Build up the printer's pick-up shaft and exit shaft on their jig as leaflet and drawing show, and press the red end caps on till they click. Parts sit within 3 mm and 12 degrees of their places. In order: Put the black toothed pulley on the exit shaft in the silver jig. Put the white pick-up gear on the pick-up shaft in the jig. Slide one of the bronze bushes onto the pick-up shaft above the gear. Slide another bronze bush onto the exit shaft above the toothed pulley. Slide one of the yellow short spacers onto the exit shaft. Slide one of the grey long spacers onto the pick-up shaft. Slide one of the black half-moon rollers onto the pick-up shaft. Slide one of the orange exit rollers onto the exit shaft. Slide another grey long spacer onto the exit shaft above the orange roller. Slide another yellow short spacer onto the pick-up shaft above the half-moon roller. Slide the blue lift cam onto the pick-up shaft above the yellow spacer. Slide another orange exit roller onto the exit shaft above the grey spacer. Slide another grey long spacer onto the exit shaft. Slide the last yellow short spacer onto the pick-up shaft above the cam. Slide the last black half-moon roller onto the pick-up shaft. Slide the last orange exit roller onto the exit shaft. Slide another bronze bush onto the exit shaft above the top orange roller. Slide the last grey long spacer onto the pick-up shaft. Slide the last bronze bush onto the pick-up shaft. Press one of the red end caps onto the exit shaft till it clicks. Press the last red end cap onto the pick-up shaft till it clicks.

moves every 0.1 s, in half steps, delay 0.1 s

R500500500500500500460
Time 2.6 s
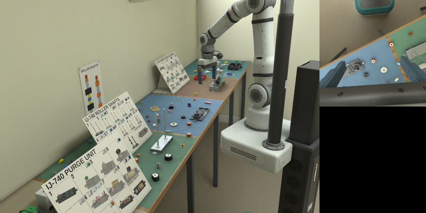C522 R559628649500600501427500431110e606522583

R495494506499498499460
R484484515497494497460
R464490538494488495460
R441512560491480492460
R428538578491476489464
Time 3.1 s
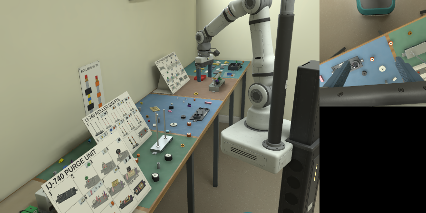C522 R554626654502600498432500427086e603523587

R428554581491474489500
R437564577491472486500
R444572576491472486500
R449580575491470484500
R457584572492470482500
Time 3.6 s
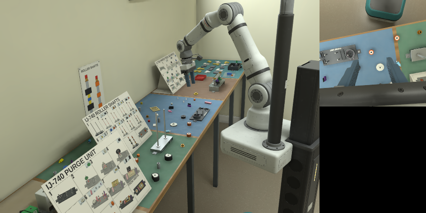C522 R537642674516598491451500413054e581536614

R466588569492468479500
R473592567493468478500
R480596565493468475500
R487596563496468472500
R491598561497468470500
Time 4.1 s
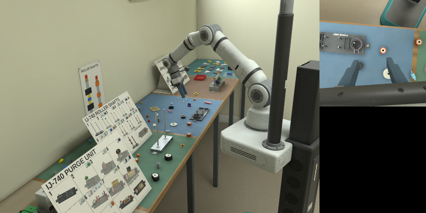C522 R530663690536593490475499403054e561562635

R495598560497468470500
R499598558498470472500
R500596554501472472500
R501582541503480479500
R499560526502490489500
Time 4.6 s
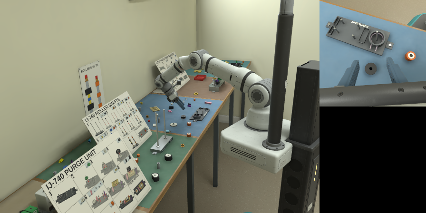C522 R529690706562578502504499400054e548596645

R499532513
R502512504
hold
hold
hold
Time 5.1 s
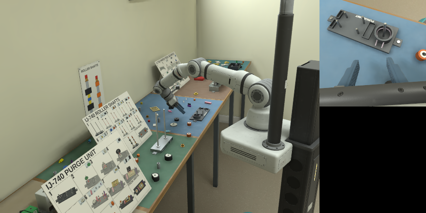C522 R528697709564577504506500400054e546608646

R499478499
R491462495
R466466472500498500500
R445490451
R451512453
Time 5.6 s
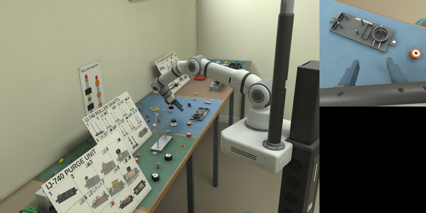C522 R524691705564577504507500400054e545604645

R474522469500502500500
R494518486
hold
hold
hold
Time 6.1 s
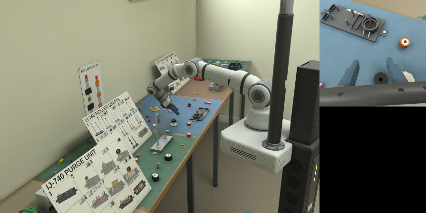C522 R519694700564577504506500400054e541606641

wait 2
R490500494500486500500
R478504489500470500500
R474508485500456500500
R478514489500450500500
R484524491500454500500
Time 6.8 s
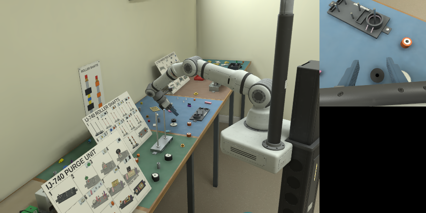C522 R515695698562577515524500403054e539602637

R488534492500466500500
R493536496500482500500
R499534499
R500526500
R500518500500500503473
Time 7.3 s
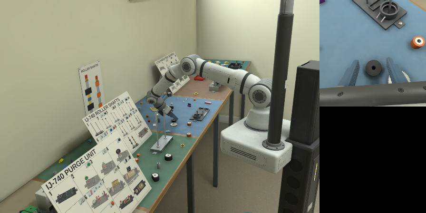C522 R512703696557576531548500412054e536601634

R500510500
R501504499500500500500
R500500500
hold
hold
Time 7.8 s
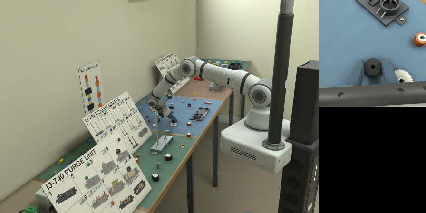C522 R512706696556577531548500412033e536602634

hold
R500498500500500500491
hold
hold
R501500499
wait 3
R500484500
R500466497501502501500
R495436485501514501500
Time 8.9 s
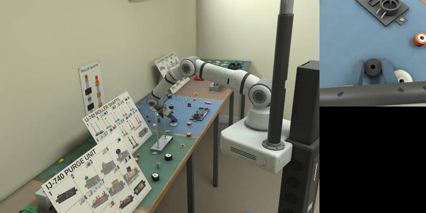C522 R512705696556577531548500412033e536602634

R490416467500528500500
R480412447500542500500
R476422433499550499500
R473432425499554499500
R473438422499556499500
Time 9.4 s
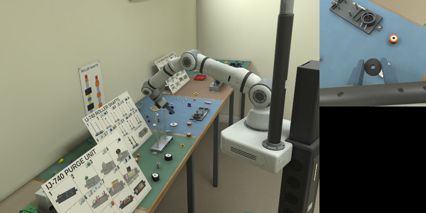C522 R510688688561577518527501404033e536593630

R471440421500558500500
R470442420500558500500
R471444418500558500500
R471446418499556499500
R471448418497556500500
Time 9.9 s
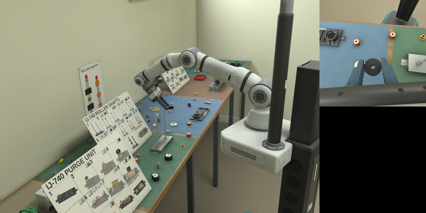C522 R501671666561577484473501404033e535589627

R471448418499556501500
R472448417500558500500
R475452419500556500500
R479462428500550500500
R486472437499542501500
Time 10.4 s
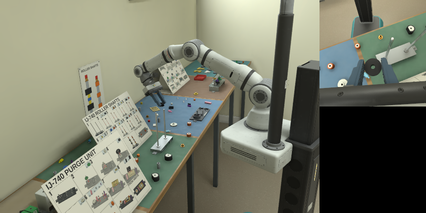C522 R494657645546578456431500428033e538577623

R494488452499528501500
R501500469500514500500
R503504484
R502502494499502499500
hold
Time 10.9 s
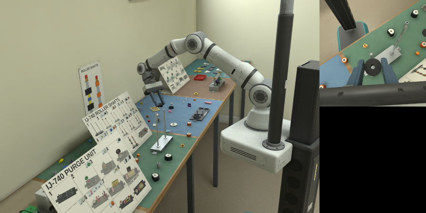C522 R492655634535578447417500445033e542569619

hold
R511500488
R521500476
R524500473500500503500
R519502479
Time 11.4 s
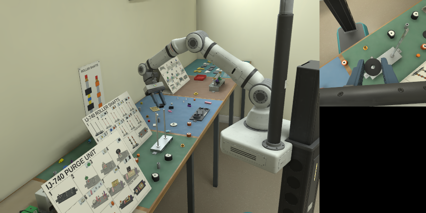C522 R495655632535577447416500445033e543566618

R510504485500500500500
R508506488
R505510494
R501514499
R500520500
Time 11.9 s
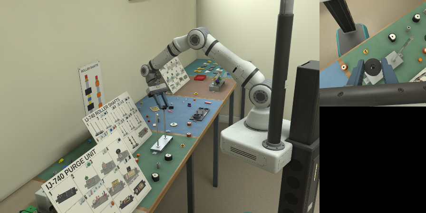C522 R498656628534577447416499445033e544563617

R500530500
R501552501
R500570500
R500582500
R499586501
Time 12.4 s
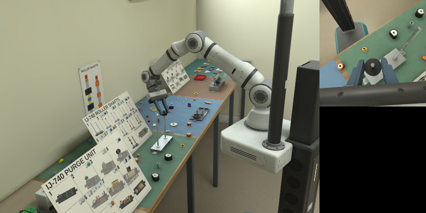C522 R498667628534577446416499445033e541569619

R499588501
R501586501
R501582501
R500576500
R500560500
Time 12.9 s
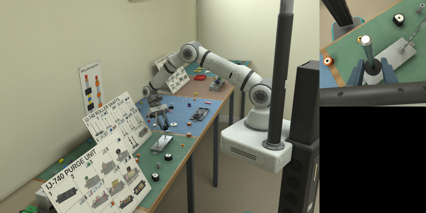C522 R497687628535577446416499445033e535582622

R501544501
R501528501
R500516500500500500512
R500508500
hold
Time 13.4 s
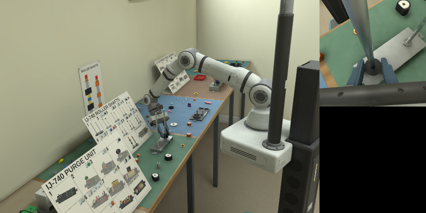C522 R497700628534577446416499445033e533590624

hold
hold
hold
R487494521
R476484543500498500520
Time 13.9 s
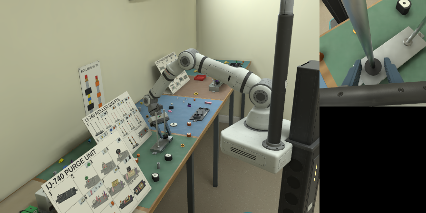C522 R497700628535577447417499445045e533590624

R474464571501490501500
R487446590501478501500
R512442601501462501500
R537454603501450501500
R553478606500444500500
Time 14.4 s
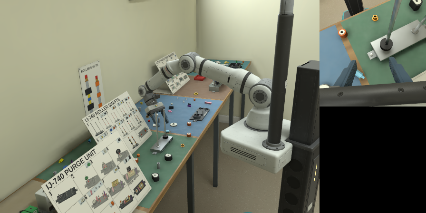C522 R495689649544578455429499430065e534596629

R559498608500444500500
R562520608501446499500
R558530600501452499500
R544534574500468497500
R528532544500484497500
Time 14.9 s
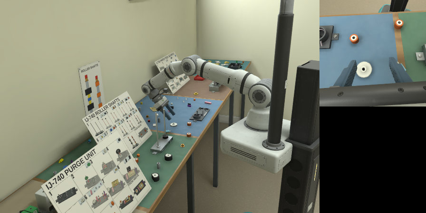C522 R508691674558578477464500407065e537601635

R514524518500492500500
hold
R500500500
hold
hold
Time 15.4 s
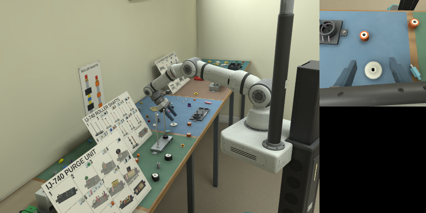C522 R512695680560578482471500404065e538605637

R500518500
R499534501
R499544501
R499540501
R500532500
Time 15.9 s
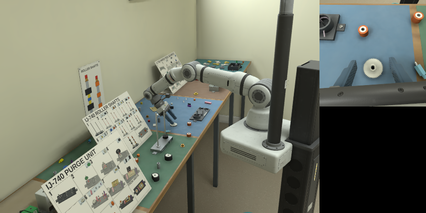C522 R512702680560577481471500404065e537610638

R501524499
R500512500
hold
R500500500
R501500499500500500473
hold
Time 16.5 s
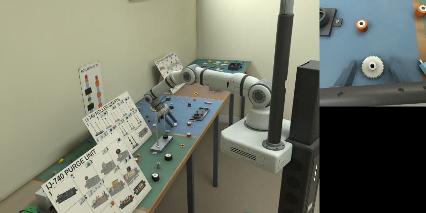C522 R512706680560578482471500404065e537615638

hold
hold
hold
hold
hold
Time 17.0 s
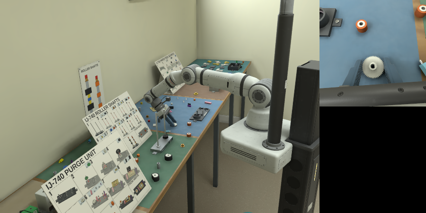C522 R512706680560578482471500404042e537614638

R500500500500500500493
R500500500500500500504
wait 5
R500482500
R499460499500498500500
R489428482500488500500
R475406462500476500500
R458402442501462501500
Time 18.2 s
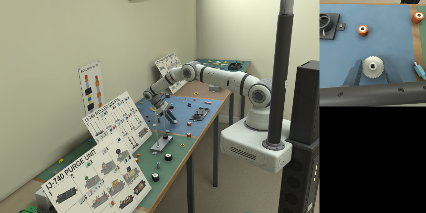C522 R511699679561578483474499403042e537607637

R449414431501454501500
R445426424500452500500
R444430421500452500500
R444434418499450501500
R444434415499450501500
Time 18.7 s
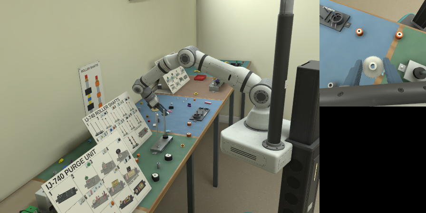C522 R498677661562578508513500401042e532584618

R447438412500450500500
R449440409500450500500
R455442406500450500500
R460442403500450500500
R469444400500450500500
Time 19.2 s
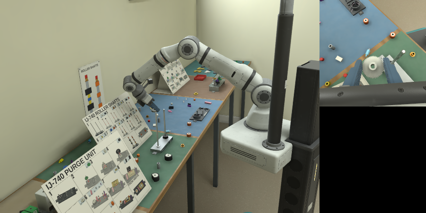C522 R484661638551578535556500417042e531569596

R475448395500450500500
R489454392500452500500
R502462392501454499500
R516476407501460499500
R523490426500468500500
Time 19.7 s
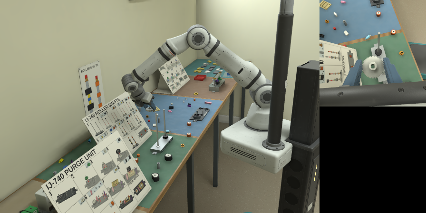C522 R480649611532578554586501449042e539554576

R522506458500482500500
R517514481
R510514495
hold
hold
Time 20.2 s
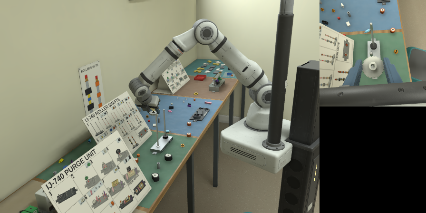C522 R484650600523577559593501463042e545549569

hold
R505500518
R509500535
R512502538
R509502529
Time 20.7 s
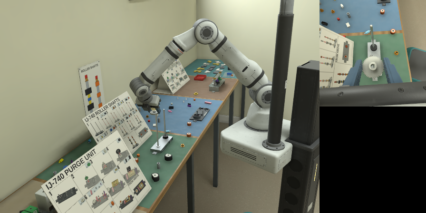C522 R485650602523577559593501462042e545548571

R504502520
R504504514
R503510508
R503514503
R500518500
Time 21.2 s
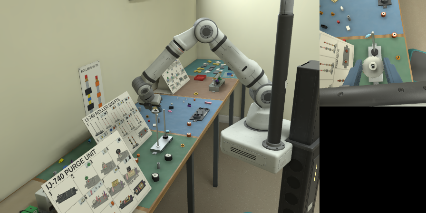C522 R487651609523577559593501462042e545548573

R500524500
R500540500
R500558500
R500574500
R500580500
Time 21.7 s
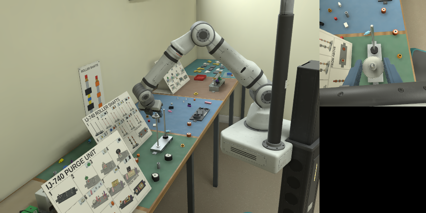C522 R487660608523577559593501462042e541552573

R500584500
R501584499
R500584500
R500584500
R501580501
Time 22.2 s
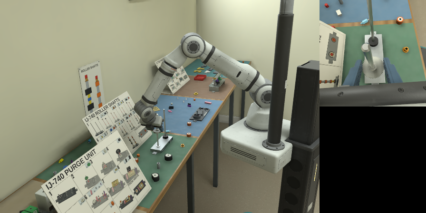C522 R487682608523577559593501462042e531564573

R501572499
R501556499
R500540500
R500526500
R500516500499500499513
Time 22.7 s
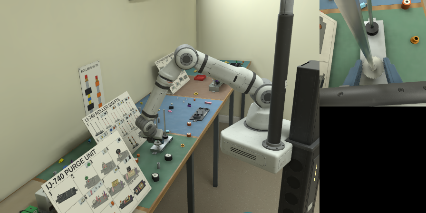C522 R487698608523577559593501462042e524576573

hold
R500502500500500500500
hold
hold
hold
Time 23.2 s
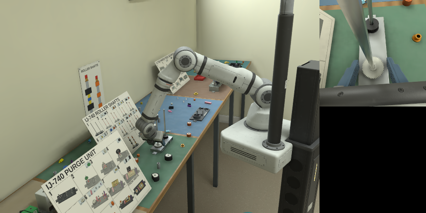C522 R486701608524577559593500462055e523578574

R493496481
R489488458500500500479
R495468437501498499500
R514448430504498498500
R549434450507496498500
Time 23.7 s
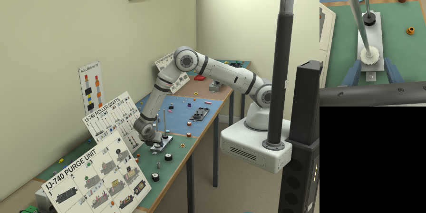C522 R485696599523577559593500463042e524576569

R585430479508494497500
R605436508508492497500
R612448525505490497500
R607474545503488497500
R596502564497486500500
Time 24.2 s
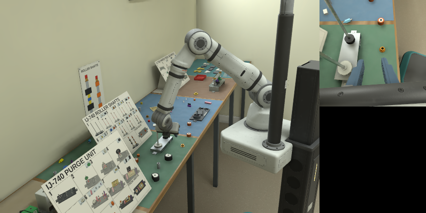C522 R506682597521573565595501469034e537558564

R567540573492488500500
R537566567489490501500
R513566546492492500500
R503550524
R500524508499498501500
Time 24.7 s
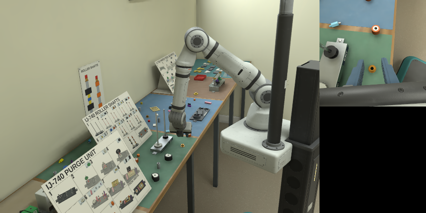C522 R521692612514577562598500479034e537557575

R499508501
hold
hold
R497516500501500501500
R494532500
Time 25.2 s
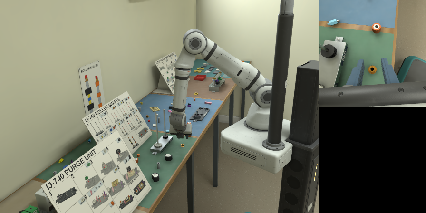C522 R521695613513577562598500480034e535560576

R494540500
R496538499
R500532500
R500524500
hold
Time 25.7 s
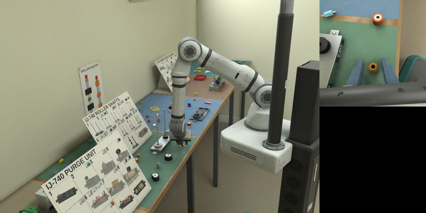C522 R520705613513577563598501480034e529568576

R500504500
R500500500
R500500500500500500475
hold
hold
hold
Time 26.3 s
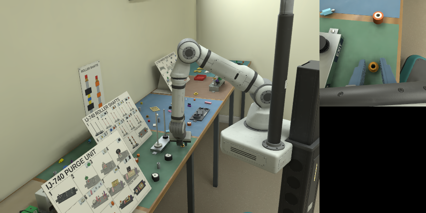C522 R520706613512577563598501480023e528569576

hold
hold
hold
R500500500500500500490
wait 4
R500484500
R499462499
R493428499
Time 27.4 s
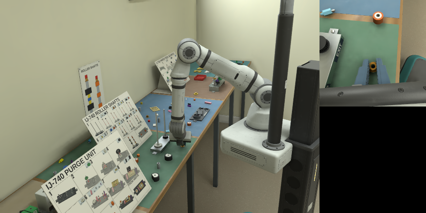C522 R520706613513577563598501480013e528568576

R487400497
R477384496503500500500
R466380494
R456384493503502500500
R449386492
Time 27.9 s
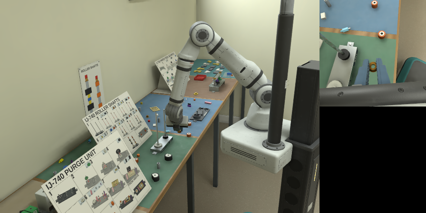C522 R515680612512576563598501480013e544550574

R440392489501502499500
R430398489
R420410488
R416422489500498500500
R426448490499498501500
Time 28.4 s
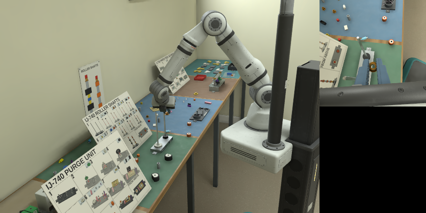C522 R499653610513576564598501479013e554541573

R444478493497498500500
R470506498
R489520501
R500516500
hold
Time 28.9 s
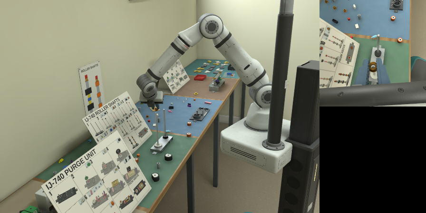C522 R486648608513577563598500480013e550544572

hold
R500500500
hold
R499506501
R499510501
R499514501
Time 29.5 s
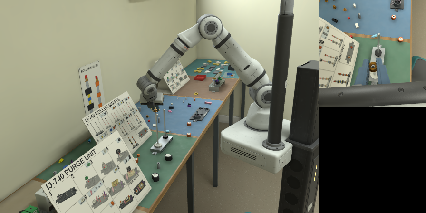C522 R486649608512577563598500480013e550544572

R500516500
R500524500
R500534500
R500556500
R500572500
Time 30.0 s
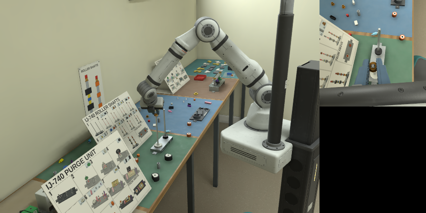C522 R486656608512577563598500480014e547547572

R500584500
R500588500
R500590500
R500590500
R500584500
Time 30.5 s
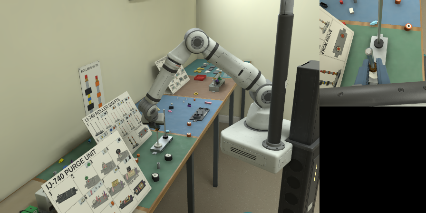C522 R486678608513577563598500480014e536558572

R500578500
R500560500
R500544500
R500528500
R500518500499500501511
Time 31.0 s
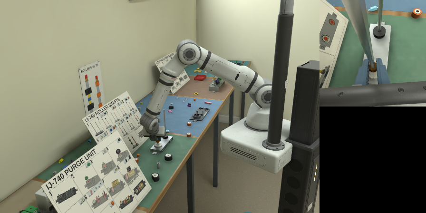C522 R486695608512577563598500480014e527570572

R500508500
hold
hold
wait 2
R496494478
R496484456500500500509
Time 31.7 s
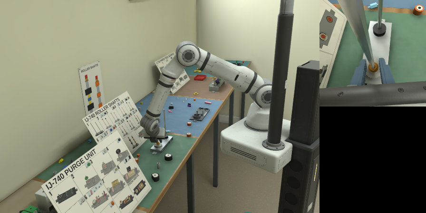C522 R486696608512577562598501480025e526572572

R518458447500496500500
R547434453499494501500
R575418479497492500500
R588414506494490500500
R587416537494488500500
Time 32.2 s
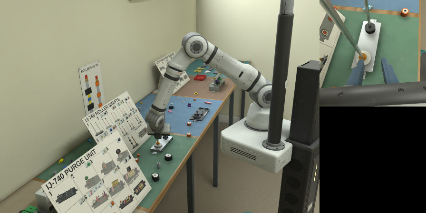C522 R494684598509578562599501484034e535559566

R579420562494488500500
R560430586494490500500
R542440604496490499500
R520454616496488499500
R502466625497488500500
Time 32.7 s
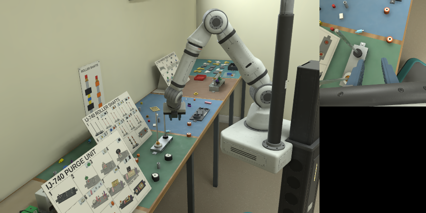C522 R512665615502581559600502494034e558538577

R482480629499490499500
R469492631501492499500
R459504627501492499500
R451510625501492501500
R446518621501494501500
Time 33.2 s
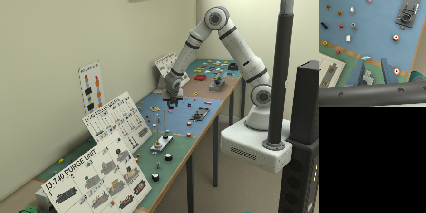C522 R508660648498582557600500503034e561539594

R442524620504494501500
R437530616504494501500
R436534611504494501500
R433538609504494501500
R433542606504494501500
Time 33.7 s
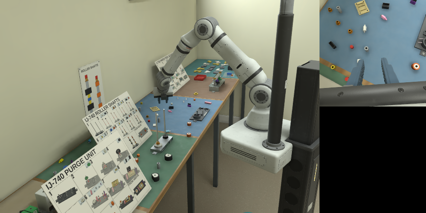C522 R493666679494581559600501509034e551552611

R431548602504496501500
R431552599504496501500
R429558595506496502500
R432562592506496502500
R437568583506496502500
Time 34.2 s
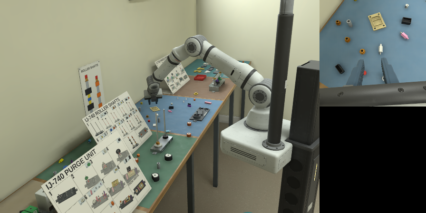C522 R476678706492579561599500512034e541576626

R442568571504496501500
R458560551
R472546529
R486524509503500503500
R494510500
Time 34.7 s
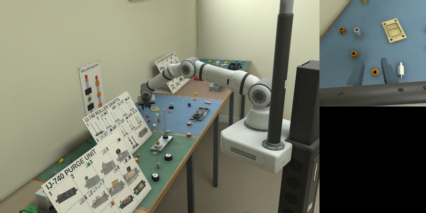C522 R465693722491577563599500515034e535605634

hold
hold
R499500499
hold
R502506494500504500500
R512518487500514500500
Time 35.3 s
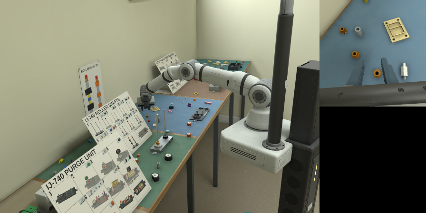C522 R464694722490576564599501515034e535607634

R515532484500516500500
R509540490500510500500
R503540497
R500532500
R501520499
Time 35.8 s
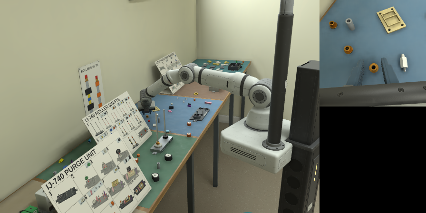C522 R466702720495576565600501506034e533612633

hold
hold
R500500500
R500500500500500500475
hold
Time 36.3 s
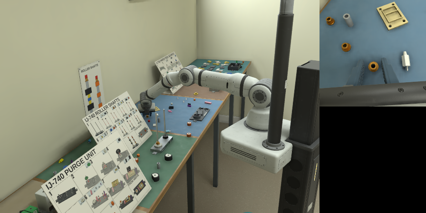C522 R466705720495576565600501506034e533614633

hold
hold
hold
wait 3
R500482500
R501462499499504499500
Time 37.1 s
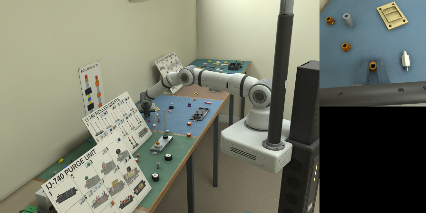C522 R466705720495576565600501506014e533614633

R508440485496524499500
R515432468492546500500
R520434451487560502500
R525440439485562502500
R530448433483564504500
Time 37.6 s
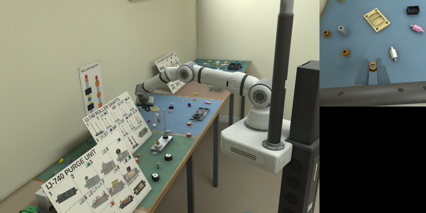C522 R468691714511580559598502479014e532608630

R533452427485564505500
R531456423488564508500
R531456420491564508500
R532458419492566506500
R533460417493566505500
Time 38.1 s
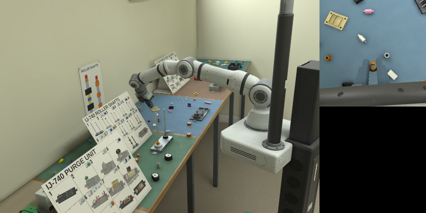C522 R476679696533587536572502430014e531600626

R532462416495564503500
R530460415497564503500
R529460413499564501500
R530460412499564499500
R529460413498564496500
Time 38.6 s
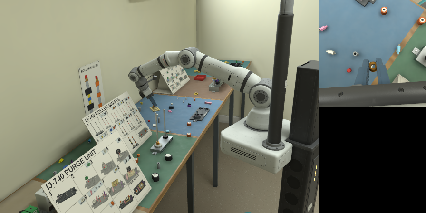C522 R484669675543590511523501403014e533586622

R529458413498564493500
R529458413498562490500
R526458413497562489500
R526460413494562486500
R525460415492564485500
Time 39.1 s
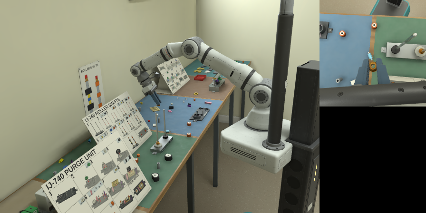C522 R491659653546587485468500405014e538573618

R523462416489564485500
R522464421488562487500
R519478431488556489500
R514494445491546492500
R508512470494528495500
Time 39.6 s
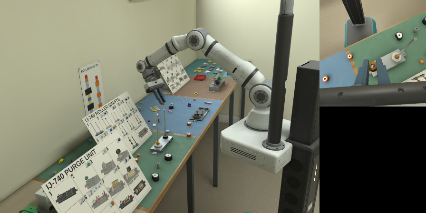C522 R496650632539579454424500435014e544563616

R504522490
R501520499
R500508500500500500500
hold
hold
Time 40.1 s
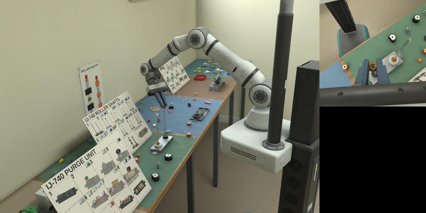C522 R497654628535577447417500445014e545563616

R499506499
R499510499
R501514499
R500516500
R500520500
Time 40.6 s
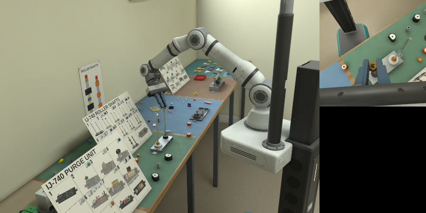C522 R497656628535577447417500445014e544563617

R500528500
R501546499
R500564500
R500576500
R500580500
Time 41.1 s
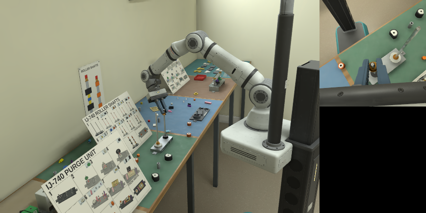C522 R497664628535577447417500445014e541568618

R500582500
R500582500
R500576500
R500568500
R500552500
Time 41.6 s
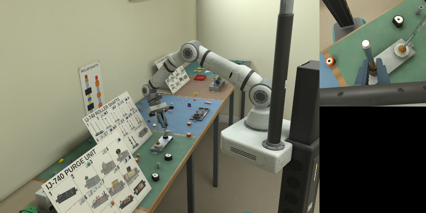C522 R497687628535577447417500445014e536581622

R500536500
R500522500
R500514500500500500511
R500508500
hold
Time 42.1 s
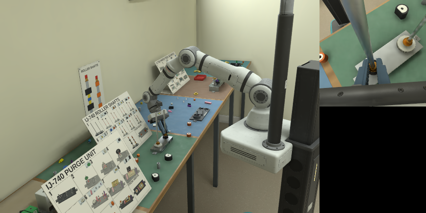C522 R497696628535577447417500445017e533587623

hold
hold
hold
R490494518
R478486537500504500511
R474472557500518500500
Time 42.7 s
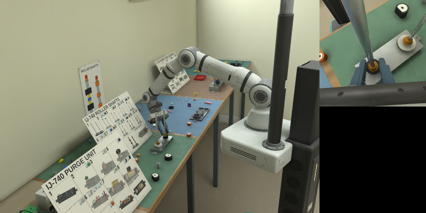C522 R496696629535577447417500445025e533588624

R474462565500534500500
R477460565501550501500
R478468558501562501500
R471478554500568500500
R461488556500568500500
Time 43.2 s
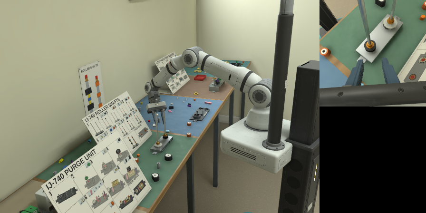C522 R490688645515578439403499475036e540589633

R447496557500568500500
R438500557500568500500
R431504559500566500500
R423508560501564501500
R416512559500562503500
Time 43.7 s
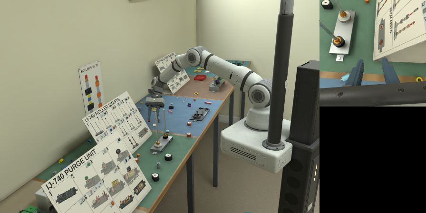C522 R476686660478577441406500535036e545591640

R413514556499562501500
R411520555500558500500
R415526550501554501500
R434530535501538501500
R459526522501522501500
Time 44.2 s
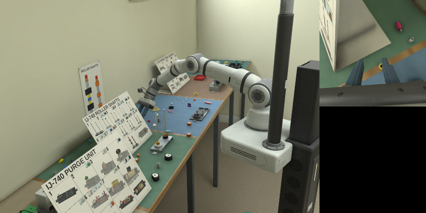C522 R454690675450577460437500578036e542602641

R481518510
R493506502
hold
hold
R508516494
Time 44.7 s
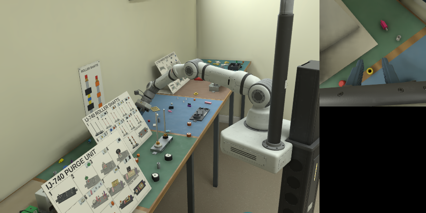C522 R449694678446577465445499583036e541608641

R513532488
R512544489
R507544495
R503538500
R500524500
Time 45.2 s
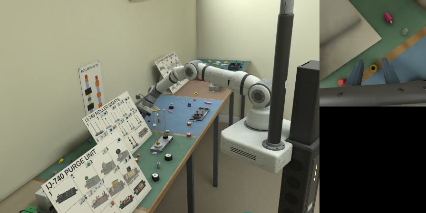C522 R451702676446577465445499583036e541610641

R500512500
hold
R500500500
R501500499500500500474
hold
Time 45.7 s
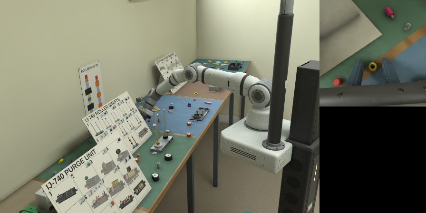C522 R451705676446577465445499583036e540613642

R500498500
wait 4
R500500500500500500490
hold
hold
hold
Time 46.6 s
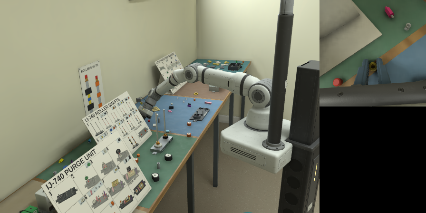C522 R451705676446577465445499583015e540613642

hold
R501482499
R505460497
R526432486500492500500
R552416469499484501500
R574410453499478501500
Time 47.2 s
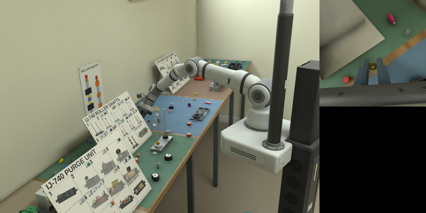C522 R454696674447577463442499581015e541605641

R586416443497472500500
R587422435497468500500
R585424431497464500500
R579422426497460500500
R575422422497454500500
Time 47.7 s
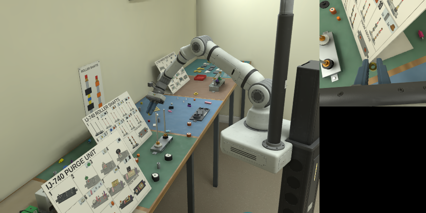C522 R475675659457575450423499564015e550576637

R565422418499452499500
R559422416501450499500
R553422413501448499500
R549428418501448499500
R544452429501452499500
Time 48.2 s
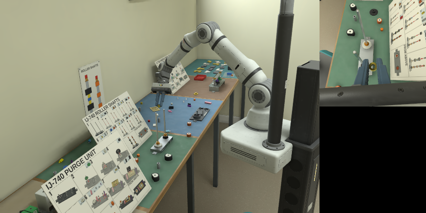C522 R490656637482576438404499526015e556558625

R536478444501458499500
R524506467501474499500
R508520488
R501518499
hold
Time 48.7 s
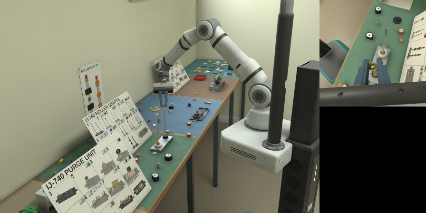C522 R497654628498577436400499502015e556553619

hold
hold
R500506500
R500512500
R500516500
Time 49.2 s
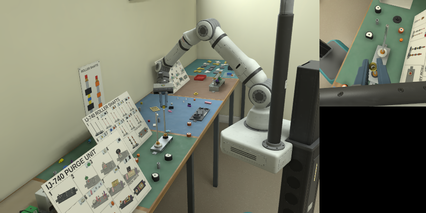C522 R497655628498577436400499503015e556554619

R500518500
R500526500
R500538500
R500558500
R500576500
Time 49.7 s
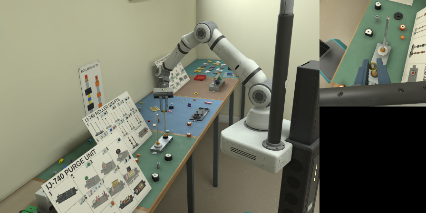C522 R496662628498577436400499503015e553557621

R500586500
R501588501
R500584500500500500500
R500578500
R500562500
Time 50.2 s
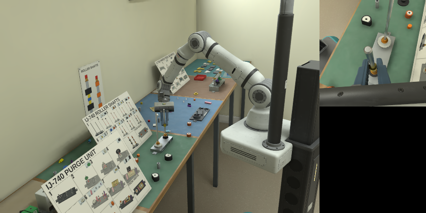C522 R496684628498577436400499502015e546569626

R501544499
R500528500
R500518500500500500512
R500508500
hold
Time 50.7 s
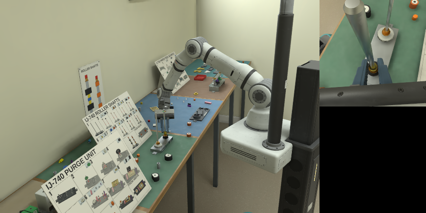C522 R496694628498577436400500502023e543577629

hold
hold
hold
R501494520
R500484540500500500509
R482454548500496500500
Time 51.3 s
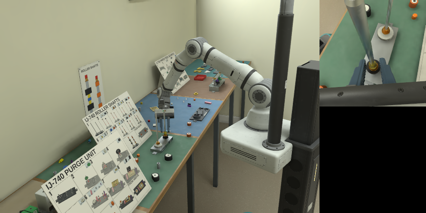C522 R496693630498577436400500502027e543577629

R461424541500492500500
R446402516501488501500
R441394491500484500500
R440392468500480500500
R446396452500478500500
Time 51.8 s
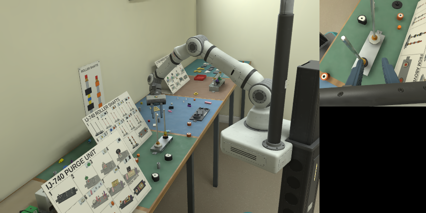C522 R485671635504577436400499493036e544574627

R455402436500476500500
R465412418500474500500
R477432399500470500500
R491456387497468500500
R506486379497470500500
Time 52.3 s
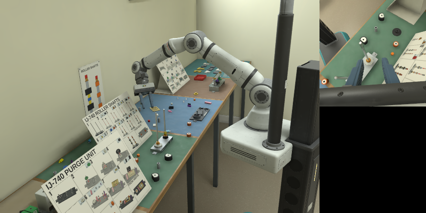C522 R476649615519577440405499469036e540567613

R516510380500472500500
R524534382500472500500
R526552389500474500500
R528570399499478499500
R528580405500480500500
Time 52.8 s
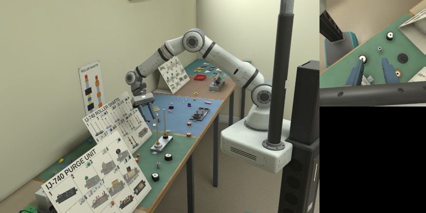C522 R480656585534577446416499447036e536562596

R529590413500480500500
R525596421500482500500
R522600434500484500500
R517596445499486501500
R512576462
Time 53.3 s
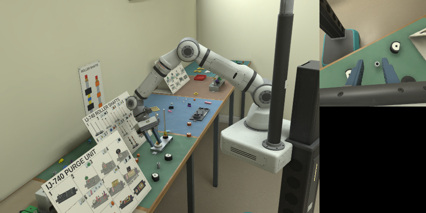C522 R486681564543577452426500433036e528570585

R506554478500496500500
R501526493
hold
R500498500
hold
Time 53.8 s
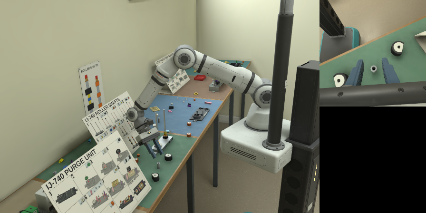C522 R488690560544577453428500431036e524577581

hold
hold
R501516499
R503534497
R501548499
R500550500
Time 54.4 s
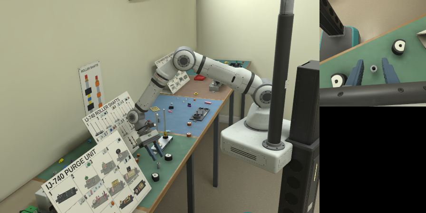C522 R488695560544577453428500431036e523579581

R500544500
R501534499
R501526499
R500520500
hold
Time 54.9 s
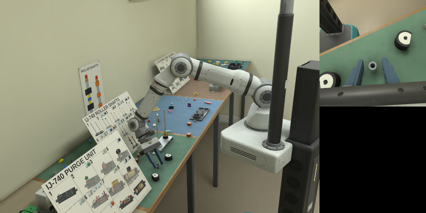C522 R488704559544577453428500431036e520587581

hold
hold
R500500500501500501474
R500500500
R500500500500500500500
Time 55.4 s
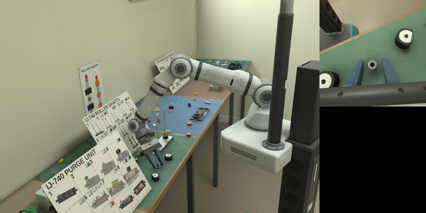C522 R488705560543577454428500431036e519588581

hold
hold
hold
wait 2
R501498499500500500490
hold
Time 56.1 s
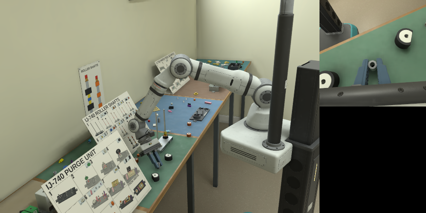C522 R488705560544577454427500431015e519588582

hold
hold
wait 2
R500482500
R500458503501500501500
R501422517506502505500
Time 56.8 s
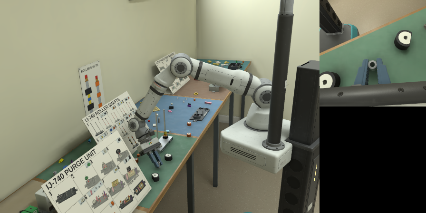C522 R488703559544577454427500431015e520587581

R502396534512504511500
R500384554516506515500
R501388568518506516500
R502392579516504515500
R502396585512502511500
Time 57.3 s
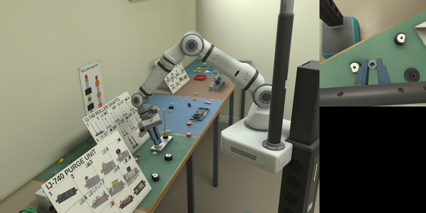C522 R488677572532587462425499434015e533563584

R502398588503500503500
R498402589497498495500
R497408591489496488500
R495416590483494483500
R495442578479494481500
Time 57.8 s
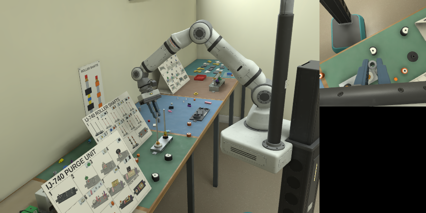C522 R488651595534586461425499434015e544552593

R495472563481494483500
R496504534487496488500
R498522511
R500520500
hold
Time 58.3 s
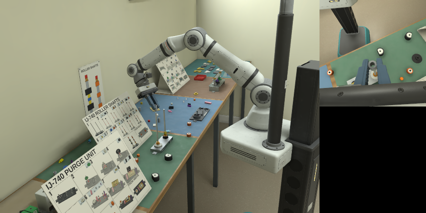C522 R487647606544577453427499431015e539561602

hold
hold
R500506497
R498512496
R498514496
R499516499
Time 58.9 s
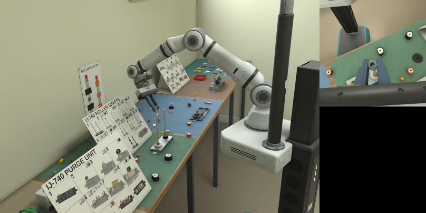C522 R487649605543577453427499431015e538562603

R501520499
R501530499
R499548499
R500566497
R500580497
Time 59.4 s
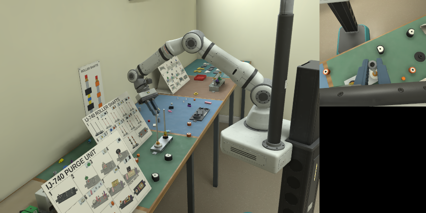C522 R487656605544577453427499431015e536565603

R500586497
R499588499
R499586499
R500582500
R500576500501500501500
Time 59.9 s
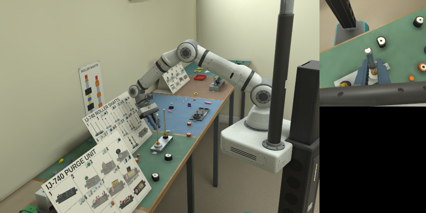C522 R487678605544577453427499431015e530577606

R499560499
R499542499
R499526499
R499516499500500500512
R499508499
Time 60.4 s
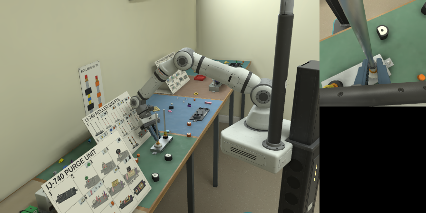C522 R487692605544577454428500431015e526586607

hold
hold
hold
hold
hold
R487494515
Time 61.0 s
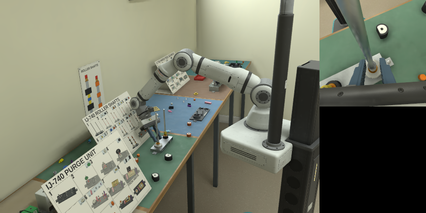C522 R487693605544577454428500431027e526587607

R472482529501500501524
R452452530504500504500
R439422515507500507500
R438402485512500511500
R445400456515502513500
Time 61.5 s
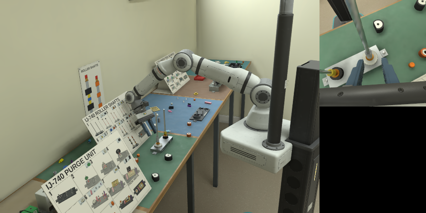C522 R478684610542579456427500431039e526587608

R455408428516508515500
R463424406515512513500
R476452388510518509500
R490476376506520505500
R507504375499522501500
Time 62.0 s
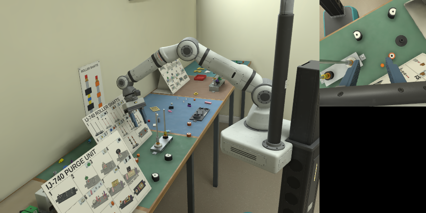C522 R467663591529588464422500437051e530570593

R520526376494522498500
R530544382490522494500
R537556389485520492500
R544566397484516494500
R548572404483514493500
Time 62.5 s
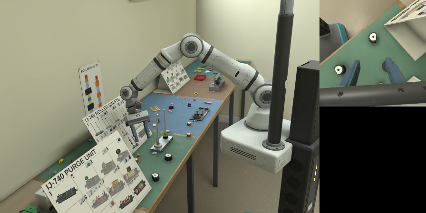C522 R472671559524586454412499453051e531564580

R549574412485512492500
R547574426487508494500
R535562448490504496500
R522546472493502499500
R511524488
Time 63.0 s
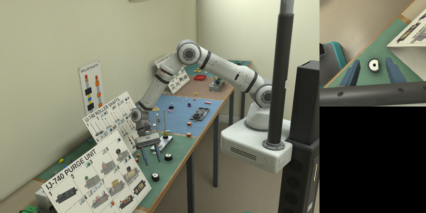C522 R483689538524578442408499461051e527571573

R505508497499500499500
hold
hold
R497522500
R497544500
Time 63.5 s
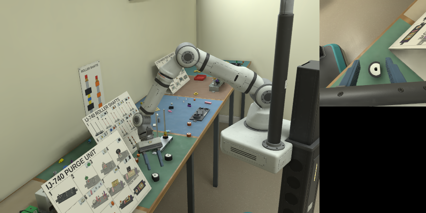C522 R485692537524577441408499461051e526573572

R499554499
R499548499
R500538500
R500528500
R500514500
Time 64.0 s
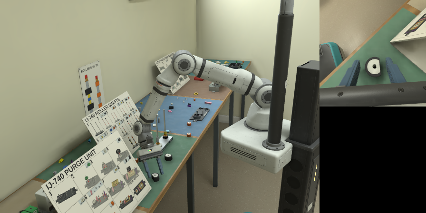C522 R484704537525577441408499461051e521582572

hold
hold
R501500501500500500474
hold
hold
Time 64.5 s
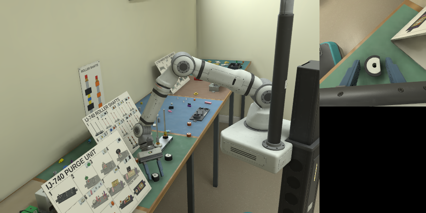C522 R484705537524577441408499461046e521583572

hold
hold
hold
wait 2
R500480500500500500490
R500460503500496500500
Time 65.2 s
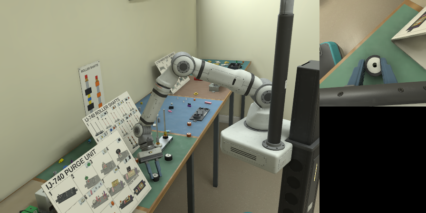C522 R484705537524577441408499461030e521583572

R501432517500478500500
R505418537500458500500
R504416552500442500500
R506426562500434500500
R505432566501432499500
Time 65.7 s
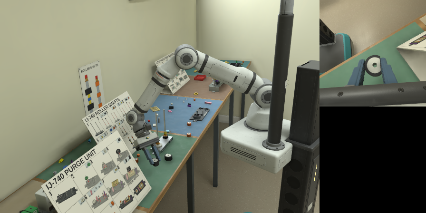C522 R485687545541577451424499435030e524575573

R505436569501432499500
R506440572500432500500
R504442573500430500500
R503442575501430499500
R503442575501432499500
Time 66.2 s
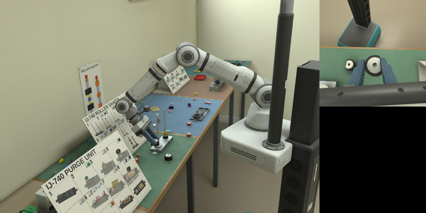C522 R486673561560577480469499405030e526573573

R502444576500432500500
R502446579500432500500
R502448579501432499500
R500448578501432499500
R498448578500430500500
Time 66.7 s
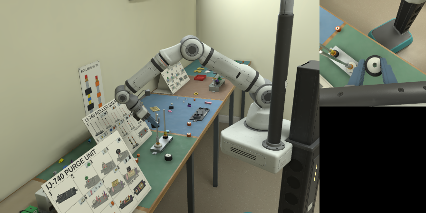C522 R487657583560577521534500406030e530565572

R499450579500430500500
R498454578500432500500
R497460575500432500500
R495476565500436500500
R497494551500446500500
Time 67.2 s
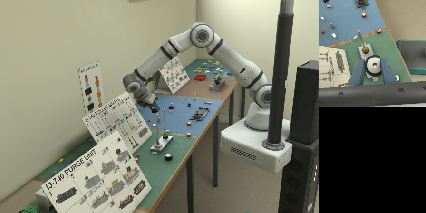C522 R486646601540577549578500437030e541552573

R498514530501466501500
R499524513
R500518500
hold
R501500499
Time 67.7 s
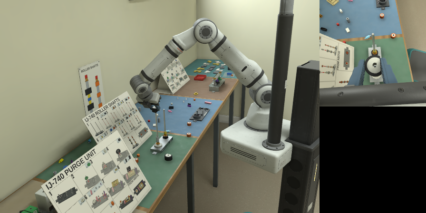C522 R486649608525577559591501459030e545548574

hold
hold
R499506501
R499510501
R499514501
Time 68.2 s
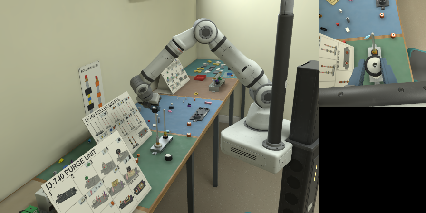C522 R486650609525577559591501459030e545548574

R500516500
R501522501
R500532500
R500552500
R500570500
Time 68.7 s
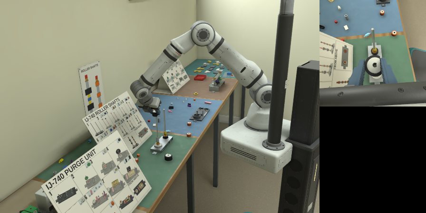C522 R486656609526577559591501459030e542551574

R500582500
R500586500
R500584500
R500576500
R500558500
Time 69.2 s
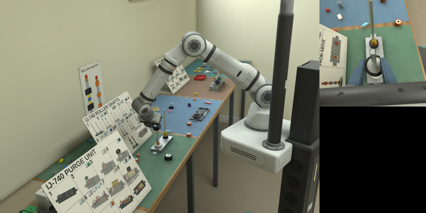C522 R485677609526577559591501459030e533562574

R500542500
R500526500
R500518500500500500512
R500508500
hold
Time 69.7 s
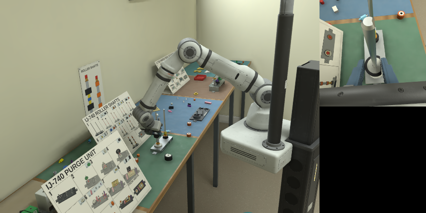C522 R485686609526577559591501459037e528568574

hold
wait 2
R490496478
R486486455500500500504
R499464438500502500500
R530446439501504499500
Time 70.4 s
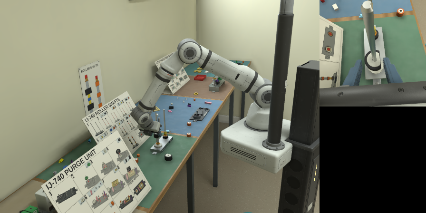C522 R484685604525577559591501459042e528569571

R573444463501506499500
R606454495501510499500
R621468530501512499500
R619480555503514497500
R608492577503514497500
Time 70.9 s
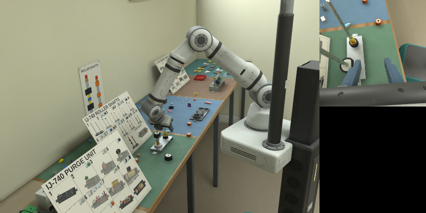C522 R503673598530576558589501454046e540554568

R596500594503512497500
R581506607501512499500
R566512615500512500500
R552516622500512500500
R543520626500510500500
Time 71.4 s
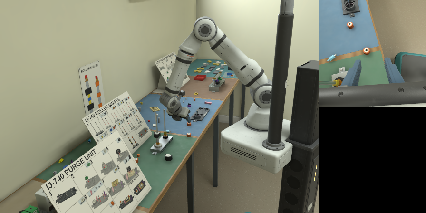C522 R526674623537575555583500444046e547547584

R533526628500508500500
R525530629500508500500
R516534629499508501500
R510538630499508501500
R506548623500506503500
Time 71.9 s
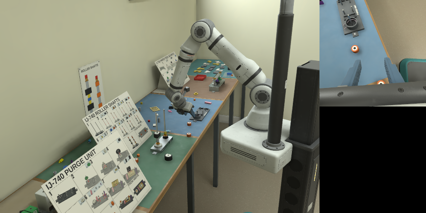C522 R535680655541576551578500437046e548553606

R504554610500506503500
R502552576
R501544544
R498526517
hold
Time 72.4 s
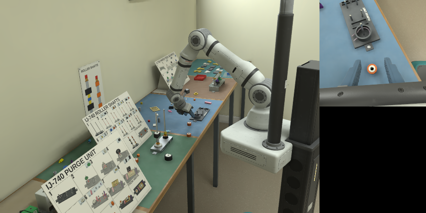C522 R536693678543577548575500433046e546566623

hold
R500500500
R500504500
R500520500
R499536501
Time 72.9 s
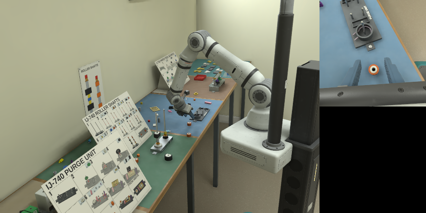C522 R536694679542577549575501434046e546568624

R497544500
R500544500
R501536499
R500524500
R500512500
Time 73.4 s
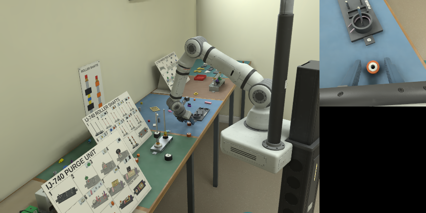C522 R536705679542577548575501434046e542575627

R500504500
hold
R500500500500500500473
hold
hold
hold
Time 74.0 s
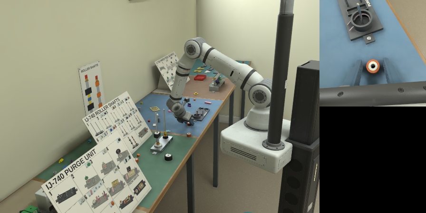C522 R536706679542577549575501434036e542577627

hold
hold
hold
R500498500500500500491
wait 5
R500482500
R498462496
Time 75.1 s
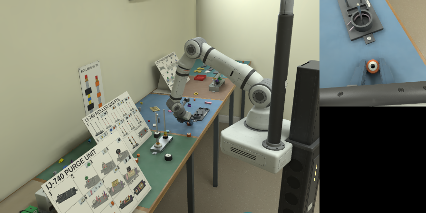C522 R536706679542577548575501434025e542577627

R489432482500510500500
R477410466500522500500
R460402449500532500500
R452410433499538499500
R446418425499540499500
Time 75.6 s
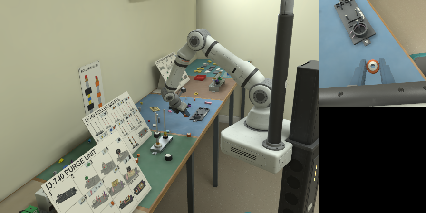C522 R530686672549577541563501422025e545565620

R442422421499542499500
R440424420500544500500
R440428417500544500500
R440430417500544500500
R438428416499544499500
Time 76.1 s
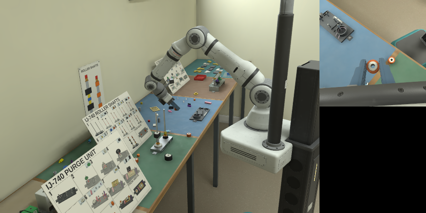C522 R515666651561577520530501405025e542561609

R439430419499546499500
R439438421500544500500
R449458434500538500500
R461480447500530500500
R478506470499518499500
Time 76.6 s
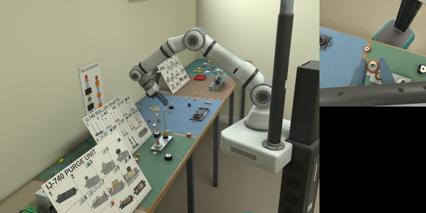C522 R500651632563577497495501400025e539562603

R491522489
R500518500500502500500
R501508501
hold
hold
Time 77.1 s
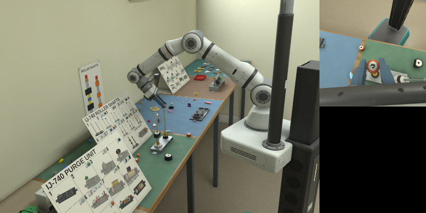C522 R498654629563577493489500401025e537565603

R500506500
R500510500
R500514500
R500516500
R500522500
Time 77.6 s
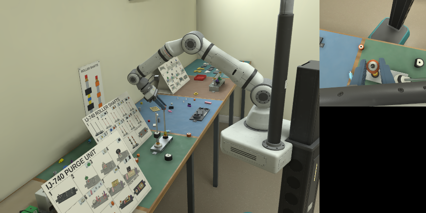C522 R498657629563577493489500401025e536566604

R500530500
R500550500
R500568500
R500580500
R500582500
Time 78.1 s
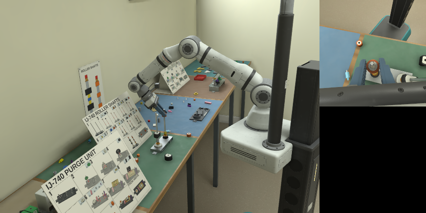C522 R498669629564577493489500401025e533571605

R500578500
R500570500
R501556499
R501540499
R500524500
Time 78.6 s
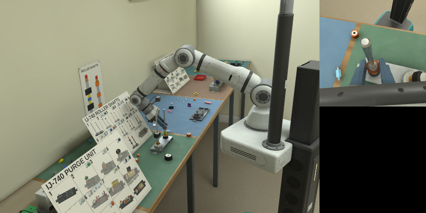C522 R498687629564577493489500401025e527582607

R500516500500500500512
hold
R500502500
hold
hold
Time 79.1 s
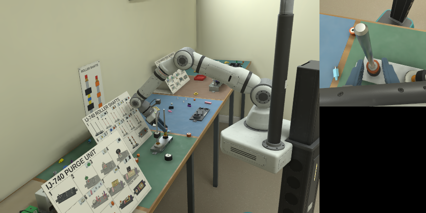C522 R498690629564577493489500401037e526585607

hold
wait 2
R480494501
R461486505500502500500
R448462507500516503500
R452438508500532503500
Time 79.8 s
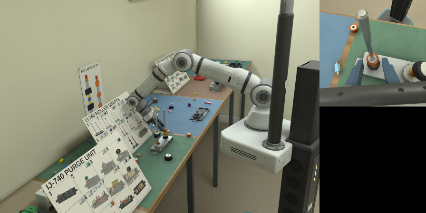C522 R493688630563577492487500401037e525587607

R469414510500546503500
R489406509500556503500
R505404507502562504500
R513408506503564503500
R517414505501564501500
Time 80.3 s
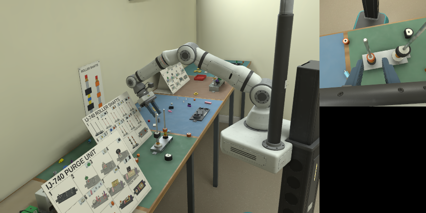C522 R488668632553579469449500414037e531580613

R519418506501564501500
R524424506501564501500
R526430504503566503500
R529438504503566503500
R530442505504566501500
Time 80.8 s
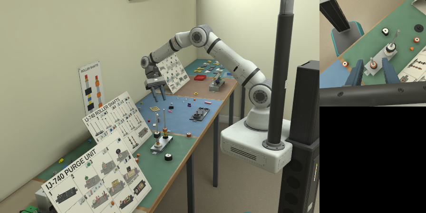C522 R494646633522581446408500462037e547561618

R531446504503566500500
R531450504503568500500
R536454505504568501500
R537456506506566500500
R539458505504566498500
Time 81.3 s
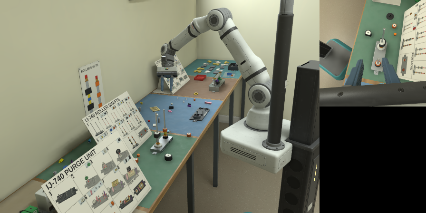C522 R503633635487583446402499521037e568542613

R539460505503566497500
R540460506503566497500
R542460507505566497500
R543458509504566496500
R543456509504566496500
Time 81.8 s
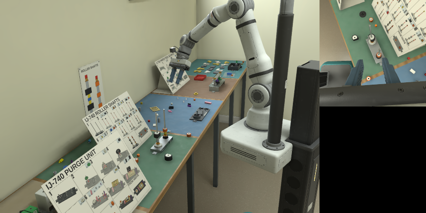C522 R513623636461585465432499573037e589528600

R542452513503564497500
R540448512501560496500
R533454511501550496500
R523464510501538496500
R510482506500520497500
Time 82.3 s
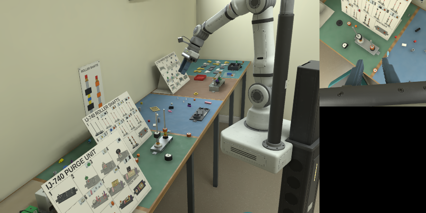C522 R523611639451586489477499597037e606522582

R503494503
R499500501500500500500
R500500500
B499500501
B495500507
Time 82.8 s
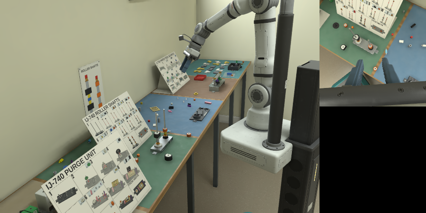C522 R524609640451587492483499598037e608522580

B488500519
B479499536
R502496494 B470499553
B462499569
R500500497 B456498585
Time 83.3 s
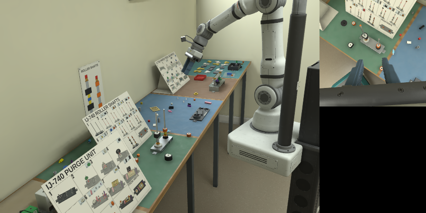C522 R526609626452587488476499597037e613522573

R500500497 B452498598
B450497606
B449497613
R497502497 B450495619
R501500499 B452494615
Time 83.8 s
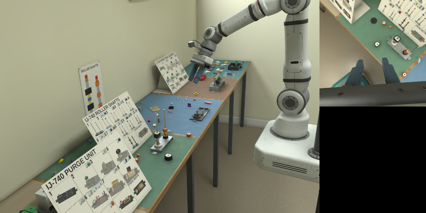C522 R533609590455587479457499590037e630522555

B459495609
R493502499 B463493597
B468490574
R509496511 B479493552
B489493531
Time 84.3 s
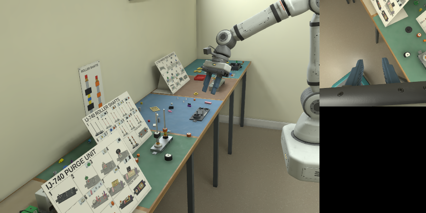C522 R546608544463586467432499573037e647522540

R490506499 B495490509
R503498511 B502489505
B510489509
B516490516
B522490527
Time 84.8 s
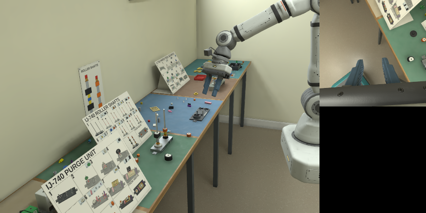C522 R545609540464587466430499571037e647522538

B528491538
B533493550
B538494561
R499500499 B543496569
B548498576
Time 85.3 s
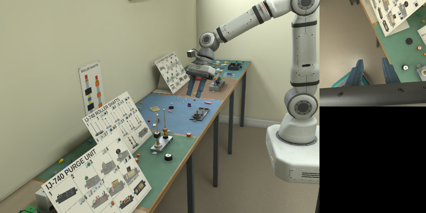C522 R526609539465587464427499569037e632522541

R497502497 B550499579
B553501581
B554503581
B556505581
B556506577
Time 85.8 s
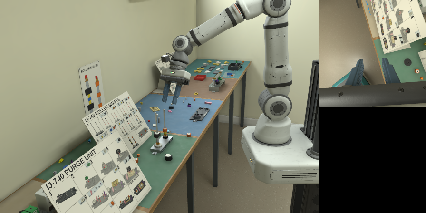C522 R500609522471587459418499557037e605522540

B555508573
B554509568
B552510560
B548511550
B545512541
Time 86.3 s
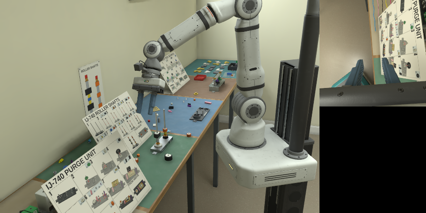C522 R480609501479587455409499542037e577522536

B540513528
R500500500 B534513518
B529513511
R502498504 B524514504
B518514500
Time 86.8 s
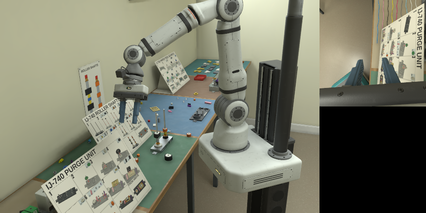C522 R466609481485587453404499529037e558522529

B512514496
B506515490
B502515483
B501514474
R500500500500502500500 B501514462
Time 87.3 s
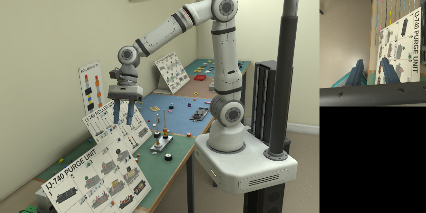C522 R462609480485587453404499529037e553522528

R499500501 B500514447
B500514433
R500500503 B500513420
B500513410
R499500501 B500513401
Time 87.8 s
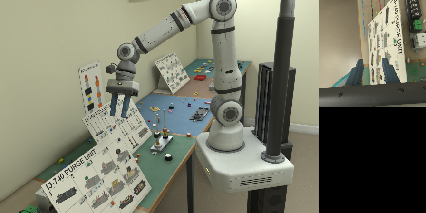C522 R455609499477587456411499545037e553522531

B500512395
B501511391
R497502503 B501511389
B500512392
B502508403
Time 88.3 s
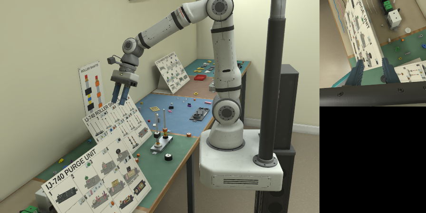C522 R451609533466587464427499568037e554522536

B504507409
B503509418
B502508430
B503506446
R499502504 B503506460
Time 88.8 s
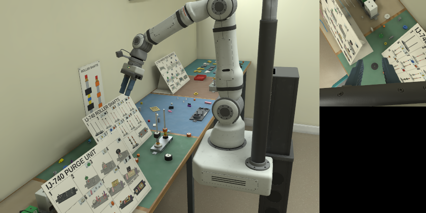C522 R455609559459587472443499582037e556522540

hold
R501498493
hold
R499500501
R500500497
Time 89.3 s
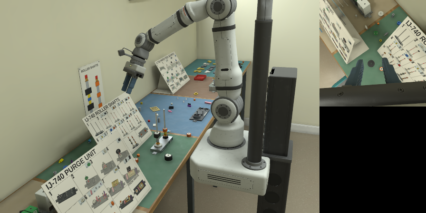C522 R456609565458587474446499584037e557522542

hold
hold
hold
hold
hold
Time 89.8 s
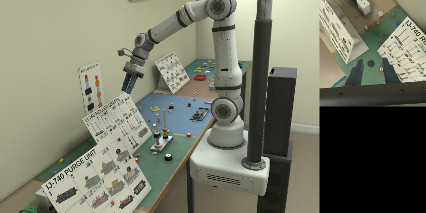C522 R456609565458587474447499585037e556522542

B501500500
B507500500
B517500499
B527500499
B535500497
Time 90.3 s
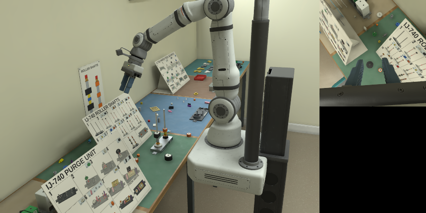C522 R452609566457587474447499584037e554522543

B542499496
B546499495
B548499494
B547499493
B543499493
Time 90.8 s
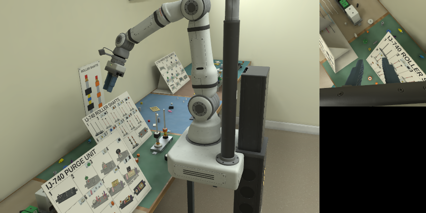C522 R431609575458587474446499584037e534522551

B536499492
B528498492
B518498492
hold
hold
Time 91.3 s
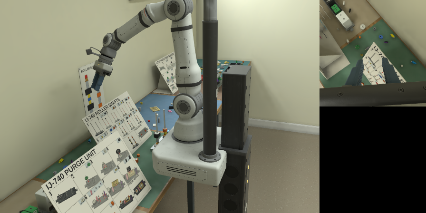C522 R417609582458587474447500585037e518522558

hold
hold
hold
hold
hold
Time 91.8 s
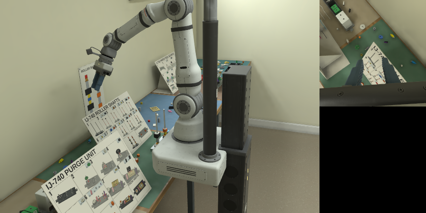C522 R417609582458587474447499585037e518522558

hold
R497488497500486500500 B500500500
R494476492500470500500
R483480483500454500500
R476494476501440499500
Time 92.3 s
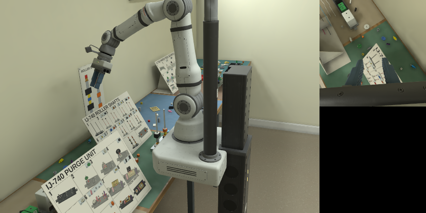C522 R417606581461587469436499577037e517522559

R471508469501432499500
R470518468501432499500
R472528465501432499500
R474534466503432500500
R475540467503432500500
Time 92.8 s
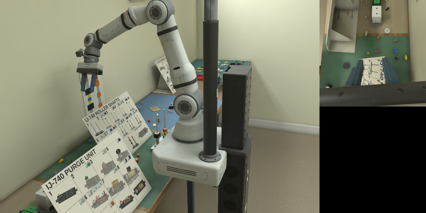C522 R409610573487588455404499527037e499526566

R476542470501434501500
R476546470500434500500
R476550470500434500500
R474552472500432500500
R476552473500432500500
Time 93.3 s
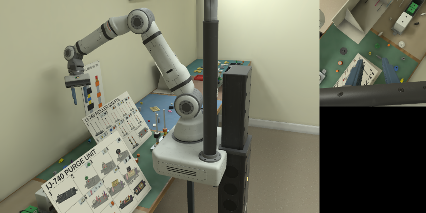C522 R403622565515589457405500467037e479534568

R476554476499434499500
R475556477499434499500
R473558479499434499500
R473558479499434499500
R472558480497434497500
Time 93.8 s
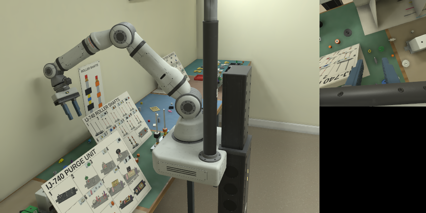C522 R396636559538588472441500419037e460547564

R469558483498434496500
R469560486498434496500
R468562488498434496500
R465562488500434494500
R463562491501434493500
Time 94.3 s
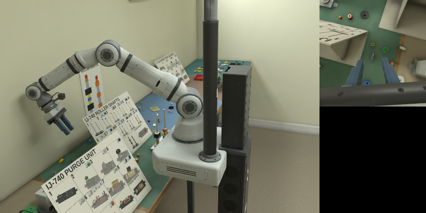C522 R388652555551586498497500400037e444563556

R460562491501434493500
R460562494502434494500
R457564494504436493500
R456566496505436494500
R453568499505434494500
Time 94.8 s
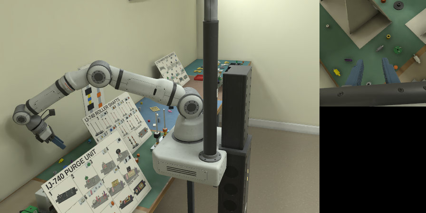C522 R377668553549582530553500415037e434582545

R452566500507434495500
R451568501507436495500
R452568503505440497500
R463558502504456498500
R478544504503474500500
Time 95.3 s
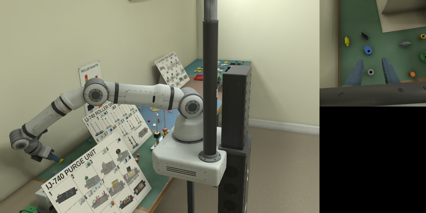C522 R364686553528577557590500457037e430598536

R490524502501488501500
hold
hold
R500500500
R500504500
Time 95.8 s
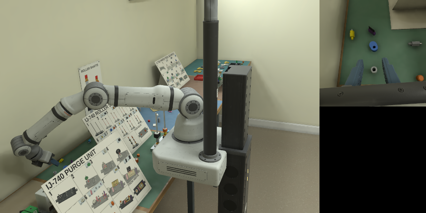C522 R362690554523577560593501464037e429601535

R500516500
R501532499
R501546499
R501548499
R500542500
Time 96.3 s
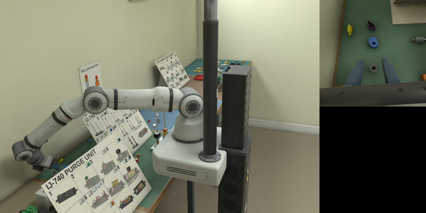C522 R362697553523577560593501464037e428606535

R500534500
R500526500
R500520500
R500510500
hold
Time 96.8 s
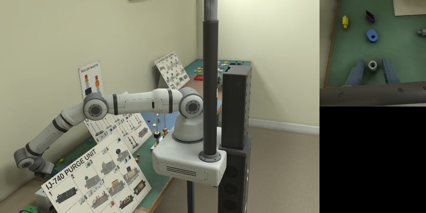C522 R362705553523577560593501464037e427613534

hold
R500500500500500500473
R500500500
hold
hold
hold
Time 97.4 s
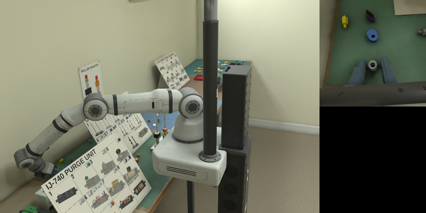C522 R362705553523577560593501464025e427613534

hold
hold
hold
R500482500500500500493
R503460503
R512426511500506500500
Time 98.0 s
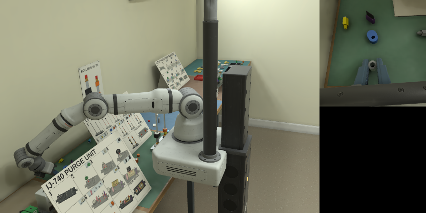C522 R362704553523577560593501464015e428612534

R524400524500512500500
R533386535500518500500
R541384544500522500500
R546388551500524500500
R547390555500524500500
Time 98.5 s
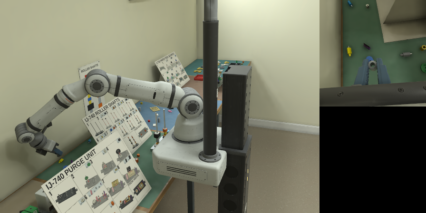C522 R370677561530577556588501452015e432589539

R552396559501526499500
R555400562500526497500
R559404566500528497500
R563408567500528500500
R568416571500530500500
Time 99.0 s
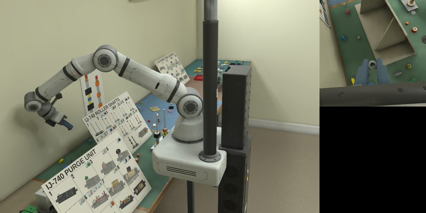C522 R382653576541577548576501435015e441567551

R572422572500530500500
R578432575501532499500
R584440574501532499500
R589450574501534499500
R595460574500534500500
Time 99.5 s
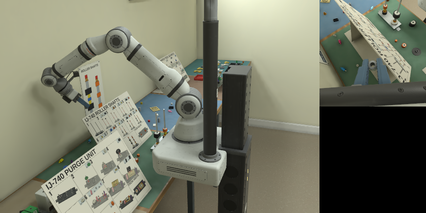C522 R402634595552577536555501417015e455551563

R600472571500534500500
R605482569499532499500
R607494563500532497500
R610506560501532499500
R612516554500530500500
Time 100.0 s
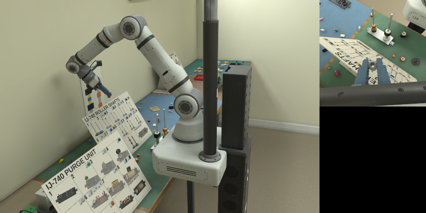C522 R431628614561577516525500403015e470540574

R615524548500528500500
R616532541500528500500
R614540537501526499500
R614546532501524499500
R612550527500522500500
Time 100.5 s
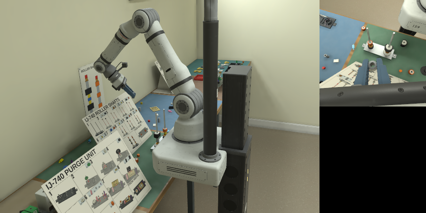C522 R461637626564577500500501400015e483535583

R612554522500522500500
R606556516500520500500
R590550510501516499500
R571542504501512499500
R550532501
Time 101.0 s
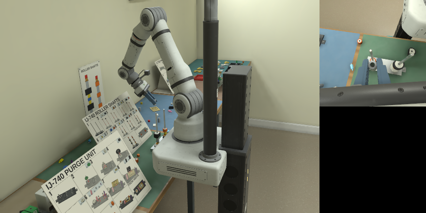C522 R488650630563577489482501402015e491535591

R531522501500502500500
R514510499
hold
hold
hold
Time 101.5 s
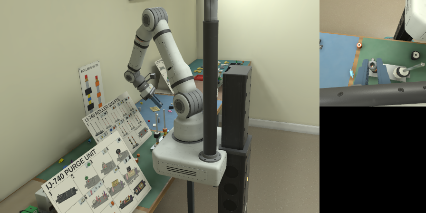C522 R494654630563577488480501402015e493536594

R510500498
R520500496
R522502496
R520504496
R513508498
R506510500
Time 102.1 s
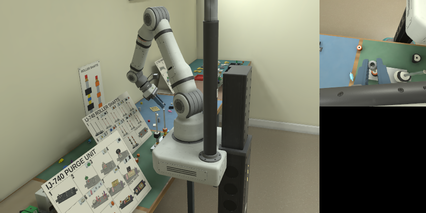C522 R497655629563577488480501402015e494535594

R500514500
R500520500
R500532500
R500548500
R500566500
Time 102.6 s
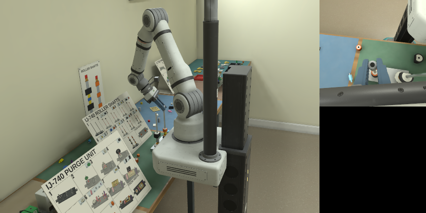C522 R498660629563577488480501402015e492537597

R500578500
R499580501
R499574501
R500558500
R500540500
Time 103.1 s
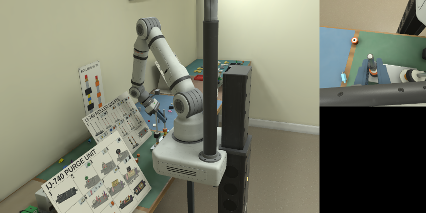C522 R498678629563577488480501402015e483548608

R500526500
R500516500500500500512
R500508500
hold
hold
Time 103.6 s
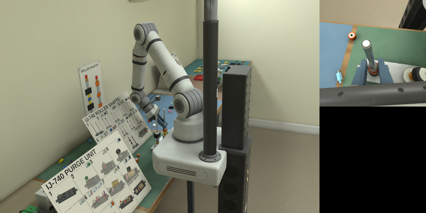C522 R498685629563577488480501402025e480553612

hold
hold
R478494504
R453486504501498501509
R427472489501482501500
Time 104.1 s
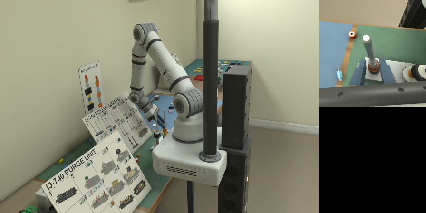C522 R497685630563577488480501402027e480553612

R413462465499466501500
R410454442499456501500
R415454427500456500500
R420452418500458500500
R421450417499458501500
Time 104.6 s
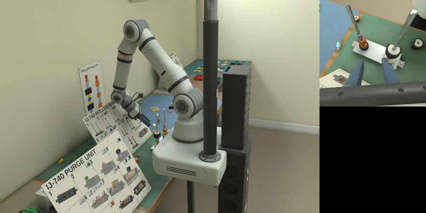C522 R473674617563577508512501401036e471546593

R421446417499458501500
R423444415499460501500
R423444415499462501500
R420444415500462500500
R420446415500460500500
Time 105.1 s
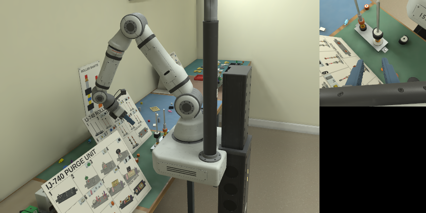C522 R453660595555578530547501412036e472538568

R418450414500460500500
R418454411499460499500
R417464410499460499500
R414486410500460500500
R417512413500460500500
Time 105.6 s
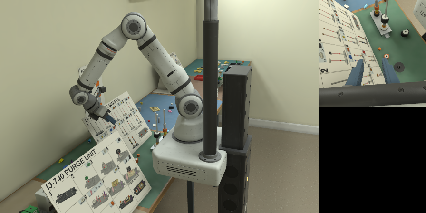C522 R431648572541578548576501435036e473537551

R428554425501466499500
R443592441501474499500
R461618460500482500500
R476628476499490501500
R488632487
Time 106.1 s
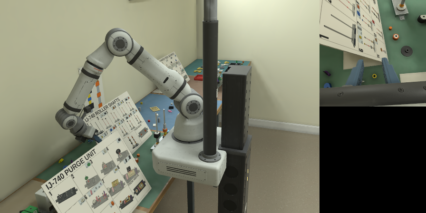C522 R416668556528577557589500455036e458549538

R493628493
R497606497
R500576500
R500540500
hold
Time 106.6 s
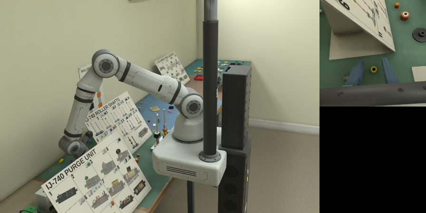C522 R415694555528577557590501455036e443568533

hold
hold
hold
R501518501
R503534503
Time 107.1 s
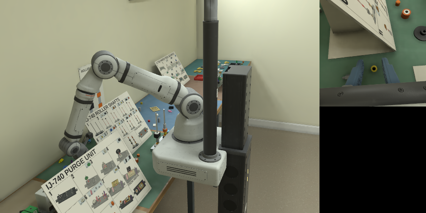C522 R414695555528577557590501456036e443569533

R503544503
R500540500
R501532499
R500524500
R500512500
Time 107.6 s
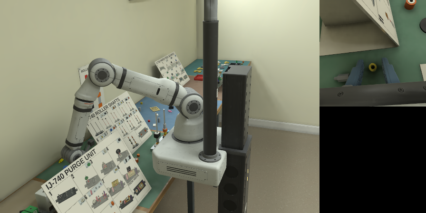C522 R415705555528577557590501456036e439576532

R500504500
hold
R500500500500500500474
hold
hold
hold
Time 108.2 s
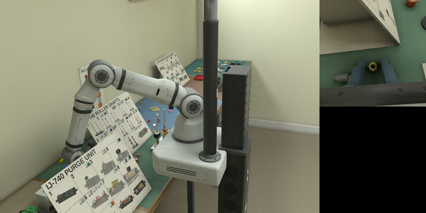C522 R415706555528577557590501456028e438578532

hold
hold
hold
hold
R501500499500500500490
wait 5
R501482501
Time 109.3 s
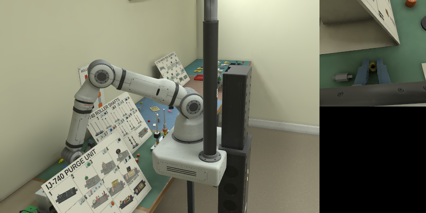C522 R415706555528577557590501456015e438578531

R501460501
R501424501500502500500
R503396503500504500500
R507378504500506500500
R512372508500510500500
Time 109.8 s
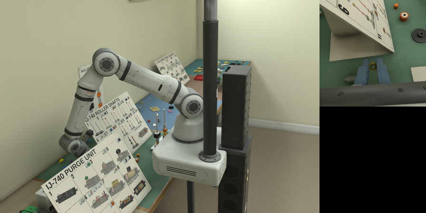C522 R415689555528578557589501454015e444567533

R518372510500514500500
R524376516499516499500
R537380522499520499500
R549386530499524501500
R565402542499530501500
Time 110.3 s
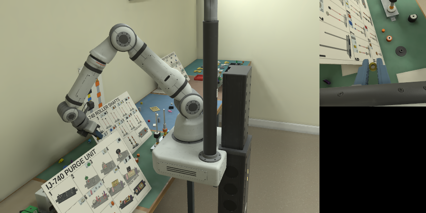C522 R421660558534578552583501444015e462546541

R577420552496536502500
R587446561496542502500
R593468567499546501500
R598488568499546501500
R596502569500546500500
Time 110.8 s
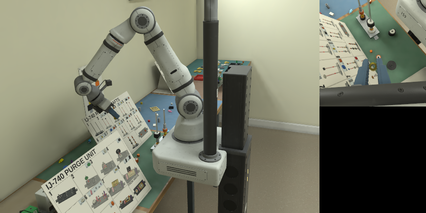C522 R441642572547581536560501420015e481532553

R598510571500544500500
R596514572501544499500
R596516572503544497500
R595514571501544496500
R593508570502544494500
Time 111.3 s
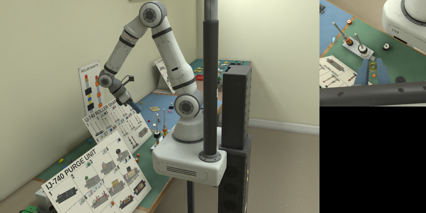C522 R469644592558580512519500402015e492528564

R589502566501542493500
R574506555501532493500
R555512541501522493500
R530520524501512496500
R509524511
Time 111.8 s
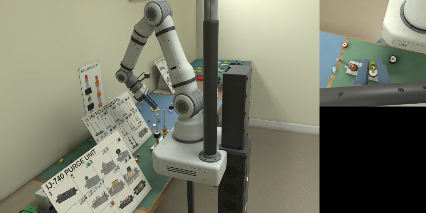C522 R488646606563577494490500401015e497528575

R500518503
R499508499
hold
hold
R499506501
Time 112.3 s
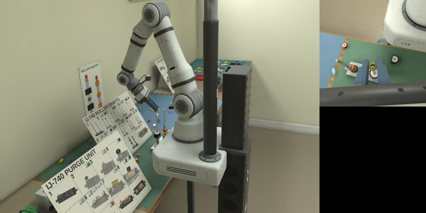C522 R488649606563577493489501401015e495529578

R499512501
R499516501
R500518500
R500526500
R500538500
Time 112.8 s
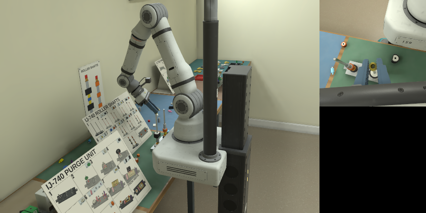C522 R488653606563577493489500401015e492530579

R500560500
R500578500
R500584500
R500580500
R500566500
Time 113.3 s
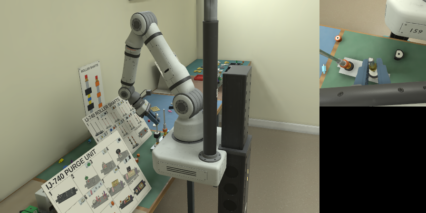C522 R488671607564577493489500401015e480539588

R500548500
R500530500
R500518500501500501512
R500508500
hold
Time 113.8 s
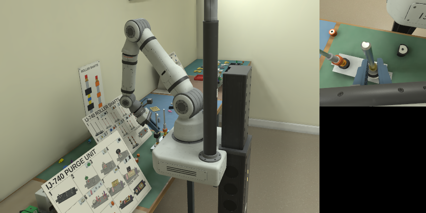C522 R488681607563577494489501401022e472546594

hold
hold
hold
R479494503
R455484503500500500516
R426460499500494500500
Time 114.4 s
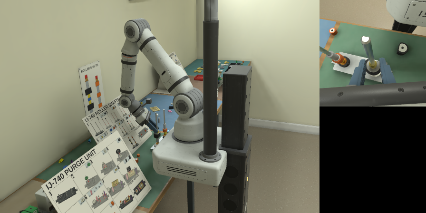C522 R485680607563577494489501401027e472547594

R410438493500488500500
R403424483499478501500
R402420477499470501500
R402420475500466503500
R403422473500464503500
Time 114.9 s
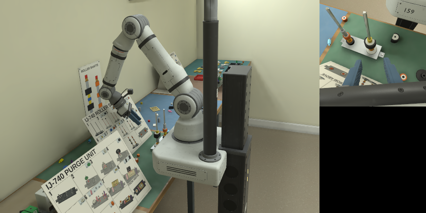C522 R462663603563578505507501400043e472541581

R402424472499462501500
R401428470500460500500
R398434468500460500500
R395438468500460500500
R392444465499458501500
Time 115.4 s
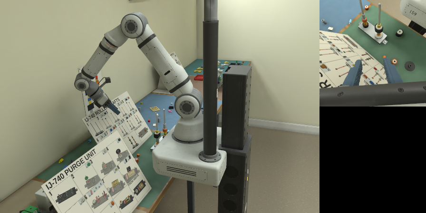C522 R436644596556579526541501409043e472538567

R390450464500456500500
R389460463500456500500
R387470461500454500500
R386486460500454500500
R386502457501452499500
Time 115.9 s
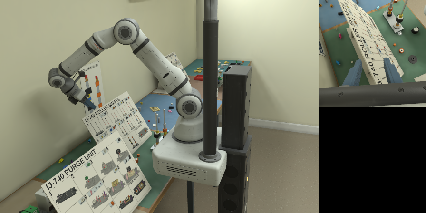C522 R407633586542579545573501432043e465542557

R390528458503452500500
R397552459501454501500
R411578464501458501500
R424596468501462501500
R440614474501468501500
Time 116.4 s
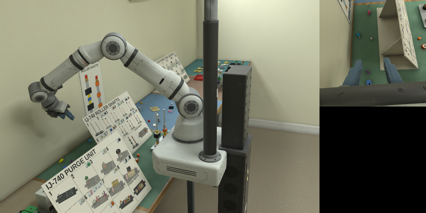C522 R380644575521577560594501465043e451555548

R456624480500474500500
R469630486500478500500
R477632490500482500500
R487630494500486503500
R493622496499490501500
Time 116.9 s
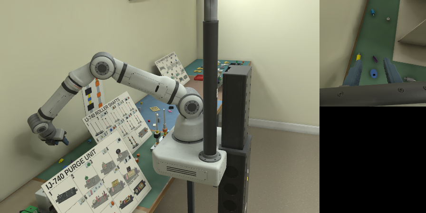C522 R370676571509577564599500485043e439573543

R497600497499492501500
R497572497500494500500
R499538499
hold
hold
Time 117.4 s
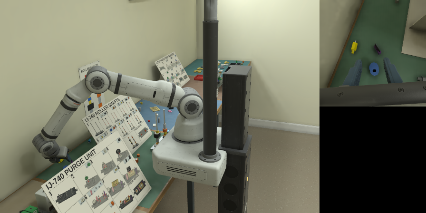C522 R369695570506577564600501491043e432587542

hold
hold
hold
R501516501
R503532500
R501542501
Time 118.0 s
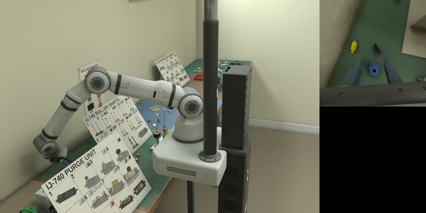C522 R369697570506577564600501490043e432587542

R500536500
R500530500
R499522499
R501512499
hold
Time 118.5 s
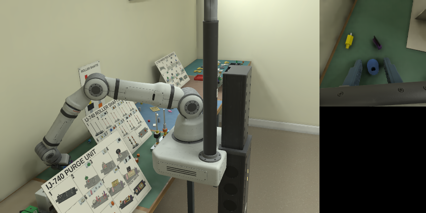C522 R369706570506577564600501490043e430594541

R500498500
R500500500500500500474
hold
hold
hold
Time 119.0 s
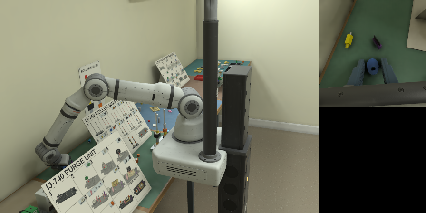C522 R369706570506577564600501491028e430594541

hold
hold
hold
R500500500500500500490
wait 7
R500476500
R501450499500498500500
R505410497499492501500
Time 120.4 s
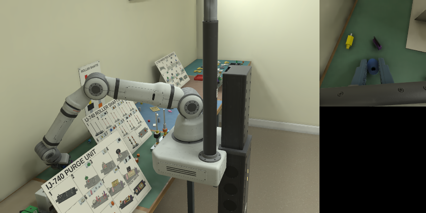C522 R369703570505577564600501491022e430593541

R510382495500484500500
R511364491500476500500
R515366489500470500500
R516368488500468500500
R518368489501466499500
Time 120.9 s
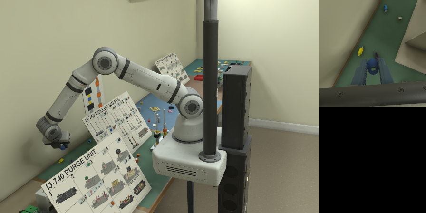C522 R372672568492577563599501510022e442567541

R518368486501466499500
R518368486500466500500
R519368485500468500500
R519372488500470500500
R516396488500478500500
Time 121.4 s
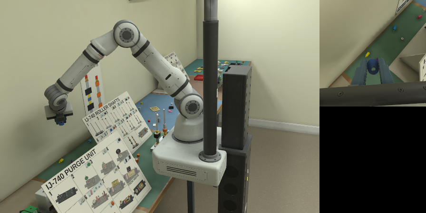C522 R377638564474577559592501540022e465543543

R511424491500488500500
R504460496
hold
hold
hold
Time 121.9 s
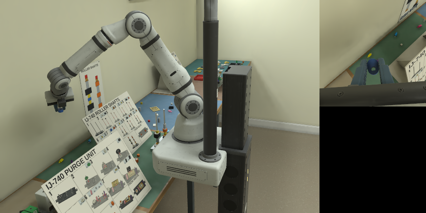C522 R379624563469577556588501547022e477535545

hold
B494500500
B483500500
B471500500
B462500500
R504498498 B454500500
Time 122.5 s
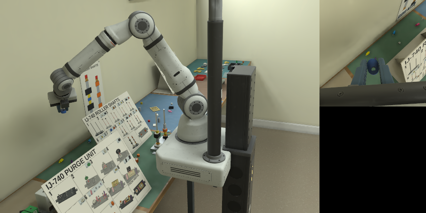C522 R385625560469577556588501547022e482535542

B449500500
B446500500
B447500500
B452500500
B459500500
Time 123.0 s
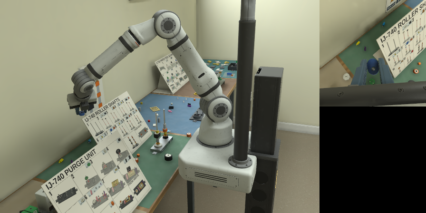C522 R409624550469577556588501547022e506535532

B469500500
B480500500
B492500501
B498500505
B500500512
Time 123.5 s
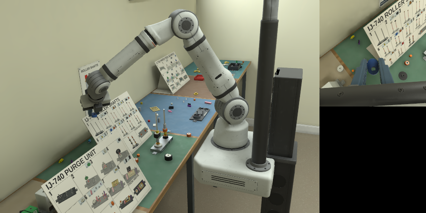C522 R421624544469576557588501547022e519535526

B500500522
R503498497 B501500533
B501501543
B501501552
R501498499 B501501562
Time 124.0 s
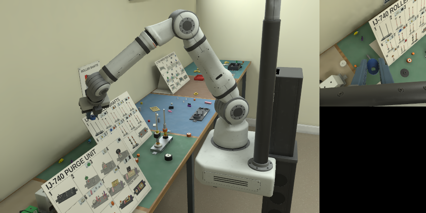C522 R421625536466577555586501551022e519535523

R503498497500498500500 B502502570
B501503578
B501504587
R501498499 B501505593
B502507597
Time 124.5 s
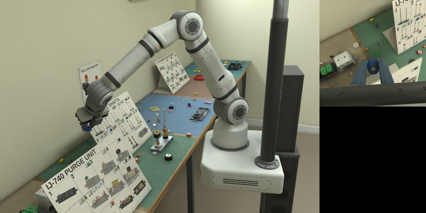C522 R423625507457577547574501567022e522535513

B502508602
B501509606
B503512607
R500500497 B505515603
B503513604
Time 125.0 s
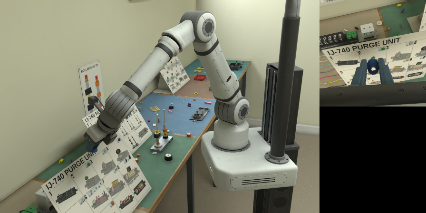C522 R437624464444577532552502586022e530535498

B502513608
B504518604
B505520600
B502516600
B506520599
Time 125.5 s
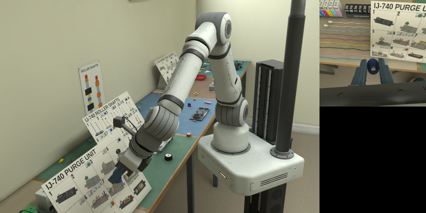C522 R464626421438577514522500598022e542535485

B508526583
B504520571
R495496512 B501518571
B502522571
B500523570
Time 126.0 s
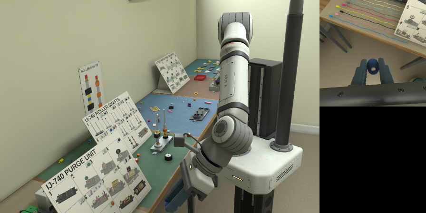C522 R501623394436576493491501600022e556535475

B497521570
B499523567
B500528552
B499526539
R492500503 B498525534
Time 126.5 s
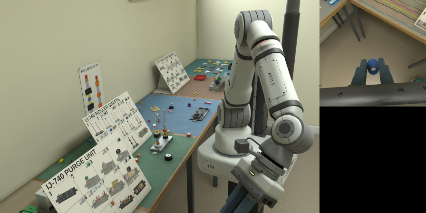C522 R533624378439576480470501595022e568535471

B499527529
B498528516
B496527509
R496496507
B494528505
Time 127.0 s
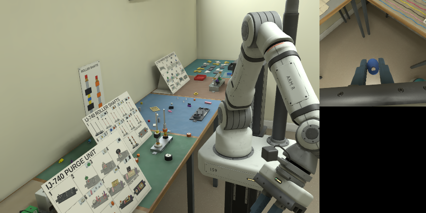C522 R544625374441577475462500593022e572535470

B489528504
R499500501500502500500 B484528505
B479527510
R503496503 B475526515
B471525517
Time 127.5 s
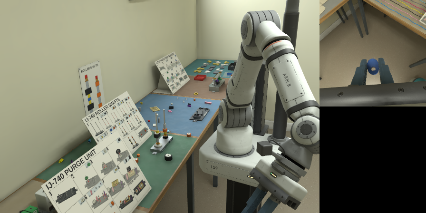C522 R543625379440577477465501594022e573535474

B467524518
B463524518
B459523519
B456523519
B452522519
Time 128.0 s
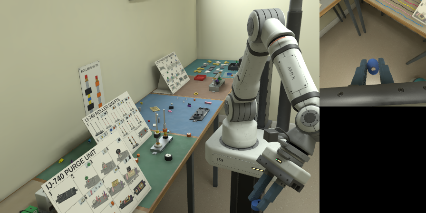C522 R551625393440577477465501594022e581535488

B448521519
B445520519
B442519520
B440519520
B438518520
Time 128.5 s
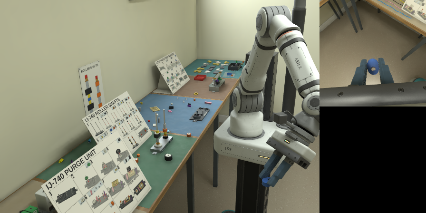C522 R565624415440577477465501594022e595535510

B436517520
B434516520
B433515520
B433514521
B433513521
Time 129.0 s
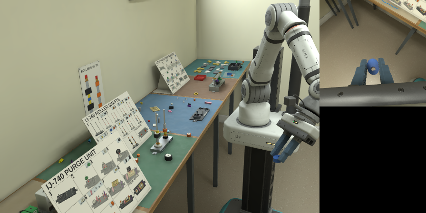C522 R582624443440577477465501594022e612535537

B432512521
B433511521
B434510521
B435509521
B436508521
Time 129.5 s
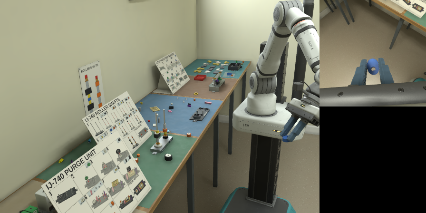C522 R599624472440577477465501594022e629535566

B438507521
B440506522
B443505522
B445505522
B448504522
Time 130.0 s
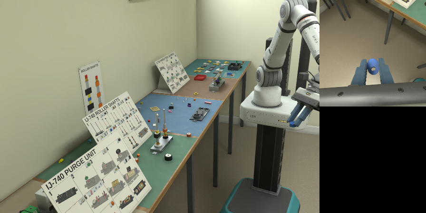C522 R616624498440577477465501594022e646535593

B452503522
B456503522
B460502522
B463501522
B468501522
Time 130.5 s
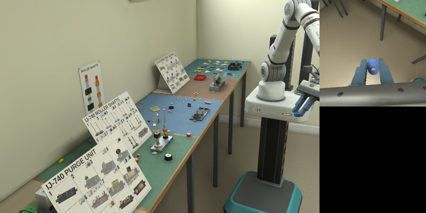C522 R627624517440577477465501594022e658535613

B472501521
B477501520
B482500519
R499500501 B487500517
B491500514
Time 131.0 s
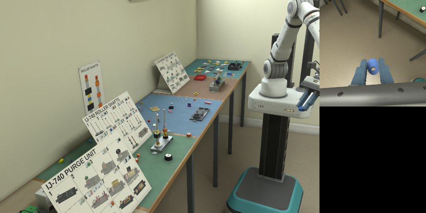C522 R638624530440577476464501593022e666535625

hold
B500501504
B504501494
B506501481
R499500499 B508500465
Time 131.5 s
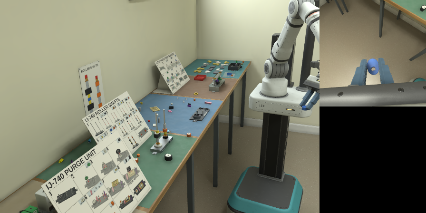C522 R641624532441577475462501593022e668535627

R497500500 B511500448
R494502500 B513499433
B515499421
R497500500 B517497410
B519496401
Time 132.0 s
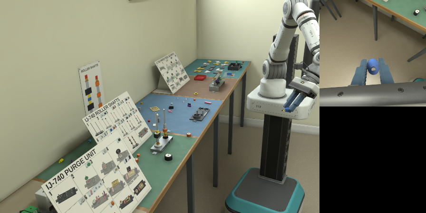C522 R620625530438577482473501596022e658535622

B520495394
R499500501 B521494387
B524491386
B524490389
B520492388
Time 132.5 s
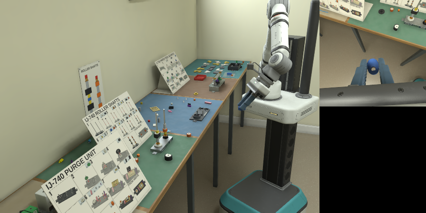C522 R571624541436577499500501600022e633535619

B522486398
B525481415
B521483415
B519481420
R507498495 B520475438
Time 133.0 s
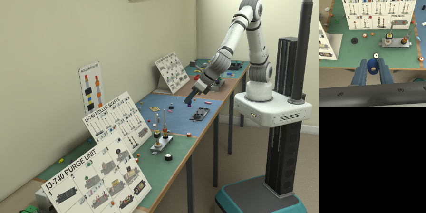C522 R520625573440577522536501593022e606535622

B517474441
B514474442
R507496495 B513471454
B511469463
B507469468
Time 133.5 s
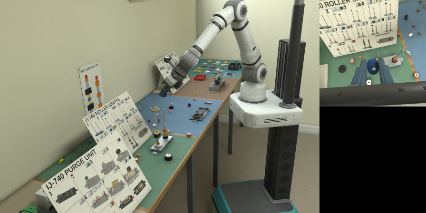C522 R494624597446577534555501584022e588535629

B505468480
R503500497 B501466493
hold
hold
hold
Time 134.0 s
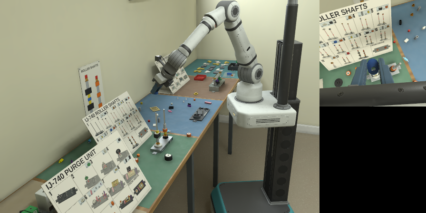C522 R486625607449577538561501579022e582535632

hold
hold
hold
R500486500 B500500500
R499480501
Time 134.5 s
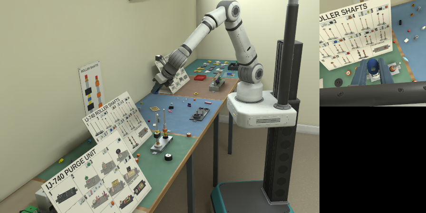C522 R486624607448577538561501579022e582535632

R496512502503498503500
R492558503505492507500
R489588503503486503500
R488596505499482499500
R493584505497484497500
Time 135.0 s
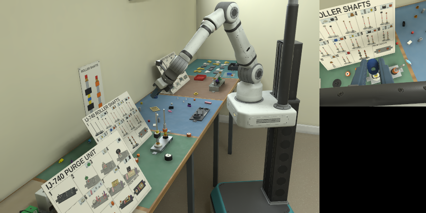C522 R484633607445575537556501583022e579537630

R499566501497488497500
R500546500
R500530500
R500514500
hold
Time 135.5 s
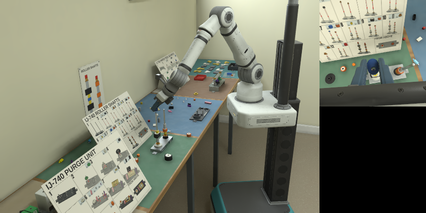C522 R483649608443576531549501587022e573541627

hold
hold
hold
R500504503
R500510503
R499516501
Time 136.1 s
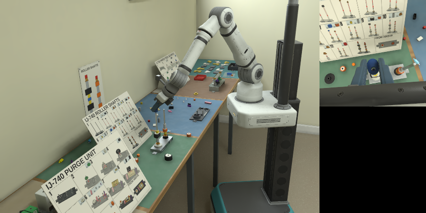C522 R483650608443576531549501587022e573541627

R500518500
R500522500
R500530500
R500550500
R500568500
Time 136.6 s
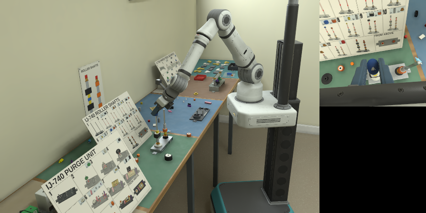C522 R483656608443576531549501587022e570544625

R500576500
R500572500
R500558500
R500540500
R500526500
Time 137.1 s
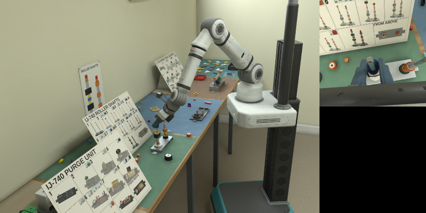C522 R483673608443576531549501587022e562553620

R500516500500500500512
R500508500
hold
hold
hold
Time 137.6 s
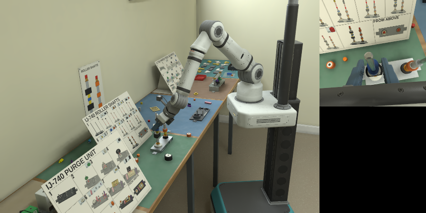C522 R483676608443576531549501587034e560555619

hold
R518496492
R534490480500500500512
R546478458
R539470438
R492476431500502500500
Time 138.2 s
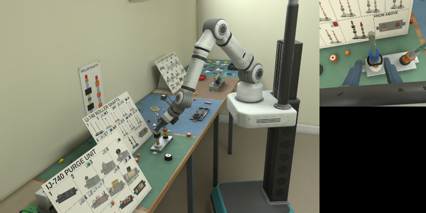C522 R490673602443576531549501587046e564553616

R437492433
R402512442500502500500
R398526447500502500500
R404542452500502500500
R409558454500502500500
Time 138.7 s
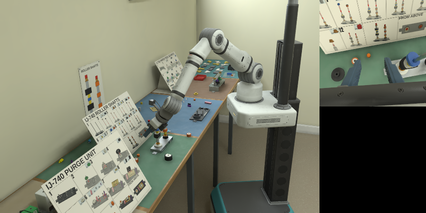C522 R472674586444576532551501586046e559563609

R423574463
R440578471499502501500
R464566484
R481546491
R493522499
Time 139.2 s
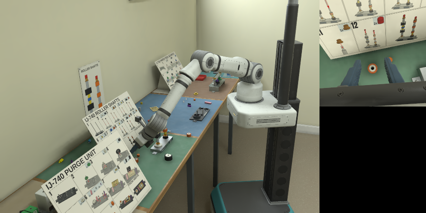C522 R456692578445576534553501585046e547588603

R497508500
hold
R500500500
R501502501
R500518500
R497536500
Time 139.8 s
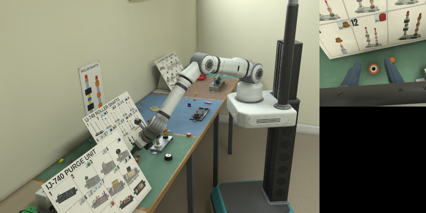C522 R456694578444576533552501585046e546591602

R497546500
R500544500
R501534501
R500524500
R500514500
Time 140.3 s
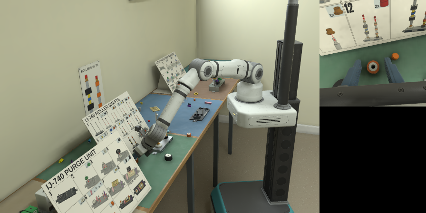C522 R455703578444576533552501585046e544599601

hold
hold
R500498500500500500473
hold
hold
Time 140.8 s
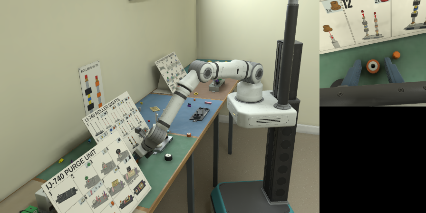C522 R455705578444576533552501585045e544600601

R501500501
hold
hold
hold
R500500500500500500491
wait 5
R500484500
R503464500
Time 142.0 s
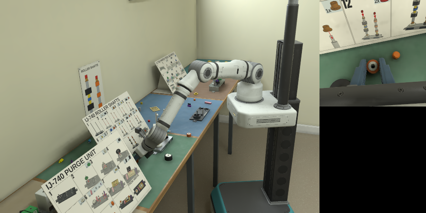C522 R455705578444576533552501585024e544600601

R516430509
R535408518
R554398527501498501500
R571406534
R582416541
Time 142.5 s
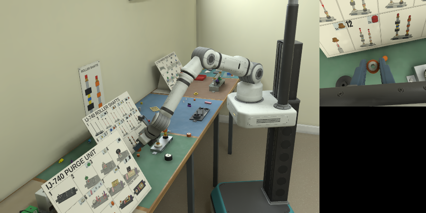C522 R462688581444576533552501586024e549581604

R586422545501500501500
R589426550
R590428556
R585430564
R577434573
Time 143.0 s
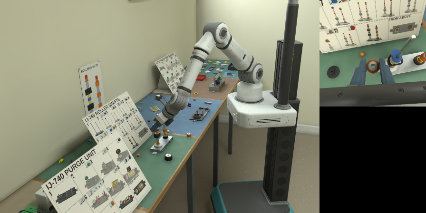C522 R484667593442575532551502586024e565554613

R563438586
R550440598500502497500
R525448608
R501462608500502497500
R483488589
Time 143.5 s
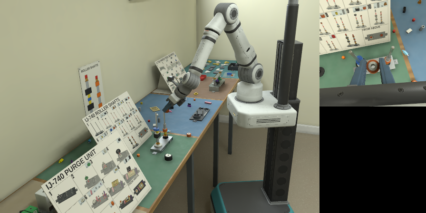C522 R498653613443576532551502586024e580536631

R475508564501502499500
R482522532
R494524510
R500516500
R501506499
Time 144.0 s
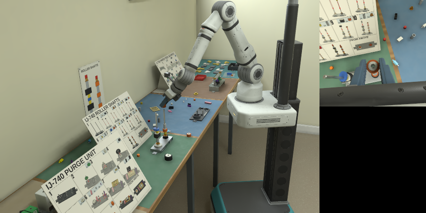C522 R495653630445576533552501585024e577535637

hold
hold
R499504499
R499510499
R499514499
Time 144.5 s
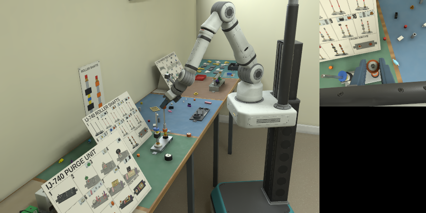C522 R495655630445576533552501585024e576536636

R500514500
R500518500
R500528500
R500544500
R500558500
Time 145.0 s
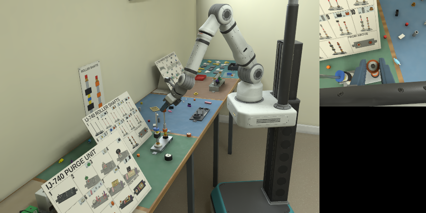C522 R495660630445576533552501585024e573538635

R500564500
R500560500
R500548500
R500534500
R500522500
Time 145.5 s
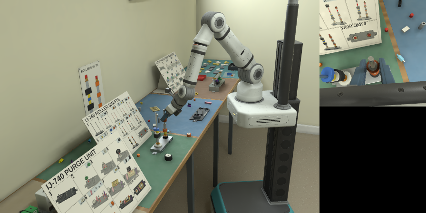C522 R494675630445576533552501585024e563547630

R500514500500500500512
R500508500
hold
hold
hold
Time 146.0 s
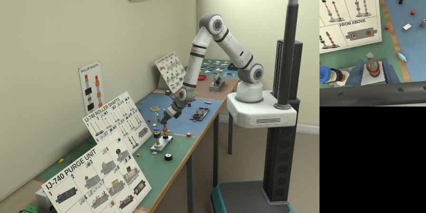C522 R494678630445576533552501585036e561549628

hold
R518494489
R537488482
R558478498499504499500
R568474529497510497500
R545482572497516495500
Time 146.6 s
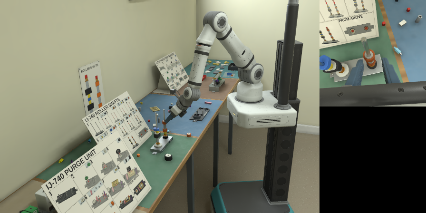C522 R503675629446577534554501584036e566546627

R510496606497518495500
R479510623497516495500
R468514624498514496500
R460514620499514499500
R455514617499514499500
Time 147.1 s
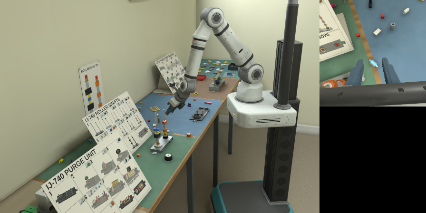C522 R502675657454580539565501576036e564542642

R447514616499512499500
R444514614500512500500
R441514611501512501500
R443514610501512501500
R440514610501512501500
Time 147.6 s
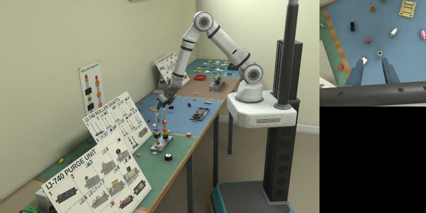C522 R490679684458580542572501569036e554548659

R436512609501512501500
R434514607501512501500
R435514606501510501500
R435512606503510503500
R434512604503512503500
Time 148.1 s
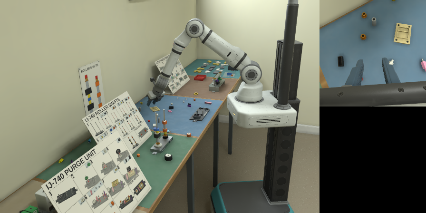C522 R472683715463580548579501561036e546558675

R434512604504512501500
R434514604506512502500
R438516600504512504500
R443518591504512504500
R457520566503510503500
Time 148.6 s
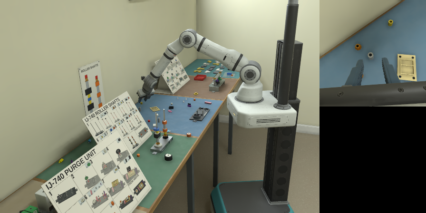C522 R457686740467578554585500552036e538574688

R474520538501506501500
R488512513
R496502504
R500498500501500501500
hold
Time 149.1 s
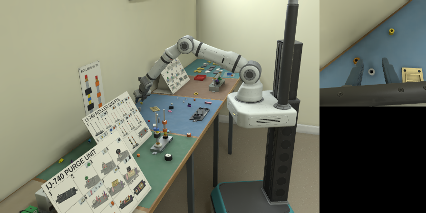C522 R451690750469576556588501548036e535584693

hold
R497516492
R496532486
R496546486
R498548493
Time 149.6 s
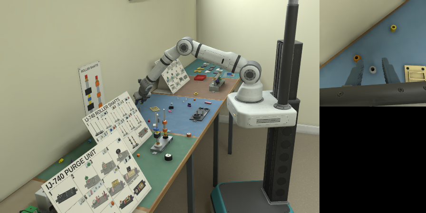C522 R450694748468576557588501548036e534586692

R500546497
R500536500
R500526500
R500520500
hold
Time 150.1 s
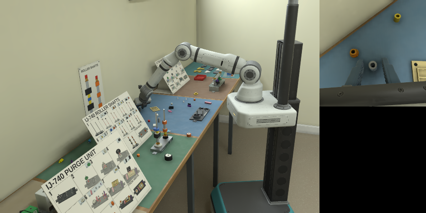C522 R450704748468576557588501548036e531594692

hold
hold
R501500499500500500473
hold
R500500500
hold
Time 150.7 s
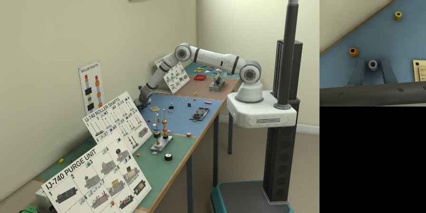C522 R450705747468576557588501548027e531595692

hold
hold
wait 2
R500484500500500500490
R504464496
R512436471500498500500
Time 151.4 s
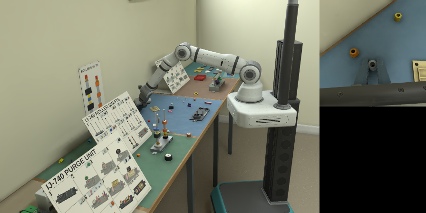C522 R450703748468576557588501548015e531594692

R521420444500494500500
R531420417500490500500
R540430404499490499500
R542440396499490499500
R542444393500488500500
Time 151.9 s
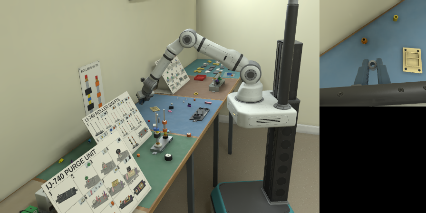C522 R457685729464576554584501554015e537573684

R542448390500488500500
R543450388500488500500
R543452388500490497500
R543454388500488497500
R544456387499488499500
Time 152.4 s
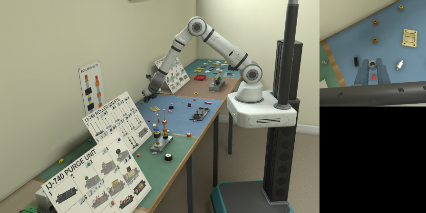C522 R468671701459576550578501562015e547555668

R544456387500488500500
R544456387500490500500
R543458386500490500500
R543458386499488499500
R543460386499488499500
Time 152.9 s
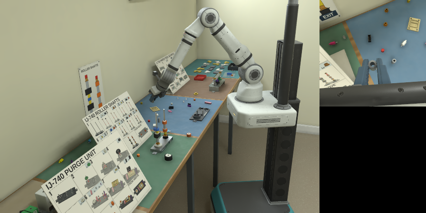C522 R479660671454576546571501570015e560543653

R544462387500488500500
R543464386500488500500
R543466386500488500500
R542470390499488499500
R534488410499488499500
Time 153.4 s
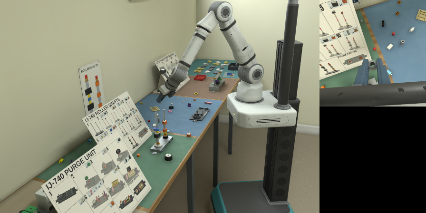C522 R491651642449576541563501577015e574536642

R524506433499492499500
R512520465500496500500
R503524487
R501518499
hold
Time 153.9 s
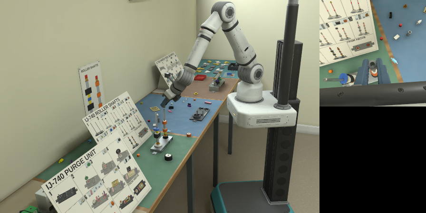C522 R495653630448576538559501580015e577536636

hold
hold
R496504502
R495510503
R496514502
R499516501
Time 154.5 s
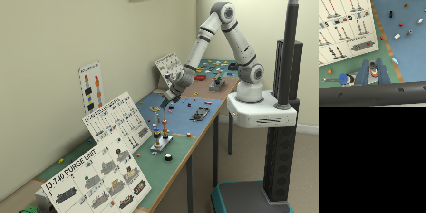C522 R495654630448576538559501580015e575537635

R500522500
R499534501
R497548500
R500558500
R500558500
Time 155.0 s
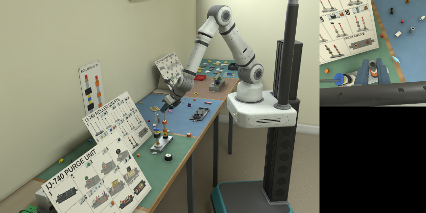C522 R495662630448576538559501580015e571540632

R500544500
R500528500
R500518500500500500512
hold
R500502500
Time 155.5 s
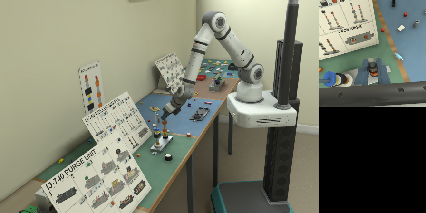C522 R495673630448576538559501580018e564546629

hold
hold
hold
R518494486
R537486479499500499509
R561480503492502491500
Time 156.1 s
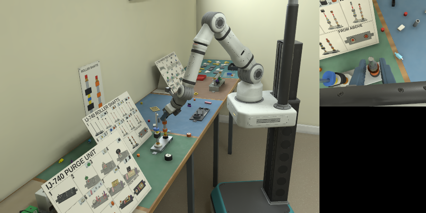C522 R495673630448576538559501580027e565546628

R572480545486506482500
R555488589483510477500
R532502614483510477500
R509512626483510480500
R498516626486508482500
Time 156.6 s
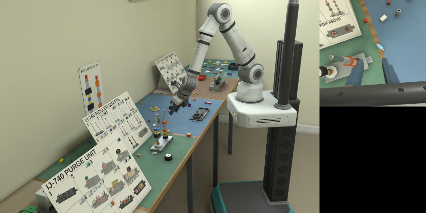C522 R509669643461587531564501577036e572537641

R488516625488508487500
R479518623492508491500
R470520624495508493500
R466520622497508495500
R460520623499508499500
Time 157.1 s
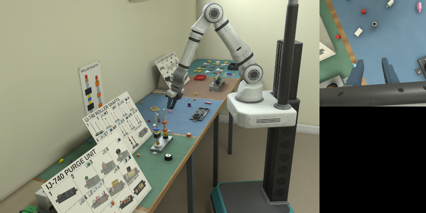C522 R506674672472593525569501573036e566539661

R456518622500506500500
R452518620503506503500
R449518621506506502500
R445520619507506504500
R442518620507506507500
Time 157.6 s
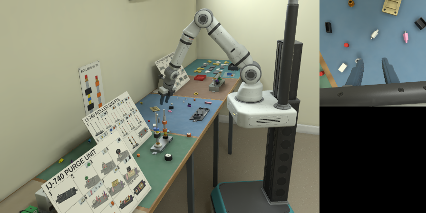C522 R494679707475593526574501568036e557547678

R439518617509506508500
R437516616510506509500
R436516614512506508500
R436516614513506509500
R433516612513506509500
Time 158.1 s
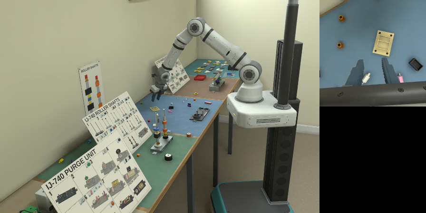C522 R479684738471589535577501563036e550561693

R431516610515506510500
R429516610515506510500
R428516608515506510500
R428518602515506510500
R436520593515506510500
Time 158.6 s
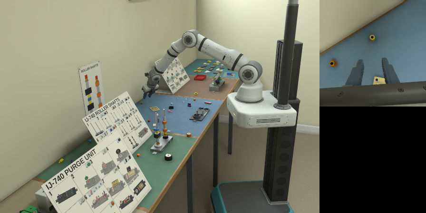C522 R464688764467583545581500559036e543580705

R450522568510506509500
R466518542507504507500
R481510518
hold
hold
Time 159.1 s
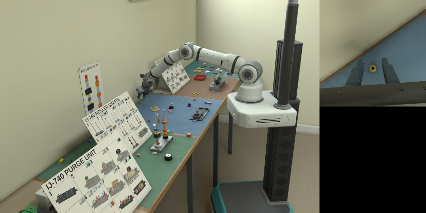C522 R452694783464576554583501555036e539598711

hold
hold
hold
R499500499
hold
hold
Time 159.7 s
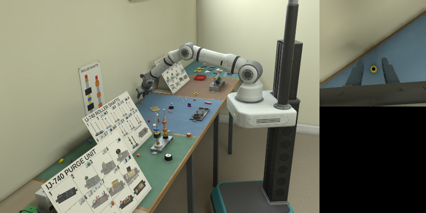C522 R451694783464576554583501555036e539598711

hold
R500516500
R500534500
R500544500
R499540501
R500532500
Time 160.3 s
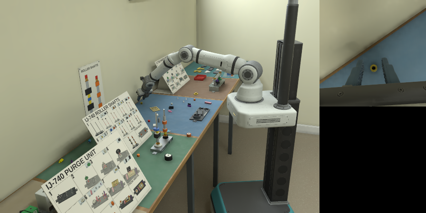C522 R451698783464576554583501555036e538602712

R500522500
R501512499
hold
hold
R501500501500500500474
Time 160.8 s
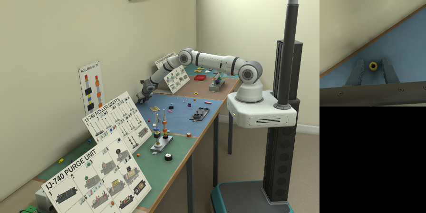C522 R451705783464576554583501555036e537607712

hold
hold
hold
hold
hold
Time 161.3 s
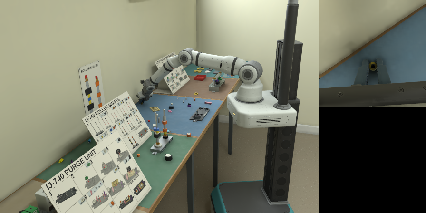C522 R451705783464576554583501555015e537607712

R500498500500500500493
hold
hold
R500500500
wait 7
R503480500
R502460494
R506434466499500499500
R513422431497498497500
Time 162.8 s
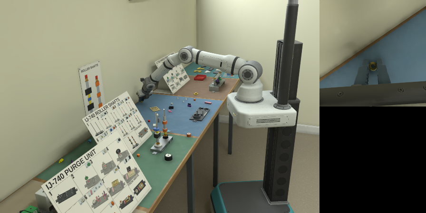C522 R451700782464576554583501555015e538603712

R518422401497498497500
R523436384497498497500
R524448377496496496500
R525454375496496496500
R527456374496496496500
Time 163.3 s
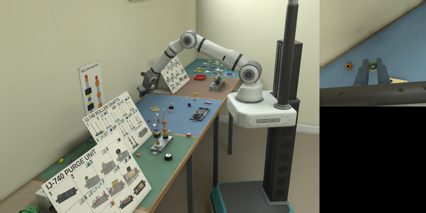C522 R456683755464578551582501558015e540578699

R526458371
R525460370497496497500
R526464368497496497500
R526464368497496497500
R525464370499496499500
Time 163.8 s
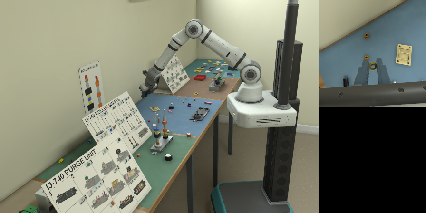C522 R463672722463580548580500560015e546560681

R525464370499494499500
R525464370
R525464370499496499500
R525466370500494500500
R526466371500494500500
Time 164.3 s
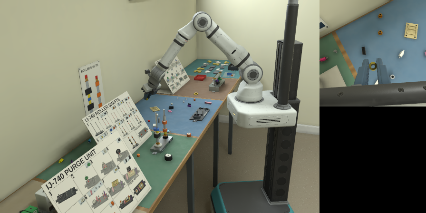C522 R469663689462580546577500564015e553549663

R526466371500494500500
R525466370500494500500
R525466370501494501500
R525466372501494501500
R525466372500492503500
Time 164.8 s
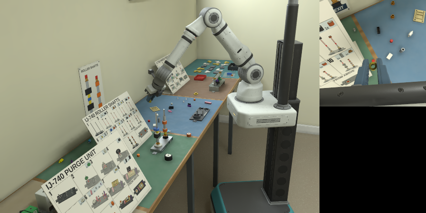C522 R476654655459579544574500568015e562542647

R524466371500492503500
R524466371503492503500
R525468372503492503500
R524474377503492503500
R521488395503494503500
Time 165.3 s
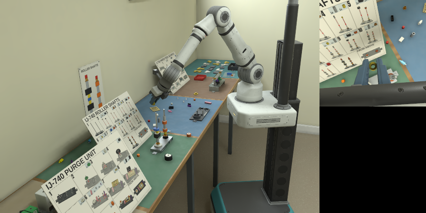C522 R482645621453577543569501573015e570540633

R515502420501494501500
R507518456
R503526484
R500520500
hold
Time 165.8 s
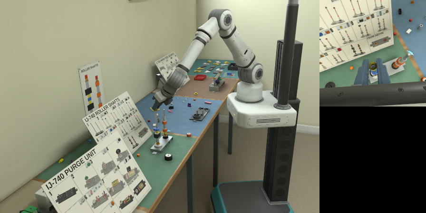C522 R485648607452577542566501575015e571544624

hold
hold
R497504500
R497510500
R499514501
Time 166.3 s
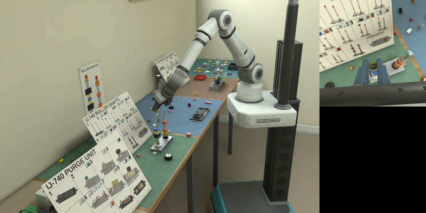C522 R485649607452577542566501575015e571544624

R500514500
R500518500
R500526500
R500544500
R500560500
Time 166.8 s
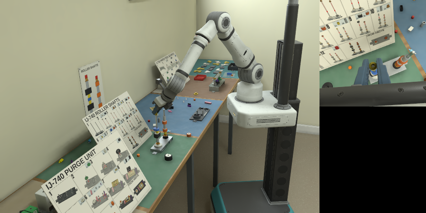C522 R484654607451577542566501575015e568546622

R500568500
R500564500
R500552500
R500538500
R500524500
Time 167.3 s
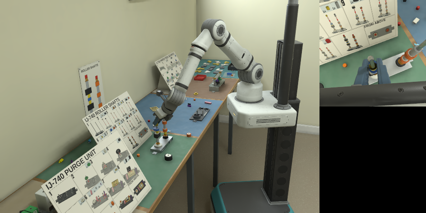C522 R484670607452577542566501575015e562554618

R500516500500500500512
hold
hold
hold
hold
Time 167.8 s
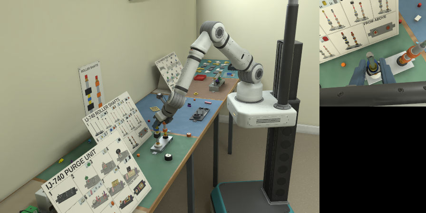C522 R484673607452577542566501575027e560556616

hold
R512496489
R527492476500500500524
R547494451500496500500
R557504430500490500500
R548534419500482500500
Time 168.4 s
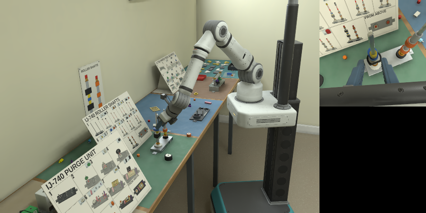C522 R491672600451577541565501576038e564555614

R532562419500476500500
R515576425500474500500
R510574434500476500500
R506558457499484501500
R502540480499492501500
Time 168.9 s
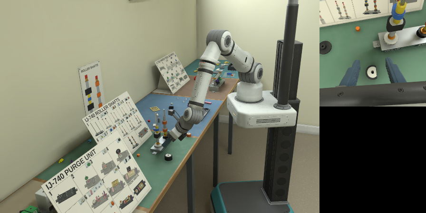C522 R497688581443576531548500587051e565564601

R500520494
hold
hold
hold
R499522501
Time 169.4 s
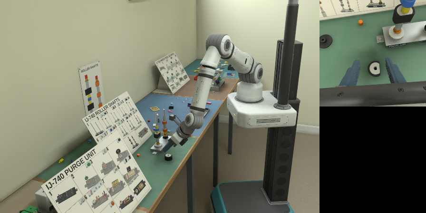C522 R497692580442576530547501588051e564568598

R497544500
R497554500
R499548501
R501538501
R500528500
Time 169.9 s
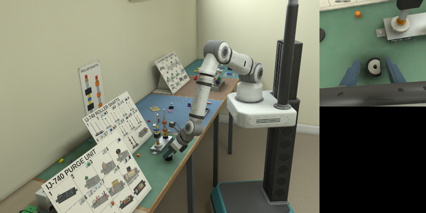C522 R497702580442576530547501588051e561576595

R500516500
hold
hold
R500498500500500500474
hold
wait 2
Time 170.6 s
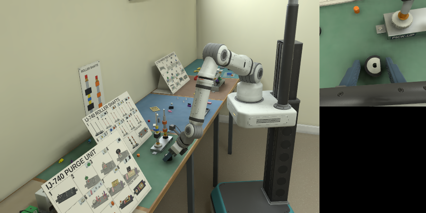C522 R497705580442576530547501588051e560579594

hold
hold
hold
hold
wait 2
R500480500500500500490
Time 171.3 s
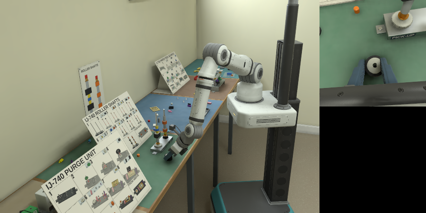C522 R497705580442576530547501588030e560579594

R499458501500504500500
R495428509501520501500
R490406518503540503500
R484398524503556503500
R482400529504562504500
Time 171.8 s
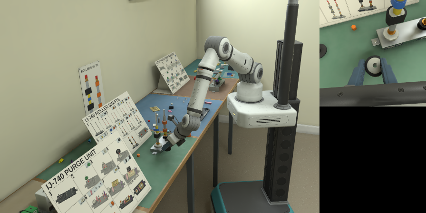C522 R495689582448575541562501578030e563571597

R481404534504564504500
R481406537506564502500
R481406539504564501500
R481408542504564501500
R481410545501564501500
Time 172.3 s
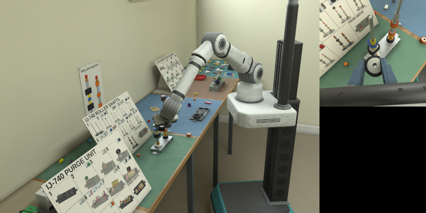C522 R490664592478573565595501532030e560568603

R483412546500564500500
R483418549497564500500
R486430552494562500500
R490462550493556502500
R495496541493546502500
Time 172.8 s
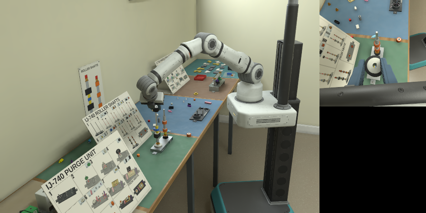C522 R486644604515575564597501476030e552569613

R499522523496526502500
R499530507
R500520500
R500506500500500500500
hold
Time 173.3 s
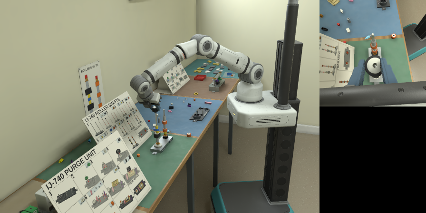C522 R486648608525577559592501460030e547571617

hold
R500506500
R499512501
R499516501
R501518501
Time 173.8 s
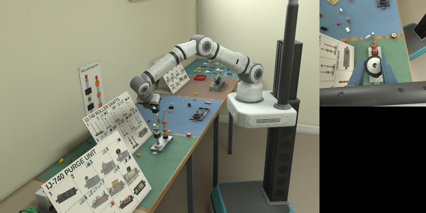C522 R486650609525577559592501460030e546572617

R501524501
R500534500
R500552500
R500566500
R500562500
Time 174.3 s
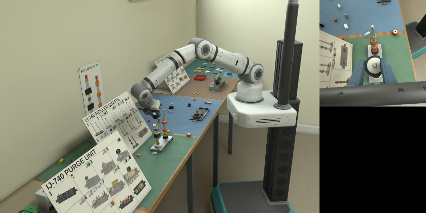C522 R486660609525577559592501460030e545576616

R501546499
R501528499
R501518501500500500512
R500510500
hold
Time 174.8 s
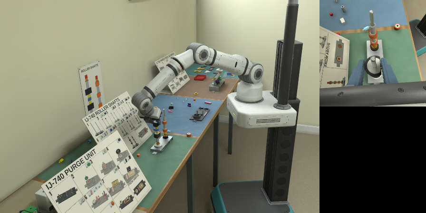C522 R486669609525577559592501460036e542581615

hold
hold
hold
R493494481
R488488460500500500504
R499474441500496500500
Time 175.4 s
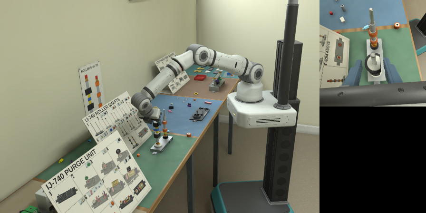C522 R485668606525577559592501460042e542583614

R523460438500492500500
R562456464500486500500
R594466500503482500500
R605484535503478500500
R602500553503474500500
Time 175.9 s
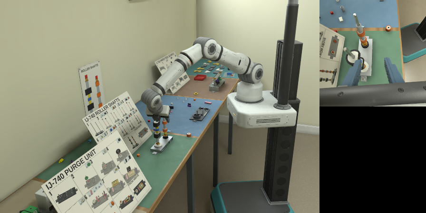C522 R498660598518576562596501470046e551574609

R591520570501474499500
R579536583501474499500
R565550593501476499500
R557560596499476499500
R550570595499478499500
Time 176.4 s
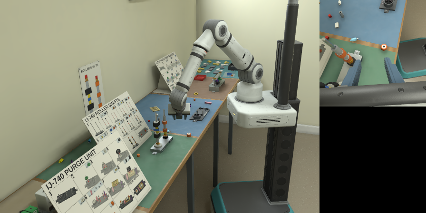C522 R519669618504575566600501493046e563554615

R544576592497480500500
R539582583497480500500
R535582572497480500500
R527568548499484499500
R517550526499490499500
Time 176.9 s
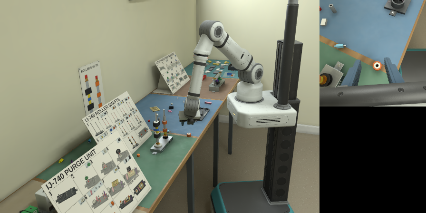C522 R529689639492577564599501512046e560556618

R508526509
hold
hold
hold
R497478500500496500500
R496460502501488501500
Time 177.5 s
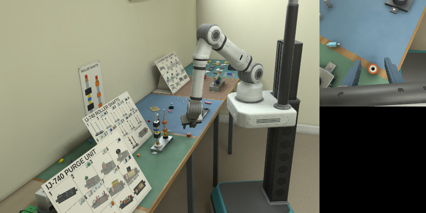C522 R531694641490577563599501515046e556559617

R497460503501470501500
R497478503501450501500
R496502499500442500500
R498522496500444500500
R501534496499458499500
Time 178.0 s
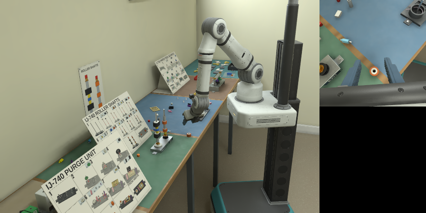C522 R530688642471576557590501544046e563552619

R501534496499474499500
R500520497500488500500
R500506500
hold
hold
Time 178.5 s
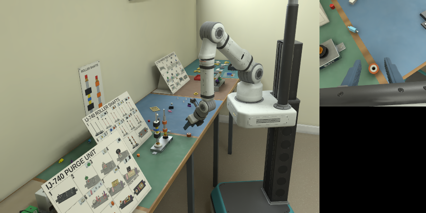C522 R530694641459577550578501563046e560557616

R499520501
R497540503
R497548503
R497544500
R501534499
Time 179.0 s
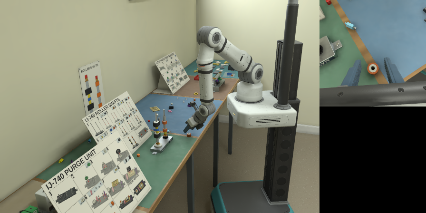C522 R529700641460577550578501562046e556563614

R501526499
R500514500
hold
hold
R500498500500500500473
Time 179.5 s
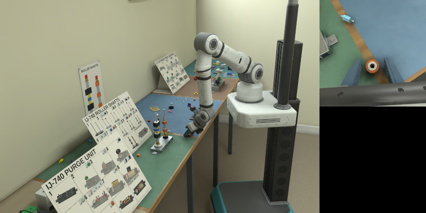C522 R530706641459577550578501562046e553569611

hold
hold
hold
hold
hold
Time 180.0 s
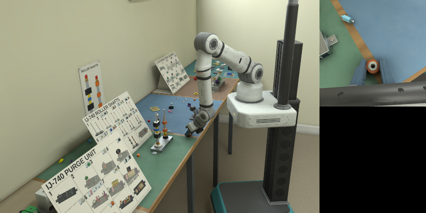C522 R529706641459577550578501562025e553569611

hold
R500500500500500500492
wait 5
R500484500
R499464499
R493432496
R484406494501500501500
R471390490503500503500
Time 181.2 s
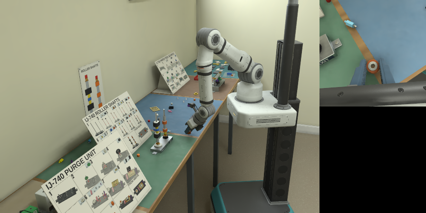C522 R529699641459577550578501563024e557561614

R459390485504500504500
R446394479506498505500
R439398475504494504500
R432404474503492503500
R426410475501490501500
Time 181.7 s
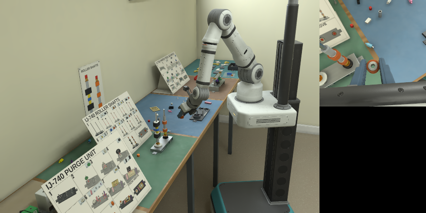C522 R518671637456574551577501564024e572542626

R422416473499486499500
R422426476497484497500
R434452484496484496500
R450482490496486496500
R470508495
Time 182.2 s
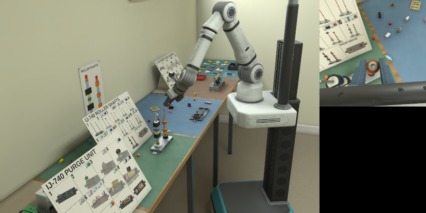C522 R499652631452575545569501572024e578536634

R489520498499496499500
R500516500
R503506500
hold
hold
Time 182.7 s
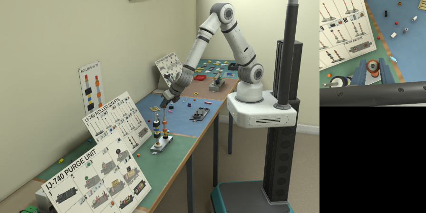C522 R495654630451577542566501575024e575537634

R499506499
R497512500
R497514500
R499516499
R500522500
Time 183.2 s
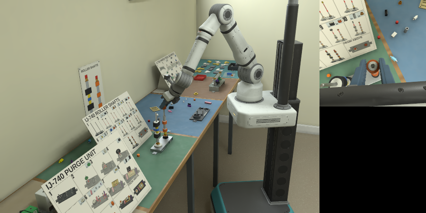C522 R495656630451577542566501575024e574538634

R500528500
R500534500
R500534500
R500528500
R501518499500500500513
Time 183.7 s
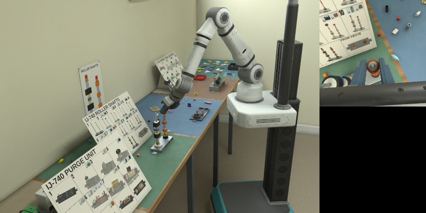C522 R495663630451577542566501575024e569542631

R501508499
hold
hold
hold
hold
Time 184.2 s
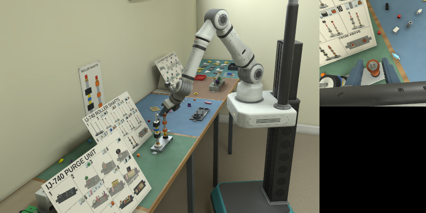C522 R495666630451577542566501575037e568543630

hold
hold
R516496488
R534490477500500500497
R563490486499502499500
R580496512497504495500
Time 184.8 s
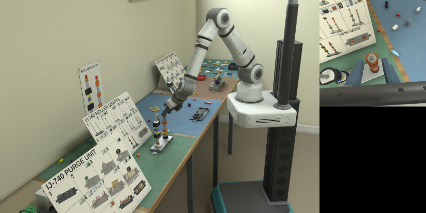C522 R499665627451577542566501575037e570542629

R563514561494506492500
R530528599492506491500
R496538619492508491500
R477536622494506495500
R462534618497506497500
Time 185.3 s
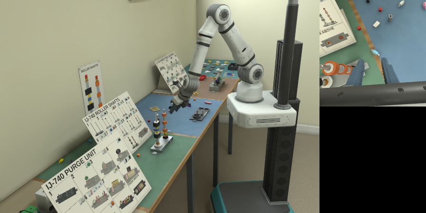C522 R508670647458582540570501571034e571538638

R453530616499506499500
R444530614
R439526611500504500500
R436524609500504500500
R431524607501504501500
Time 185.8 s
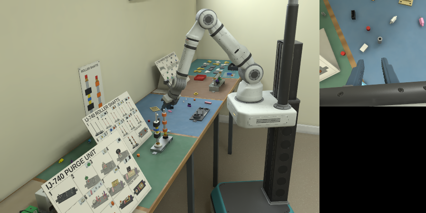C522 R495678677461583540573501568034e558545654

R428524605503504503500
R424522604
R422518602503502503500
R421518601504502504500
R421518598504504504500
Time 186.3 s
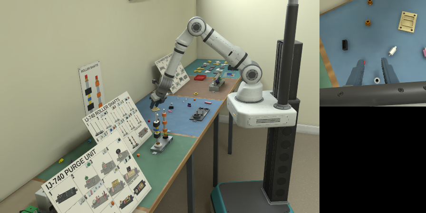C522 R477684704461582542575501566034e547555671

R418516598504504504500
R416514597504502504500
R415514593504502504500
R415516590504502504500
R415516590506502505500
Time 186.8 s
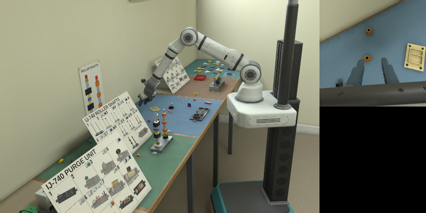C522 R458688728461579546576501564034e539571684

R419516586506502505500
R424516577504502504500
R441518557503502503500
R461518535
R480510514
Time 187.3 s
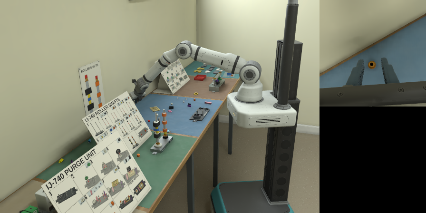C522 R439693749460577550578500563034e532592694

hold
hold
hold
hold
R499516499
R497532497
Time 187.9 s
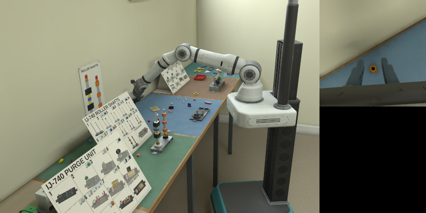C522 R437694750459576550578500563034e531596694

R496542499
R497538500
R500530500
R501522499
R500512500
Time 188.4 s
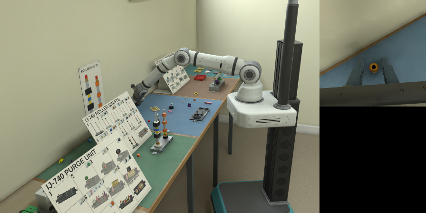C522 R436703750459576550578500563034e530603695

hold
hold
R501498499500500500474
hold
hold
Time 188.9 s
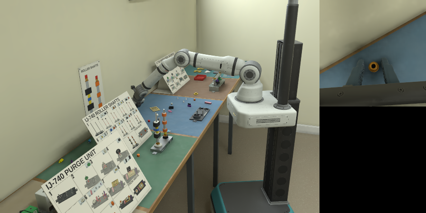C522 R436705750459576550578500563033e529604695

hold
hold
hold
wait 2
R500482500
R504460496
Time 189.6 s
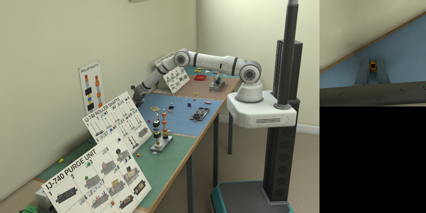C522 R436704750459576550578500563014e529604695

R517434469
R530422439
R543420412
R551430401
R555440393
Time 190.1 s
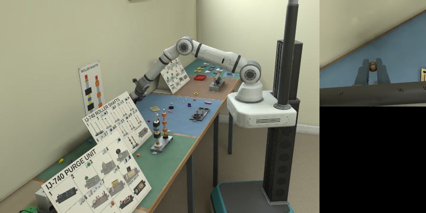C522 R443687737459576550578501563014e533585689

R556446389
R557450388
R557452388
R558452386
R558454386
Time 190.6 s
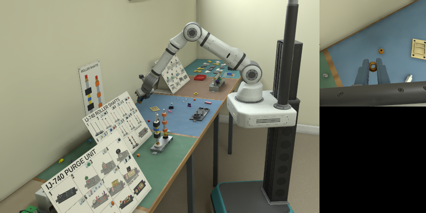C522 R457674708459576550578501563014e542563672

R557454385
R557456385
R557458385
R558458383
R560458385
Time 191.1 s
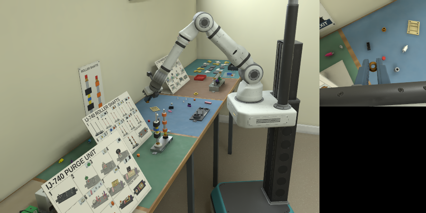C522 R471662679459576550578501563014e554548656

R560460385
R558462383
R557462382
R558466383
R557472388
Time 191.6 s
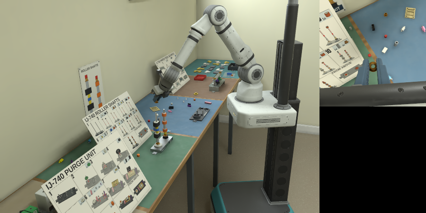C522 R486652649459576550578501563014e568540642

R548486404
R537502426
R519518458
R506526484
R500520500
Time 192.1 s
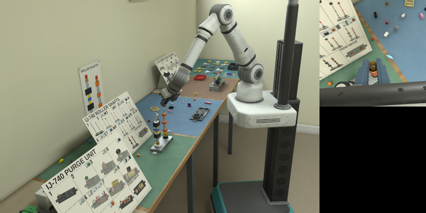C522 R496651630459576550578501563014e574538633

hold
hold
hold
R499506499
R497512500
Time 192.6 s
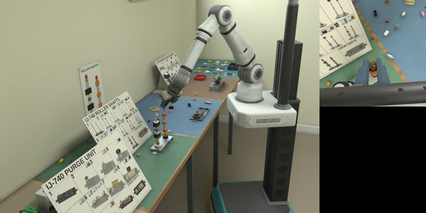C522 R496654630459577550578501563014e573539632

R499514499
R499516499
R500518500
R500522500
R500520500
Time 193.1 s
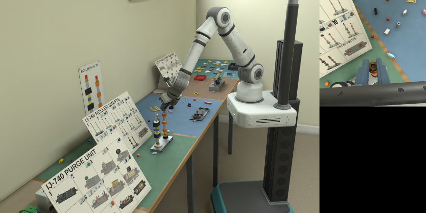C522 R495658630459577550578501563014e570541631

R500516500500500500511
R500508500
hold
hold
hold
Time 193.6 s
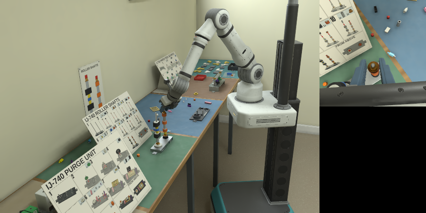C522 R495661630459577550578501563025e568543629

hold
R513496485
R531490471500502500511
R560484478500508500500
R578488505500516500500
R568506553500524500500
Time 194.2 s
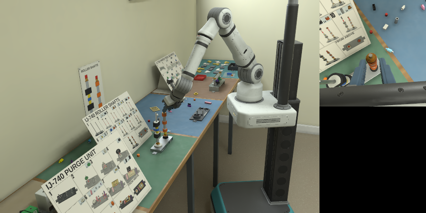C522 R499660626460577550579501562026e572541628

R541528595500528500500
R511542617500528500500
R493546619500526500500
R477548616500522500500
R466548614500520500500
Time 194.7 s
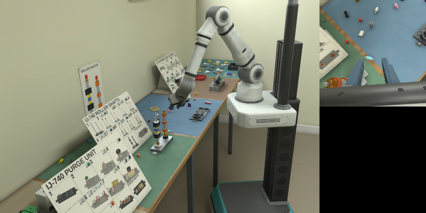C522 R510666649472577558591501542036e568541635

R457548612500520500500
R453546608500518500500
R445546604500516500500
R441546603501516501500
R438546597501516501500
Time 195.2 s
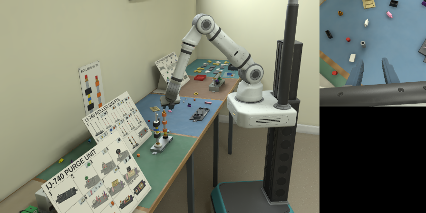C522 R501677675482577561596501527036e552551648

R440546586501514501500
R454540561500508500500
R472532534500504500500
R487516512
hold
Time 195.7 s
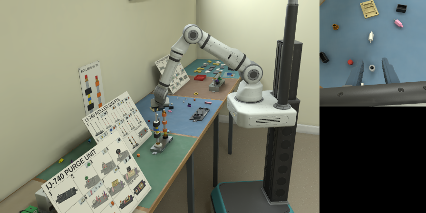C522 R487689696490577563599501515036e540564660

hold
hold
hold
R499516501
R497534500
R497548500
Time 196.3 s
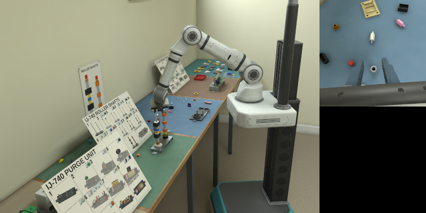C522 R486691697489577563599501515036e539566660

R499550499
R500544500
R500534500
R500524500
R503518500
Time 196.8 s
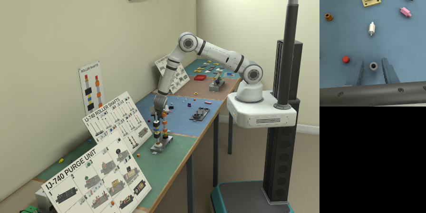C522 R485703697490577563599501515036e533575660

R503510500
R500504500
hold
R500498500500500500474
hold
hold
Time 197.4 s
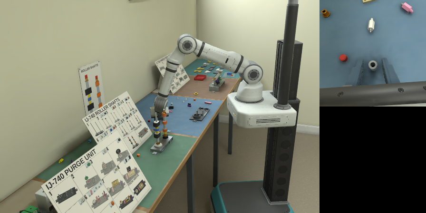C522 R486705697490577563599501515036e532577660

R500500500
hold
hold
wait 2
R500484500
R501464496500500500492
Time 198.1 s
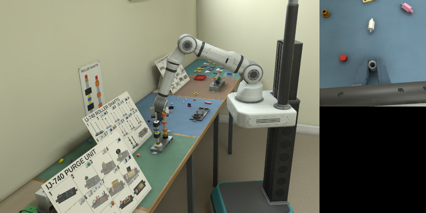C522 R486705697490577563599501515015e532577660

R500436476496498499500
R501418450491496498500
R500412425489494498500
R502420408486494498500
R501428399486494498500
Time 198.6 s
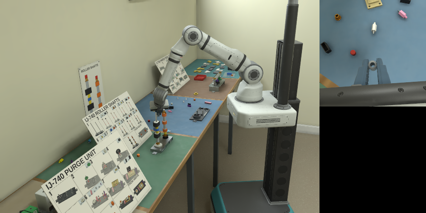C522 R486689688488580559598501518015e541563656

R501432397487494497500
R502434395490496496500
R502434392491498498500
R502434392496498499500
R502434392
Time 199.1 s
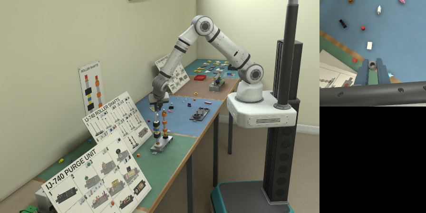C522 R486671661488586550598501522015e553551645

R502436392503502500500
R501436394504504501500
R501438394507504501500
R501440394511504502500
R501444394514506502500
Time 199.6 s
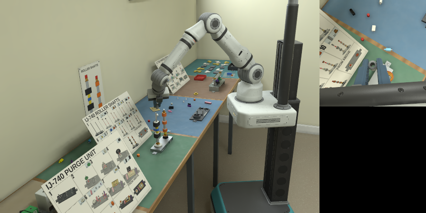C522 R487654633488584552598501521015e560548632

R498452400516508503500
R497474417513508503500
R496496438510506501500
R497516468506502500500
R498524490
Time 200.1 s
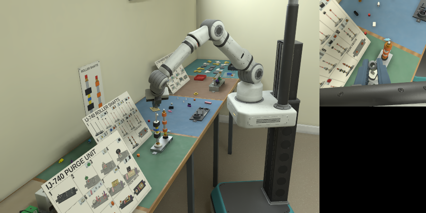C522 R486645609490577562599501515015e560556618

R501518501
hold
hold
hold
R496504502
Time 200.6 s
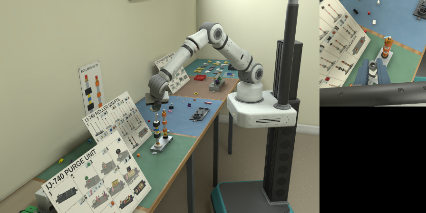C522 R486648608490577563599501515015e559558617

R495508503
R496512502
R499512501
R501516501
R501522501
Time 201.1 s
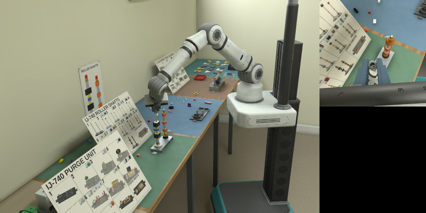C522 R485650608490577563599501515015e558559616

R500536500
R500544500
R500542500
R500534500
R500522500
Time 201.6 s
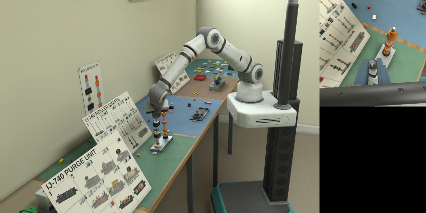C522 R485660608490577563599501515015e555563615

R500514500500500500512
R500508500
hold
hold
hold
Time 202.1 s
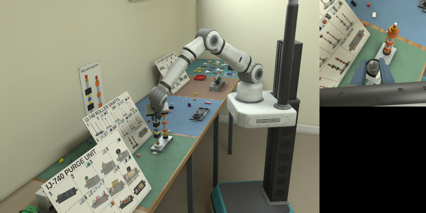C522 R485663608490577563599501515026e554565614

hold
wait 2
R506492478
R506480460499500501507
R501446469494500500500
R493412499486502498500
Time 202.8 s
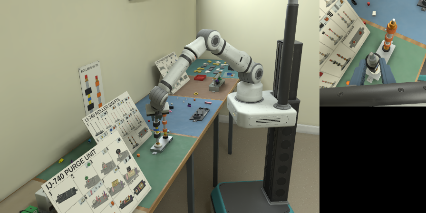C522 R486660603489577563599501515027e555565612

R484396542480504496500
R476404572476504497500
R469426595476506497500
R467446610476506497500
R464470618476506497500
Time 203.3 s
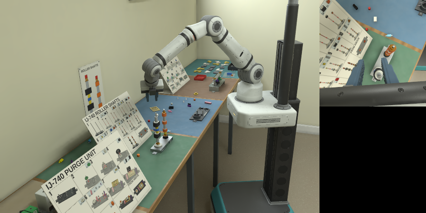C522 R481637618493588547599501511034e560551627

R465490621479506497500
R465512624483508498500
R465528624487508499500
R466542622493506499500
R467550621497506500500
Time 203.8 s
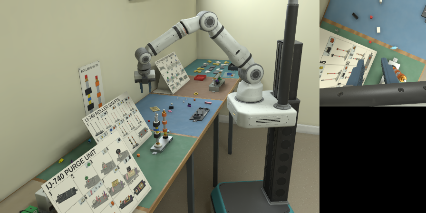C522 R471639650498595533600501505034e557547646

R469558617500506500500
R468562614504506501500
R470568612507506501500
R472572609510506501500
R472574606513506501500
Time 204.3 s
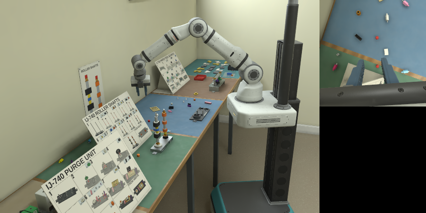C522 R464653677499594534600501500034e547555659

R472576606516506500500
R474578605517506502500
R474580605518504500500
R473578602521504500500
R473578602525506499500
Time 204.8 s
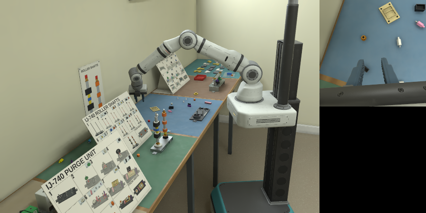C522 R456675708502588547600501495034e535573670

R473576599527506500500
R477572592525506499500
R484558566518504500500
R490542539513504501500
R494520516
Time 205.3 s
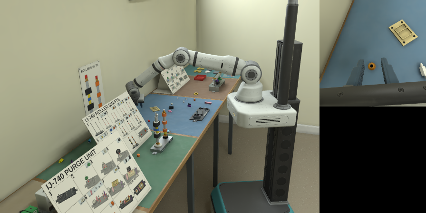C522 R451693730506578562599501490034e526598678

hold
hold
hold
hold
R497516500
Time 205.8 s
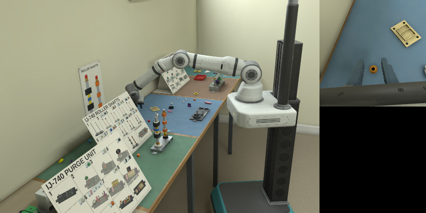C522 R451694731506577564599501489034e525602679

R496532502
R499542501
R500540500
R500530500
R500524500
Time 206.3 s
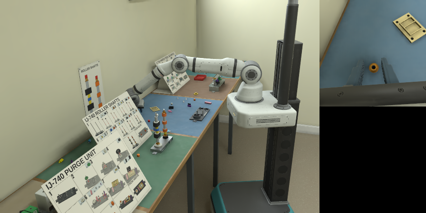C522 R450703732506577564599501489034e524609679

hold
hold
hold
R501500499500500500475
hold
R500500500
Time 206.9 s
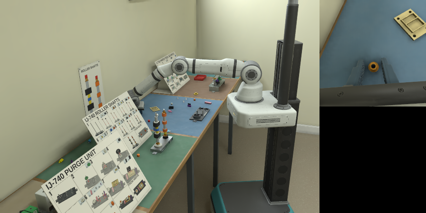C522 R450705731506577564599501489034e524611679

hold
hold
hold
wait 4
R500482500
R503460497500502500500
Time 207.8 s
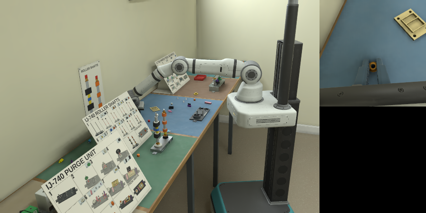C522 R450705732506577564599501489014e524612679

R510430477494514500500
R520412451487526502500
R527410428483538504500
R533418414482546505500
R537430407481550507500
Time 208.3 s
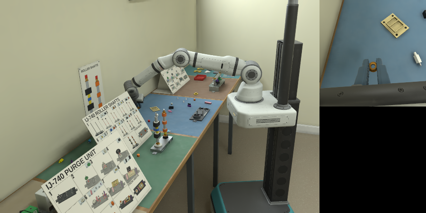C522 R453688723514581557596502473014e526598676

R540436401482550508500
R541442397485550508500
R541444394485550508500
R540450391488552508500
R542452390492552506500
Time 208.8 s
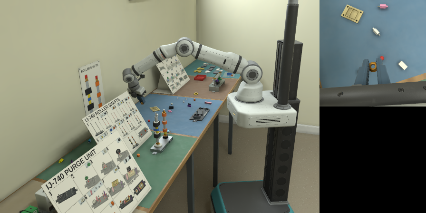C522 R463672698528590535576502435014e531581669

R540454389495552503500
R539456387496550502500
R539458387497550500500
R539460384499550499500
R537460383501552496500
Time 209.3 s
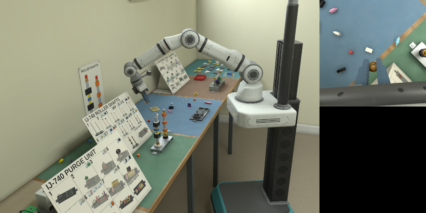C522 R473661669535592516540501409014e537569660

R534462383501552493500
R531464383499550489500
R531464383499550486500
R530464382499550483500
R527466382496548480500
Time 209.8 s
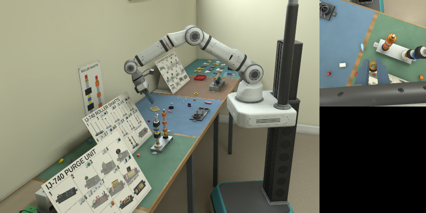C522 R482651640545589499497500400014e540564651

R523470384495548479500
R520474387493546478500
R515488401493534481500
R510504423492522485500
R504520456
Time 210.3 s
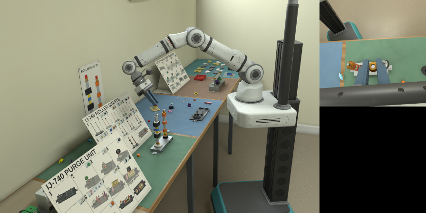C522 R487644611555580476460500408014e540566643

R500526484497504497500
R501518499
hold
hold
hold
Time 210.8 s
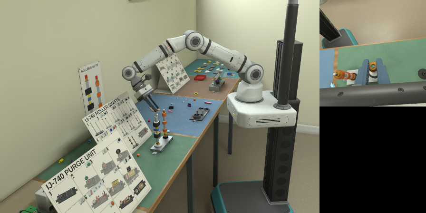C522 R488649606557577471455499411014e539569642

R499504501
R497510500
R497514500
R500516500
R501518501
R501522501
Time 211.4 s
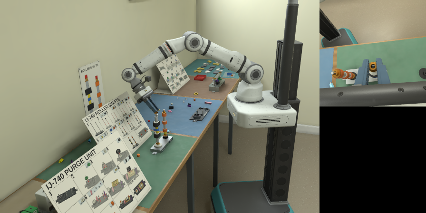C522 R487651606557577471455500410014e538571641

R500520500
R500516500500500500511
R500508500
hold
hold
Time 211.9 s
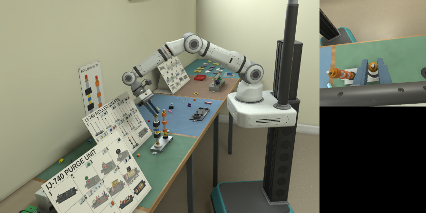C522 R487656606557577471455499411022e537573641

hold
hold
R484494509
R467490522500502500510
R462490549500508500500
R471494578501516501500
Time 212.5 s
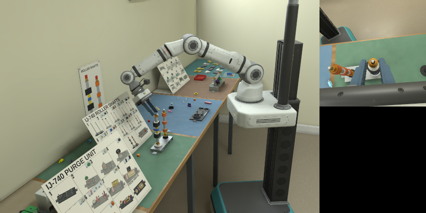C522 R484655608556577471455499411025e535575642

R492508600501524501500
R511526608500530503500
R515540610502532504500
R509544613503530503500
R502548612503528500500
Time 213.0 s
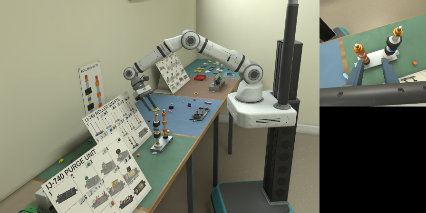C522 R482659632547579460437499423035e536570658

R497552612500528500500
R492554611500528500500
R488552610500530500500
R481554609500530500500
R477554608500528500500
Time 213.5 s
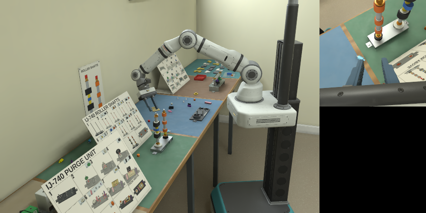C522 R481672661536579450419499441035e535574677

R472556606500528500500
R469556604499530499500
R466558598499532499500
R468558587499530499500
R475550558500522500500
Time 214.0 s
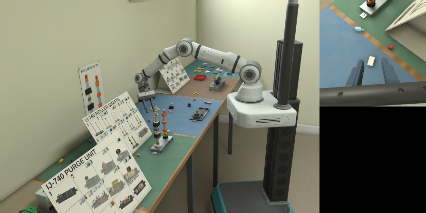C522 R474687689522577441406500465035e533590695

R485538532500514500500
R492520512
hold
R500500500500502503500
R501498499
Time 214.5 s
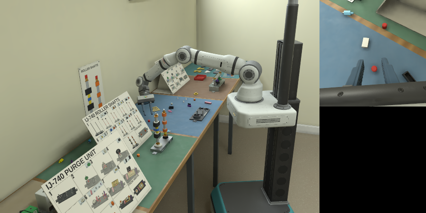C522 R470695698515577438403500476035e533601701

R501498499500500500500
hold
hold
R499516499
R497532497
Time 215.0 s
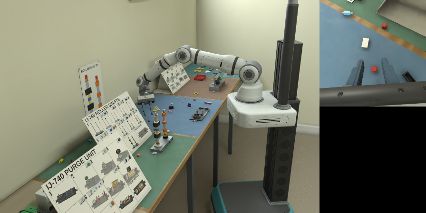C522 R470695697515577438403500477035e533600701

R498544496
R501540499
R501532501
R501522501
R500512500
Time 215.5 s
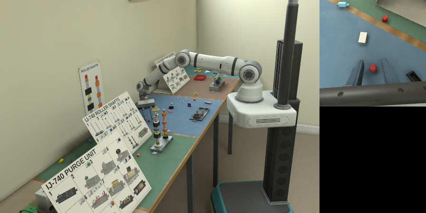C522 R470704697515577438403500477035e531607701

hold
hold
R500500500500500500472
hold
hold
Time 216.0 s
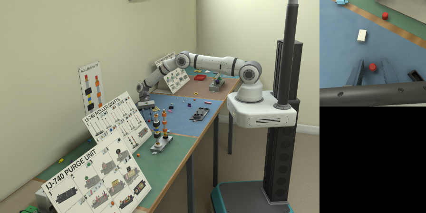C522 R470706697514577438403499477035e531609702

hold
hold
hold
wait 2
R500484500
R503464497
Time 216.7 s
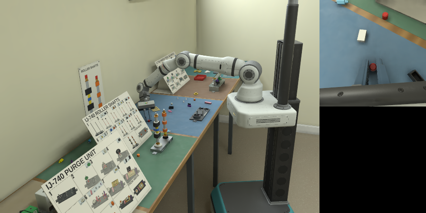C522 R470706697515577438403500477014e531609702

R509436481500502500500
R516416461
R523408438500504500500
R529416422500506500500
R536424411500506500500
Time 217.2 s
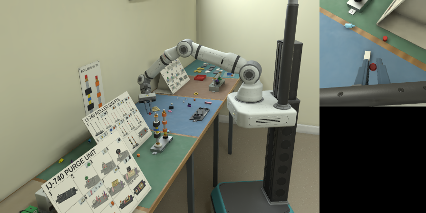C522 R473687687513577438402499479014e534590697

R537428407500506500500
R537432404499506499500
R538436403499506499500
R538438403499506499500
R540436401500508500500
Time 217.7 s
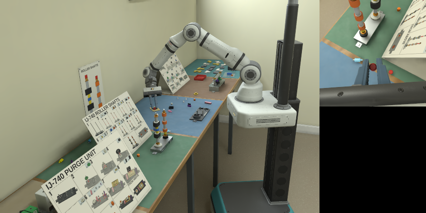C522 R483670663509577437401499485014e543565683

R540436401500508500500
R540438401500506500500
R538440403499506499500
R536446409499506499500
R530466425500506500500
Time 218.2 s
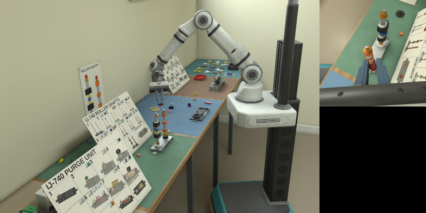C522 R493654637505577437400499491014e556547669

R522490445
R511512470
R504520490
R500516500
hold
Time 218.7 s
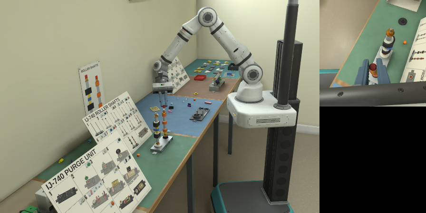C522 R497654627504577437400499493014e560543662

R500500500
hold
hold
R500504500
R499510501
R497512500
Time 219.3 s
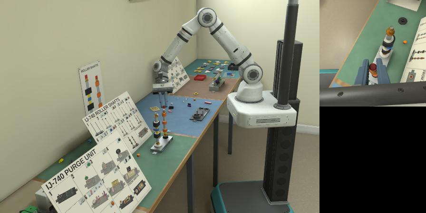C522 R497655627504577437400499493014e560543662

R500512500
R500514500
R500516500
R500516500
R500512500
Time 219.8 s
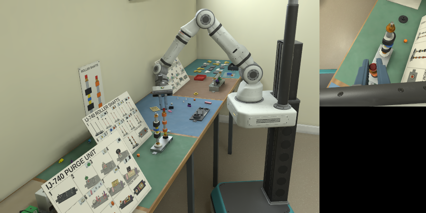C522 R496658627504577436400499493014e557545663

R501514501500502500500
hold
hold
R501504499
R501500499
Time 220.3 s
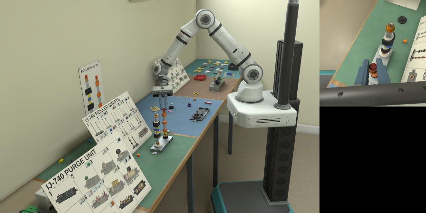C522 R496658627503576435400498494014e557545663

R503498500
hold
hold
R500500500
hold
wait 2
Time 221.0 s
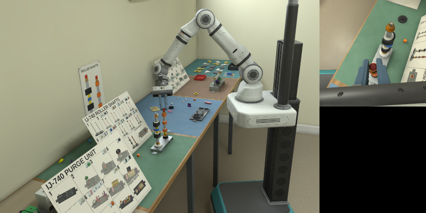C522 R496658627503577436400499494014e557545663

R500500500500500500512
hold
hold
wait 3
R502496507
R500492524
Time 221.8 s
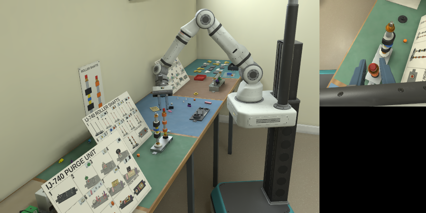C522 R496658627503577436400499494026e557545663

R500490551500500500509
R503498581503504500500
R499516595506514500500
R484546590508528500500
R463570574506538500500
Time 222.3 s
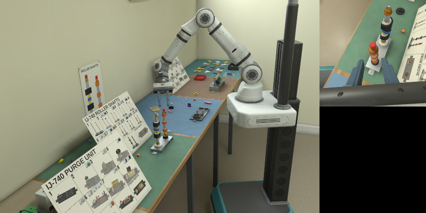C522 R496658642500578437400499498035e558545670

R441580560500540500500
R425578551499540501500
R416578543497536500500
R416580538496532502500
R420582533497526503500
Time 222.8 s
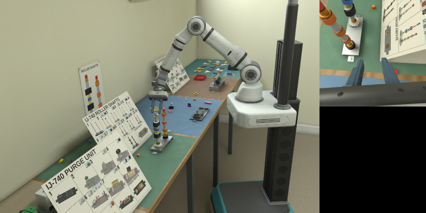C522 R483675657482579441404499529035e547558679

R434576527497518503500
R457558515499510501500
R478538507
R493516502
R499504499
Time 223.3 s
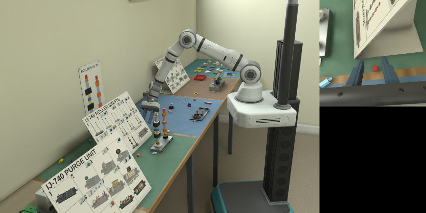C522 R467694664472577443410500544035e536575683

hold
hold
R499516499
R497532500
R497542500
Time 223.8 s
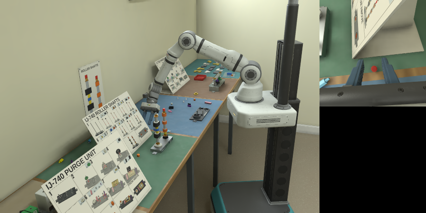C522 R467697664471577443410499544035e536576683

R499538501
R501530499
R500522500
R500512500
hold
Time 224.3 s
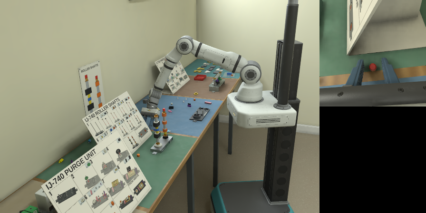C522 R466705664471577443410499544035e533583684

hold
R500500500500500500471
R500500500
hold
hold
hold
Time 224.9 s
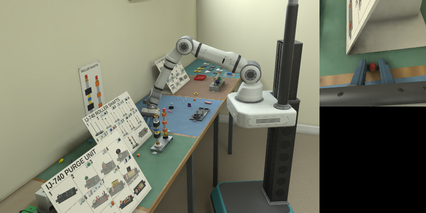C522 R466706664471577443410499544020e532583684

hold
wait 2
R500484500
R501464501
R504428501
R510398501
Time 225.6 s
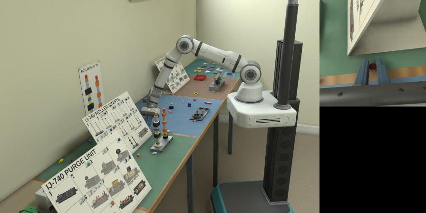C522 R466702664471577443410499544014e533581684

R518382500500496500500
R528380501500492500500
R538382496500490500500
R545384489497488500500
R549390472497484500500
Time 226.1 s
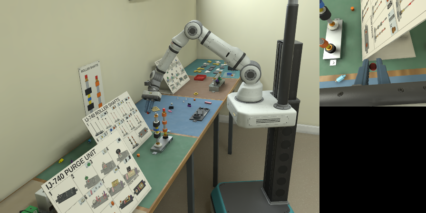C522 R472674664473577442409499541014e547559682

R551398454499480499500
R545414428499480499500
R536432406497484500500
R520452390
R509466382500498500500
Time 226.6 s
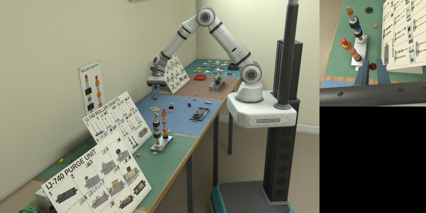C522 R484650650482576438404499527014e561543673

R501476378500506500500
R497482377500512500500
R499488381500518500500
R499492390500522500500
R505504413500522500500
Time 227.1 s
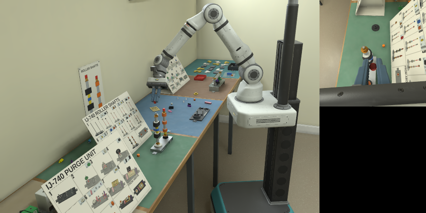C522 R484644618478576439406499533014e567538658

R509518441500518500500
R508526473500510500500
R504528493
R499518501
hold
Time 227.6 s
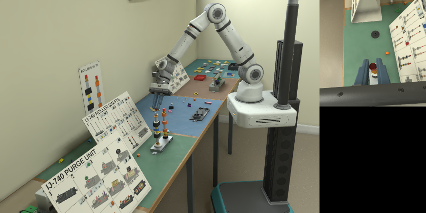C522 R486648605471576442411499545014e568538651

hold
hold
R500506500
R500512500
R500516500
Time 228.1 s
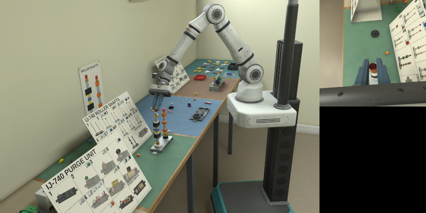C522 R485649605471576442411499545014e567539650

R500516500
R500518500
R501518499
R501512499
hold
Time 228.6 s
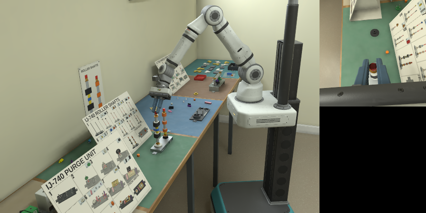C522 R485652605470576442411499545014e565540650

hold
R503506500
R503500500503500497512
hold
R501498499
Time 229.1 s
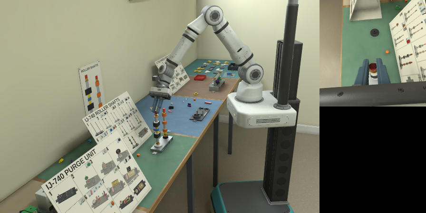C522 R485652605470576442411499545014e565540650

R500498500500500500500
hold
R501494501
R500488500
R500484500
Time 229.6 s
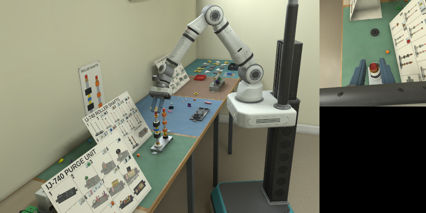C522 R485652605471576443411499545026e565540650

R500484500
R500488500
hold
hold
R500500500500500500474
hold
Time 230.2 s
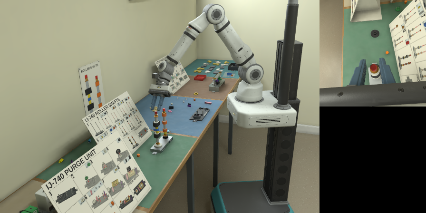C522 R485649605471576443411499545026e567539650

hold
hold
hold
hold
hold
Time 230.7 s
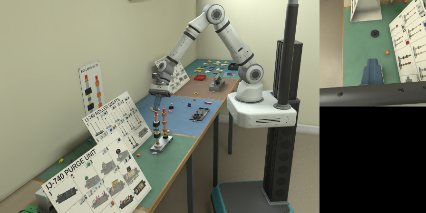C522 R485649605471576443411499545000e567539650

R500502500
R500506500
R500508500
R500508500
R500508500
R500512500
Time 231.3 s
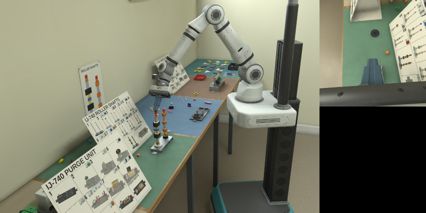C522 R485650605471576443411499545000e566539650

R500516500
R500520500
R500522500
R500526500
hold
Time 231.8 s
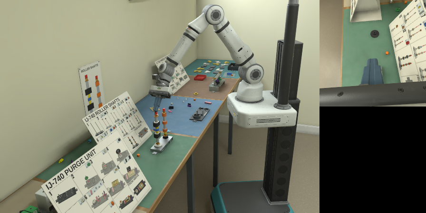C522 R485650605470576442411499545000e566540650

hold
R501514501
R501502501
R501496501
R501490501501500499526
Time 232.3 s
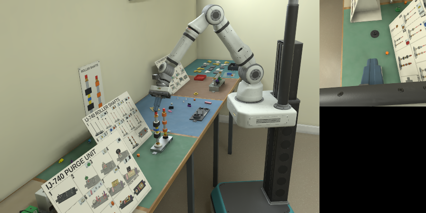C522 R485650605470576442411499545000e566539650

R500490500
hold
hold
hold
hold
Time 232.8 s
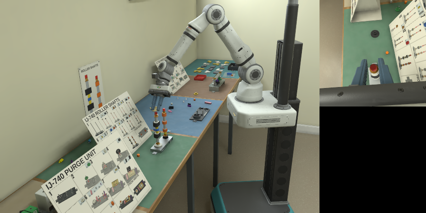C522 R485649605471576442411499545025e567539651

hold
R500508500
R501516499
R501518499
R500514500
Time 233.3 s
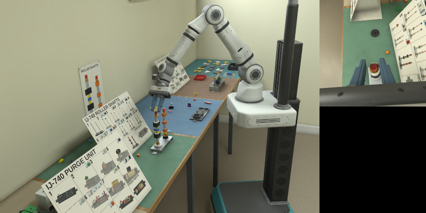C522 R485651605471576442410499545026e566539650

hold
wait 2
R500498500500500500480
hold
R500500500
hold
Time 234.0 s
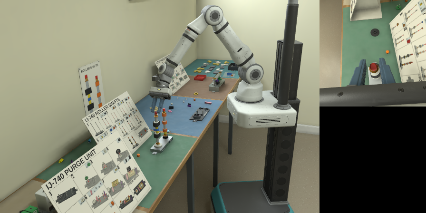C522 R485652605471576442411499545026e565540650

hold
hold
hold
R503498500
hold
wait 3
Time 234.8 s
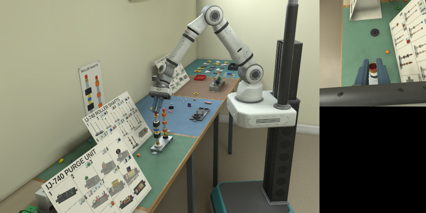C522 R485652605471576442411499545014e565540650

R501496499
R501492499
R501486499
R503480500
R503476500
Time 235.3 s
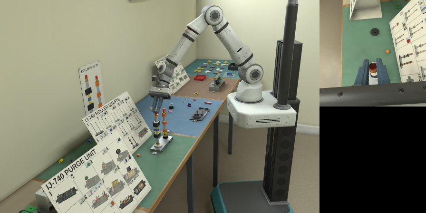C522 R485652605471577443411500545014e565540650

R503476500
R503478500
hold
hold
hold
R503490500
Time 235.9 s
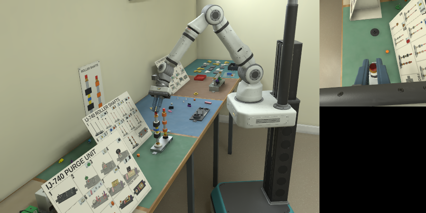C522 R485651605471577443411500545014e566539650

R503496500
R503502500499500501500
R501508499
hold
R501510499
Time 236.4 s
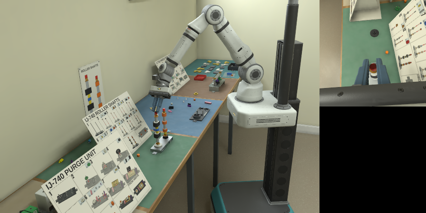C522 R485651605470576443411499545014e565540650

hold
hold
R501504499
R501500499501500499512
hold
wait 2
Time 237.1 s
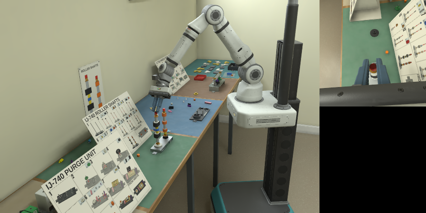C522 R485651605470576443411499545015e566540650

hold
hold
R502498504
R508494515
R517488532500500500534
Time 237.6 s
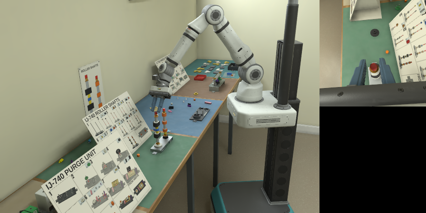C522 R485651605470576443411499545026e566539650

R537472552
R559454563
R581438548
R592434523
R579446511
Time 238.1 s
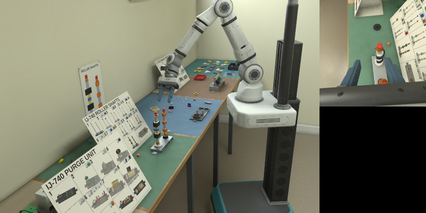C522 R497642617470576443411499545048e579531656

R554464511
R527482508
hold
hold
hold
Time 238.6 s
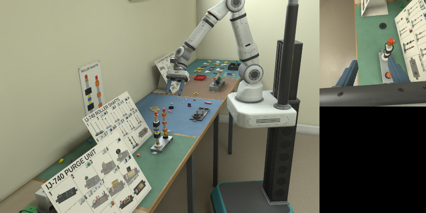C522 R509634619470576443411499545060e594526658

hold
hold
hold
hold
hold
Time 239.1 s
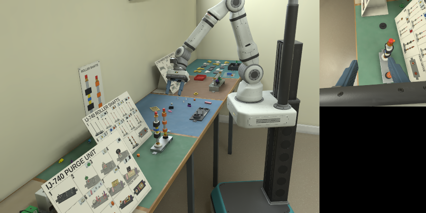C522 R509634619470577443411499545060e594526658

hold
hold
hold
hold
hold
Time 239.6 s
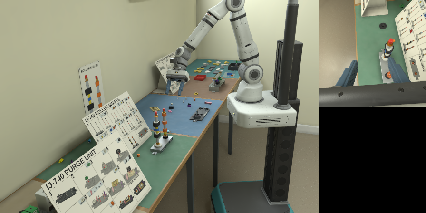C522 R509634619470577443411499545060e594526658

done
